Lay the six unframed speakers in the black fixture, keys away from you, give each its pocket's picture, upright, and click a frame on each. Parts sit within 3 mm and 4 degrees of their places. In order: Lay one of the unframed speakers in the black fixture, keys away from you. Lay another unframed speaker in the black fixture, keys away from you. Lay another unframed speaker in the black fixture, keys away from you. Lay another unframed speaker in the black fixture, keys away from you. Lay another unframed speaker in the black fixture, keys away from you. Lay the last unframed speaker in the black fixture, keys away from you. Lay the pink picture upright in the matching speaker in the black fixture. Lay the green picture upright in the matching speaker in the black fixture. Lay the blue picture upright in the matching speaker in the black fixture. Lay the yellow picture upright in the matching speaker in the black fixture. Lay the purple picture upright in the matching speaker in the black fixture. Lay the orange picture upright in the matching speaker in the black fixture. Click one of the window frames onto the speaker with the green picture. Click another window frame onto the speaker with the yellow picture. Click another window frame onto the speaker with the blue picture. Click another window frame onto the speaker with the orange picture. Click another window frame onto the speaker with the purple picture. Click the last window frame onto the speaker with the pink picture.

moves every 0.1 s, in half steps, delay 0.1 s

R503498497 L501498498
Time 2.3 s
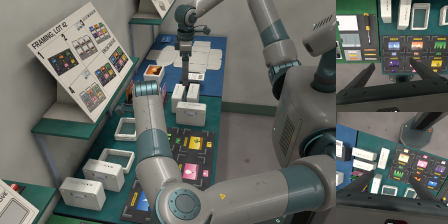C537 R516655513500600500493500400128e587566557 L483671402500600500507500600128e503618321

B499497500
B497488501
B494475502
R505500507 B491462504
B488452504
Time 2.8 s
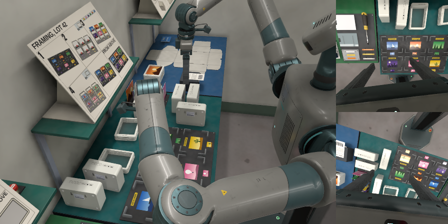C537 R518655518500600501493501400128e588566561 L485671407500600500506499600128e505618326

B486444504
B484439505
B484436506
L503500497 B484437506
B485440505
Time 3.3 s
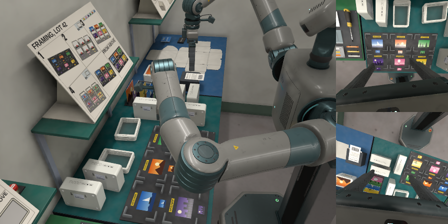C537 R527655551500600500496500400128e596566596 L496670439500600500504500600128e518618358

B487446504
B489455503
B491465503
B494477502
B498489501
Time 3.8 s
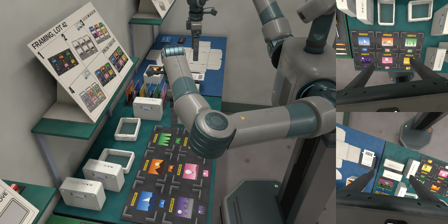C537 R532656570500600499497499400128e600566615 L503671458500600499503501600128e525618376

hold
hold
hold
hold
hold
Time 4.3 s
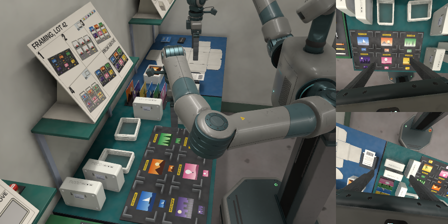C537 R532655571500600500497500400128e600566617 L503671459500600500503500600128e526619379

hold
hold
hold
hold
R503498500
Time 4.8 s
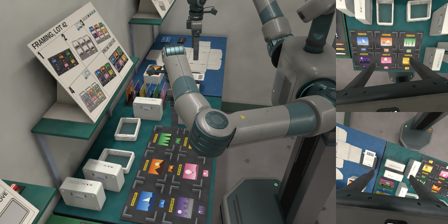C537 R532655571500600500497500400128e600566618 L503671459500600500503500600128e525618379

R505496504499502502500
R505496509499504502500
R504494514497506503500
R505494519497508503500e515506510
R507492524497510503500e521506512
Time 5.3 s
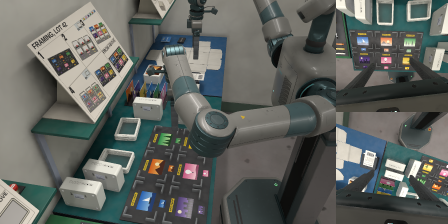C537 R532655573499600498494498400128e603568619 L503671459500600500503500600128e526618379

R507492529496512505500e527508514
R509492533495514506500e532514518
R509494536493516505500e536518522
R511494540493518505500e539522525
R512496541492520506500e542526527
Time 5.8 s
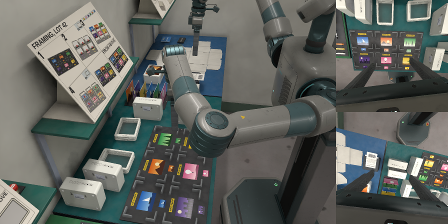C537 R533654579496600495485495401128e609570623 L503671459500600500503500600128e525618379

R512498541489520507500e545530530
R514500543489520507500e547536531
R516504544488520505500e547540531
R517508542486522507500e549546532
R515512538485522506500
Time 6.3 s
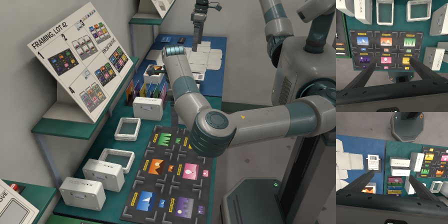C537 R536655590490599487471485406128e622579631 L503671459500600500503500600128e526618379

R515516536482522506500
R513520531482520506500
R511524527481520505500
R508528522481518505500
R506532515479518503500
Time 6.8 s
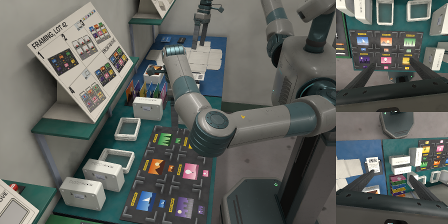C537 R538658596483596477459472413128e629591637 L503671459500600500503500600128e526618379

R502536507477516502500e518580528
R498538499477514502500e510586526
R493540489476512501500e501596527
R488542480476508501500e491596524
R483542470476506501500e478598521
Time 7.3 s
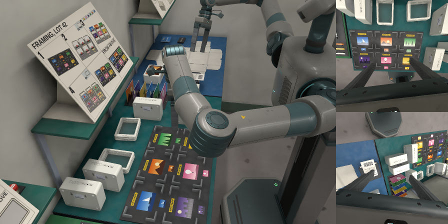C537 R537666597479591463451458424128e634607643 L503671459500600500503500600128e526619379

R478540461476504501500e470596517
R473538451477502499500e462596515
R469536443479500501500e449592512
R465532435480496499500
R462528427483494499500
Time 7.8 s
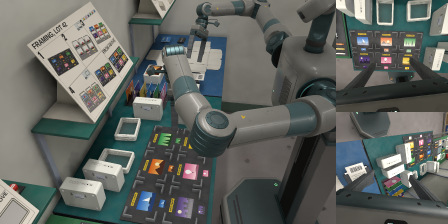C537 R532675589478583449450446433128e629625646 L503671459500600500503500600128e526618379

R461524421484492497500e422574498 Le499502504
R459518417486490499500e417562494
R459512412487488500500e409552487
R458508406490486500500e406544485
R461504406494486498500e406534482
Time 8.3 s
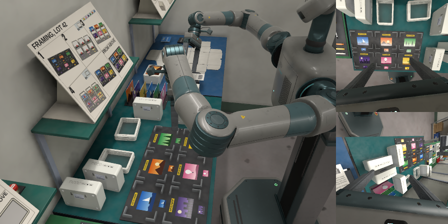C537 R522680571483577439454439436128e611641645 L503671459500600500503500600128e526618379

R464500408496486499500e403522477
R466496410498484499500e404510475
R470494411501484498500e404498472
R473492413503484500500e406492469
R475490417506484499500e406482466
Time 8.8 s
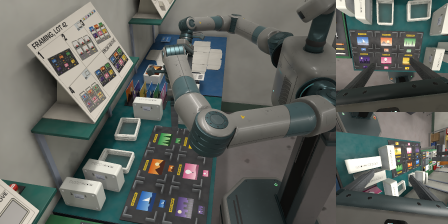C537 R516680555491577437459439432128e596643641 L503671459500600500503500600128e526618379

R477488421507486501500e413474464
R480486427510486500500e414466463
R484486432512488502500e421462464 Le499500502
R486488439513488503500e427460463
R486486444513488503500e432456462 Le500502500
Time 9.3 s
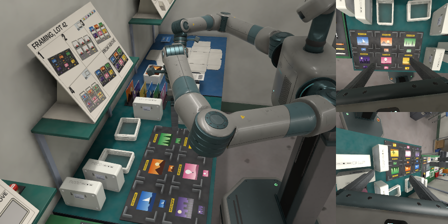C537 R511678540497580441467443425128e579638634 L503671459500600500503500600128e525618379

R488486449513490503500e438454462
R490486455516490503500e442450460
R492486460516492503500e447452461
R491488467516492503500e454454465
R493486471513494503500e461456468
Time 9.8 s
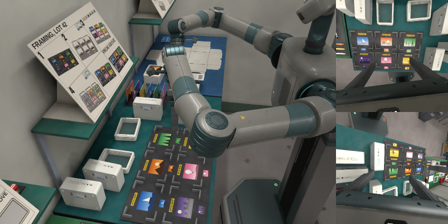C537 R508676530500586449473451417128e567629627 L503671459500600500503500600128e526619379

R493490476513494503500e466458469
R494490479512496505500e472458471
R494490482512496505500e476462475
R494490485510498503500e478462474
R497492487510498503500
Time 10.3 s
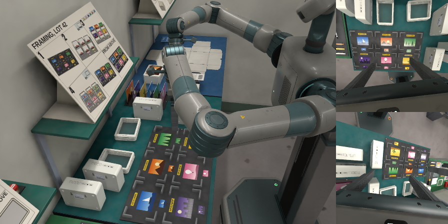C537 R506674526499590457477458412128e561620622 L503671459500600500503500600128e526618379

R498492490509498502500
hold
R499494494504500501500e490488490
Re494488492
hold
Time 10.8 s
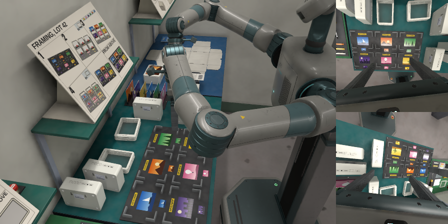C537 R506673525499592461479462410128e558615619 L503671459500600500503500600128e526618379

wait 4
R504498498
R504496498
hold
hold
hold
L483506489500502503460
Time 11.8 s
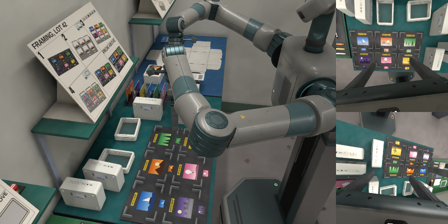C537 R506672524499592461478462410128e558614618 L503671459500600500503500600128e526618379

L461516475502506507460
L425532456503508513460
L398542442503512515487
L378552428502514520500
L369554423503516521500
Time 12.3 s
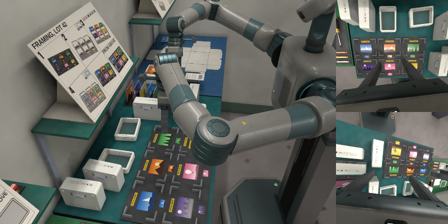C537 R506672524499592461478462410128e558614618 L491676453494600501508499600076e527622375

L366556423502516523500
L365558422504516524500
L365560425504516524500
L365562425504516524500
L373566431502514523500
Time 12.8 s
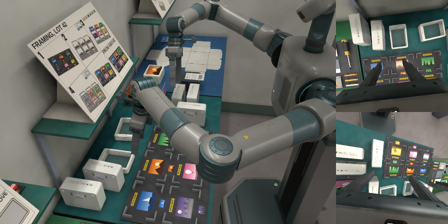C537 R506672524499592462478462410128e558614618 L463688438481598505519498598076e529630368

L383568440502512520500
L409564456500510516500
L436554471501506511500
L463534485501504508500
hold
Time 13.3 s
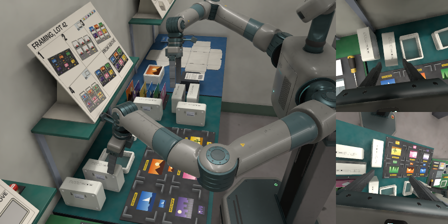C537 R506673524499592462478462410128e558614618 L443701428472596508527499596076e529639368

hold
hold
hold
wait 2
L504496501
hold
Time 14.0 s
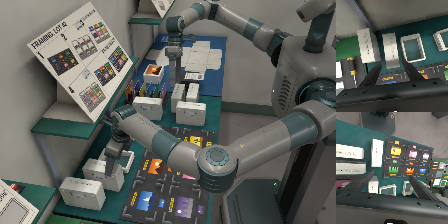C537 R506672524499592462478462410128e558614618 L442702427470595509527500596076e529640369

hold
hold
hold
L495520503
L486542507
L480566509
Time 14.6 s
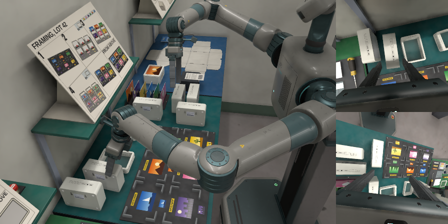C537 R506672524499592462478462410128e558614618 L442703428470595509527500596076e529640369

L478572508
L481566505
L486552504499500502500
L493532502
hold
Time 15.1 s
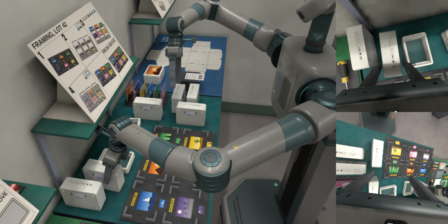C537 R506673524499592462478462410128e558614618 L437716429470595509527500596076e527647374

hold
hold
hold
L503498500500500500460
L503498500500500500460
L503498500500500500460
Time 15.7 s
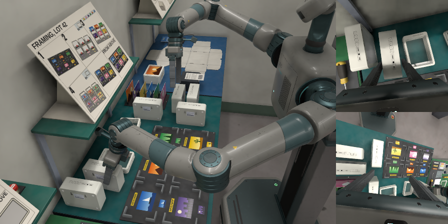C537 R506672524499592462478462410128e558614618 L437717429470595508527500596055e527648374

L503498500500500500490
R495502488496502499500 L503488500500500500490
R478506467487510497500 L503468500501500498490
R454512433474520497500 L516442516507500495500
R428518399460530495500 L540420543516502490500
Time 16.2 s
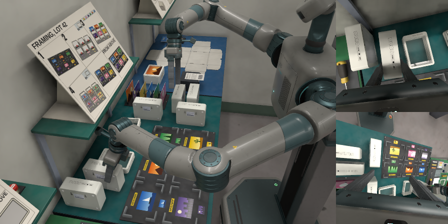C537 R502674520498590456474457413128e556616617 L438714430471595509527499596053e527646374

R410524376451536493500e446562458 L568414574527502480500
R403526366447538492500e441566449 L593420598536504472500
R412528378453534495500e449564452 L606430613544504466500e501500498
R431528401464528496500e458556457 L614436623546504463500e503508500
R457520433477518499500 L617440625549504463500
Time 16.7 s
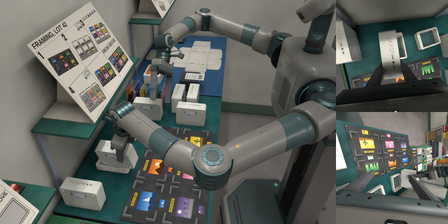C537 R486679498490574433455437436128e548625610 L452701446487595529527476593053e527643373

R479512462 L620440628549504463500
L618442624546504463500
L612444619545504464500
L599450603541504469500
R503498500 L579460581533504476500
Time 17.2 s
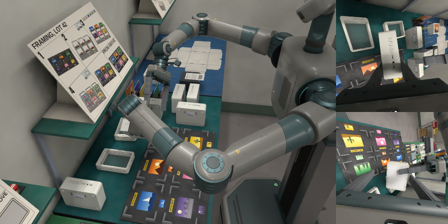C537 R482681491487569429452433444128e544630606 L475690471511582557519442579053e528648373

L554472555522502482500
L530482530513502490500
hold
hold
hold
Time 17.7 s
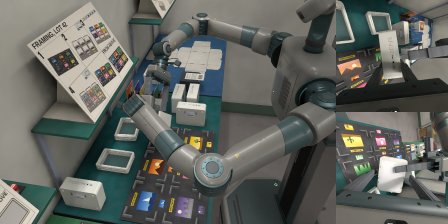C537 R482681491486569429452433444128e544630606 L483686480520572566513431571053e528653375

hold
R502516478
R499534460498502499500
R498542452
R497534459
R500520474
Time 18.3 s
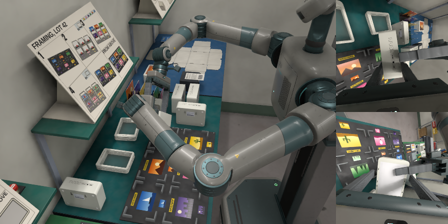C537 R481687485487569429451433445128e541633602 L483687480520572566513431571053e528654375

hold
hold
hold
hold
R503498500500500500460
R503498500500500500460
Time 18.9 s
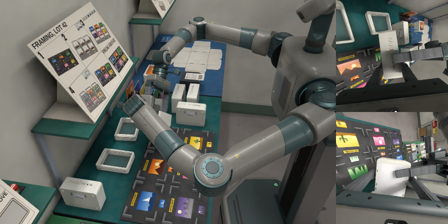C537 R481688484486569429451433445128e540633601 L483686480520572566513431571053e528654375

R503498500500500500460
R503498500500500500490
R503498500500500500490
R503498500500500500490
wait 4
L503498500502500501523
hold
hold
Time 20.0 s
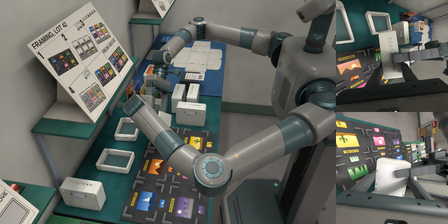C537 R481688484487569429451433445108e540633601 L483686480520572566513431571068e528654375

hold
R504502508 L502490491
R508518522 L498474477
R512538536504506498500 L487458456503492497500
R516552544509516492500 L477448434508480491500
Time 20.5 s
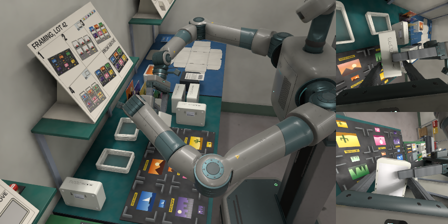C537 R482689485487569429450433445108e541634602 L483685479519572567514431571076e528653374

R518556538517532483500e502460501 L468456416514460480500e536494431
R517552527526548475500e486422476 L461472406523440469500
R514544514532560467500 L455492403529424462500
R511538509538568464500 L454508408534416458500
R512534507540574461500 L453516412534412458500
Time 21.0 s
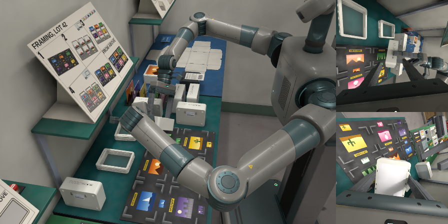C537 R484701492481579442431447451108e540626601 L476678463508563578483424563076e537653359

R512536507544580459500 L451524415536408457500
R516536506547584456500e444442363 L449528411535406454500
R517540504547586456500e446460355 L449532408538404454500
R520540501544580459500e452478357 L449534408537404455500
R518540500534564468500e462502383 L455532419533416460500
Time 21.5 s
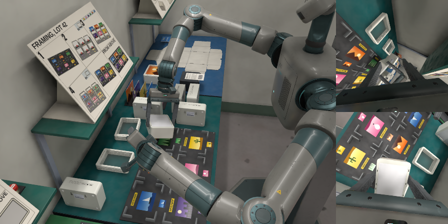C537 R487710493488598483401487494108e528611572 L464684443467544583429430509076e559660338

R516536500523546478500 L464526431528428466500e536460462
R510530503516528487500 L470524442523438472500e519450474
R507518504509516492500 L475520451520446475500e511462483
L480520455519450477500e512500492
R504498501501502498500 L477522452520450475500e516544500
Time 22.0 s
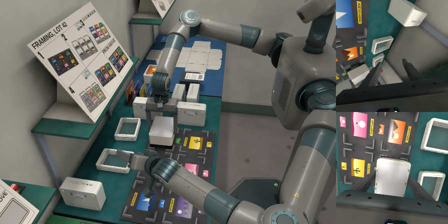C537 R489717493500600500402500520108e525612561 L457690430439541568423450461076e565653331

L474526447522446474500e518572507
L466532438524436471500e514590517
L457538426530426467500
L451548415532416464500
L440558412535410461500
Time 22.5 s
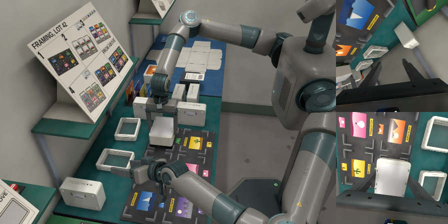C537 R489717492500600500402500520108e525612561 L451696419426545550435471430076e568665333

L438562421532416464500
L440558440524434471500
L455544463515456481500
L473524483
hold
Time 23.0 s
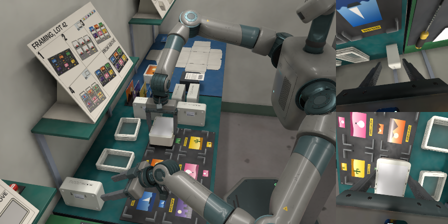C537 R489717492500600500402500520108e525612561 L439708405420556520475499403076e563678342

hold
L503498500500498500500
hold
hold
hold
hold
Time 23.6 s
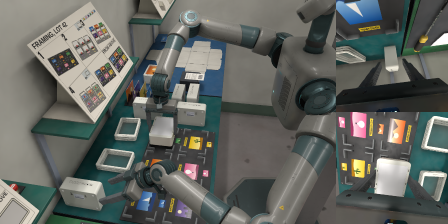C537 R489717492500600500402500520108e525612561 L438710404420557517480501402076e562679344

L502496504
R502494504
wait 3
R503496503
hold
L500498503
R505504504 L481510508e480500518
R503514505499502502500 L457524514497502500500
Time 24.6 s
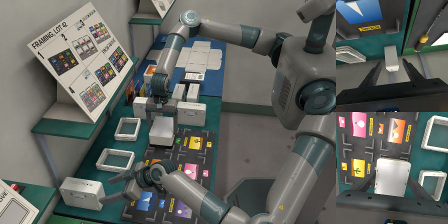C537 R489717493500600500402500520108e525612561 L438710404420557517480501402076e561679344

R503524505 L435540519
R502528504 L428548521
R502524501 L434544518
R504520501 L447536514
R504516501 L467522509
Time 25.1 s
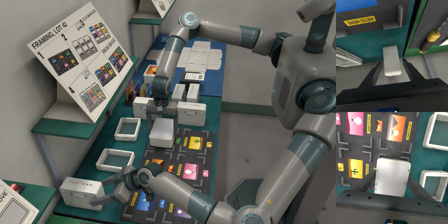C537 R489721493499600501402499521108e524614561 L426717407420558517479500402076e554681353

L485510506
hold
hold
hold
R502498501500500500500
hold
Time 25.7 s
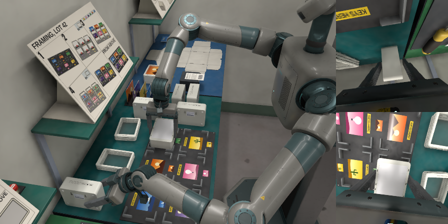C537 R489722493500600500402500521108e524616560 L422720408420557517479499402076e551683357

hold
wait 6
R502498501500500500520 L502498501500500500460
L502498501500500500460
L502498501500500500460
L502496501500500500490
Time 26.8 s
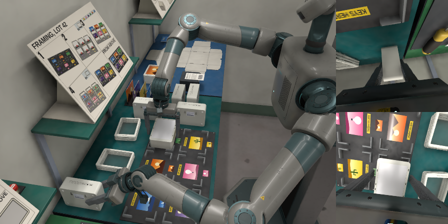C537 R489722493500600501402500521128e524616560 L421720408420557517479499402053e551683357

R503488503499500502500 L503484503500500500490
R503470503 L505462504500500500490
R499444492495494506500 L527438514508506494500
R495420468490482518500 L566420533521516484500
R488404436483464533500 L608416555534530474500
R481394401478448549500 L639424573546540463500
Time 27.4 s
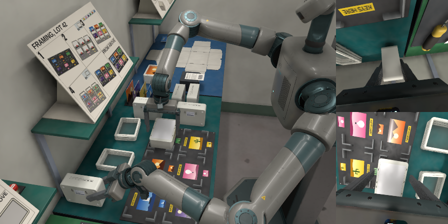C537 R488716492497600498402497518128e525611562 L425714410423560521477504403053e551679354

R475394376473436558500e515444494 L657432586551546457500
R475394360471428564500e511460493 L664438594557550453500
R476400356469426565500e505480494 L667440593557550453500
R476408356469428565500e498504496 L664442591555548455500
R478426370473438555500e492518491 L645444578549544460500
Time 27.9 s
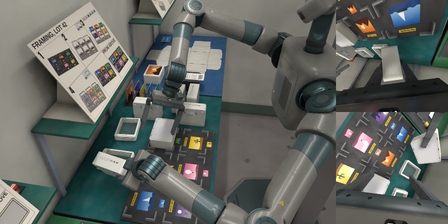C537 R483695468466590473411460480128e528601561 L455702425455565562457545422053e558672343

R480452395478452542500 L617452563540536468500
R486476429486470527500 L581466543528524479500
R491490461 L545478524516514487500
R497494485495494506500
L509492505
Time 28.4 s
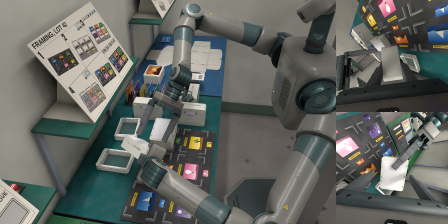C537 R479686447455573449435434462128e527604559 L476694437485553584454571447053e561674342

L505494504
hold
hold
hold
R500500503 L503496503503500503500
hold
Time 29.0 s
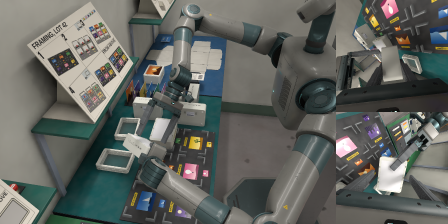C537 R479685447455572448436433463128e526605560 L477694437486552584455572448053e561674342

hold
L503496503
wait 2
R492520488
R482538475500500503500 L502496501
R479546469
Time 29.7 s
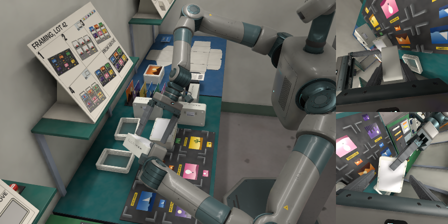C537 R478687446455572448436433463128e525608558 L477694437486551585454572448053e561675342

R480538473
R489522485
hold
R501500498500500500500
hold
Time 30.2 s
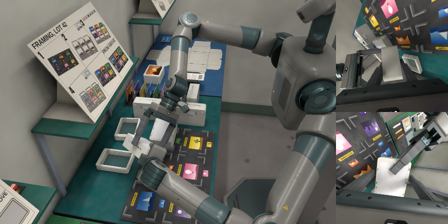C537 R475694442454572448436433462128e524613554 L477694437486551585454572448053e561675342

hold
hold
R502498504500500500460
R502498504500500500460
R503498503500500500460
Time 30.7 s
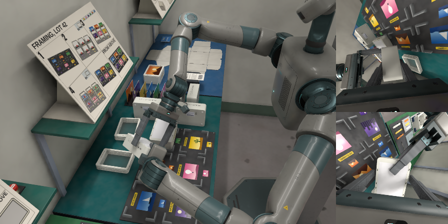C537 R474693441454572448436433462119e523612553 L477694437486551585454572448053e561675342

R503498503500500500490
R503498503500500500490
R503498503500500500490
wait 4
L503496503500500500523
hold
hold
hold
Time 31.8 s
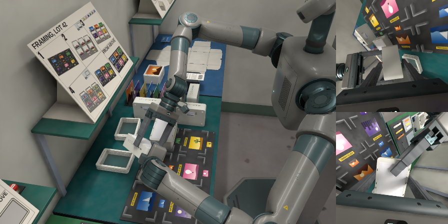C537 R474694442455573449436433462108e523612553 L477694437486551585454572448076e561675342

R501498511 L505494494
R499510530e502506523 L507486479
R501522555500502500500e504510537 L508474465499500502500
R510528576504508495500 L510466456497502503500
R540524590513522485500 L508464468495506506500
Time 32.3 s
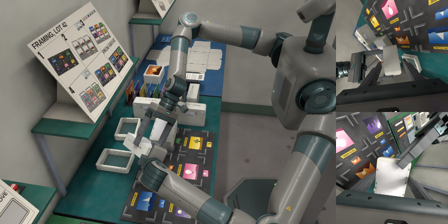C537 R474696447455573449436433462108e524613556 L478692434486551585454572448076e562674341

R581516600524540471500 L505470497491514511500
R621510602530554457500e516430493 L501480514490516512500
R646512602532562449500e516428477 L502488517
R659522600530566445500e512446476
R663534595527566442500e505472481
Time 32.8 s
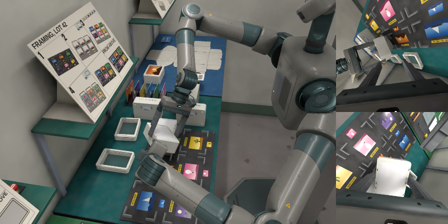C537 R492701466463589475412457477108e526605560 L478687433489555583446567449076e560670340

R659546590524564442500e498500493
R647560583519560446500e493524502
R622566569514550455500
R589564550510536466500
R557550531505522475500
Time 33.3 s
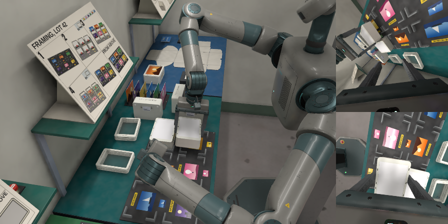C537 R521712483492600498401493514107e527604559 L478687433489555583446566449076e560670341

R530530517
hold
hold
hold
hold
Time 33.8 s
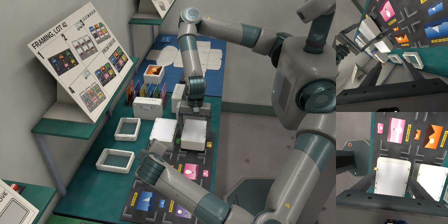C537 R526717485500600500402500520108e525609560 L478687433489555583446566449076e560670341

hold
hold
R504494501
hold
hold
R502494501
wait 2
R502506501496500502500
R502516501492500504500
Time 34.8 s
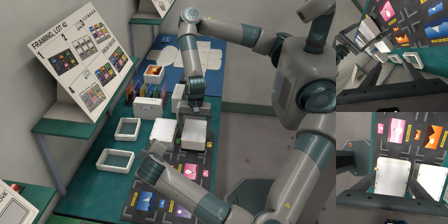C537 R526717485500600500402500520108e526609561 L478687433489555583446566449076e560670341

R502524501
R502526501
R502524501
R502518501
R502510501
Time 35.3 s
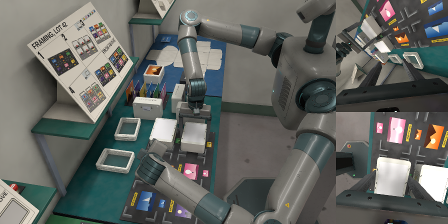C537 R526722485499600496402500520108e525614562 L478687433489555583446566449076e560670341

hold
hold
hold
R503496503500500500514
hold
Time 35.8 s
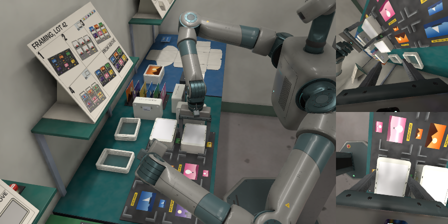C537 R526723485499600496402500521108e525614562 L478687433489555583446566449076e560670341

hold
hold
R502486501
R502462501e506472502
R499436517500484500500e517452524
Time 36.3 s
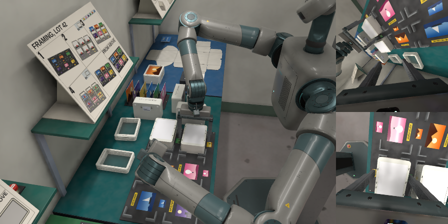C537 R526721485499600496402500521122e525613562 L478687433489555583446566449076e560670341

R495414547502454501500
R493414577502422501500e536472597 L503498503
R491422602503400500500e541498620
R490438613503388500500e546510623
R489452620504382501500e551508614
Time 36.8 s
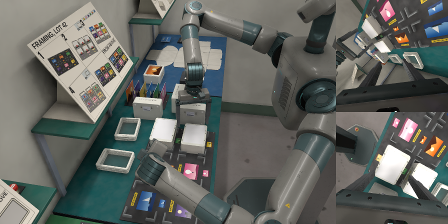C537 R524707497500600497402499479122e530606575 L478687433489555583446566449076e560670341

R488462622504380501500e556502608
R488472625504378501500e560508606
R488480625503380503500e564512602
R491496609503396503500
R493512587503418503500
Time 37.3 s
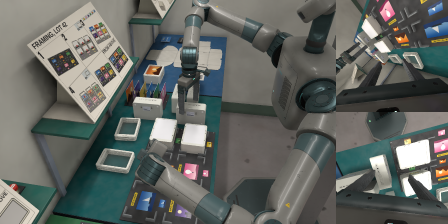C537 R521700521501600499451499413122e542607598 L478687433489555583446566449076e560670341

R497518554504448501500
R498512527503472500500
hold
hold
hold
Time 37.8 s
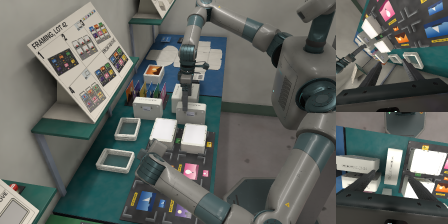C537 R520703530500600500479500402122e548611607 L478687433489555583446566449076e560670341

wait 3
R503500500
R503502500
hold
R502500501
hold
hold
R502498501499500502460
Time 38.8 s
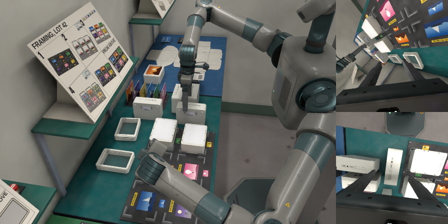C537 R520703530500600500479500402122e548611607 L478687433489555583446566449076e560670341

R502498501499500502460
R503498500500500500472
R503498500500500500500
R502508501
R502528501499500502500
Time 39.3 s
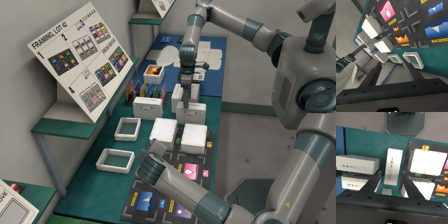C537 R520703530500600500479500402076e548611607 L478687433489555583446566449076e560670341

R502550501
R502566501e485538493
R502568501e485538493
R502560501e486532491
R502546501
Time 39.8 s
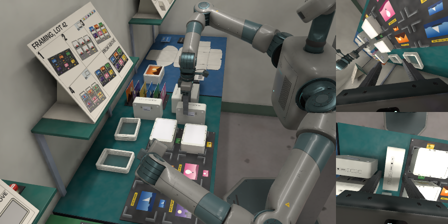C537 R520714530500600500479500402076e546616606 L478687433489555583446566449076e560670341

hold
hold
hold
R502500501
hold
R502500501500500500460 L502498501500500500540
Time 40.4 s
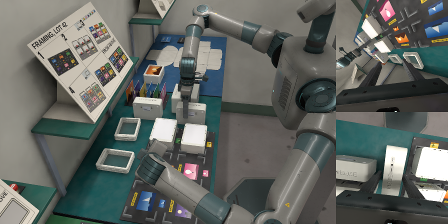C537 R520718530500600500479499402076e545619606 L478687433489555583446566449076e560670341

R503498500500500500460 L502498501500500500540
R503498500500500500460 L502498501499500502540
R503498500500500500490 L503498500499500502518
R503498500500500500490
R503498500500500500490
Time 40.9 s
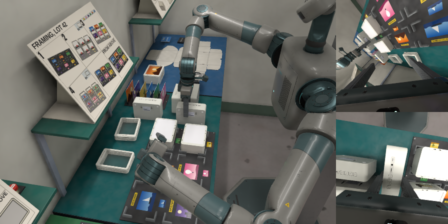C537 R520718530500600500479500402053e545620606 L478687433489555582445566448127e560670341

L503498503
R503480500 L511496512496508507500
R503456500500504497500 L521492525492518516500
R504430493501524486500 L539486547482534532500
R508414484503550468500 L555480566474548544500
R510420472505574453500e473468454 L567478582467560556500
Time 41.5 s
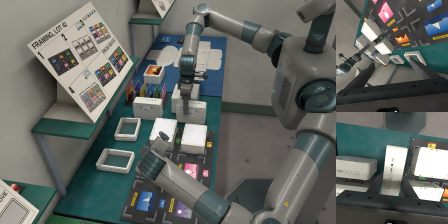C537 R520712530504600500473501404053e545615605 L481686437492559580433556452127e557669343

R512434463507588441500e465484448 L571476590463568560500
R512450458507594438500e464502449 L573474591461570563500
R511458455508598437500e469518462 L573472594459572565500
R508464455508598437500e476526472 L573472594461572566500
R507464454508598437500e483530483 L572472595461572566500
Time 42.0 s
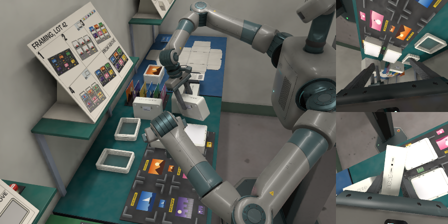C537 R522701523538592493430523432053e540614598 L494682453497575566404515478127e548664350

R504466451508598437500e488536493 L569474593461572566500
R501466449508598437500e496536505 L567474594459572565500
R496468448508596434500e501538511 L564476595459572565500
R491468448508596434500e509538523 L563476596461572563500
R487468450508594434500e512532526 L556484596462568562500
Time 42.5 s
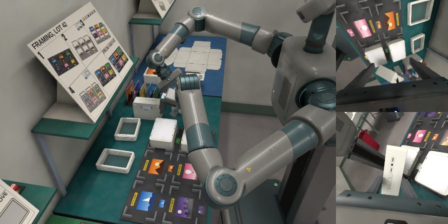C537 R522695513560570462422562490053e538620597 L507677473487588546409471530127e532654367

R483468452507590435500e520528535 L549494592466562557500
R483472460506574445500 L536506579473550545500
R486478470504558457500 L521516559482536532500
R491486480502536473500 L510516535490520518500
R497490487501520486500 L506510515495510509500
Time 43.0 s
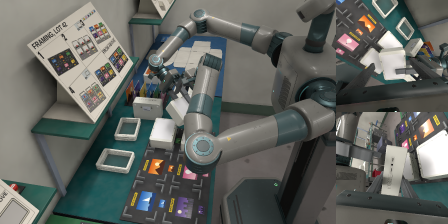C537 R519690504554549431461587530053e542624603 L516677490470589535445455570127e521645389

hold
L503498500
hold
hold
hold
hold
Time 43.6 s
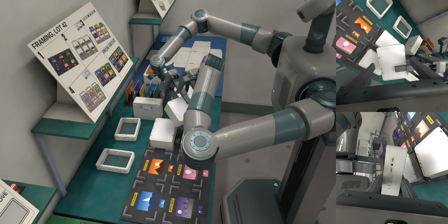C537 R518689503550546427469589534053e543625605 L516678493469589534450454573127e521645391

R503496497 L502498494
hold
R501496496497500500500 L502498494
hold
hold
hold
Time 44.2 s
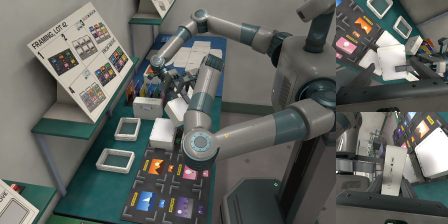C537 R518689503550546427469589534053e543625605 L516678492469589534450454573127e521645391

L492522509
R504496498 L483544520
L480554525498500499500
L483548520
L491528511
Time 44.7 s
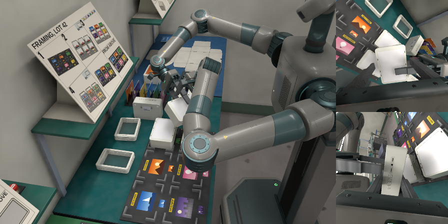C537 R518689503550545427469589534053e543625605 L514684494469589534450455573127e521649392

hold
hold
hold
hold
L503498500500500500460
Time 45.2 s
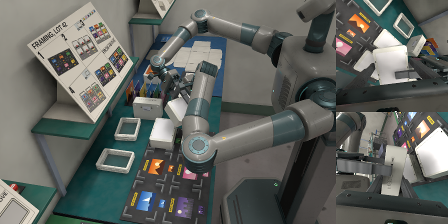C537 R518689503550545427469589534053e543625605 L512688496469589533449455574127e521651393

L503498500500500500460
L503498500500500500460
L501498498502500501490
L501498498502500501490
L501498498502500501490
hold
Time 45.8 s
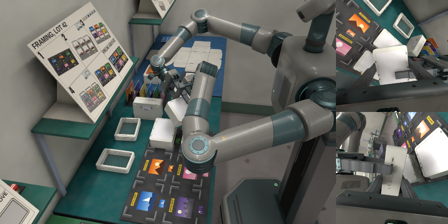C537 R518689503550546427469589534053e543625605 L512688496469589534449455573108e521652393

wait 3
R503498497500498500515
R503498497500498500513
hold
R503500500500500500500 L504494498500500500500
R498492509 L509500489
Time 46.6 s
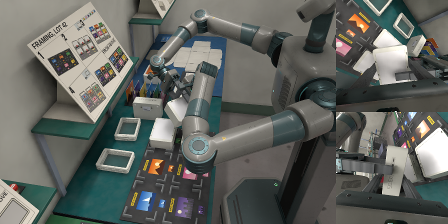C537 R518689503551546427469589534066e543625604 L512688496469589534449455573108e521652393

R487482523 L519508477
R482478547505496507500 L521522453500496497500
R484480573512490517500e514466511 L513534431498488493500
R501494597523478532500e526442519 L487542406496476486500
R518510616534468546500 L454546392491462480500
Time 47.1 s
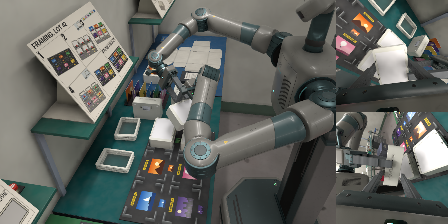C537 R516687509551549429465587535066e545623606 L514691490469589532447456573108e523654388

R536526626543458558500 L425544384487452471500
R544534632547454565500 L408544382486444467500
R547538632551452568500e569444549 L398544385486442467500
R545540633552452569500e577466558 L395546388486440467500
R542542628551452568500e578490562 L399550396484442469500
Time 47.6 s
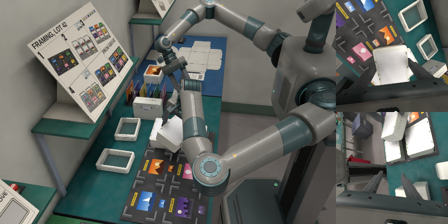C537 R522692536537585463423551540066e559607617 L498702466482597514417477551108e528656375

R539542623549454566500e578502562 L404558405484446469500
R533542602541460557500e566522555 L422560425485456474500
R524540577533470545500e550532544 L445558447490470481500
R516532547521480528500 L469544469492482491500
R509520523511490515500 L486526486
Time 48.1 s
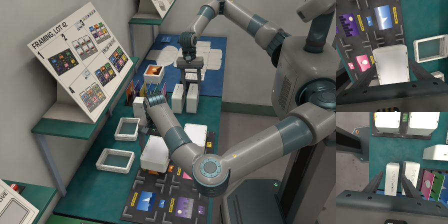C537 R529700557506600495403508525066e572609627 L482713450498600502403498524108e528657377

hold
hold
hold
hold
L503496500501500498500
R501500498
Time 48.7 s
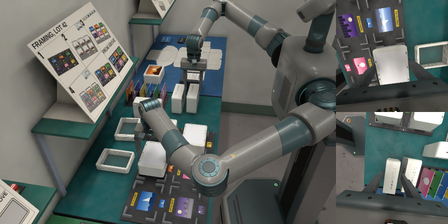C537 R530703560500600500402500521066e574612629 L480717449499600500402499520108e528659378

R504518498 L502506501
R504538498 L502516501501498498500
R504556498 L502526501
R503562497 L502528501
R503556497 L502524501
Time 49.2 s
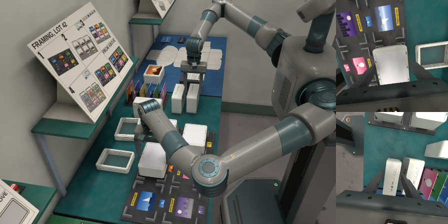C537 R530708560500600500402500521066e572614629 L480720449501600500402501520108e528660379

R503546497 L501516498502500501500
R503528500 L501508498
hold
hold
hold
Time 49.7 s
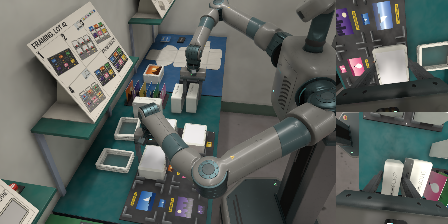C537 R530717560500600500402500521066e570619628 L480723449500600501402500520108e528662379

hold
R503498497502500501460 L503498497500500500520
R503498497502500501460
R503498497500500500460
R501498498500500500490
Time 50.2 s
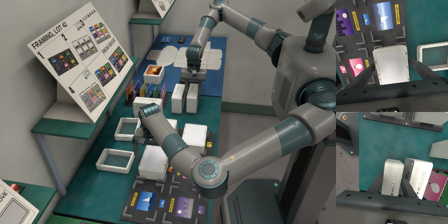C537 R530717560500600500402500521053e570619628 L480723449500600500402500520128e528662379

R503484497499500502490 L503486500
R502462494499498502490 L503466500
R504434473489486504500 L508436509507508501500
R508412437472464508500 L520410527516522503500
R510404400456440513500 L536392553531544507500
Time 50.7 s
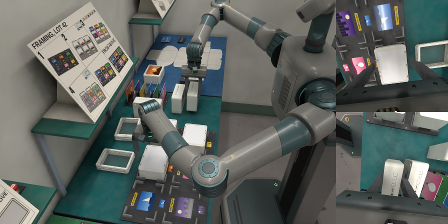C537 R530710556499600494401499514053e573617630 L481716451500600504403499523128e528659378

R513410374443424518500 L556386580544566510500
R507418363437414523500 L568384600554582513500
R500424362436408530500e503528505 L576386609559590513500
R487426368437406536500e487530497 L580390613561594514500
R477428374439406543500e470534489 L583394613561594514500
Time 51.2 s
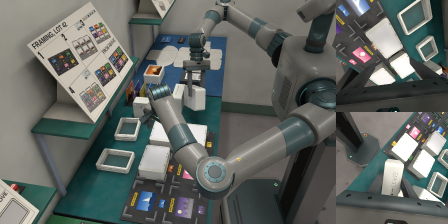C537 R531693531499588453411478460053e577620633 L493693470503593537429476566128e529657373

R470430382442408548500e454544477 L586400613561592514500
R467432390445412551500e443552471 L586406613562588513500
R468438404451420547500e435550462 L581424603554578510500
R474450422458436538500 L566450586543560507500
R482464443470456527500 L549474564527540504500
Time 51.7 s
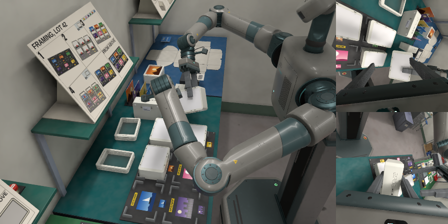C537 R525682511511569428454440435053e569627629 L508677490523576561473445579128e528662379

R493478468482476516500
L516494516507508501500
hold
hold
hold
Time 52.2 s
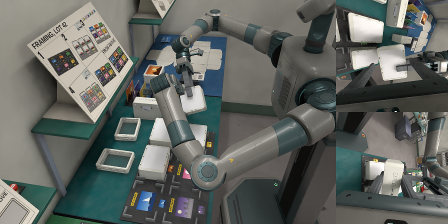C537 R524679506516562424469429436053e564632625 L512675496530570564484437576128e527665385

L512520517500502500500
L519538537498502499500
L524544543
L519536537
L512522520
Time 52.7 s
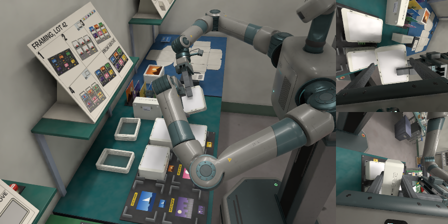C537 R524679506516562424469430436053e564632625 L515680501531571564484438577128e527668388

hold
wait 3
R501496498 L501498498500500500460
L503498497500500500460
L503498497500500500460
hold
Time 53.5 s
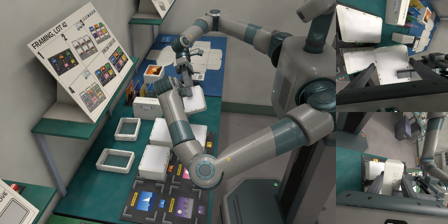C537 R524679506516562424469430436053e564632625 L516683503531571564484438577128e527670390

hold
L503498500502500501460
L503498497500500500490
R501496498499500502500 L503498497500500500490
L503498497500500500490
hold
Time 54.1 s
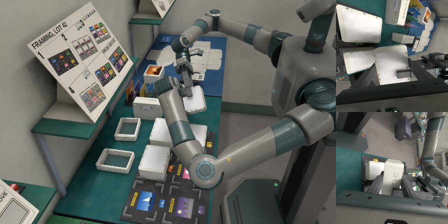C537 R524679506516562424469429436053e564632625 L516682503531571564484438577108e527670390

hold
hold
hold
R501496498500500500523
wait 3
R502492507 L505500491
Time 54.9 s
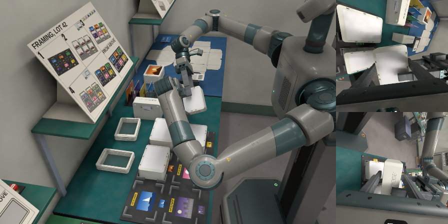C537 R523679506516562423469429436076e564632625 L516683503531571563484438577108e527670390

R499480523 L506512477
R492472545506508499500 L510526456498496499500
R485472568514522493500 L511538436493488499500
R476488586526542485500e551460532 L509546414483470496500
R471512598538562477500e551448526 L505550390468450492500
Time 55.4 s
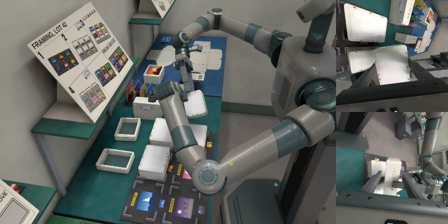C537 R522676512514564424466431436076e568630628 L516687498530572563483439577108e529672385

R468532601545578470500 L499552375458432488500
R468544601550586468500 L497550368451422488500
R470550600552588468500 L497546368449418486500
R473554599552590468500 L498544371448418488500
R475556599554590466500 L498544371448416488500
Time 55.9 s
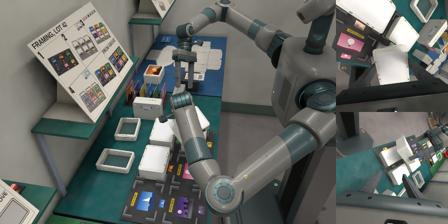C537 R516681532494583444425460448076e577621632 L516698475509587549444463575108e536668366

R477558600555590468500e459454468 L499546372446418487500
R479562597554588469500e446456458 L502552378448420488500
R482566591551584470500e437466453 L505560387451426488500
R488566578544572474500e439482455 L507562410456438490500
R493560559535554480500e445494460 L507554435468456492500
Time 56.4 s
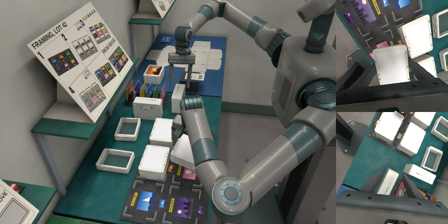C537 R510695554494599486400494501076e568612625 L516710448498599513407494535108e539662359

R498548537523534488500e460500470 L505540463478474495500e495502509
R500528518512518495500 L505522481e497498503
Le497494500
L504498498500498500500
R503498500
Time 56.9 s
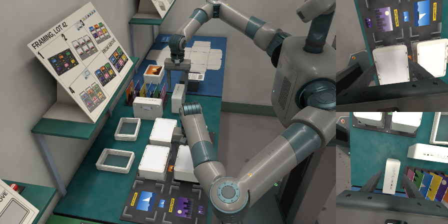C537 R509703560500600500402500520076e563612622 L517717441500600500402500521108e539663360

hold
R503502500 L502498501
R503522500 L500508503
R504544498 L501520506503500500500
R504562498 L501528506
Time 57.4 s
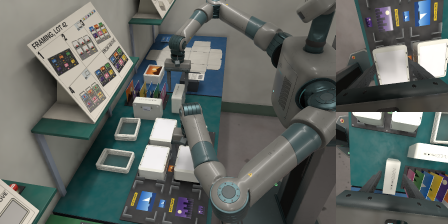C537 R510706560500600500402500521076e563613622 L517718441500600500402500520108e539663360

R503568500 L500528503
R503564500 L500524500
R503552500 L503516500
R503532500 L502508501
hold
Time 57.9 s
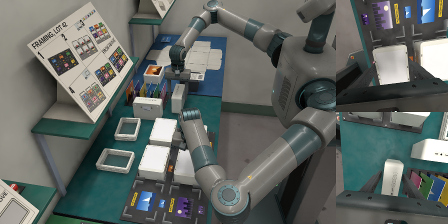C537 R510717560500600500402500521076e561619621 L516723442500600501402500520108e540666360

hold
hold
R501498498
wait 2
R501498498500500500460 L501500498500500500520
R501498498500500500460
R501498498500500500460
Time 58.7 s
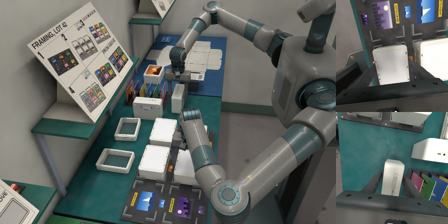C537 R510719560500600500402500521055e560620621 L516723442500600501402500520120e540666361

R503498500502500501490
R501494498502500501490e495492496 L503496500
R503472497500498500490e501482498 L503478500
R501446486496494502500e506474499 L502454501503502500500
R504418449484472510500e516472506 L495426512510514503500
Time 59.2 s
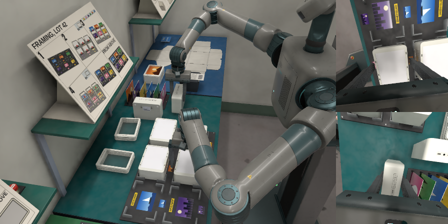C537 R510718560500600500402500520053e560619621 L516723442500600501402500520128e540666361

R506404404469448519500e523482513 L490404525522530505500
R508404361457424527500e517494511 L482392547536552509500
R510412337448410532500e510514510 L474384566548570511500
R513420324444402534500e494524501 L469386578555582515500
R516426321441398534500e479538491 L468388583560588516500
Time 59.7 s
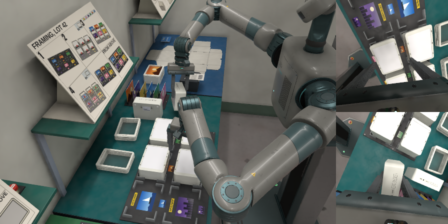C537 R510702541492597477402488485053e564616624 L514705449498598517410491542128e539659358

R520428319439398536500e464554481 L471390582561588517500
R521428320439400536500e449566468 L474394582561588517500
R525430326439402536500e434576451 L479400582560584516500
R524434339442408533500e426584439 L483414580555580515500
R521444364450422529500e433578440 L493438572545564511500
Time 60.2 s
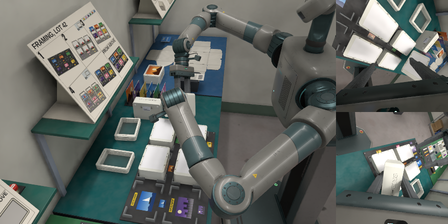C537 R514688505503578437438452438053e557626619 L507684465511584553451458576128e537659360

R517456397461442522500e443562443 L497462560534548510500
R513472438476464514500 L504482539521528507500
hold
R506490489495494503500 L505494507504504501500
hold
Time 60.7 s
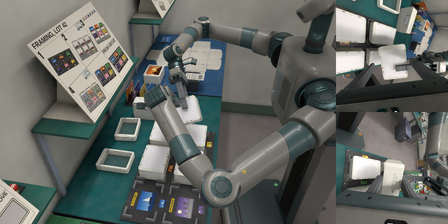C537 R517680486521562425473430434053e547636610 L506675476526571565479438576128e533663369

hold
R500498500
hold
L503502503
L509518520
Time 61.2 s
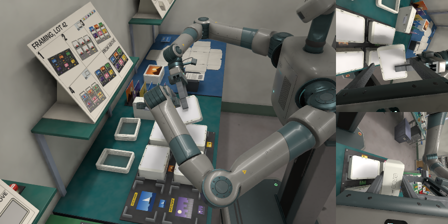C537 R517680486521562424473429435053e547637610 L506675476527571565480438576128e533663369

L518534538
L520542545
L516536537
R503496500 L511522522
L508508509500500500500
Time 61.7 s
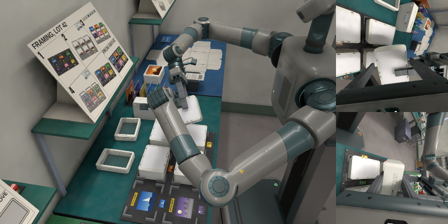C537 R517680486521562424473429435053e547637610 L508682483527571565479438576128e533667373

L506502502
hold
hold
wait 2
L501498498500500500460
L501498498500500500460
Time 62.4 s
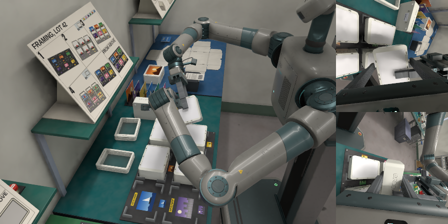C537 R517680486521562424473429435053e547636610 L509683484527571565479438576128e532668373

L503498500500500500460
L503498500500500500490
L503498500500500500490
L503498500500500500490
hold
hold
R503496500499500502500
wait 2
R503498500500500500523
L501498498
R503500500500500500500
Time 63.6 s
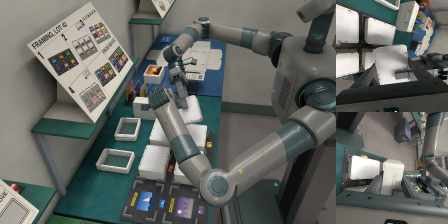C537 R517680485521562424473429435074e547637610 L509683484527571565479438576108e532668374

hold
R502496501 L503498497
R498488512 L507510482
R494478526 L512524461500498500500
R487470544503500503500 L515538432496492499500
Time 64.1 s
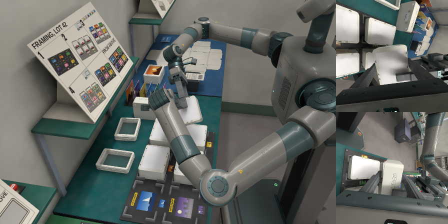C537 R517680486521562424473429435076e547637610 L509683483527571565480438576108e533668373

R480472559511502506500 L514546405488482495500
R464490579526504516500 L507550376477464494500
R445514598542506524500e514438511 L501548351466448490500
R432538610555508530500e506428499 L495544333458434488500
R424550614563510534500 L492542325453428487500
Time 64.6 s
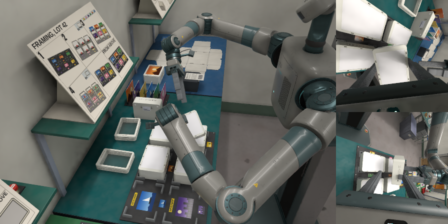C537 R511677499515571431477435428076e551631614 L510693464518578561465447578108e544669357

R423556615566510536500 L490538321449424486500
R420560616568510538500 L491538319449422486500
R420562616569510539500 L491538319447420485500
R420562613569510539500 L493542320446420487500
R425560604563510537500e474472466 L495552330447424485500
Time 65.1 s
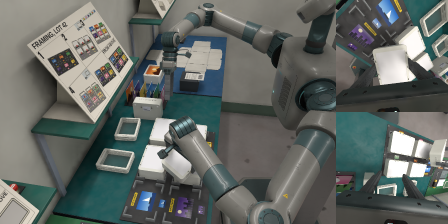C537 R494690524489595472484471406076e550618612 L508703424499595531420480556108e560658336

R432558592554508532500 L498560345451430488500
R447550570542506524500 L501562382461446491500
R463542548529504516500 L504558423472464493500
R481528526515502510500 L503540461484480494500
R493514512
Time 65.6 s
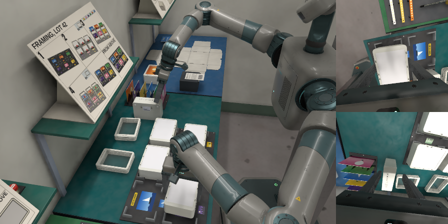C537 R482700539472596503482497402076e547616607 L508714399499600504403498524108e564657333

R499504504503500503500
L504496501
hold
hold
hold
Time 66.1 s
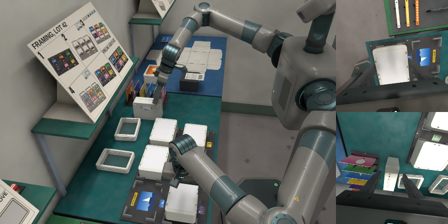C537 R481702540470595506482500402076e546617606 L508717397500600500402500520108e564658334

hold
R502498504 L502492504
hold
hold
R503498503
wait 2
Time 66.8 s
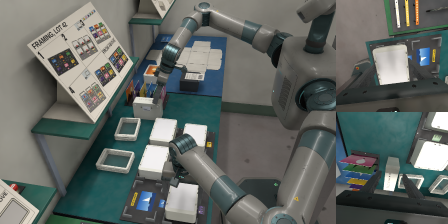C537 R481702541470595506482500402076e546617606 L508717398500600500402500520108e563658334

R497522503 L501506506
R491546505500502500500 L498516509500500503500
R485568506 L498526509
R479574506 L498528506
R481566505 L502524504
R485554506499500502500 L503518503500500500500
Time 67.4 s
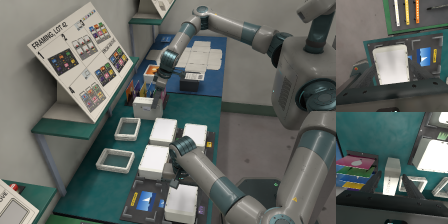C537 R478712541470595506481500402076e543624605 L507721398499600500402499520108e563661334

R492534504
R497516503
hold
hold
hold
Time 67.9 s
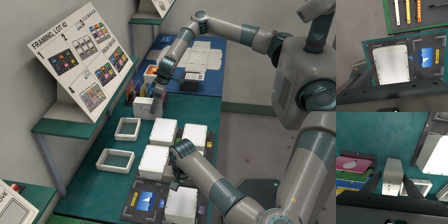C537 R476718542470595506481500402076e543627604 L507723399500600500402500520108e563661335

R502498501500500500460 L503498503500500500520
R502498501500500500460
R502498501500500500460
R502498501500500500490
R502498501500500500490
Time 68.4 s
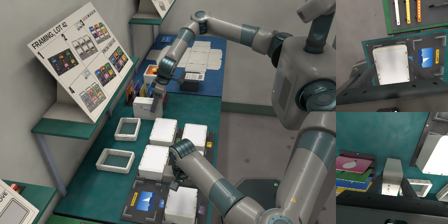C537 R476718542470595506481500402053e543627604 L507723399500600500402500520116e563661335

R502498501500500500490
R503486500e498486496 L501486498
R503464500500502500500 L501468498
R504432485493518496500 L498440509502506507500
R507402460482544490500 L492418525503516515500
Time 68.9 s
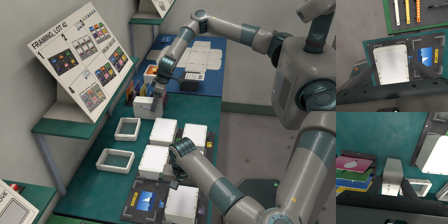C537 R476714541471596506479499402053e543624604 L507720399499600500402499521128e563660334

R510390431471572481500 L484404551506532531500
R511396411464592475500 L475398578509548546500
R512408398458606473500e468474445 L467400600510562560500e496480499
R511420392455612470500e471480450 L463402614512570567500e498482496
R512424388455614470500e476484457 L465406621512572570500e502492494
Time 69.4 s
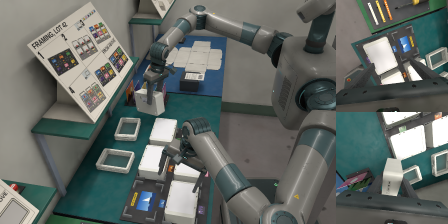C537 R478697527487599496431488429053e539618597 L502702411474596508415473546128e562656334

R509428388455614470500e481490463 L465406624514574571500e507502495
R508430387455614470500e486492473 L467408625514574571500
R505432387453614469500e489490478 L468410627514574571500
R501434389454614467500 L471412629514574571500
R499432391453614466500 L473412630514574571500
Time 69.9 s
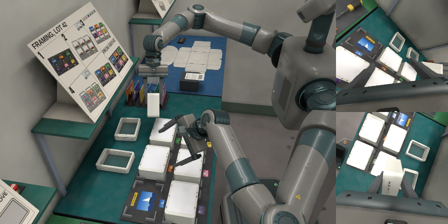C537 R479682501495595468401499513053e535614590 L494683439442570542477436574128e562656334

R498434392454612467500 L471416632514572568500
R497436397456608469500 L471424632513568565500
R496442411460594473500 L472440619511556556500
R498452431469574477500e500470484 L474460595510540542500
R498468455477550484500e500476487 L479478566507524526500
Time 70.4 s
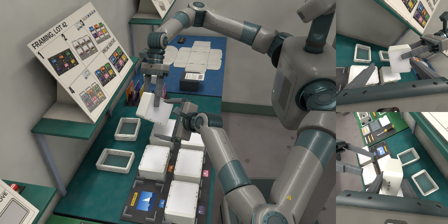C537 R478671483485585450432528568053e535611588 L489669462443542571533433567128e559661338

R502480476488528493500e501484493 L488492537
hold
hold
hold
R502496501498500499500
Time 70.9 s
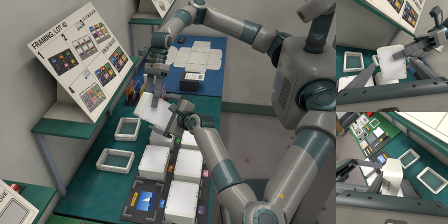C537 R478669478480582447446536576053e535607587 L487668468446536576544435562128e556663341

hold
hold
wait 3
L504500501
hold
hold
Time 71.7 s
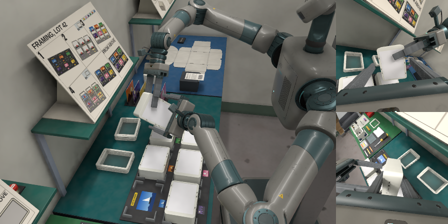C537 R478669478481582446446537576053e535607587 L486668468446536576544435562128e556663341

hold
L487508525500502500500
L473518548
L467524556
R503496503 L472520547
L486512527
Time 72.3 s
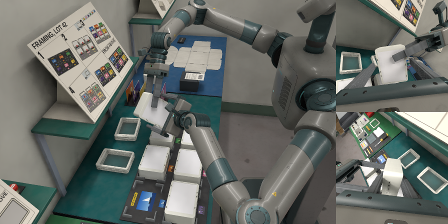C537 R478669478481582446446537576053e535607587 L482671474446536576544435562128e550667348

hold
L502498504
hold
hold
hold
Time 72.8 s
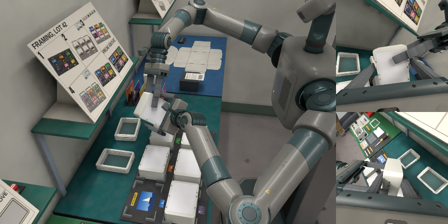C537 R478669478481582446446537576053e535607587 L481672477446536576544435562128e549668349

L502498501497500500460
L504498501497500500460
L504498501500500500460
L504500501500500500490
L502498501500500500490
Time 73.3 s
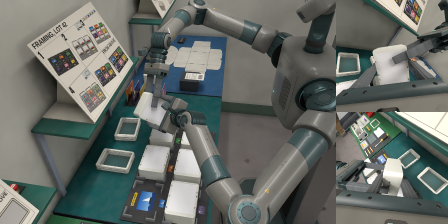C537 R478669478481582446446537576053e535607587 L481672477446537576544435562108e549668350

L502498501500500500490
hold
hold
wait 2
R503498500500500500523
hold
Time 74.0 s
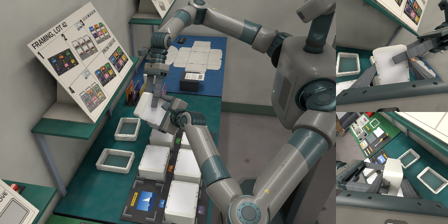C537 R478669478481582446446537576068e535607587 L481673477446537576544435562108e549668350

hold
R503500503
R506488508 L502504494
R509470520 L498520483
R514456543502496501500 L491542464500496497500
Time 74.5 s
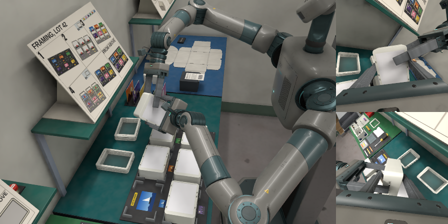C537 R478668479481582447446537576076e535607587 L481673476446537576544435562108e549668350

R520452571507492501500 L486558444499488489500
R523472604514482501500 L480566421495474475500e529500472
R524504634523470501500 L476566394492456457500
R522536656530462501500e534520559 L473562376489440441500
R520558664533456501500e531526554 L475554367488432430500
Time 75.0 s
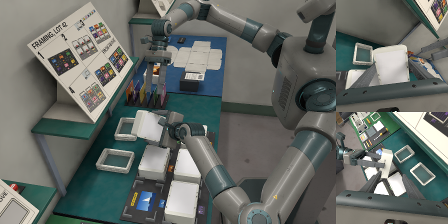C537 R482664499486587453435528571076e543607599 L476687459441551562516432571108e555668344

R519570666534454502500e527528549 L479548368487428427500
R517578665536454501500e524532543 L483544369487428427500
R516582663537454502500e523526538 L488542373486428429500
R514584662537454502500 L492542374486426429500
R513586661537454502500 L494544376486426429500
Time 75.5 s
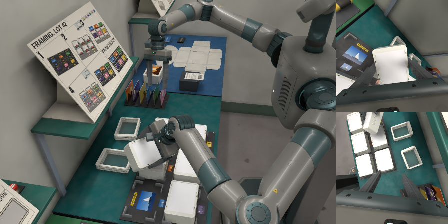C537 R484678529496595470417513554076e548611607 L472697435451581532454445570108e552661344

R512588658536456501500 L497548378485424430500
R513592651534458502500 L499556385484426432500
R511596641533460501500 L500566393485428436500
R510590617527468502500e513528519 L502570413486438447500
R508580584520476501500e505524509 L503566437489454463500
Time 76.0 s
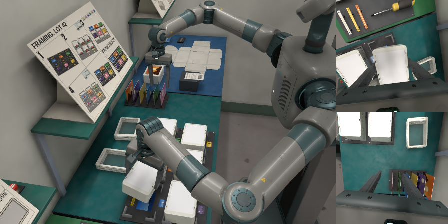C537 R486696560500600493404502528076e554618615 L471709412487599506408485536108e544657351

R505556551512486502500e500516503 L503548461492472478500
R504530524507492501500e496514499 L504526483496486489500
L504508493
hold
hold
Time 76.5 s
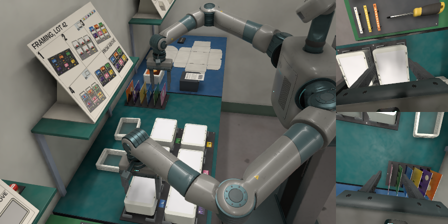C537 R487706568500600500402500520076e555621617 L471717405500600500402500520108e541659356

hold
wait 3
L500492500
hold
hold
hold
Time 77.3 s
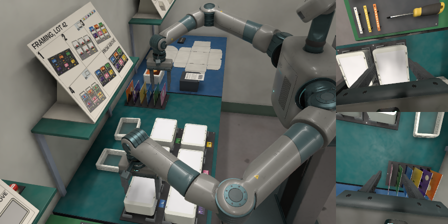C537 R486706568500600500402500520076e555621617 L471717405500600500402500520108e540659356

R503498497500500500460
R503498497500500500460
R503498500500500500460
R503498500500500500486 L503496500
hold
hold
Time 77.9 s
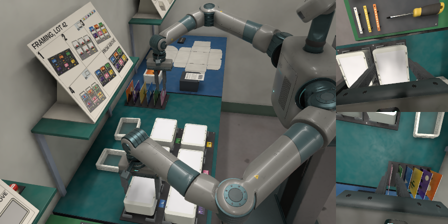C537 R487706568500600500402500520026e555621617 L471717405500600500402500520108e540659356

R503500500 L503498500
R506522499499502502500 L503506503
R507544498 L502518504
R508556499 L502526504
R506554499 L503530503
R503536500 L503524500
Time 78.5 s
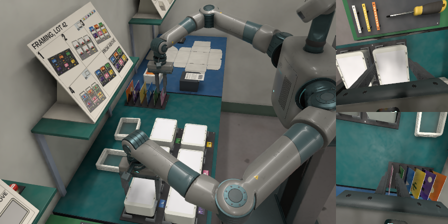C537 R487711568500600500402500521026e555624617 L471720406500600500402500520108e540660356

L503516500
L503508500
hold
hold
hold
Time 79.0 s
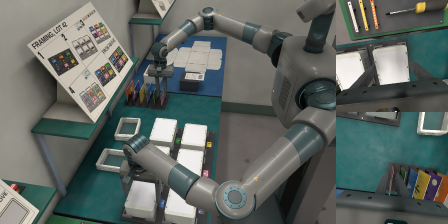C537 R487716568500600500402500521026e554626617 L471723406499600500402499520108e541662357

R503498500500500500474 L503500500500500500514
L503500500500500500512
hold
R500498500
R500494500 L503494500
R500474500 L503474500
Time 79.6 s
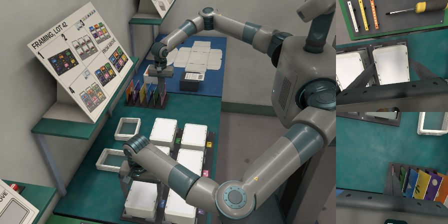C537 R487716568500600499402500521000e554626617 L471724406500600500402499520120e541662357

R502450494 L505448504502502501500
R507426472495510496500 L518420525506512505500
R517416442489522488500e484464479 L535404555514526511500
R528422396479540478500e470470465 L558402587522542518500
R536432359471554469500e459484456 L575408614529556524500
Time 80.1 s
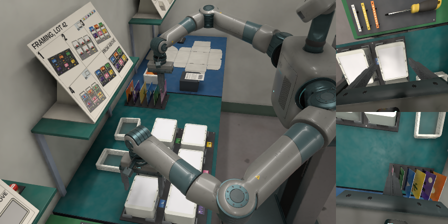C537 R488707565502600497403503525000e554622616 L473713409497600503403496525120e541658355

R541446334465564461500e454500452 L586416631535564526500
R543454323462566458500e456510453 L593424642537568528500
R541462318462568458500e460516457 L599428647537570528500
R541464318462570458500 L601432651538570529500
R539464317460570457500 L603434652538572529500
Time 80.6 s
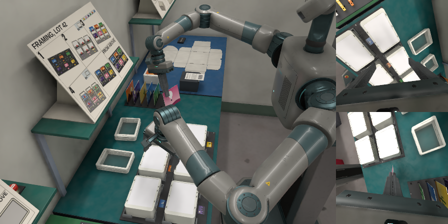C537 R495696533520593471426534558000e547621608 L489697434485595528425471559120e546658349

R538464319460570457500 L604438653538570529500
R535466322462568458500e478532477 L600448652537568528500
R531468334463564459500e481528479 L592458649535562524500
R526472361468554466500 L573478625529550519500
R518480396476542475500 L552494597520536514500
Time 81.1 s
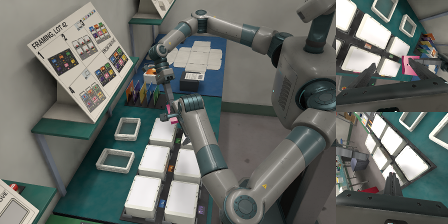C537 R502689497523575438472566570000e542625603 L508686465488581557467443575120e544664353

R511486439484526484500 L528502560512520507500
R507492469
hold
R503498497
hold
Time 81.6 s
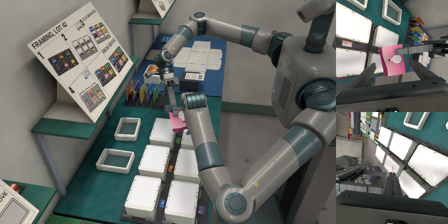C537 R505687483518566427493575566000e541627602 L515685477493575565482435574120e542669359

hold
hold
hold
R502500501 L503502500
hold
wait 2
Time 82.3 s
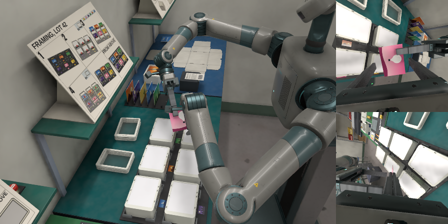C537 R504687483518565427493575565000e541628602 L515685477493575566482434573120e542669359

hold
L503510513500500500481
L502518525
L501524530
L501520524
L501512514
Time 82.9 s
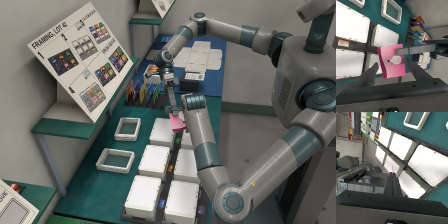C537 R504687483518565427493575565000e541628602 L515689481494575566482435573101e541671362

hold
hold
hold
L503498500500500500488
hold
hold
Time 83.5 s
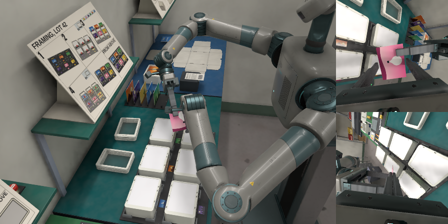C537 R504687483518565427493575565000e541628602 L515690482493575566482434573092e540672363

hold
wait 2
R503498500502500501540
R503498500502500501540
R503498500500500500540
R503498500500500500540
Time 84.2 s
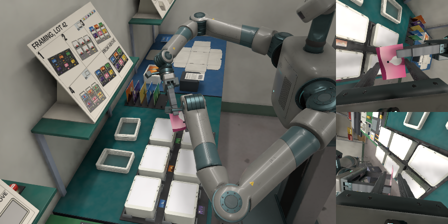C537 R505687483518566427493575566060e541628602 L515690482493575566482435573091e540672363

R503498500500500500540
R503498500500500500540
R503498500500500500527
hold
hold
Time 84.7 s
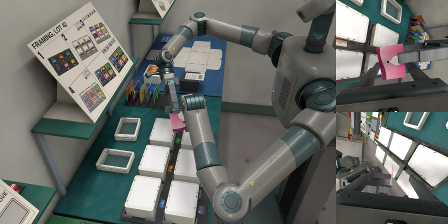C537 R505687483518566427493575566128e541628602 L515690482493575566482435573091e540672363

hold
R499492507 L504504493
R497478523 L507516479
R489478535506488508500 L507532460495490496500
R483490540519466518500 L510544438486472489500
R478514533533444530500 L508552424475452480500
R474536525542428537500 L506552417466436472500
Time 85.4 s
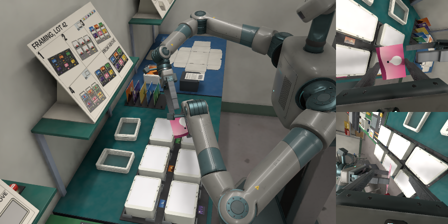C537 R502685489522572435478569569128e539625599 L516696474490579560470440574091e545673357

R472552516547422541500 L503550417461426468500
R471560513548418542500 L502544419458422466500
R468562510547418544500e447462373 L505542421456420466500
R467566509548416545500e454466374 L505540421454418465500
R465568508547418544500 L507542425456420466500e466480534
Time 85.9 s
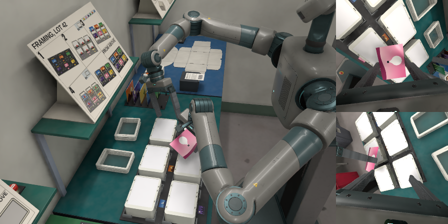C537 R496696492525592471430538561128e530619582 L516705459486594532427469560091e543669358

R465568508547422541500 L508542431459426468500e467460527
R469568506540434536500 L509544442465436474500e472448516
R475562505531448528500 L509542458473452480500e478456511
R483548504520466519500 L507534472482468488500e488476505
hold
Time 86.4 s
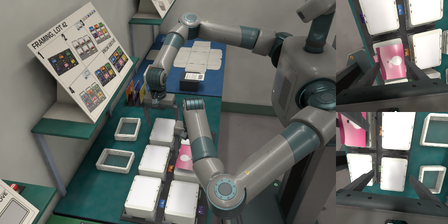C537 R489711493504600508403503523128e524616560 L517715446499600502403498523091e536661363

L504508495
hold
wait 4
L500498503
hold
hold
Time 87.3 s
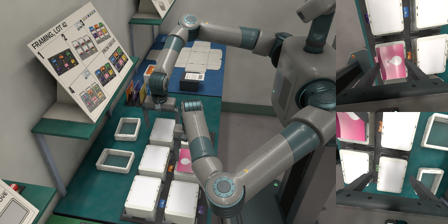C537 R489712493502600509402500520128e524616559 L517716445500600500402500520091e536661363

hold
R505522504 L503504503
R506546508 L503510503500502500500
R506560508 L505512504
R505556507 L502508504
R503534505
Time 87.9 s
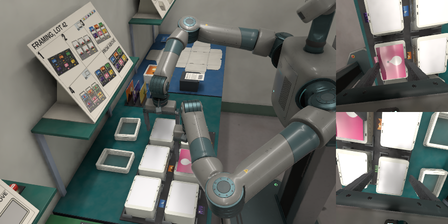C537 R489719494502600510402500520128e523621559 L518718446500600500402500521091e536662364

R503518503 L502500501
hold
hold
R502498501
hold
R502498501502500501460 L502500501500500500510
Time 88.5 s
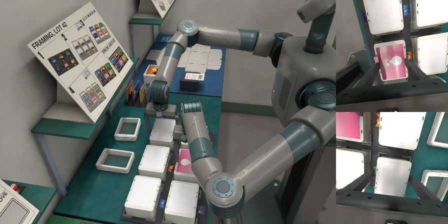C537 R490722494502600509402500520128e523622559 L517718446500600500402500521091e536662364

R502498501502502501460
R502498501500500500460
R502498501500500500490
R502490501500500500490 L502496501
R502478501500500500490 L502490501
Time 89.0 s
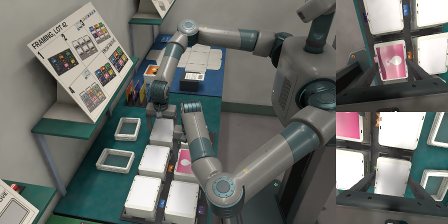C537 R490722494502599510402500521107e523622559 L517718446500600500402500521101e536662364

R502464501 L496488502
R503456500497500500500 L485490506
R501462496493500502500 L476498507
R498480493483498504500 L476506507
R496494492482498503500 L479510506
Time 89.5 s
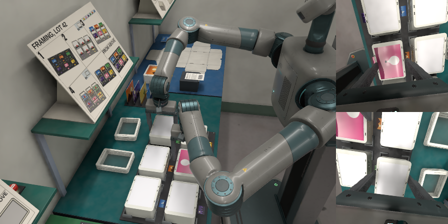C537 R489717494502600508402500521108e523619560 L515717446500600500402500521101e535661365

R497502495 L485506506
R500500497 L490502510
L495502512
R503496500499500502500 L503500515
L504500517
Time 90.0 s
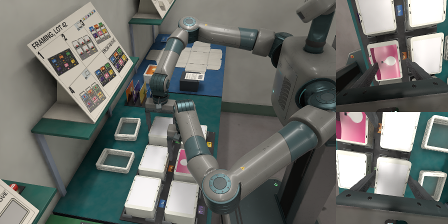C537 R489717493501600500402501520108e524621565 L512718448501600500402501521101e534662367

L506490515
L506474508
L512450482505506507500
L526430444510516513500
L535426420512524517500
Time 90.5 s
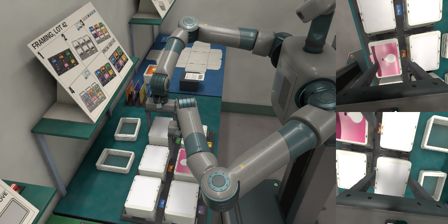C537 R488717493500600500402500520108e524621565 L513712447498600502403497524101e535659364

L536434418512524517500
L528454440508518512500
L517474467505510507500
hold
hold
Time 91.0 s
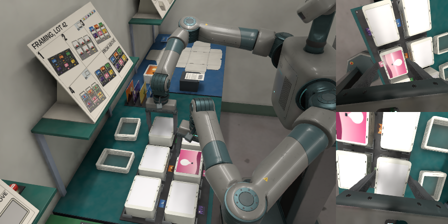C537 R489717493500600500402500520108e524621565 L518704435490599509407487534101e544654350

hold
hold
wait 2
R503506503
R503516503
R506526502
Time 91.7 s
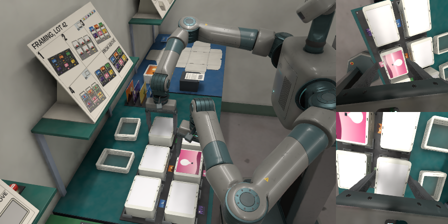C537 R489718493500600500402500520108e524622565 L518703435490599509407488535101e545654349

R504528501
R502524501
R502518501
hold
hold
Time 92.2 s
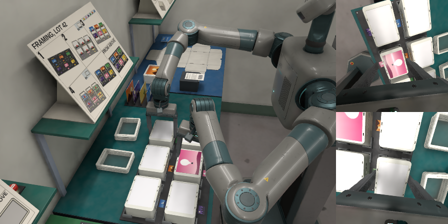C537 R489723493500600500402500520108e524625565 L518703435490599509407488535101e545654349

hold
R503500503500500500514
hold
hold
hold
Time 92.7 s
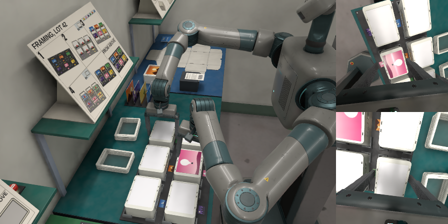C537 R489724493500600500402500520122e524625564 L518703435490599509407488535101e545654349

R502496501
R502476501e501484498
R501452506
R499430530
R493422562
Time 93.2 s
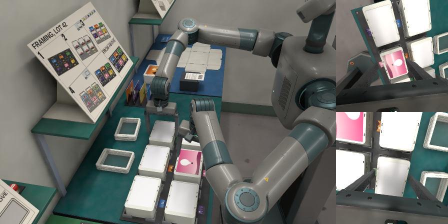C537 R489720493500600500402500520122e524623565 L518704435490599509407488535101e545654349

R487428604
R482440635
R479454654e549480610
R479462661e553488609
R478468666e555492603
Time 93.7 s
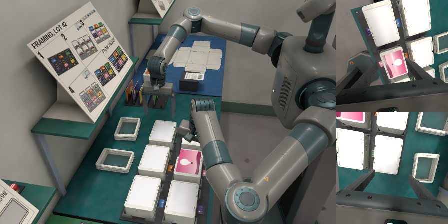C537 R485707516500600500402500520122e531615581 L518704435490599509407488535101e545654349

R479472667e558496597
R478476668
R479482667
R479490661
R480500650
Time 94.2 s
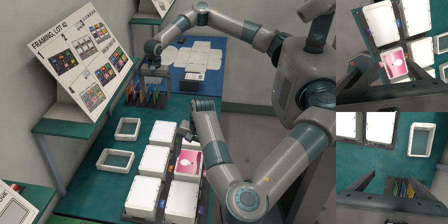C537 R480702549500600500402500520122e543614602 L518703435490599509407488535101e545654349

R486514621
R490524588
R496522549
R498512522
hold
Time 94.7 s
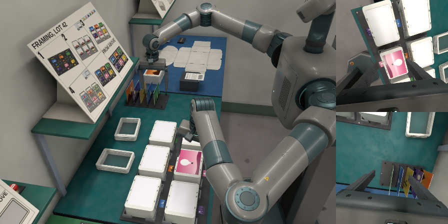C537 R478706570500600500402500520122e550619611 L518703435490599509407488535101e545654349

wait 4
R501496498
hold
hold
R503498500500500500460
R503498500500500500460
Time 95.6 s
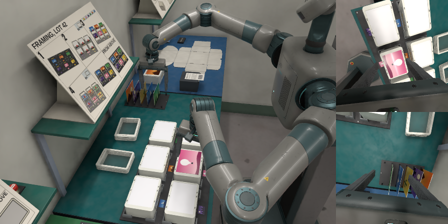C537 R477706570500600500402500520122e550619611 L518703435490599509407488535101e545654349

R503498500500500500460
R503498500500500500460
R503498500500500500460
R501498498500500500479
hold
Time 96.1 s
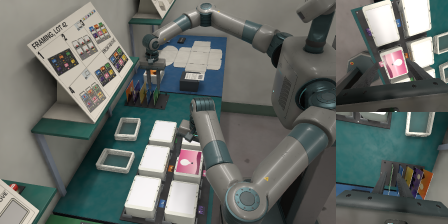C537 R477706570500600500402500520025e550619611 L518703435490599509407488535101e545654349

hold
R503510500e492504494
R504532498499500502500e494510495
R504550498e491524495
R504556498e489528494
R501544498
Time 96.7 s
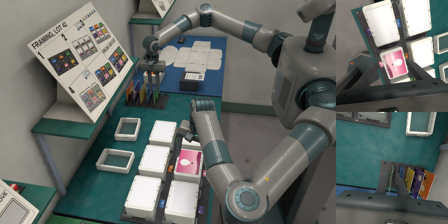C537 R477710570500600500402500520025e549620611 L519704435490599509407488535101e545654349

R500526500
hold
hold
R503498500
hold
R503498500500500500474
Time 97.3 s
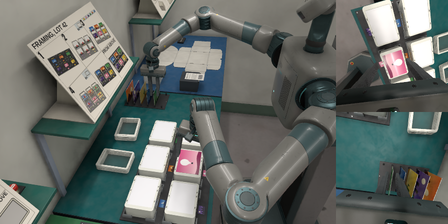C537 R477716570500600500402500520025e548623611 L518703435490599509407488535101e545654349

hold
hold
hold
R500494500 L501498506502502501500
R500478500 L497496529503506505500
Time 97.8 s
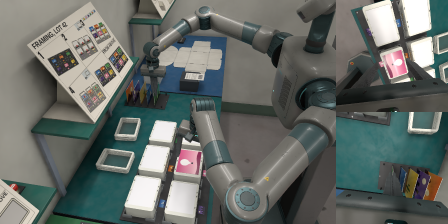C537 R478716570500600499402501520000e548623611 L518703435490599509407488535101e545654349

R501460498500502500500 L492490560507512511500
R507446488497506495500 L486484605512522517500
R516444471489516485500 L481480642517530524500
R529458443480528471500 L476478670521536528500
R536474418470542457500 L476476680521538531500
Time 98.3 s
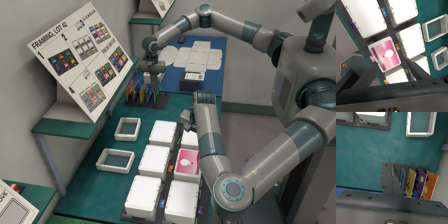C537 R479708567505600496403506525000e549620610 L516701453482597517414476545101e539656357

R544484394464550447500 L475474684523540532500e443518613
R545484379462554443500 L477474686523540532500
R546478369460556441500 L475474687523540532500
R544474365462556443500e470550465 L477478686523538532500
R539470368463556444500e476550472 L473486680523536529500
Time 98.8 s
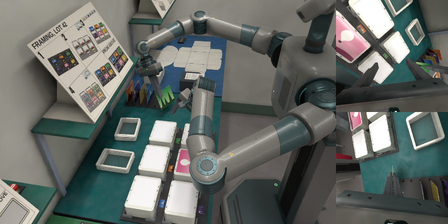C537 R487705545533588465427547550000e542626603 L510697490470588537436452561101e527659381

R534470377467550449500e488544483 L474496670521532528500
R526474399472542459500 L475508637516526521500
R520480426479530469500 L480516600511518515500
R513486456487518481500 L485514555
R509492476 L492508525505504504500
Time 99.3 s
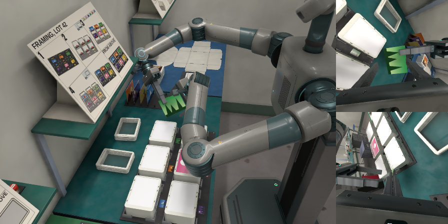C537 R492700524543565437464576554000e540635601 L505698520466578553457437565101e522665403

R505496488497504497500 L498502506
hold
hold
R503498500
hold
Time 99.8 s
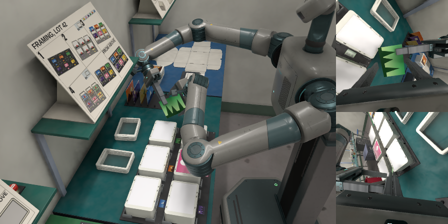C537 R493699523542564435466577554000e540635601 L504698522466577554458436564101e522666403

hold
L502498494
hold
hold
hold
hold
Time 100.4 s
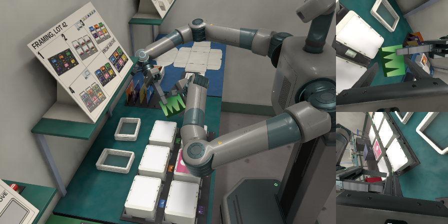C537 R493699523542564435466577554000e540635601 L504699521466577554458436564101e523666402

L500508510
L498518522500498500500
L495524525
L496520520
L497512510
hold
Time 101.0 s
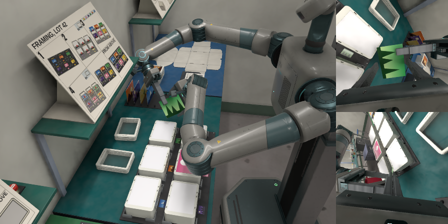C537 R493700523542564435466577554000e540635601 L503702525466577554457436564101e523668406

hold
hold
hold
L501498498500500500488
hold
hold
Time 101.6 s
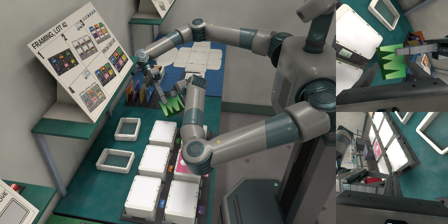C537 R493699523542564435466577554000e540635601 L503703525465577554457436564091e523669407

hold
hold
L503498497500500500497
hold
hold
R501498498500500500526
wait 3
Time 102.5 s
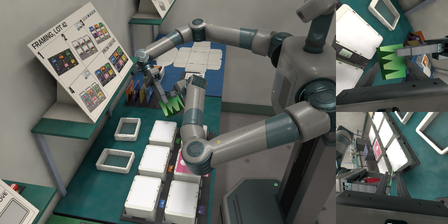C537 R493700523542564435466577554026e540635601 L503703525466577554457436564091e523669406

R498490506 L506504492
R489478520502500501500 L514514480
R475474552507492511500 L511526462495492493500
R460486589514478527500 L499530442487476481500
R449502621523462545500 L480528427477458468500
R441520643530448558500e493462489 L465524420469444459500
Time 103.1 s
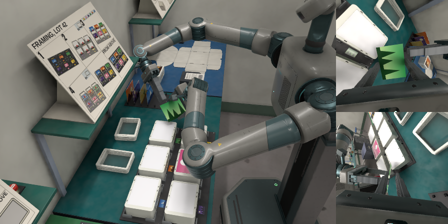C537 R489697530541567439460574554026e540633601 L504706520466579550453439564091e524670404

R437526648536440566500e500454497 L457520420464436452500
R436526644544436570500 L453516422462432448500
R437522630549436566500 L455516426464434449500
R438516612550438562500 L456516430467436452500
R445516589546446554500 L466522441472446459500
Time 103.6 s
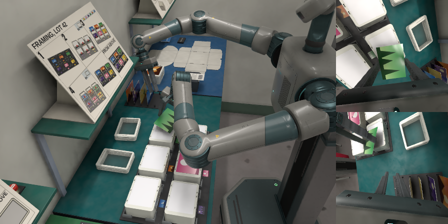C537 R476702558524593472416534542026e541624602 L495711505481597518414475545091e521664411

R455518564538458542500 L473524454479458469500
R470516540527472527500 L486522470485474480500
R483510520 L493514484
R494504508508494506500
hold
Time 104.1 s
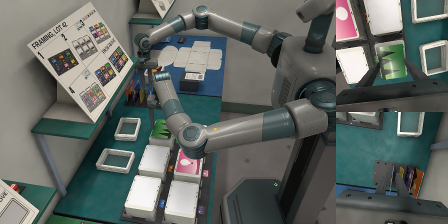C537 R467706571501600499402502521026e544620605 L490716497500600501402500521091e520661418

hold
hold
R503520500 L500506500
R504544501499502502500 L499512502
R504558501 L500514500502498501500
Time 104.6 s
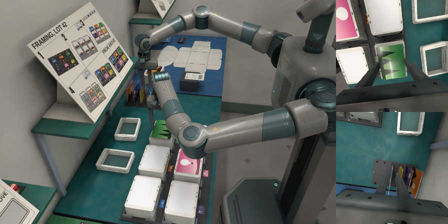C537 R467706572500600500402500520026e544620605 L490716496500600500402500520091e520662418

R504554501 L500510500
R504534498
R504516498
hold
hold
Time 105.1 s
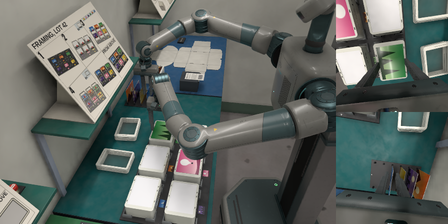C537 R468716572500600499402500521026e544625605 L489718497500600500402500519091e520663418

R501498498
hold
R501498498502500501474 L501500498499500502510
hold
hold
hold
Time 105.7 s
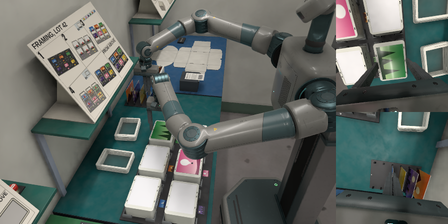C537 R468716572500600500402500521000e544625605 L489718497500600500402500519101e520662418

R498492499 L501498498
R498482499 L503490497
R500472497 L508488496
R500466497 L521490494502500501500
R501464496499502502500 L528500492e499494486
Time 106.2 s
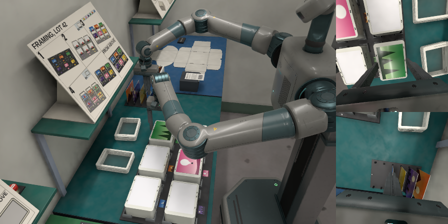C537 R468715572500600500402500521000e544625605 L489717497500600500402500519101e520662418

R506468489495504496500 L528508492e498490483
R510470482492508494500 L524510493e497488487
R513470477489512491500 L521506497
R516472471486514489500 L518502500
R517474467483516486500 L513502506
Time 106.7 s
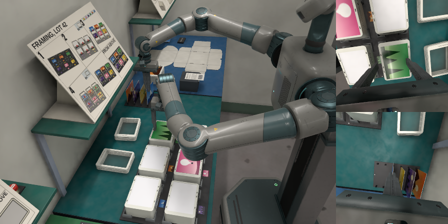C537 R469709570502600496403503524000e544622605 L494718496499600500402499519101e520660415

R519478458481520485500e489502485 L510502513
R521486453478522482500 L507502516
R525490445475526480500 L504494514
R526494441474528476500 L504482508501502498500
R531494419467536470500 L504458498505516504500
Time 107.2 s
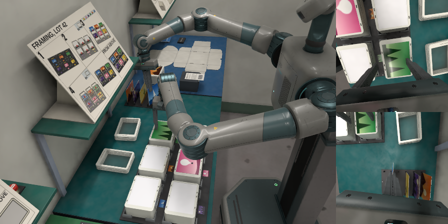C537 R472705562512598482408518536000e543623604 L495718498499600500402499519101e520660416

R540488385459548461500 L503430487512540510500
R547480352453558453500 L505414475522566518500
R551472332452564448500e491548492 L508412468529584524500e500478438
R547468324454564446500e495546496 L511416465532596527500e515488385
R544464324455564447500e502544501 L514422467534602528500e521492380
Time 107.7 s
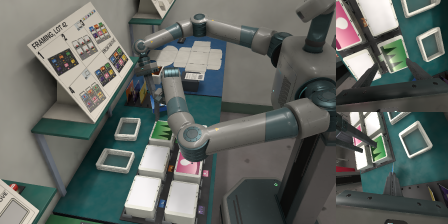C537 R479703540525583450433552553000e541631603 L496706496493599511412488547101e519655407

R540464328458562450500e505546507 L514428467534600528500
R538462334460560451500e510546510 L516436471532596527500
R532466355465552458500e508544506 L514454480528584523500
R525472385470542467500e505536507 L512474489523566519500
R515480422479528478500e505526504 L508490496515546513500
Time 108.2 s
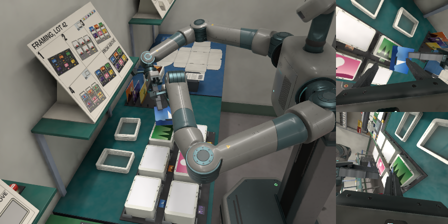C537 R487696506522556420481583553000e543638604 L498692490491592539464460585101e524654385

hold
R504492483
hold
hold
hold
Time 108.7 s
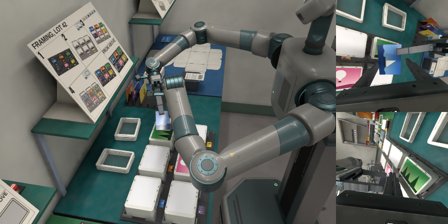C537 R489694496517547413495588547000e543641605 L499691490495588547484453587101e526657381

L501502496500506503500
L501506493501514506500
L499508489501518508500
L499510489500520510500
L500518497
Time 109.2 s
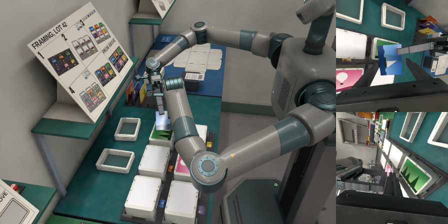C537 R489694496517547413495588547000e543641605 L499692489495588547490453588101e526658380

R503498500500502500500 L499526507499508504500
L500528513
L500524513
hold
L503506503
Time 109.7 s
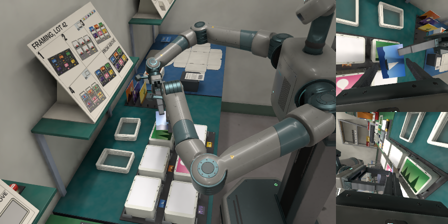C537 R489694496516547413496588547000e544641606 L498697490496588547497453588101e527660381

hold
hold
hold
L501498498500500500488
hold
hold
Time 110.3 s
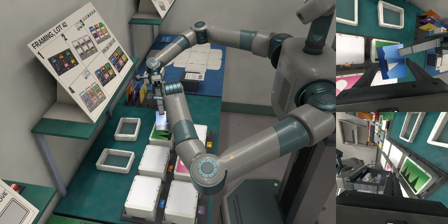C537 R489694496516547413496588547000e544641606 L498698490496588547497453588092e527661381

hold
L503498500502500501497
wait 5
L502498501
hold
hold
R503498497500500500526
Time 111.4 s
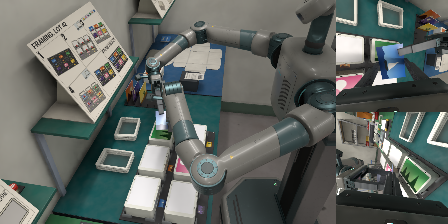C537 R489694496516547413495588547000e544641606 L498698491495588547497453588091e527661381

hold
hold
hold
R500492510 L505504488
R497484529502498501500 L507512469498498499500
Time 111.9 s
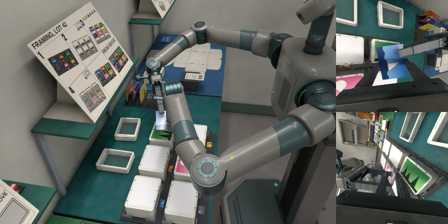C537 R489694496516547413496588547026e544641606 L498698491495588547497452588091e527661381

R487480562504492508500 L501522439497490497500
R478482596512480517500 L491528404492476494500
R465492627520468529500 L475528373487458487500
R457502646529458540500 L460526353483442483500
R451512657534450546500e477462471 L451520343480430481500
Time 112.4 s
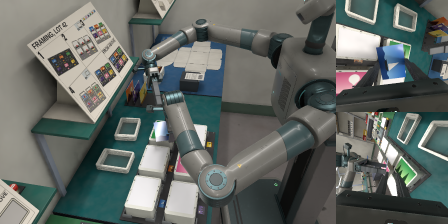C537 R484692515521557420477582552026e545637607 L495703472492591541478458588091e533662368

R447520661540442552500e471458460 L445518340478424479500
R443522663546438554500e466456454 L442514341477422478500
R440524661551434555500e465460451 L441514339475420477500
R438524657555432556500e467458455 L441514339475418477500
R436524650559430554500e478458461 L442516341475418477500
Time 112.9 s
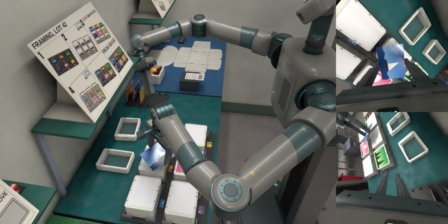C537 R472697547522584451429548552026e540629601 L483707440490597521429479567091e538657358

R435524638560432552500e483462470 L445520346474420478500
R437526624560436547500e489466475 L451530356475426480500
R443530601555446540500e493478484 L457536379480436483500
R455534574544458531500 L470540411485452487500
R470530545530472520500 L481534445489470494500
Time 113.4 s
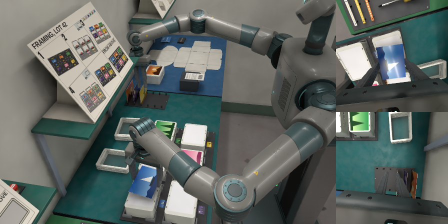C537 R461702570506599489405509529026e539623598 L474712414498600504404497529091e539654356

R485520524517484511500
L498508490
hold
R502498501502500501500
R503498500
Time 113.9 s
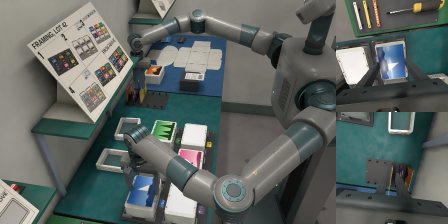C537 R458706574500600500402500520026e539623598 L472716409500600500402500520091e539655356

hold
R503498500
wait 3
R503498503
hold
hold
R503498500
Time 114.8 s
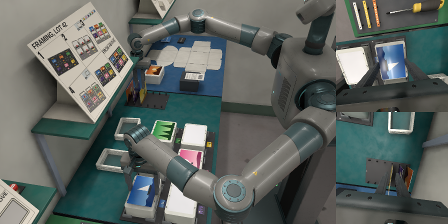C537 R458706574500600500402500520026e539622598 L472716409500600500402500520091e539655356

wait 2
R503522500500502500500 L500504503
R503544500500504500500 L498508506500498500500
R503560500 L498512506
R503556500
R503536500 L502504501
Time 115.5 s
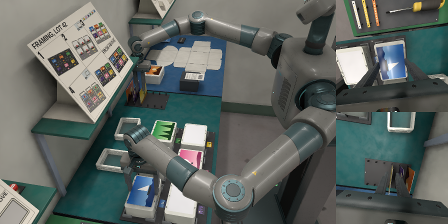C537 R458711574500600500402500522026e538625598 L471717410500600500402500519091e539656357

hold
L503500500
R503500500
hold
hold
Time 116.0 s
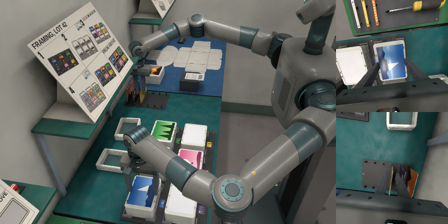C537 R458716574500600500402500522026e538628597 L471718410500600500402500519091e539656357

hold
R503496500500500500474 L503500500500500500510
hold
hold
hold
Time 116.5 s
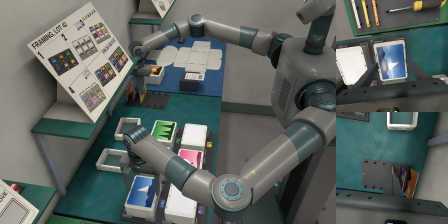C537 R458716574501600500402501521000e538628597 L471718410500600500402500519101e538656357

R500494500 L500498500
R500474500500502503500 L500492500
R502452494500504500500 L503488500
R515442463491514485500 L515488497
R532446423481528469500 L527494496
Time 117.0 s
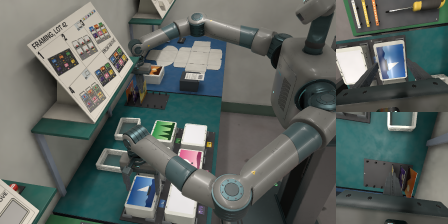C537 R458711573503600499403503523000e538626597 L472717410500600500402500519101e539656357

R550464373468542450500 L529504493
R561476338460552438500 L525510495
R565482318451556434500 L519510495
R563476311448558434500 L518504500
R561468309446560437500e478568451 L516502506
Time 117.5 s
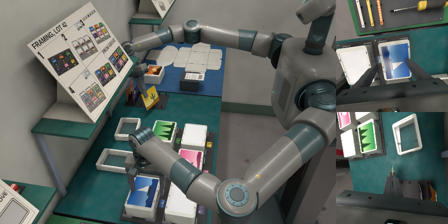C537 R469706543534588466425547547000e529634582 L476718409499600500402499519101e541657354

R557464308446560437500e492568478 L514502511e498504506
R553460313446558440500e506570502 L510502516
R549462325447556441500e512576517 L506498518
R537464357455546450500 L504488514
R528472394465536464500 L504474514501502498500
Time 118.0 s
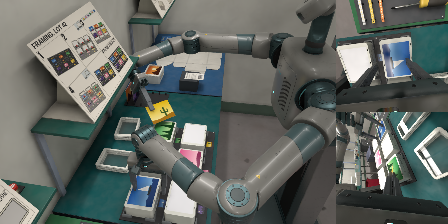C537 R478699509543555428468583545000e529644582 L477718411499600500402499519101e541657354

R515480437479522478500 L508448538503512503500
R510488469488512490500 L515424572508524509500
L522418614511538515500
L528424642514548517500
L531436660516554518500
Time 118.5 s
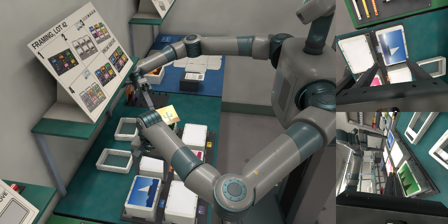C537 R481697498539540417485592537000e532651585 L479707423495600505406494532101e539654356

L532442669516556518500
L535446671518556520500
L536450673518556520500
L537456675518558520500
L535460674518558520500
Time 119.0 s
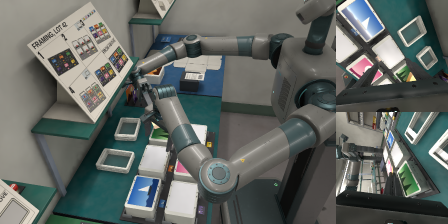C537 R481697498539540417485592537000e532651585 L486696457486597519427477564101e531652368

L534470673518556520500
L531482663517550517500
L523498633514540514500
L515510598510528510500
L508512556
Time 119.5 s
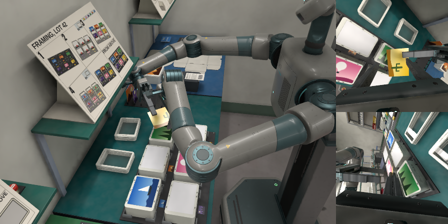C537 R481697498539540417485592537000e532651586 L491692490484593535457462582101e523653387

L504508527
hold
hold
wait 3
R503498497 L503498497
R504500495
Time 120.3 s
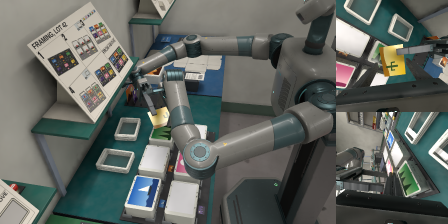C537 R481697498539540417485592537000e532651586 L492694495484592537461460583101e522655391

hold
hold
L501498498
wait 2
L501512508500502500500
L500524516
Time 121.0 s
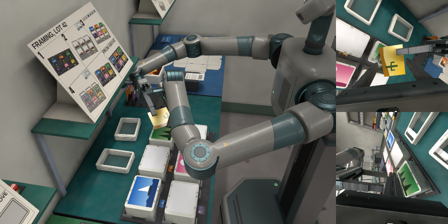C537 R481697498539540417485592537000e532651585 L491694495484592537461460583101e522655391

L499530517
L499524514
L499514507
hold
hold
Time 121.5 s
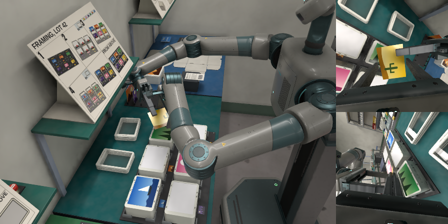C537 R481697498539540417485592537000e532651585 L491699498485592537462460583101e522658393

hold
L503498500500500500488
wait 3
L501498498
L501498498500500500497
hold
hold
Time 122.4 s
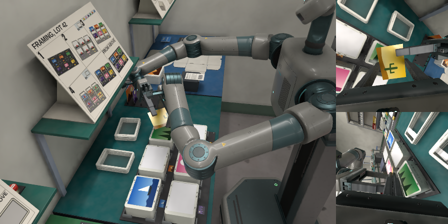C537 R481697498539540417485592537000e532651585 L491699498485592537462460583091e522658393

R503498500500500500526
hold
hold
hold
R498492509 L508504491
R490484525502500501500 L517512473
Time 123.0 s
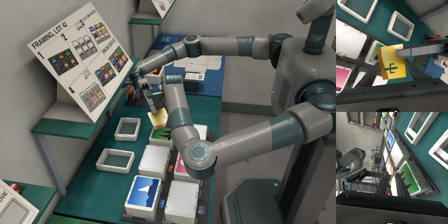C537 R481697498539540417485592537026e532651585 L491699498485592537462460583091e522658393

R478482555505496507500 L539524459495484493500
R467486590512488517500 L569534454487458484500
R460496620519480531500 L599540462479430475500
R456508645525472542500 L618542473473410470500
R453520658530466551500 L625542484471400466500e485510571
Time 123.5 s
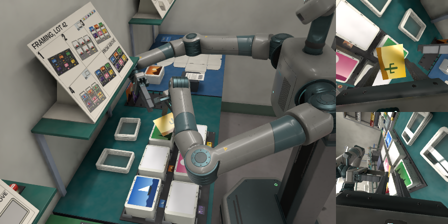C537 R475695510539546421476589540026e531648584 L500704491485594529445467577091e523660390

R452524662534460556500 L625544489470400465500e480482574
R448524664540456559500 L610544492471412469500e479464563
R445522664546452561500 L586542493476432475500e486478548
R442516662552450563500 L558534496484454484500e495500532
R438512654554448563500 L532522495e499506517
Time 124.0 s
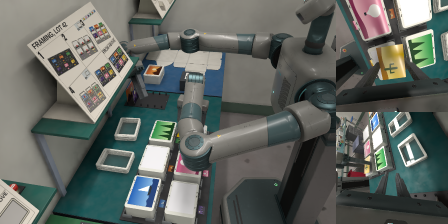C537 R463700546532579448431557545026e527637577 L524714489497600502404497527091e520658404

R438508641558448561500 Le501506506
R439510624559448557500
R446514600554454547500
R457520571543464536500
R472520544529476524500 L501498498
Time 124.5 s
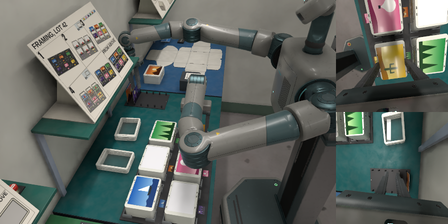C537 R452703570510599486406514531026e530628584 L526716489499600500402499520091e520659405

R485512521
hold
hold
R503498500502500501500
hold
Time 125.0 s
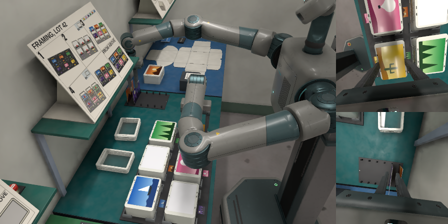C537 R448706576500600499402500522026e532626587 L526716489500600500402500520091e520659405

R504502498
R504522498 L503504497501500498500
R507542498502498501500 L504510495
R507556498e490530490 L504514495
R504552498
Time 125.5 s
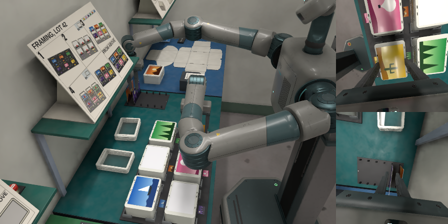C537 R448710576500600500402500521026e532628587 L526717489500600500402500520091e520659405

R503534497 L504506498
hold
hold
hold
hold
hold
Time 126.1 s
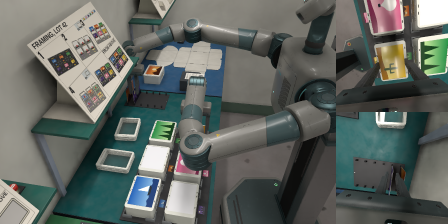C537 R448716576500600500402500521026e532630587 L527718489500600500402500520091e520660404

hold
hold
R504496498
hold
L501500498
hold
hold
R503496497500500500474 L501500498500500500510
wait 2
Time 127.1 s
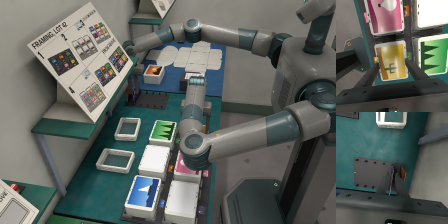C537 R448716576499600500402499521000e532630587 L527718489500600500402500520101e520660405

hold
R505492497 L501496498
R505480497 L501490498
R505470497 L494488501
R505460497 L485492503
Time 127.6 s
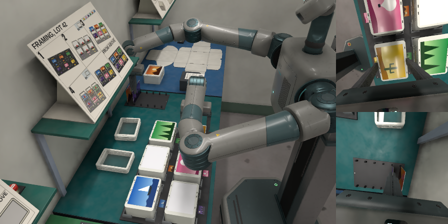C537 R448716576499600500403499522000e532630587 L527718489500600500402500520101e520660405

R512458492497498497500 L479500503
R520458482491502492500 L477508502
R527458473487508487500 L480510502
R532462467484512484500 L483506504
R537468458480516481500 L486504507
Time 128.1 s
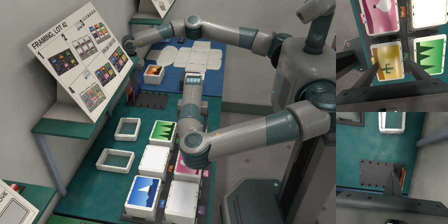C537 R450708574502600497403503524000e532627588 L523718489501600500402500520101e520659405

R546478447477520478500 L494502511
R554486438473526473500 L500502513
R560490430470528470500 L503502515
R571490414465534464500 L504494514
R586486387459540456500 L504482508
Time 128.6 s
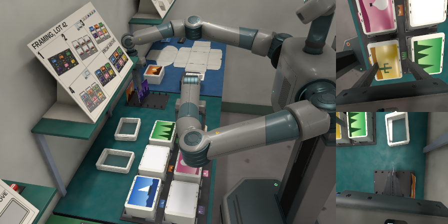C537 R458704564516597479409523536000e532628588 L521718491501600500402501520101e520659407

R598482363457546449500e512534526 L494456508506516508500e497490503
R602476348458548447500e517534532 L478426511515542520500e493458476
R601470343461546447500e520534535 L462406515524568530500
R598468340462546445500e520536535 L452400520532588540500
R593468343465544448500 L448404525532598542500
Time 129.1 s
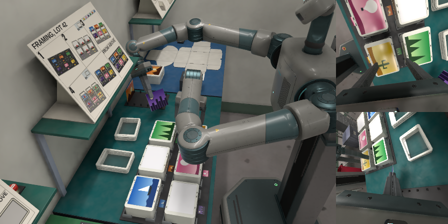C537 R476701538533578447436560548000e536633595 L518709494493600507408491537101e519654406

R588468347467542449500 L447414529534600544500
R577470366472536456500 L453430529529588540500
R561474395477528465500 L461456528526570532500
R541482428483520476500 L474476522518548522500
R523488459
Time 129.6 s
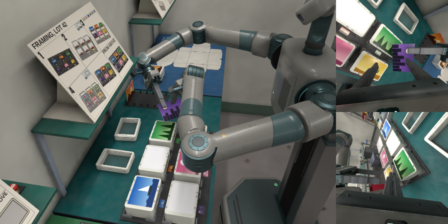C537 R494695508537551422476586545000e541640603 L508693500480590539457456579101e521650391

hold
hold
hold
hold
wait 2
R501500498
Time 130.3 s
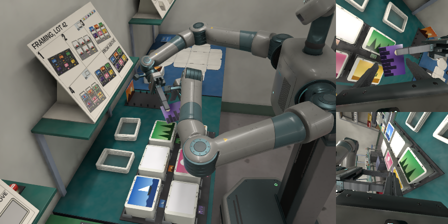C537 R495694505536547419480588543000e542641603 L506692502480588543465453581101e521651390

hold
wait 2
L500512510
L498522519
L496528520498500499500
L497524516
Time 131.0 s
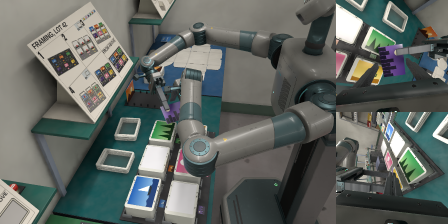C537 R495695505536547420480588543000e542641603 L506695504480588543464453581101e521652392

hold
R504498498
hold
R504498498500502500500 L501500498
hold
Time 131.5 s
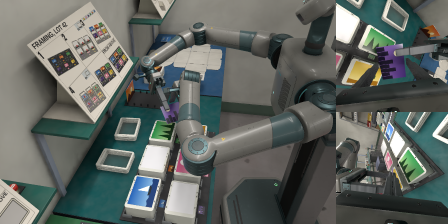C537 R495695505536547420480588543000e542641603 L505697505481588542464453581101e521653393

hold
hold
L501498498502500501488
hold
hold
R501498498 L504498498500500500500
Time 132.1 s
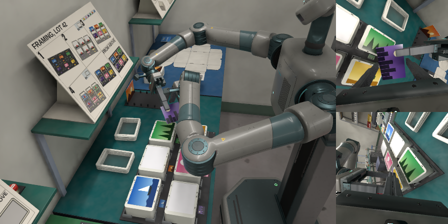C537 R495695505535547419481588543000e542641604 L505697505480588543464453581101e521654393

hold
L503496500
hold
L503496500500500500497
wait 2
R503500497499500502526
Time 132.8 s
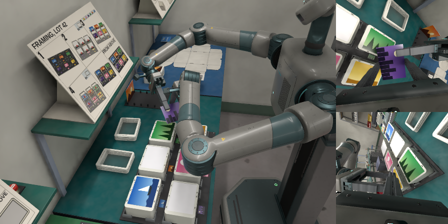C537 R495695505536547419481588543000e542641604 L505697505480588542464453581091e521653393

hold
R503498497 L503498497
hold
R498492506 L506504487
R492484522 L513514469
R480478546503498505500 L518524437498496499500
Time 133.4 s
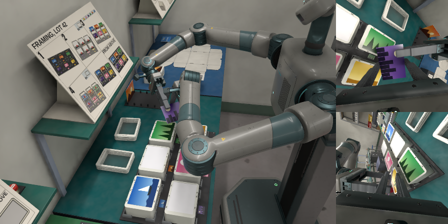C537 R495695505535547419480588542026e542642604 L506697505480588543464453581091e521654393

R464478572508492512500 L522530398497486495500
R449486593513486521500e484474482 L520528366492476491500
R437496611520478532500e476466472 L513526342489466485500
R428506622525472542500e474464463 L509520331487460481500
R422514630529468547500 L505516325484454479500
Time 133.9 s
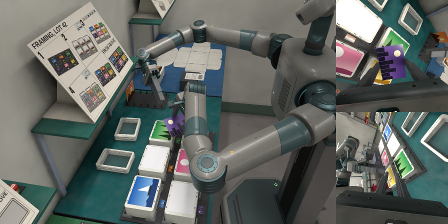C537 R487692520535555424469583546026e541638603 L509703486480590538454457578091e527656377

R416518633533464551500 L503512324484452479500
R412520632539460553500 L501510322482450478500
R407520631544456557500 L500508321482450478500e566470404
R403520627548454558500 L499508323482450478500
R401522626553452559500 L499510323482450478500
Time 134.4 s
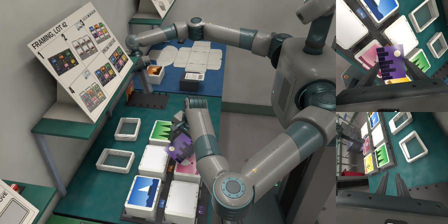C537 R470695546527580447432555549026e536631595 L509706450484596522425474561091e540653354

R399522622555450559500 L500514324482450478500
R400524615556452554500 L501520329482450478500
R404528600555456550500 L502530338481452479500
R417530582548464542500 L503538365486460483500
R437534557539472532500 L503544399487470487500
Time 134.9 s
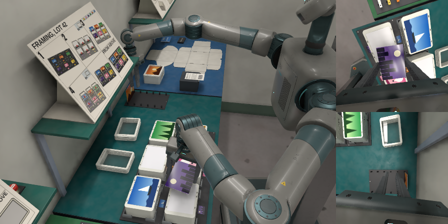C537 R450701570504599485406509533026e532626588 L508709415494600506406493533091e555649338

R459530537525482520500 L503538437492482494500
R480520518514490511500
hold
hold
L503498500
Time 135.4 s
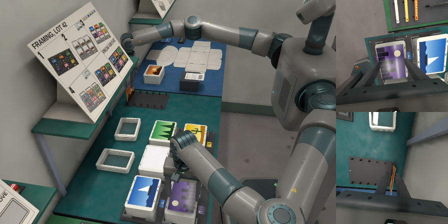C537 R441706577490599502403490520026e532627587 L508716401500600501402500520091e561650334

hold
hold
hold
R503498503 L500498503
hold
hold
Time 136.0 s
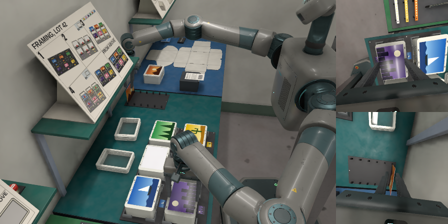C537 R441706577490599502403490520026e532626587 L509716401500600500402499520091e561650333

hold
hold
R502522501 L502502504498498499500
R500546503e488526480 L502508504
R497560503e488538477 L502510504
R497554503 L500508503
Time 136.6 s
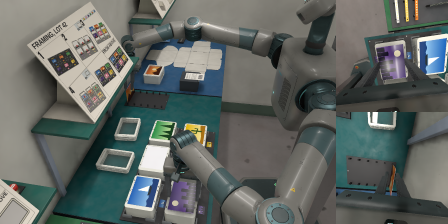C537 R440712578490599502403490520026e531629586 L508717402500600500402500520091e560651334

R499534502 L502504501
R503516503
hold
hold
hold
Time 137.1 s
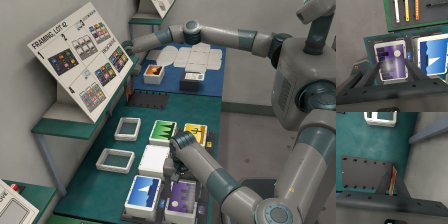C537 R440716578490599502403490520026e531632585 L508718402500600500402500519091e560651334

hold
hold
R503498500500500500474 L502500501500500500510
hold
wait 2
R503488500 L503496500
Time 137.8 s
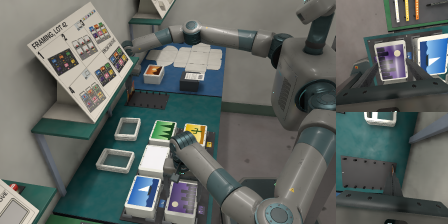C537 R440716578491600502403490520000e530632584 L508718402500600500402500519101e560651334

R503466500 L503490500
R512442489493504499500 L496488502
R527418470482512493500 L486490504
R551402438467526483500 L481496505e479498516
R581404396450540472500 L483502502e478498518
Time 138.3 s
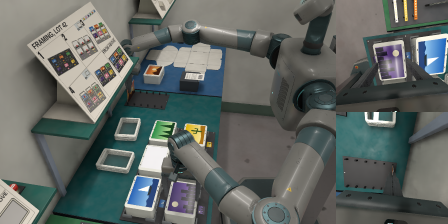C537 R440714579492600499403493522000e531631586 L506718403501600500402501519101e559651335

R598436371439550460500 L484508500
R598468363433556452500 L479510503
R596478356431556448500 L483506512
R597474352432558447500e529540553 L490502515
R600468347435556447500e539544563 L502500517
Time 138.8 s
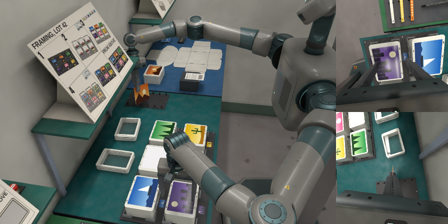C537 R457701554509592461417529548000e535630593 L503718403501600500402501519102e556651337

R598464347437556448500e548548568 L507500516
R594466352438556449500e552558569 L509492515
R586468358440554450500e552560563 L505478512
R573470376446546455500e548554552 L499454530502510504500
R559474403457538464500 L496428561505524509500
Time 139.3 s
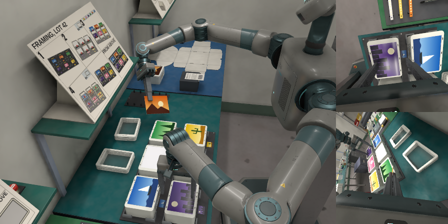C537 R477695521512559420460577550000e547640610 L503717407500600500402500520101e554650339

R541480435469526475500 L491418602507538516500
R524488465 L489420636509550520500
L486430655511558522500
L485440666511562522500
L486446670512564523500
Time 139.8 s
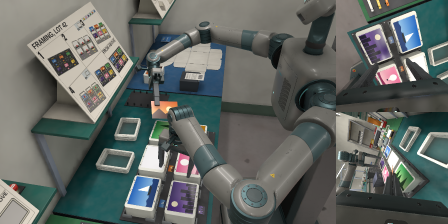C537 R483693511507543410478589541000e551644613 L501703426491599506411489544101e545647347

L487450673512564523500e428490596
L488454674514564524500e434492599
L488456674514564524500e438490604
L488460674512564526500
L487464676512564526500
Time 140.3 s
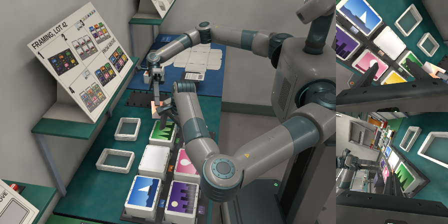C537 R483693511507543410478589540000e551644613 L498693464480596522445471578101e528644371

L487472673514562524500
L486484670512558523500
L487498648510548519500
L487512614509536515500
L490516572505522509500
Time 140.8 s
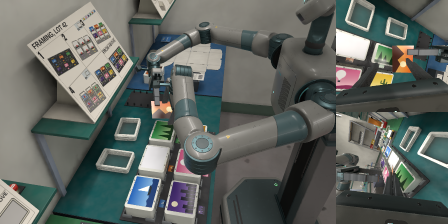C537 R483693511507543410478589540000e551644613 L495689496478591536483460590101e521645389

L495512535
L498506512503504503500
hold
hold
hold
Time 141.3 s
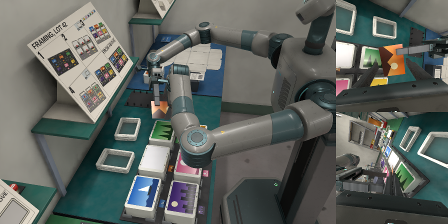C537 R483693511507543410478589540000e551644613 L493691505478589540493458590101e520647395

hold
hold
R501498496 L504498495
L502498494
hold
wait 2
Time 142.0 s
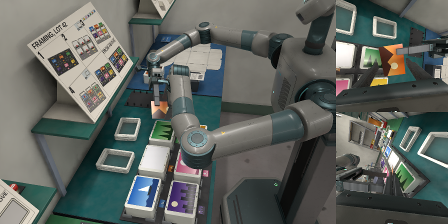C537 R483693511507543410478589540000e551645613 L493691505478589540493457590101e520648395

hold
L499510507
L497522516
L498528519
L497524513
L499514507
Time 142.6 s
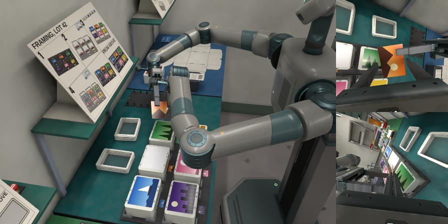C537 R483693511507543410478589540000e551645613 L493694507478589540493457590101e520649397

R503496497
hold
hold
hold
L501498498500500500488
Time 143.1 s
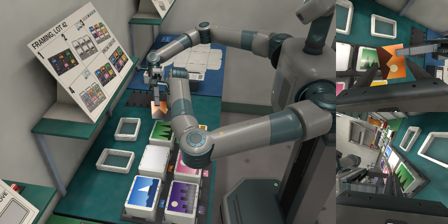C537 R483693510507543410478589540000e551644613 L492696508478589540493457590101e520650398

hold
hold
hold
R503498497500500500540 L503498497500500500497
R503498497500500500540
R503498497500500500540
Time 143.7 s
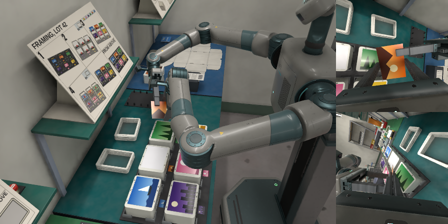C537 R483693510507542410478589540030e551645613 L492696508478589540493457590091e520650398

R501498498500500500540
R501498498500500500540
R503498500500500500540
R504498498502500501540
R504498498502500501513
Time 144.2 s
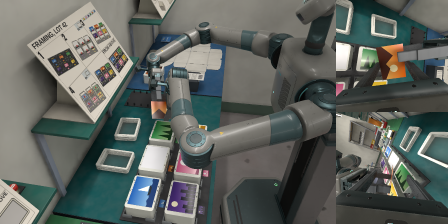C537 R483693511507542410478589540120e551645613 L492696508478589540493457590091e520650398

hold
hold
R501492508 L502502488
R498484527 L504512470
R481492539506490515500 L498524436498486496500
R452516536516474537500 L490532399493462486500
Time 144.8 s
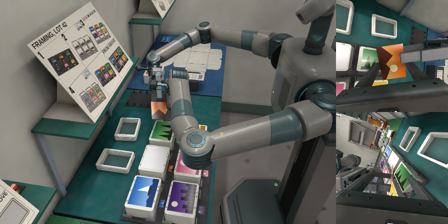C537 R483692512507543410478589540122e551644614 L492697506478589540493457590091e520651396

R425548519526456560500 L478536370489434475500
R403574501534444575500 L469540352484412466500
R392590486539438584500 L464540349482398462500
R388598478541436588500 L464538349480392458500
R388598475541438588500e426510366 L466538353479392459500
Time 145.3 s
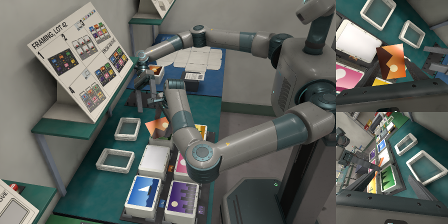C537 R466703516511563423430560539122e536645595 L487705479480596521442471576091e524652383

R391592475538440586500 L470538361481394461500
R403580479534446575500 L476542382481410466500
R422562482527458561500 L483544411486430476500
R448542488520472542500 L491536446490456484500
R471522494 L496522471
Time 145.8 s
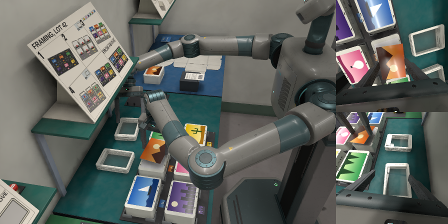C537 R447719512500580440402512516122e528648577 L481713456497600503405496530091e525653380

R490508500505494512500
hold
hold
hold
hold
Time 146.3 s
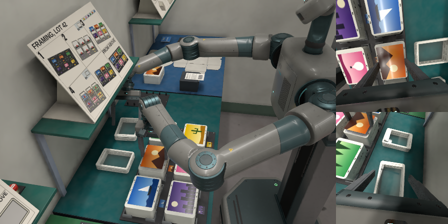C537 R443722511495583444400500510122e527648575 L481716452500600500402500520091e526654380

hold
L503496503
L502496504
hold
L502498501
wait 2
R506502502 L502504501
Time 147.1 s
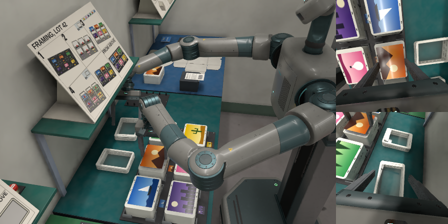C537 R443722511495583444400500510122e527648575 L481716453500600500402500520091e525654380

R507510504500502500500 L500510503
R507516504 L500512503
R506518502 L500510503
hold
R503504500
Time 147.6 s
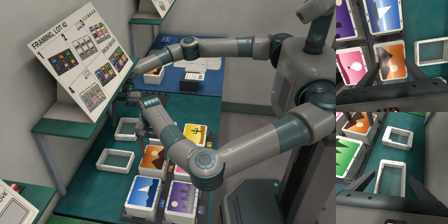C537 R444725512494583444401500511122e528650576 L480718453500600500402500520091e525655381

R503498500502500501500 L503500500
R503498500
hold
hold
R503498500500500500460 L503500500502498501510
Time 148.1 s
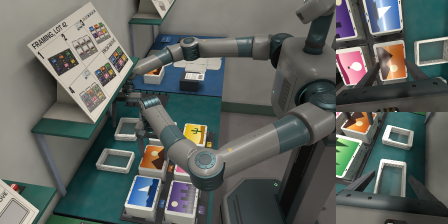C537 R444725512494583445401500511122e528650575 L480718453500600500402500520091e525655381

R503498500500500500460
R503498500500500500460
R503496500500500500490
R504488498500500500490 L503498500
R507474498499500502490 L503490500
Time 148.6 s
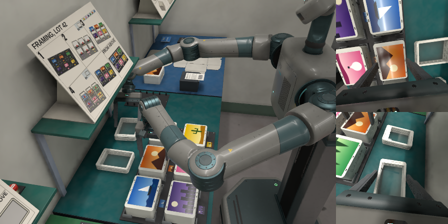C537 R444725512494583445401500511106e528650575 L480718453500600500402500520101e525655381

R522458492496502502500 L508488499
R546448486489504504500 L521492497
R574442476485508506500 L528500494
R600442466481510508500e553468611 L528506494
R619442456485510506500e554460601 L522508495
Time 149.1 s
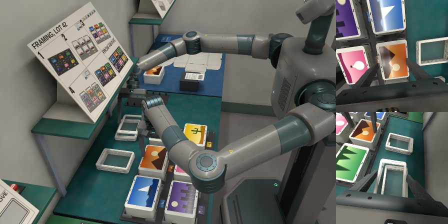C537 R451717509490580441401498514106e531646585 L483717453499600501402499519101e526655379

R634444447492508501500e543442574 L520506498e503510497
R642448441501504496500e528428544 L518504500e501500498
R642458438509504492500e513418519 L513502506e499500504
R631472445515502491500 L510502510
R605490454515502491500 L506502515
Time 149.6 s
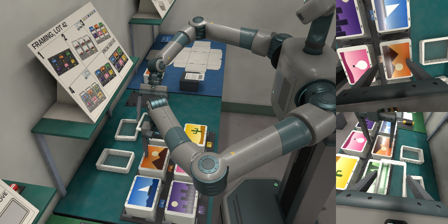C537 R480707497486580441402498520106e540629601 L486718453499600501402499519101e527656378

R574502470511500493500 L504498514
R542506483 L504488511
R519504492503500497500 L491476508497510500500
L462460505494532508500
L429456504489558514500
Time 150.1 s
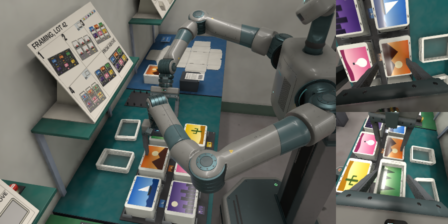C537 R489708494489583445402500520106e540625599 L486717455499600500402499522101e526655379

L398466504482584522500
R503498500 L377484508480600525500
L366500509477608528500
L365512510479610529500
L366522511479612532500
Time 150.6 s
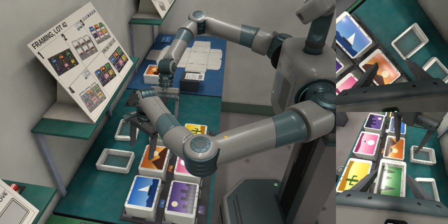C537 R489708494489583445402500520106e539624599 L464713457482598494433493574101e522648388

L372532511482610532500
L379538512483606533500
L395538512486596530500
L417534509490576525500
L442524507493554518500
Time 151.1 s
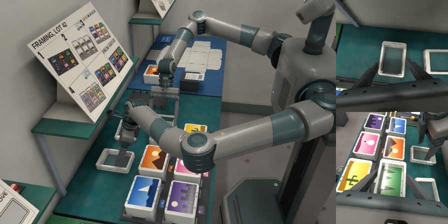C537 R489708494489583445402500520106e539624599 L438720459460592505507498600101e521649393

L469512503497532510500
hold
hold
hold
hold
hold
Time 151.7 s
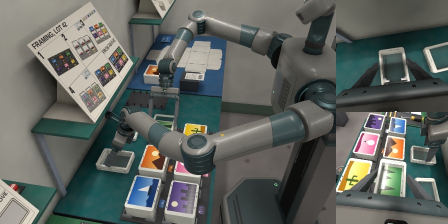C537 R489708494489583445402500520106e539624599 L433722460457590509521500598101e521651393

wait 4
L504500498502500501521
hold
hold
hold
R503506500 L502500501
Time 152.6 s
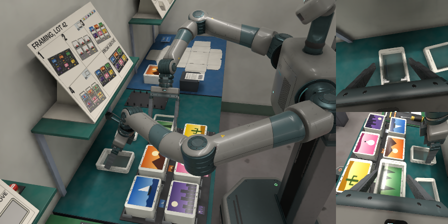C537 R489708494489583445402500520106e539624599 L434722460457590510521499598122e521651392

R504526498502500501500 L502508504
R507542498 L502514504
R505544497502502501500 L502518504
R504534498502502501500 L502516501499500502500
R503522500
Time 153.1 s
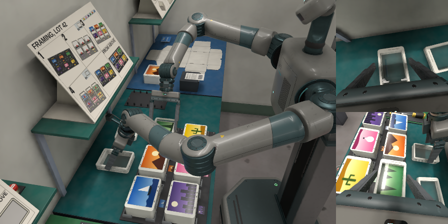C537 R489714493488583446402500521106e538627598 L433725461457590509520500598122e521653393

hold
R500504500
R497504500
R496504502
R496506502
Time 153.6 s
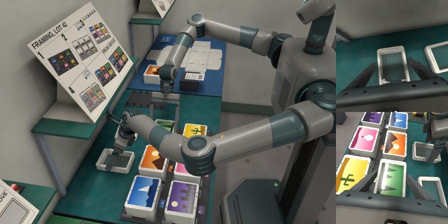C537 R489716493488583446402500521106e538628598 L434726461456590509521500598122e521653393

R500504497
R501508496
R501510496
R503508497
R503506497
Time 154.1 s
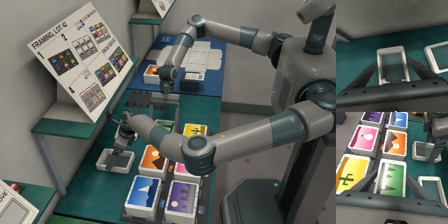C537 R489716494488583446402500521106e538629598 L434726461456590509521500598122e521653393

R503502497
R501496498
R501494498
hold
hold
hold
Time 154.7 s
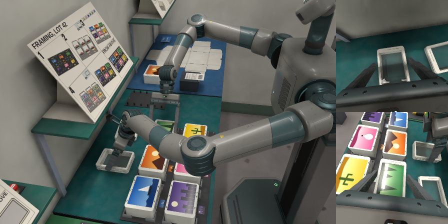C537 R489716494488583446402500521106e538629598 L433726461457590509520500598122e521653393

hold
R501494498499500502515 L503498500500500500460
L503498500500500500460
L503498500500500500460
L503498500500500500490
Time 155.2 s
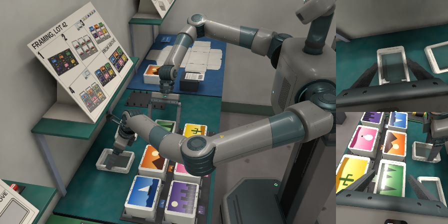C537 R489715493488583446402499521121e538628598 L433726461457590509520500598107e521653393

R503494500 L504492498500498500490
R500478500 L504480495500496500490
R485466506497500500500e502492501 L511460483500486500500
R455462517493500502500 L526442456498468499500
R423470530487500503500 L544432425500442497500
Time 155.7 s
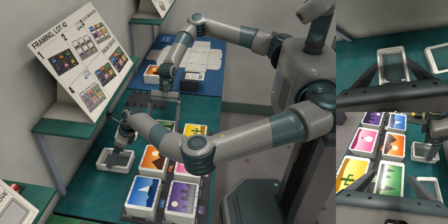C537 R487712494488583445402499521121e539627599 L434722459456590507516500599107e521652392

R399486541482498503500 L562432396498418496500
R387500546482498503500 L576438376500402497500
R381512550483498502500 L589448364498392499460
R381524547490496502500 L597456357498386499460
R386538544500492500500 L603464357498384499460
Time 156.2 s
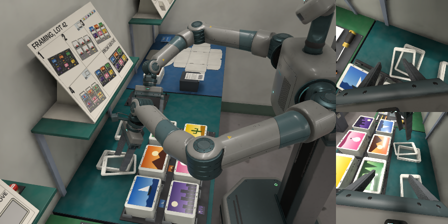C537 R466711502488576436402501519121e539638599 L447710438461590482458500591063e523644382

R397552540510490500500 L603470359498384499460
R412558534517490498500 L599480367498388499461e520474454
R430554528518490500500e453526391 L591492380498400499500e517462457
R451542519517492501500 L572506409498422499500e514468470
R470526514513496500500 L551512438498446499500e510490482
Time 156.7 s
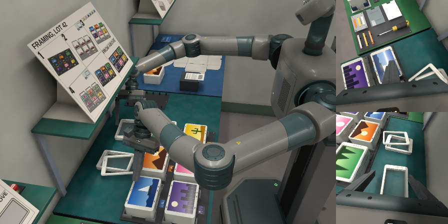C537 R446722510494581441401501511121e529649579 L467706410485590459406499533000e529638369

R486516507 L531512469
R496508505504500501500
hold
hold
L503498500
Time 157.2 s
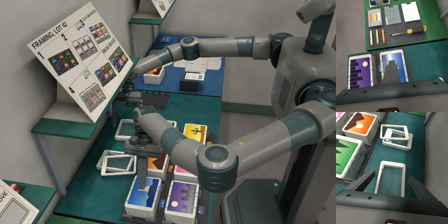C537 R444724511494583444401500510121e528649575 L471708406491590457402500520000e530638368

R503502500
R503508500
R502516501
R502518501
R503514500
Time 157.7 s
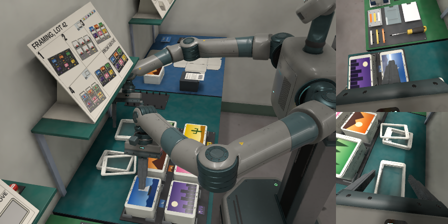C537 R444727511494583444401500510121e527651575 L471708406491590457402500521000e530638368

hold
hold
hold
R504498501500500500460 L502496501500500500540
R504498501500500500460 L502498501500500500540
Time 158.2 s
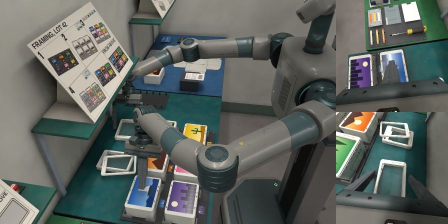C537 R444728511494583444401500510116e527651574 L471708406491590457402500521000e530638368

R504498501500500500460 L502498501500500500540
R503498500500500500490 L503498500500500500540
R503498500500500500490 L503498500500500500540
R503498500500500500490 L503498500500500500540
L502498501500500500539
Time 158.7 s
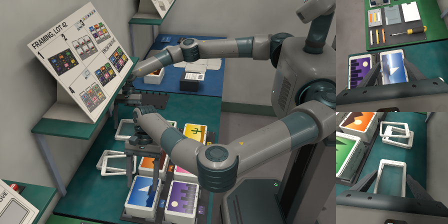C537 R444728511494583444401500510106e528651574 L471708406491590457402500521098e530638368

hold
R504496501 L499498504500504500500
R508480499 L488502521502518501500
R518460497497500500500 L470506545500540503500
R543436492492502501500 L448514579500566503500
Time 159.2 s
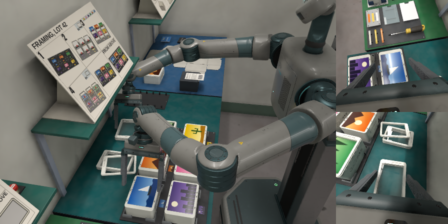C537 R444727511494583444401500510106e528651575 L470708407489590458403500525122e529638368

R575422487484504500500 L431518606499588502500
R610418477480504499500 L418524627500604500500
R635420469478506498500 L414526639502614501500
R654428458e563454606 L414532642503616503500
R664440452493504496500e553444583 L415536640505614504500
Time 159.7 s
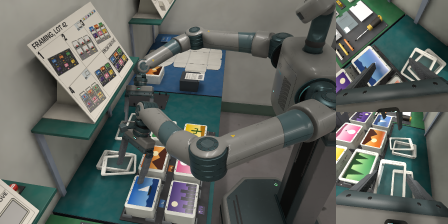C537 R465711507491576436401501514106e539642599 L453714433464590476444500583122e524640378

R672452445500504497500e543430561 L429536623506600505500e490520534
R675462442505504497500 L444528596506580505500e490524531
R676472441510504498500 L466520563505552504500
R675478439511504499500e507418498 L483510533503528503500
R671488441513502497500e494420479
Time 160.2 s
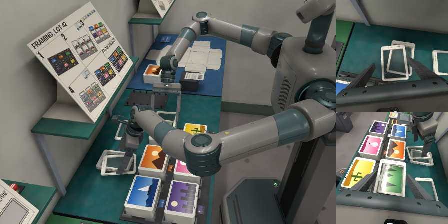C537 R495704497489578438402501518106e545629607 L443720451457590499492497600122e523643384

R666498443513502497500e483440468
R642514451510502498500e477476465 L501498498
R606528463508502499500e474506468
R566526477e479518475
hold
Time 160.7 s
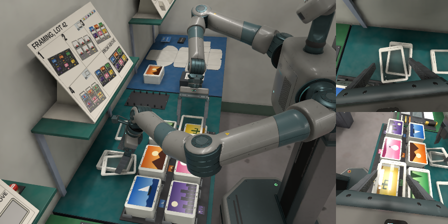C537 R524707486488583445402499520106e542620602 L442720452456590501495497600122e523643384

R515506494
R507500498
hold
hold
R504520498 L496512499
R504540495 L489526501
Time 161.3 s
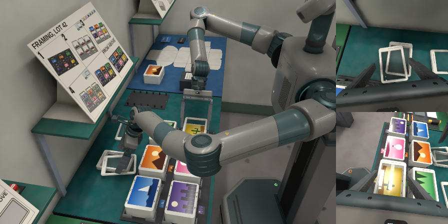C537 R526708486489583445402500520106e541620601 L442720452456590501495496600122e523643384

R504548495 L484536500
R503540497 L484536500
R503526500 L490524500
R502514501
R500506500e497498495
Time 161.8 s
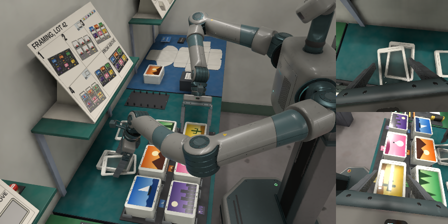C537 R526715485489583445402500520106e540628601 L439726452456590501495496600122e522647387

R497506500
R496506502
hold
R497510500
R501508498
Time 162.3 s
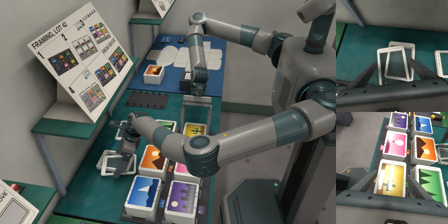C537 R526716486489583445402500520106e540627601 L439726452456590501495496600122e522647387

R501510496
hold
R503508497
R503504497
R501500498
R501496498
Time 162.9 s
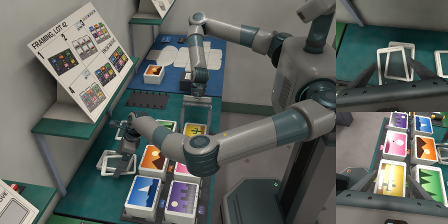C537 R526716486489583445402500520106e540627601 L439726452456590501495497600122e522647387

hold
hold
hold
R501496498502500501515 L501498498500500500460
L501498498500500500460
L503498500500500500460
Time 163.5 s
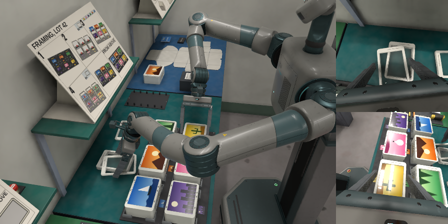C537 R525716485488583445402500520121e540627601 L439726452456590501495497600113e522647387

L503498500502500501490
R503494500 L503496500502500501490
R496476502498500499500 L503486500500500500490
R479458506 L503474500
R438452519494500498500 L503462500
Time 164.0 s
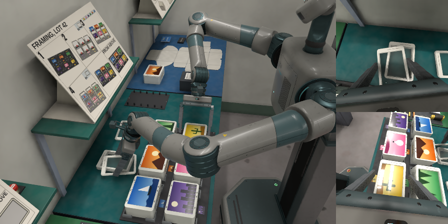C537 R525714486489583445402500520121e540625601 L439726452456590501495496600107e522647387

R395458533490498497500 L503454497500498500500
R361474543485498496500 L501446480499486502500
R346486549484498494500 L506440458497468500500
R340498549484498494500 L521438424494442501500
R341506551485498496500 L543442398493420499500
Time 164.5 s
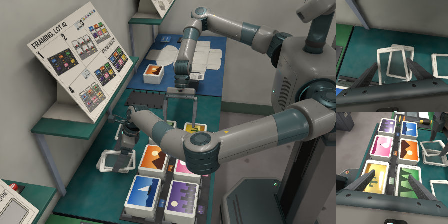C537 R505708492491580440402504519121e543623605 L439717449456590498488497599107e522642385

R341514551487496497500e478588474 L567454381493404499500
R343520549 L583464374494398501500
R345528546500496500500 L596472374496398499500
R349538544510494500500 L602476379498400499500
R358556541523492503500 L604482386500404497500
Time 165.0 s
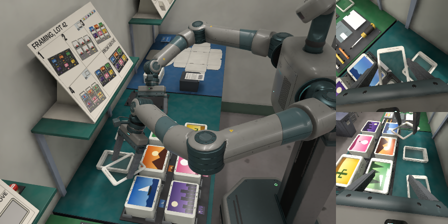C537 R472711502496575434402509516121e539640600 L451708427466589470433499574107e524636379

R369572540538492508500 L601490397501412498500
R395576533541492510500 L583500418501428498500
R423564524541492510500 L564510441501448498500e513506472
R456542516e470506411 L541512466500468497500e507502488
R480522509e485500446
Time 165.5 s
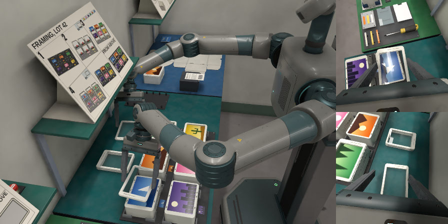C537 R447724510497586450401503511121e527646575 L469707408488590458404499526107e529637369

R493504505507500504500e493496474
hold
hold
hold
R503506500502500501500 L502518501503500500500
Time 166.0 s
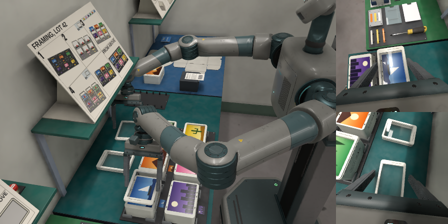C537 R444727511496590456401500510121e525645569 L471708406492590457402500520107e529636369

R504516501503502503500 L503536503
R504522501 L504546501
R502520501 L503540503
R502512501500500500500 L502526501
hold
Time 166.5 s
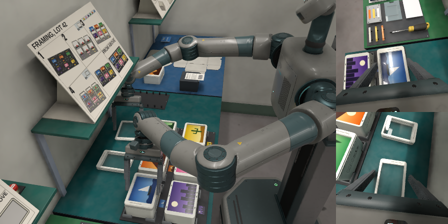C537 R444730511495590457401499511121e525647569 L471715406492590458402500520107e529640369

L499504502
L499500502
hold
L497500500
L500504500
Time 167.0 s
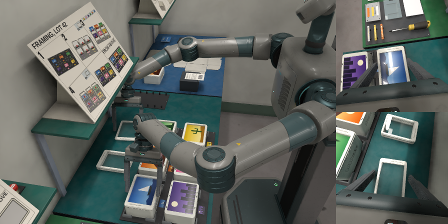C537 R444731511495590457401499511121e525647569 L471716406492590458402501520107e529641369

L501508498
hold
L504508498
L504506498
L503502500
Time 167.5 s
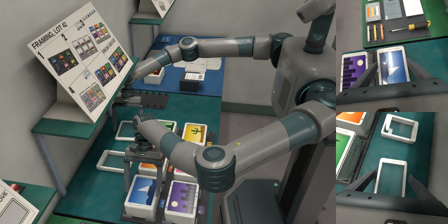C537 R444731511495590457401499511121e525647569 L471717406492590457402501520107e529641370

L503498500
L503492500
hold
hold
hold
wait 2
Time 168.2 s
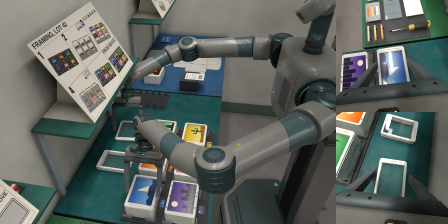C537 R444731511495590457401499511121e525647569 L471716406492590458402500520107e529641369

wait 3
R504498501
hold
hold
R504498501500500500460 L503496503500500500515
R504496501500500500460
R504496501500500500460
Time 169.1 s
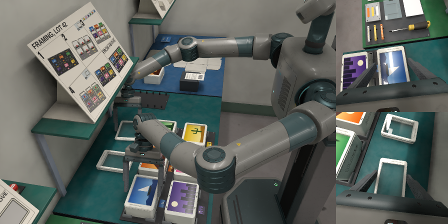C537 R444731511495590457401499511107e525647569 L471716406492590458402500520122e529641369

R504496501500500500490
R503490500499500502490 L501488498502500501500
R505478497497500503490 L504472495506500502500
R508464484495504509500 L509454486516500508500
R516452464489508517500 L514444473536500516500
R528442435485512524500 L520442460553498523500
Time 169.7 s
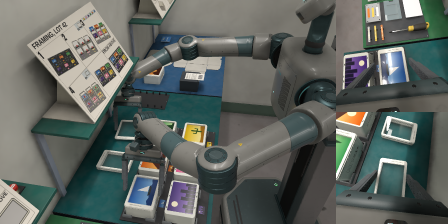C537 R444729511493590456401498511106e526645571 L471713406491591460402498520122e530639366

R541432407485514531500 L523444454562498525500
R553424383487514528500 L522452458558498524500
R559418372492510519500 L515460466546498520500
R567422369498506506500e482408446 L511472478533498514500
R574430369504502493500
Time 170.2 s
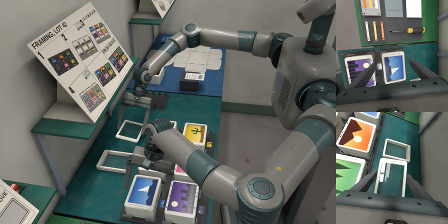C537 R451716492473583451404481521106e529632581 L475703398476597495404476514122e551638341

R583442371508500484500 L503494497507500504500
R591456370509498479500 L502496501
R596472374509498476500
R598488378506498477500
R588504396505498478500
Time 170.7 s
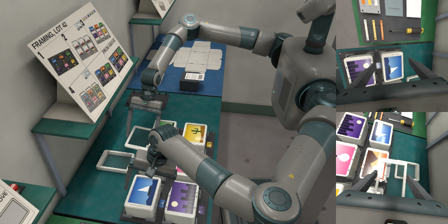C537 R467705466481587455403489521106e525617564 L475701396472596502405472512122e556639336

R568518421503498484500
R545520449502500488500
hold
hold
R506500499
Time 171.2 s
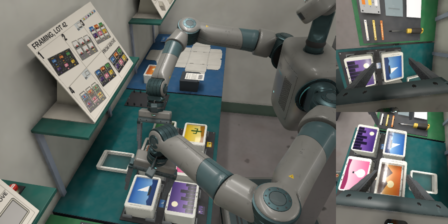C537 R480708450491590457402500520106e522617550 L475701396472596502405472512122e556638336

hold
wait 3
R502498504
L502498504
R500498503
hold
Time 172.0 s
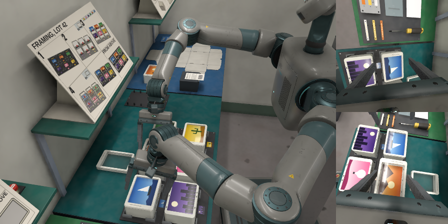C537 R480708450491590457402500520106e522618550 L475701396472596502405472512122e556639336

hold
hold
R503518503e498508490
R506538502500500503500e496518489
R506548502e495528488
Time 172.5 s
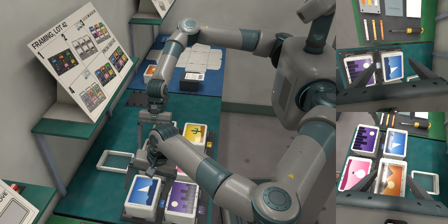C537 R480709450491590457402500520106e522618550 L475701397472596502405472512122e555639336

R504542501e495530491
R502524501e496520492
R500512503
R500504503
R499500502
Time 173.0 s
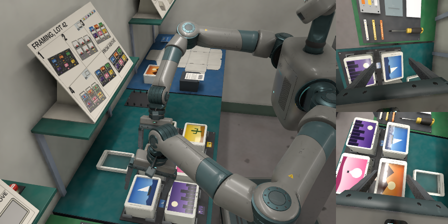C537 R480716450490590457402499520106e522621549 L475701397472596502405472512122e555639336

R497498503
R497500503
R499504502
R502508501
R503508500
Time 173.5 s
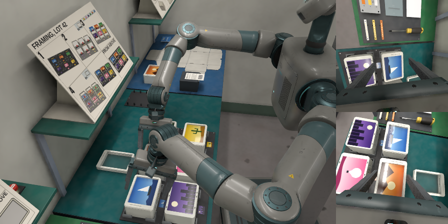C537 R480717450491590458402499520106e521622549 L475701397472596502405472512122e555639336

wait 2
R502502501
R502498501
R503494503
R503492503
hold
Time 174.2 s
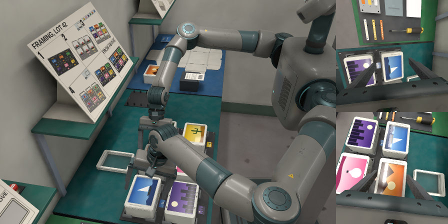C537 R480717450491590457402499520106e521622549 L475701397472596502405472512122e555639337

hold
R502492501500500500515
hold
hold
hold
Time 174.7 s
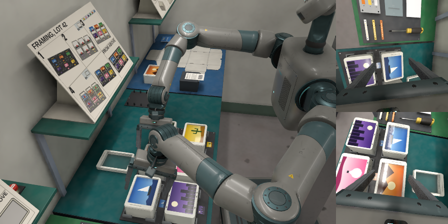C537 R480716450490590458402499520121e522621549 L475701397472596502405472512122e555638336

R503496503 L499498504500502500500
R507476511 L487502523494514501500
R510456526 L472506547487532503500
R516444568500498500500 L448514582479556506500
R526444613 L429520608471576510500
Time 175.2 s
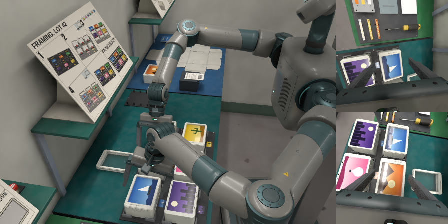C537 R481712452490590458402499520121e522619550 L472702400472596502407472522122e553639339

R535454646502498501500 L416526630465588510500
R541462661e548466646 L411530639463594513500e402502622
R543470662502498501500e555474644 L410534641463598513500
R540474655500496500500e560484638 L411540639466598513500
R535478627e555494615 L412550638469598513500
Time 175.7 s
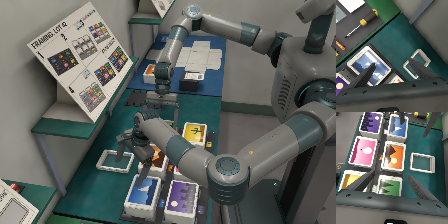C537 R487704480490590458402498519121e530611576 L455708426465594499441479578122e535639359

R528486598 L414558639470594514500
R518492559 L420564634473592514500
L428564625476586514500
L442552602481570513500
L456540575485552511500
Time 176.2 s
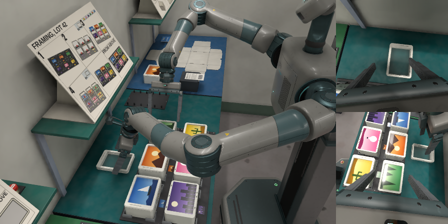C537 R491702496490590457402498518121e538609593 L438720453459591505502495600122e523644384

L475524546494532508500
hold
L498502506500506503500
hold
L501498498
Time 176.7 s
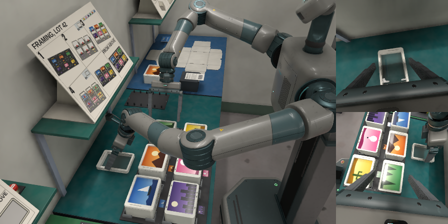C537 R491702496491590458402498518121e538609593 L433725461457590509521500598122e520647394

hold
hold
hold
R503498497
hold
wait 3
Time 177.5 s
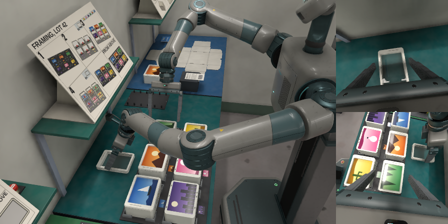C537 R491702496491590458402498518121e538609593 L433725461457590509520500598122e520647394

L503504497
L504510495
L504516495
L504518498
hold
hold
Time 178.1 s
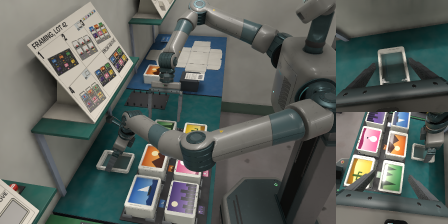C537 R491702496491590458402498518121e538609593 L433727460457590509521500598122e520649394

hold
hold
L503498500500500500460
L503498500500500500460
L503498500500500500460
L501498498500500500490
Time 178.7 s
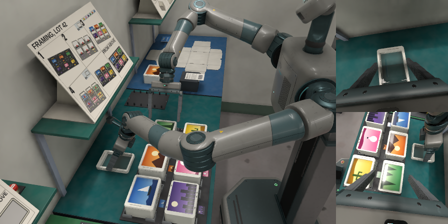C537 R491702496491590458402498518121e538609593 L433728461457590509521500598107e520649394

R494500495500506503500 L503490497498500499490
R480504486497516503500 L505474494498498499490
R458510473496530505500 L517448483498488499500
R437516461494546508500 L533422463497474497500
R423520452492556509500 L559408437495456496500
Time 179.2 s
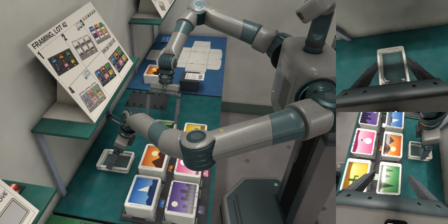C537 R485703493483589458405497531121e536608588 L435722458457590506515501599107e520645392

R418522448491562511500e463500423 L584408411494438495500
R416522448491564511500e462522427 L608420394493426496500
R413524449490566512500e458540422 L623438386494420498500
R405528445489572514500e456554412 L632454384496418499500
R396532440489578514500e453570397 L638464383499416502500
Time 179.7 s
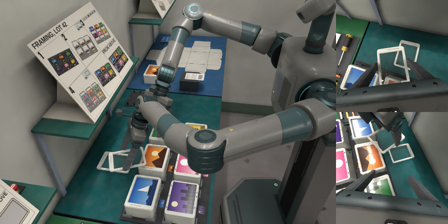C537 R470708484462586465425494566121e530609576 L453708441460591486473504596107e524636381

R393538435487584515500e453584378 L642472384499416502500
R393546432487588515500e457596358 L644478385499416502500
R397550430489590517500e466598337 L647484388500416500500
R401554431492588516500e477606318 L646488389502418501500e543484432
R412552437492582516500e494604316 L645496394500420503500e547466430
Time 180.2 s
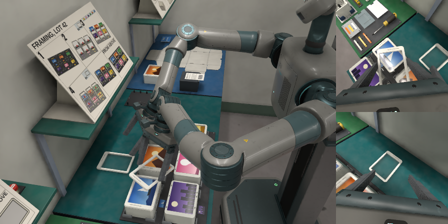C537 R448717471441580487474496597121e522624552 L481703418473590466425502566107e531633365

R428548446493572515500 L641506398500422503500e547466437
R448536460495556512500 L625518414500432500500e543482445
R465524474498540509500 L596528437500448500500
R480514486498524506500 L563528461498466499500
L534518481
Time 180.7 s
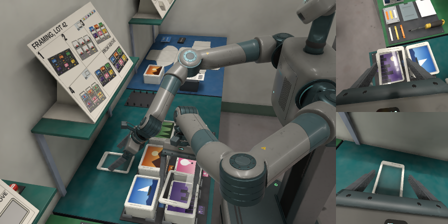C537 R435726461435575512517499599121e522641520 L505706400488590458403499525107e541628351

hold
hold
hold
hold
hold
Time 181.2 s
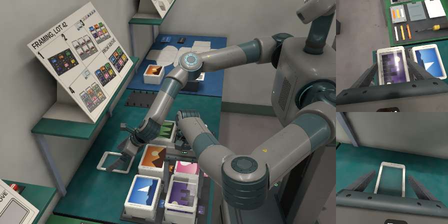C537 R434727460434574513520500598121e523643517 L507708398491590457402500520107e542630350

hold
L502498504
R502496504
hold
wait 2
R503504503500502500500 L503516503502500501500
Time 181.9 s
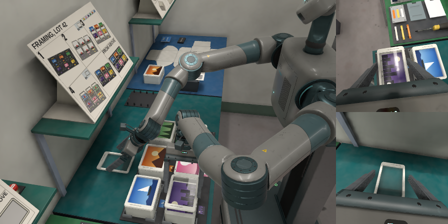C537 R434727460434574513520500598121e523643517 L507708399491590457402500520107e542630350

R502512504 L505534504
R503518503 L505544504
R503518503 L503538503502500501500
L502524504
L500512503
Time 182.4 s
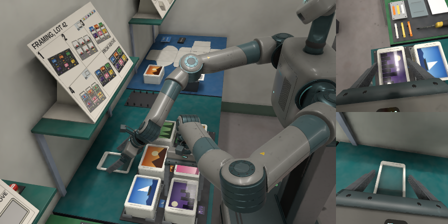C537 R434730461435574514521500598121e523646516 L508715399491590457402500520107e542634350

hold
R503498503 L497502503
hold
L496502502
L499504502
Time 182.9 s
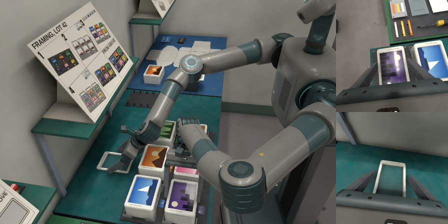C537 R434730461435574514521500598121e523646516 L507716399491590457402500520107e541634350

L502506501
L503508500
hold
L503504500
L502500501
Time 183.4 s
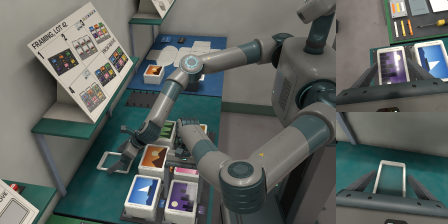C537 R434730461435574514521500598121e523646516 L507716399491590457402500520107e541635350

L503496503
L503492503
hold
hold
hold
L502492504
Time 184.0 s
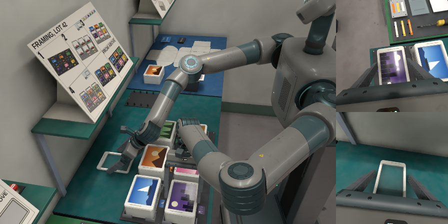C537 R434730461435574514521500598121e523646516 L507716399491590458402499520107e542635350

hold
R503498503499502502460 L502494504500500500515
R503498503499502502460
R503498503500500500460
R502498501500500500490
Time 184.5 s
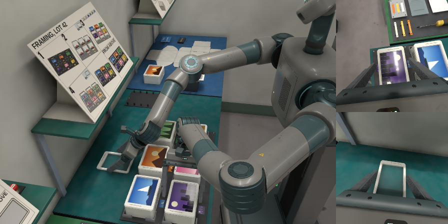C537 R434730461434574514521500598106e523646516 L507715399491590458402499520122e541634350

R502496501500500500490 L502496501
R504482501500498500490 L503480500
R508462499497492497500 L503460500503500500500
R526432493491474492500 L507428498513500497500
R551410485485454487500 L512402495524502493500
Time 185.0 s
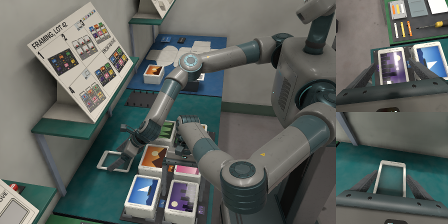C537 R435726460435575510517501599106e522642520 L507711399491591459402499520122e543632349

R590404476479430485500e486408655 L515386491533502491500e565448437
R626410467479410485500 L516384490536502491500e572454435
R656428462482400490500 L513400490533502491500e563460448
R672444461487398497500 L511422493526502493500e547478461
R682460461492400504500 L508450496517502496500e529488477
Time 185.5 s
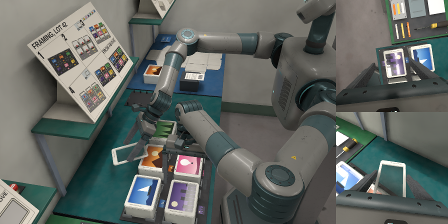C537 R455711455445579471468512594106e521628545 L510691397496598479402500522122e554624338

R687466462496404507500
R691474463500408510500e516468560 L503490500
R691478466501412514500e513464537
R687486468503416515500e510460519
R679494471502422517500e506468502
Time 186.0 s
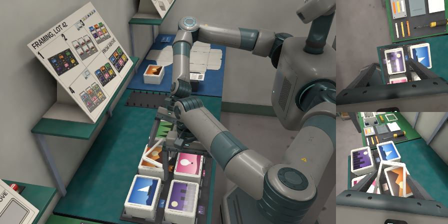C537 R491705447469575442417508555106e524620563 L510687396497599485403500522122e558622335

R651506477503436513500e501482493
R616520485502452510500e497496487
R572520492501470506500e497500485
Re498502493
R516504500
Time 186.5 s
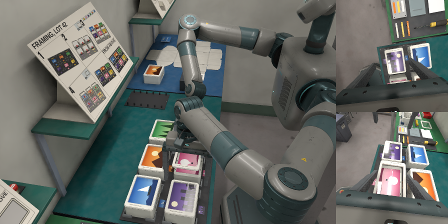C537 R516707443486574435402500522106e524618563 L510687396497599484403500522122e558622335

hold
hold
hold
hold
R503520500502500501500
R503540500
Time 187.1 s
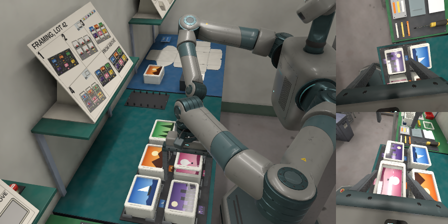C537 R517707443487574434402500520106e524618563 L510687396497599484403500522122e558622335

R504548498
R503540500502502501500e494538495
R502524501e496520492
R500514503e498506493
R499504502500500500500e499498494
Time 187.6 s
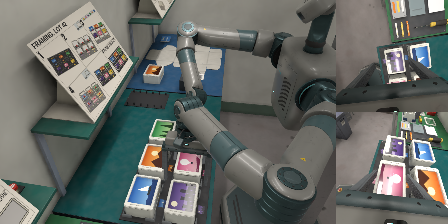C537 R517715442486575435402500521106e523626562 L510687396497599484403500522122e558622335

R497504503e499498494
R495504503e499502494
hold
R497508503
R500508500
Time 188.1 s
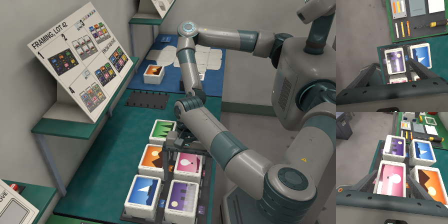C537 R516716442486575435402500521106e523625561 L510687396497599484403500522122e558623335

R501508498
R501508498
R501506498
R503502500
R502498501
R502494501
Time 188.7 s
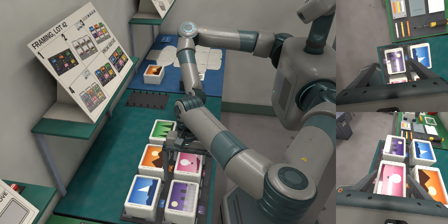C537 R517716443486575435402500521106e523626562 L510687396497599484403500522122e558623335

hold
hold
hold
R502494501500500503515
hold
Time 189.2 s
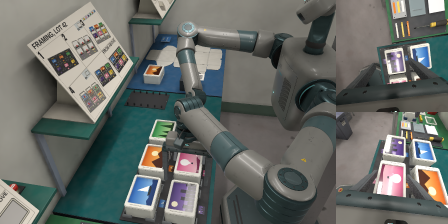C537 R517716442486575435402500521106e523626562 L510687396497599484403500522122e558623335

hold
hold
R503488503
R505468504
R509438508503498500500e508428496
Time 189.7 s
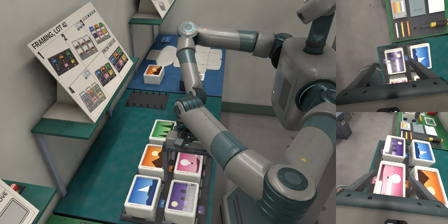C537 R516714443486575435402499521121e523624562 L510687396497599484403500522122e558623335

R520406517506496502500e519382492
R528384523509494505500e532348490
R535378526511494506500e543336489
R534388525512494505500e549348488
R528412523510494503500e547376487
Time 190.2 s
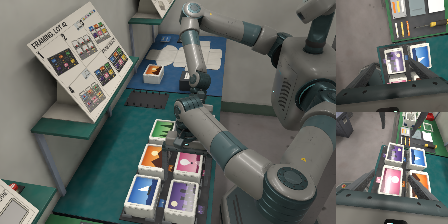C537 R521693446485578439402495517121e529598561 L510687396497599484403500522122e558622335

R519440515e535416490
R511468509504498501500
R506486505
hold
hold
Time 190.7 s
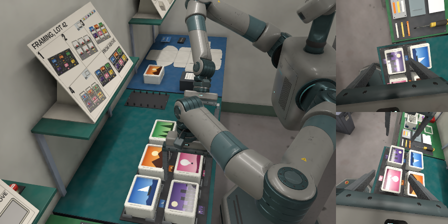C537 R523685448486580442401494516121e534587560 L510687396497599484403500522122e558622335

hold
hold
hold
hold
hold
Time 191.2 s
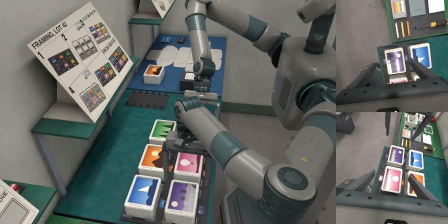C537 R523685448486580442401494516121e534587560 L510687396497599484403500522122e558622335

hold
hold
hold
hold
hold
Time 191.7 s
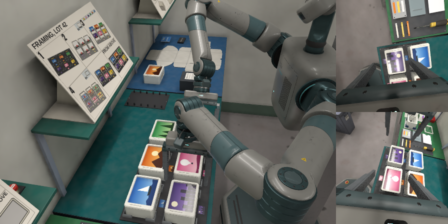C537 R523685448486580442401494516121e534587560 L510687396497599484403500522122e558622335

done
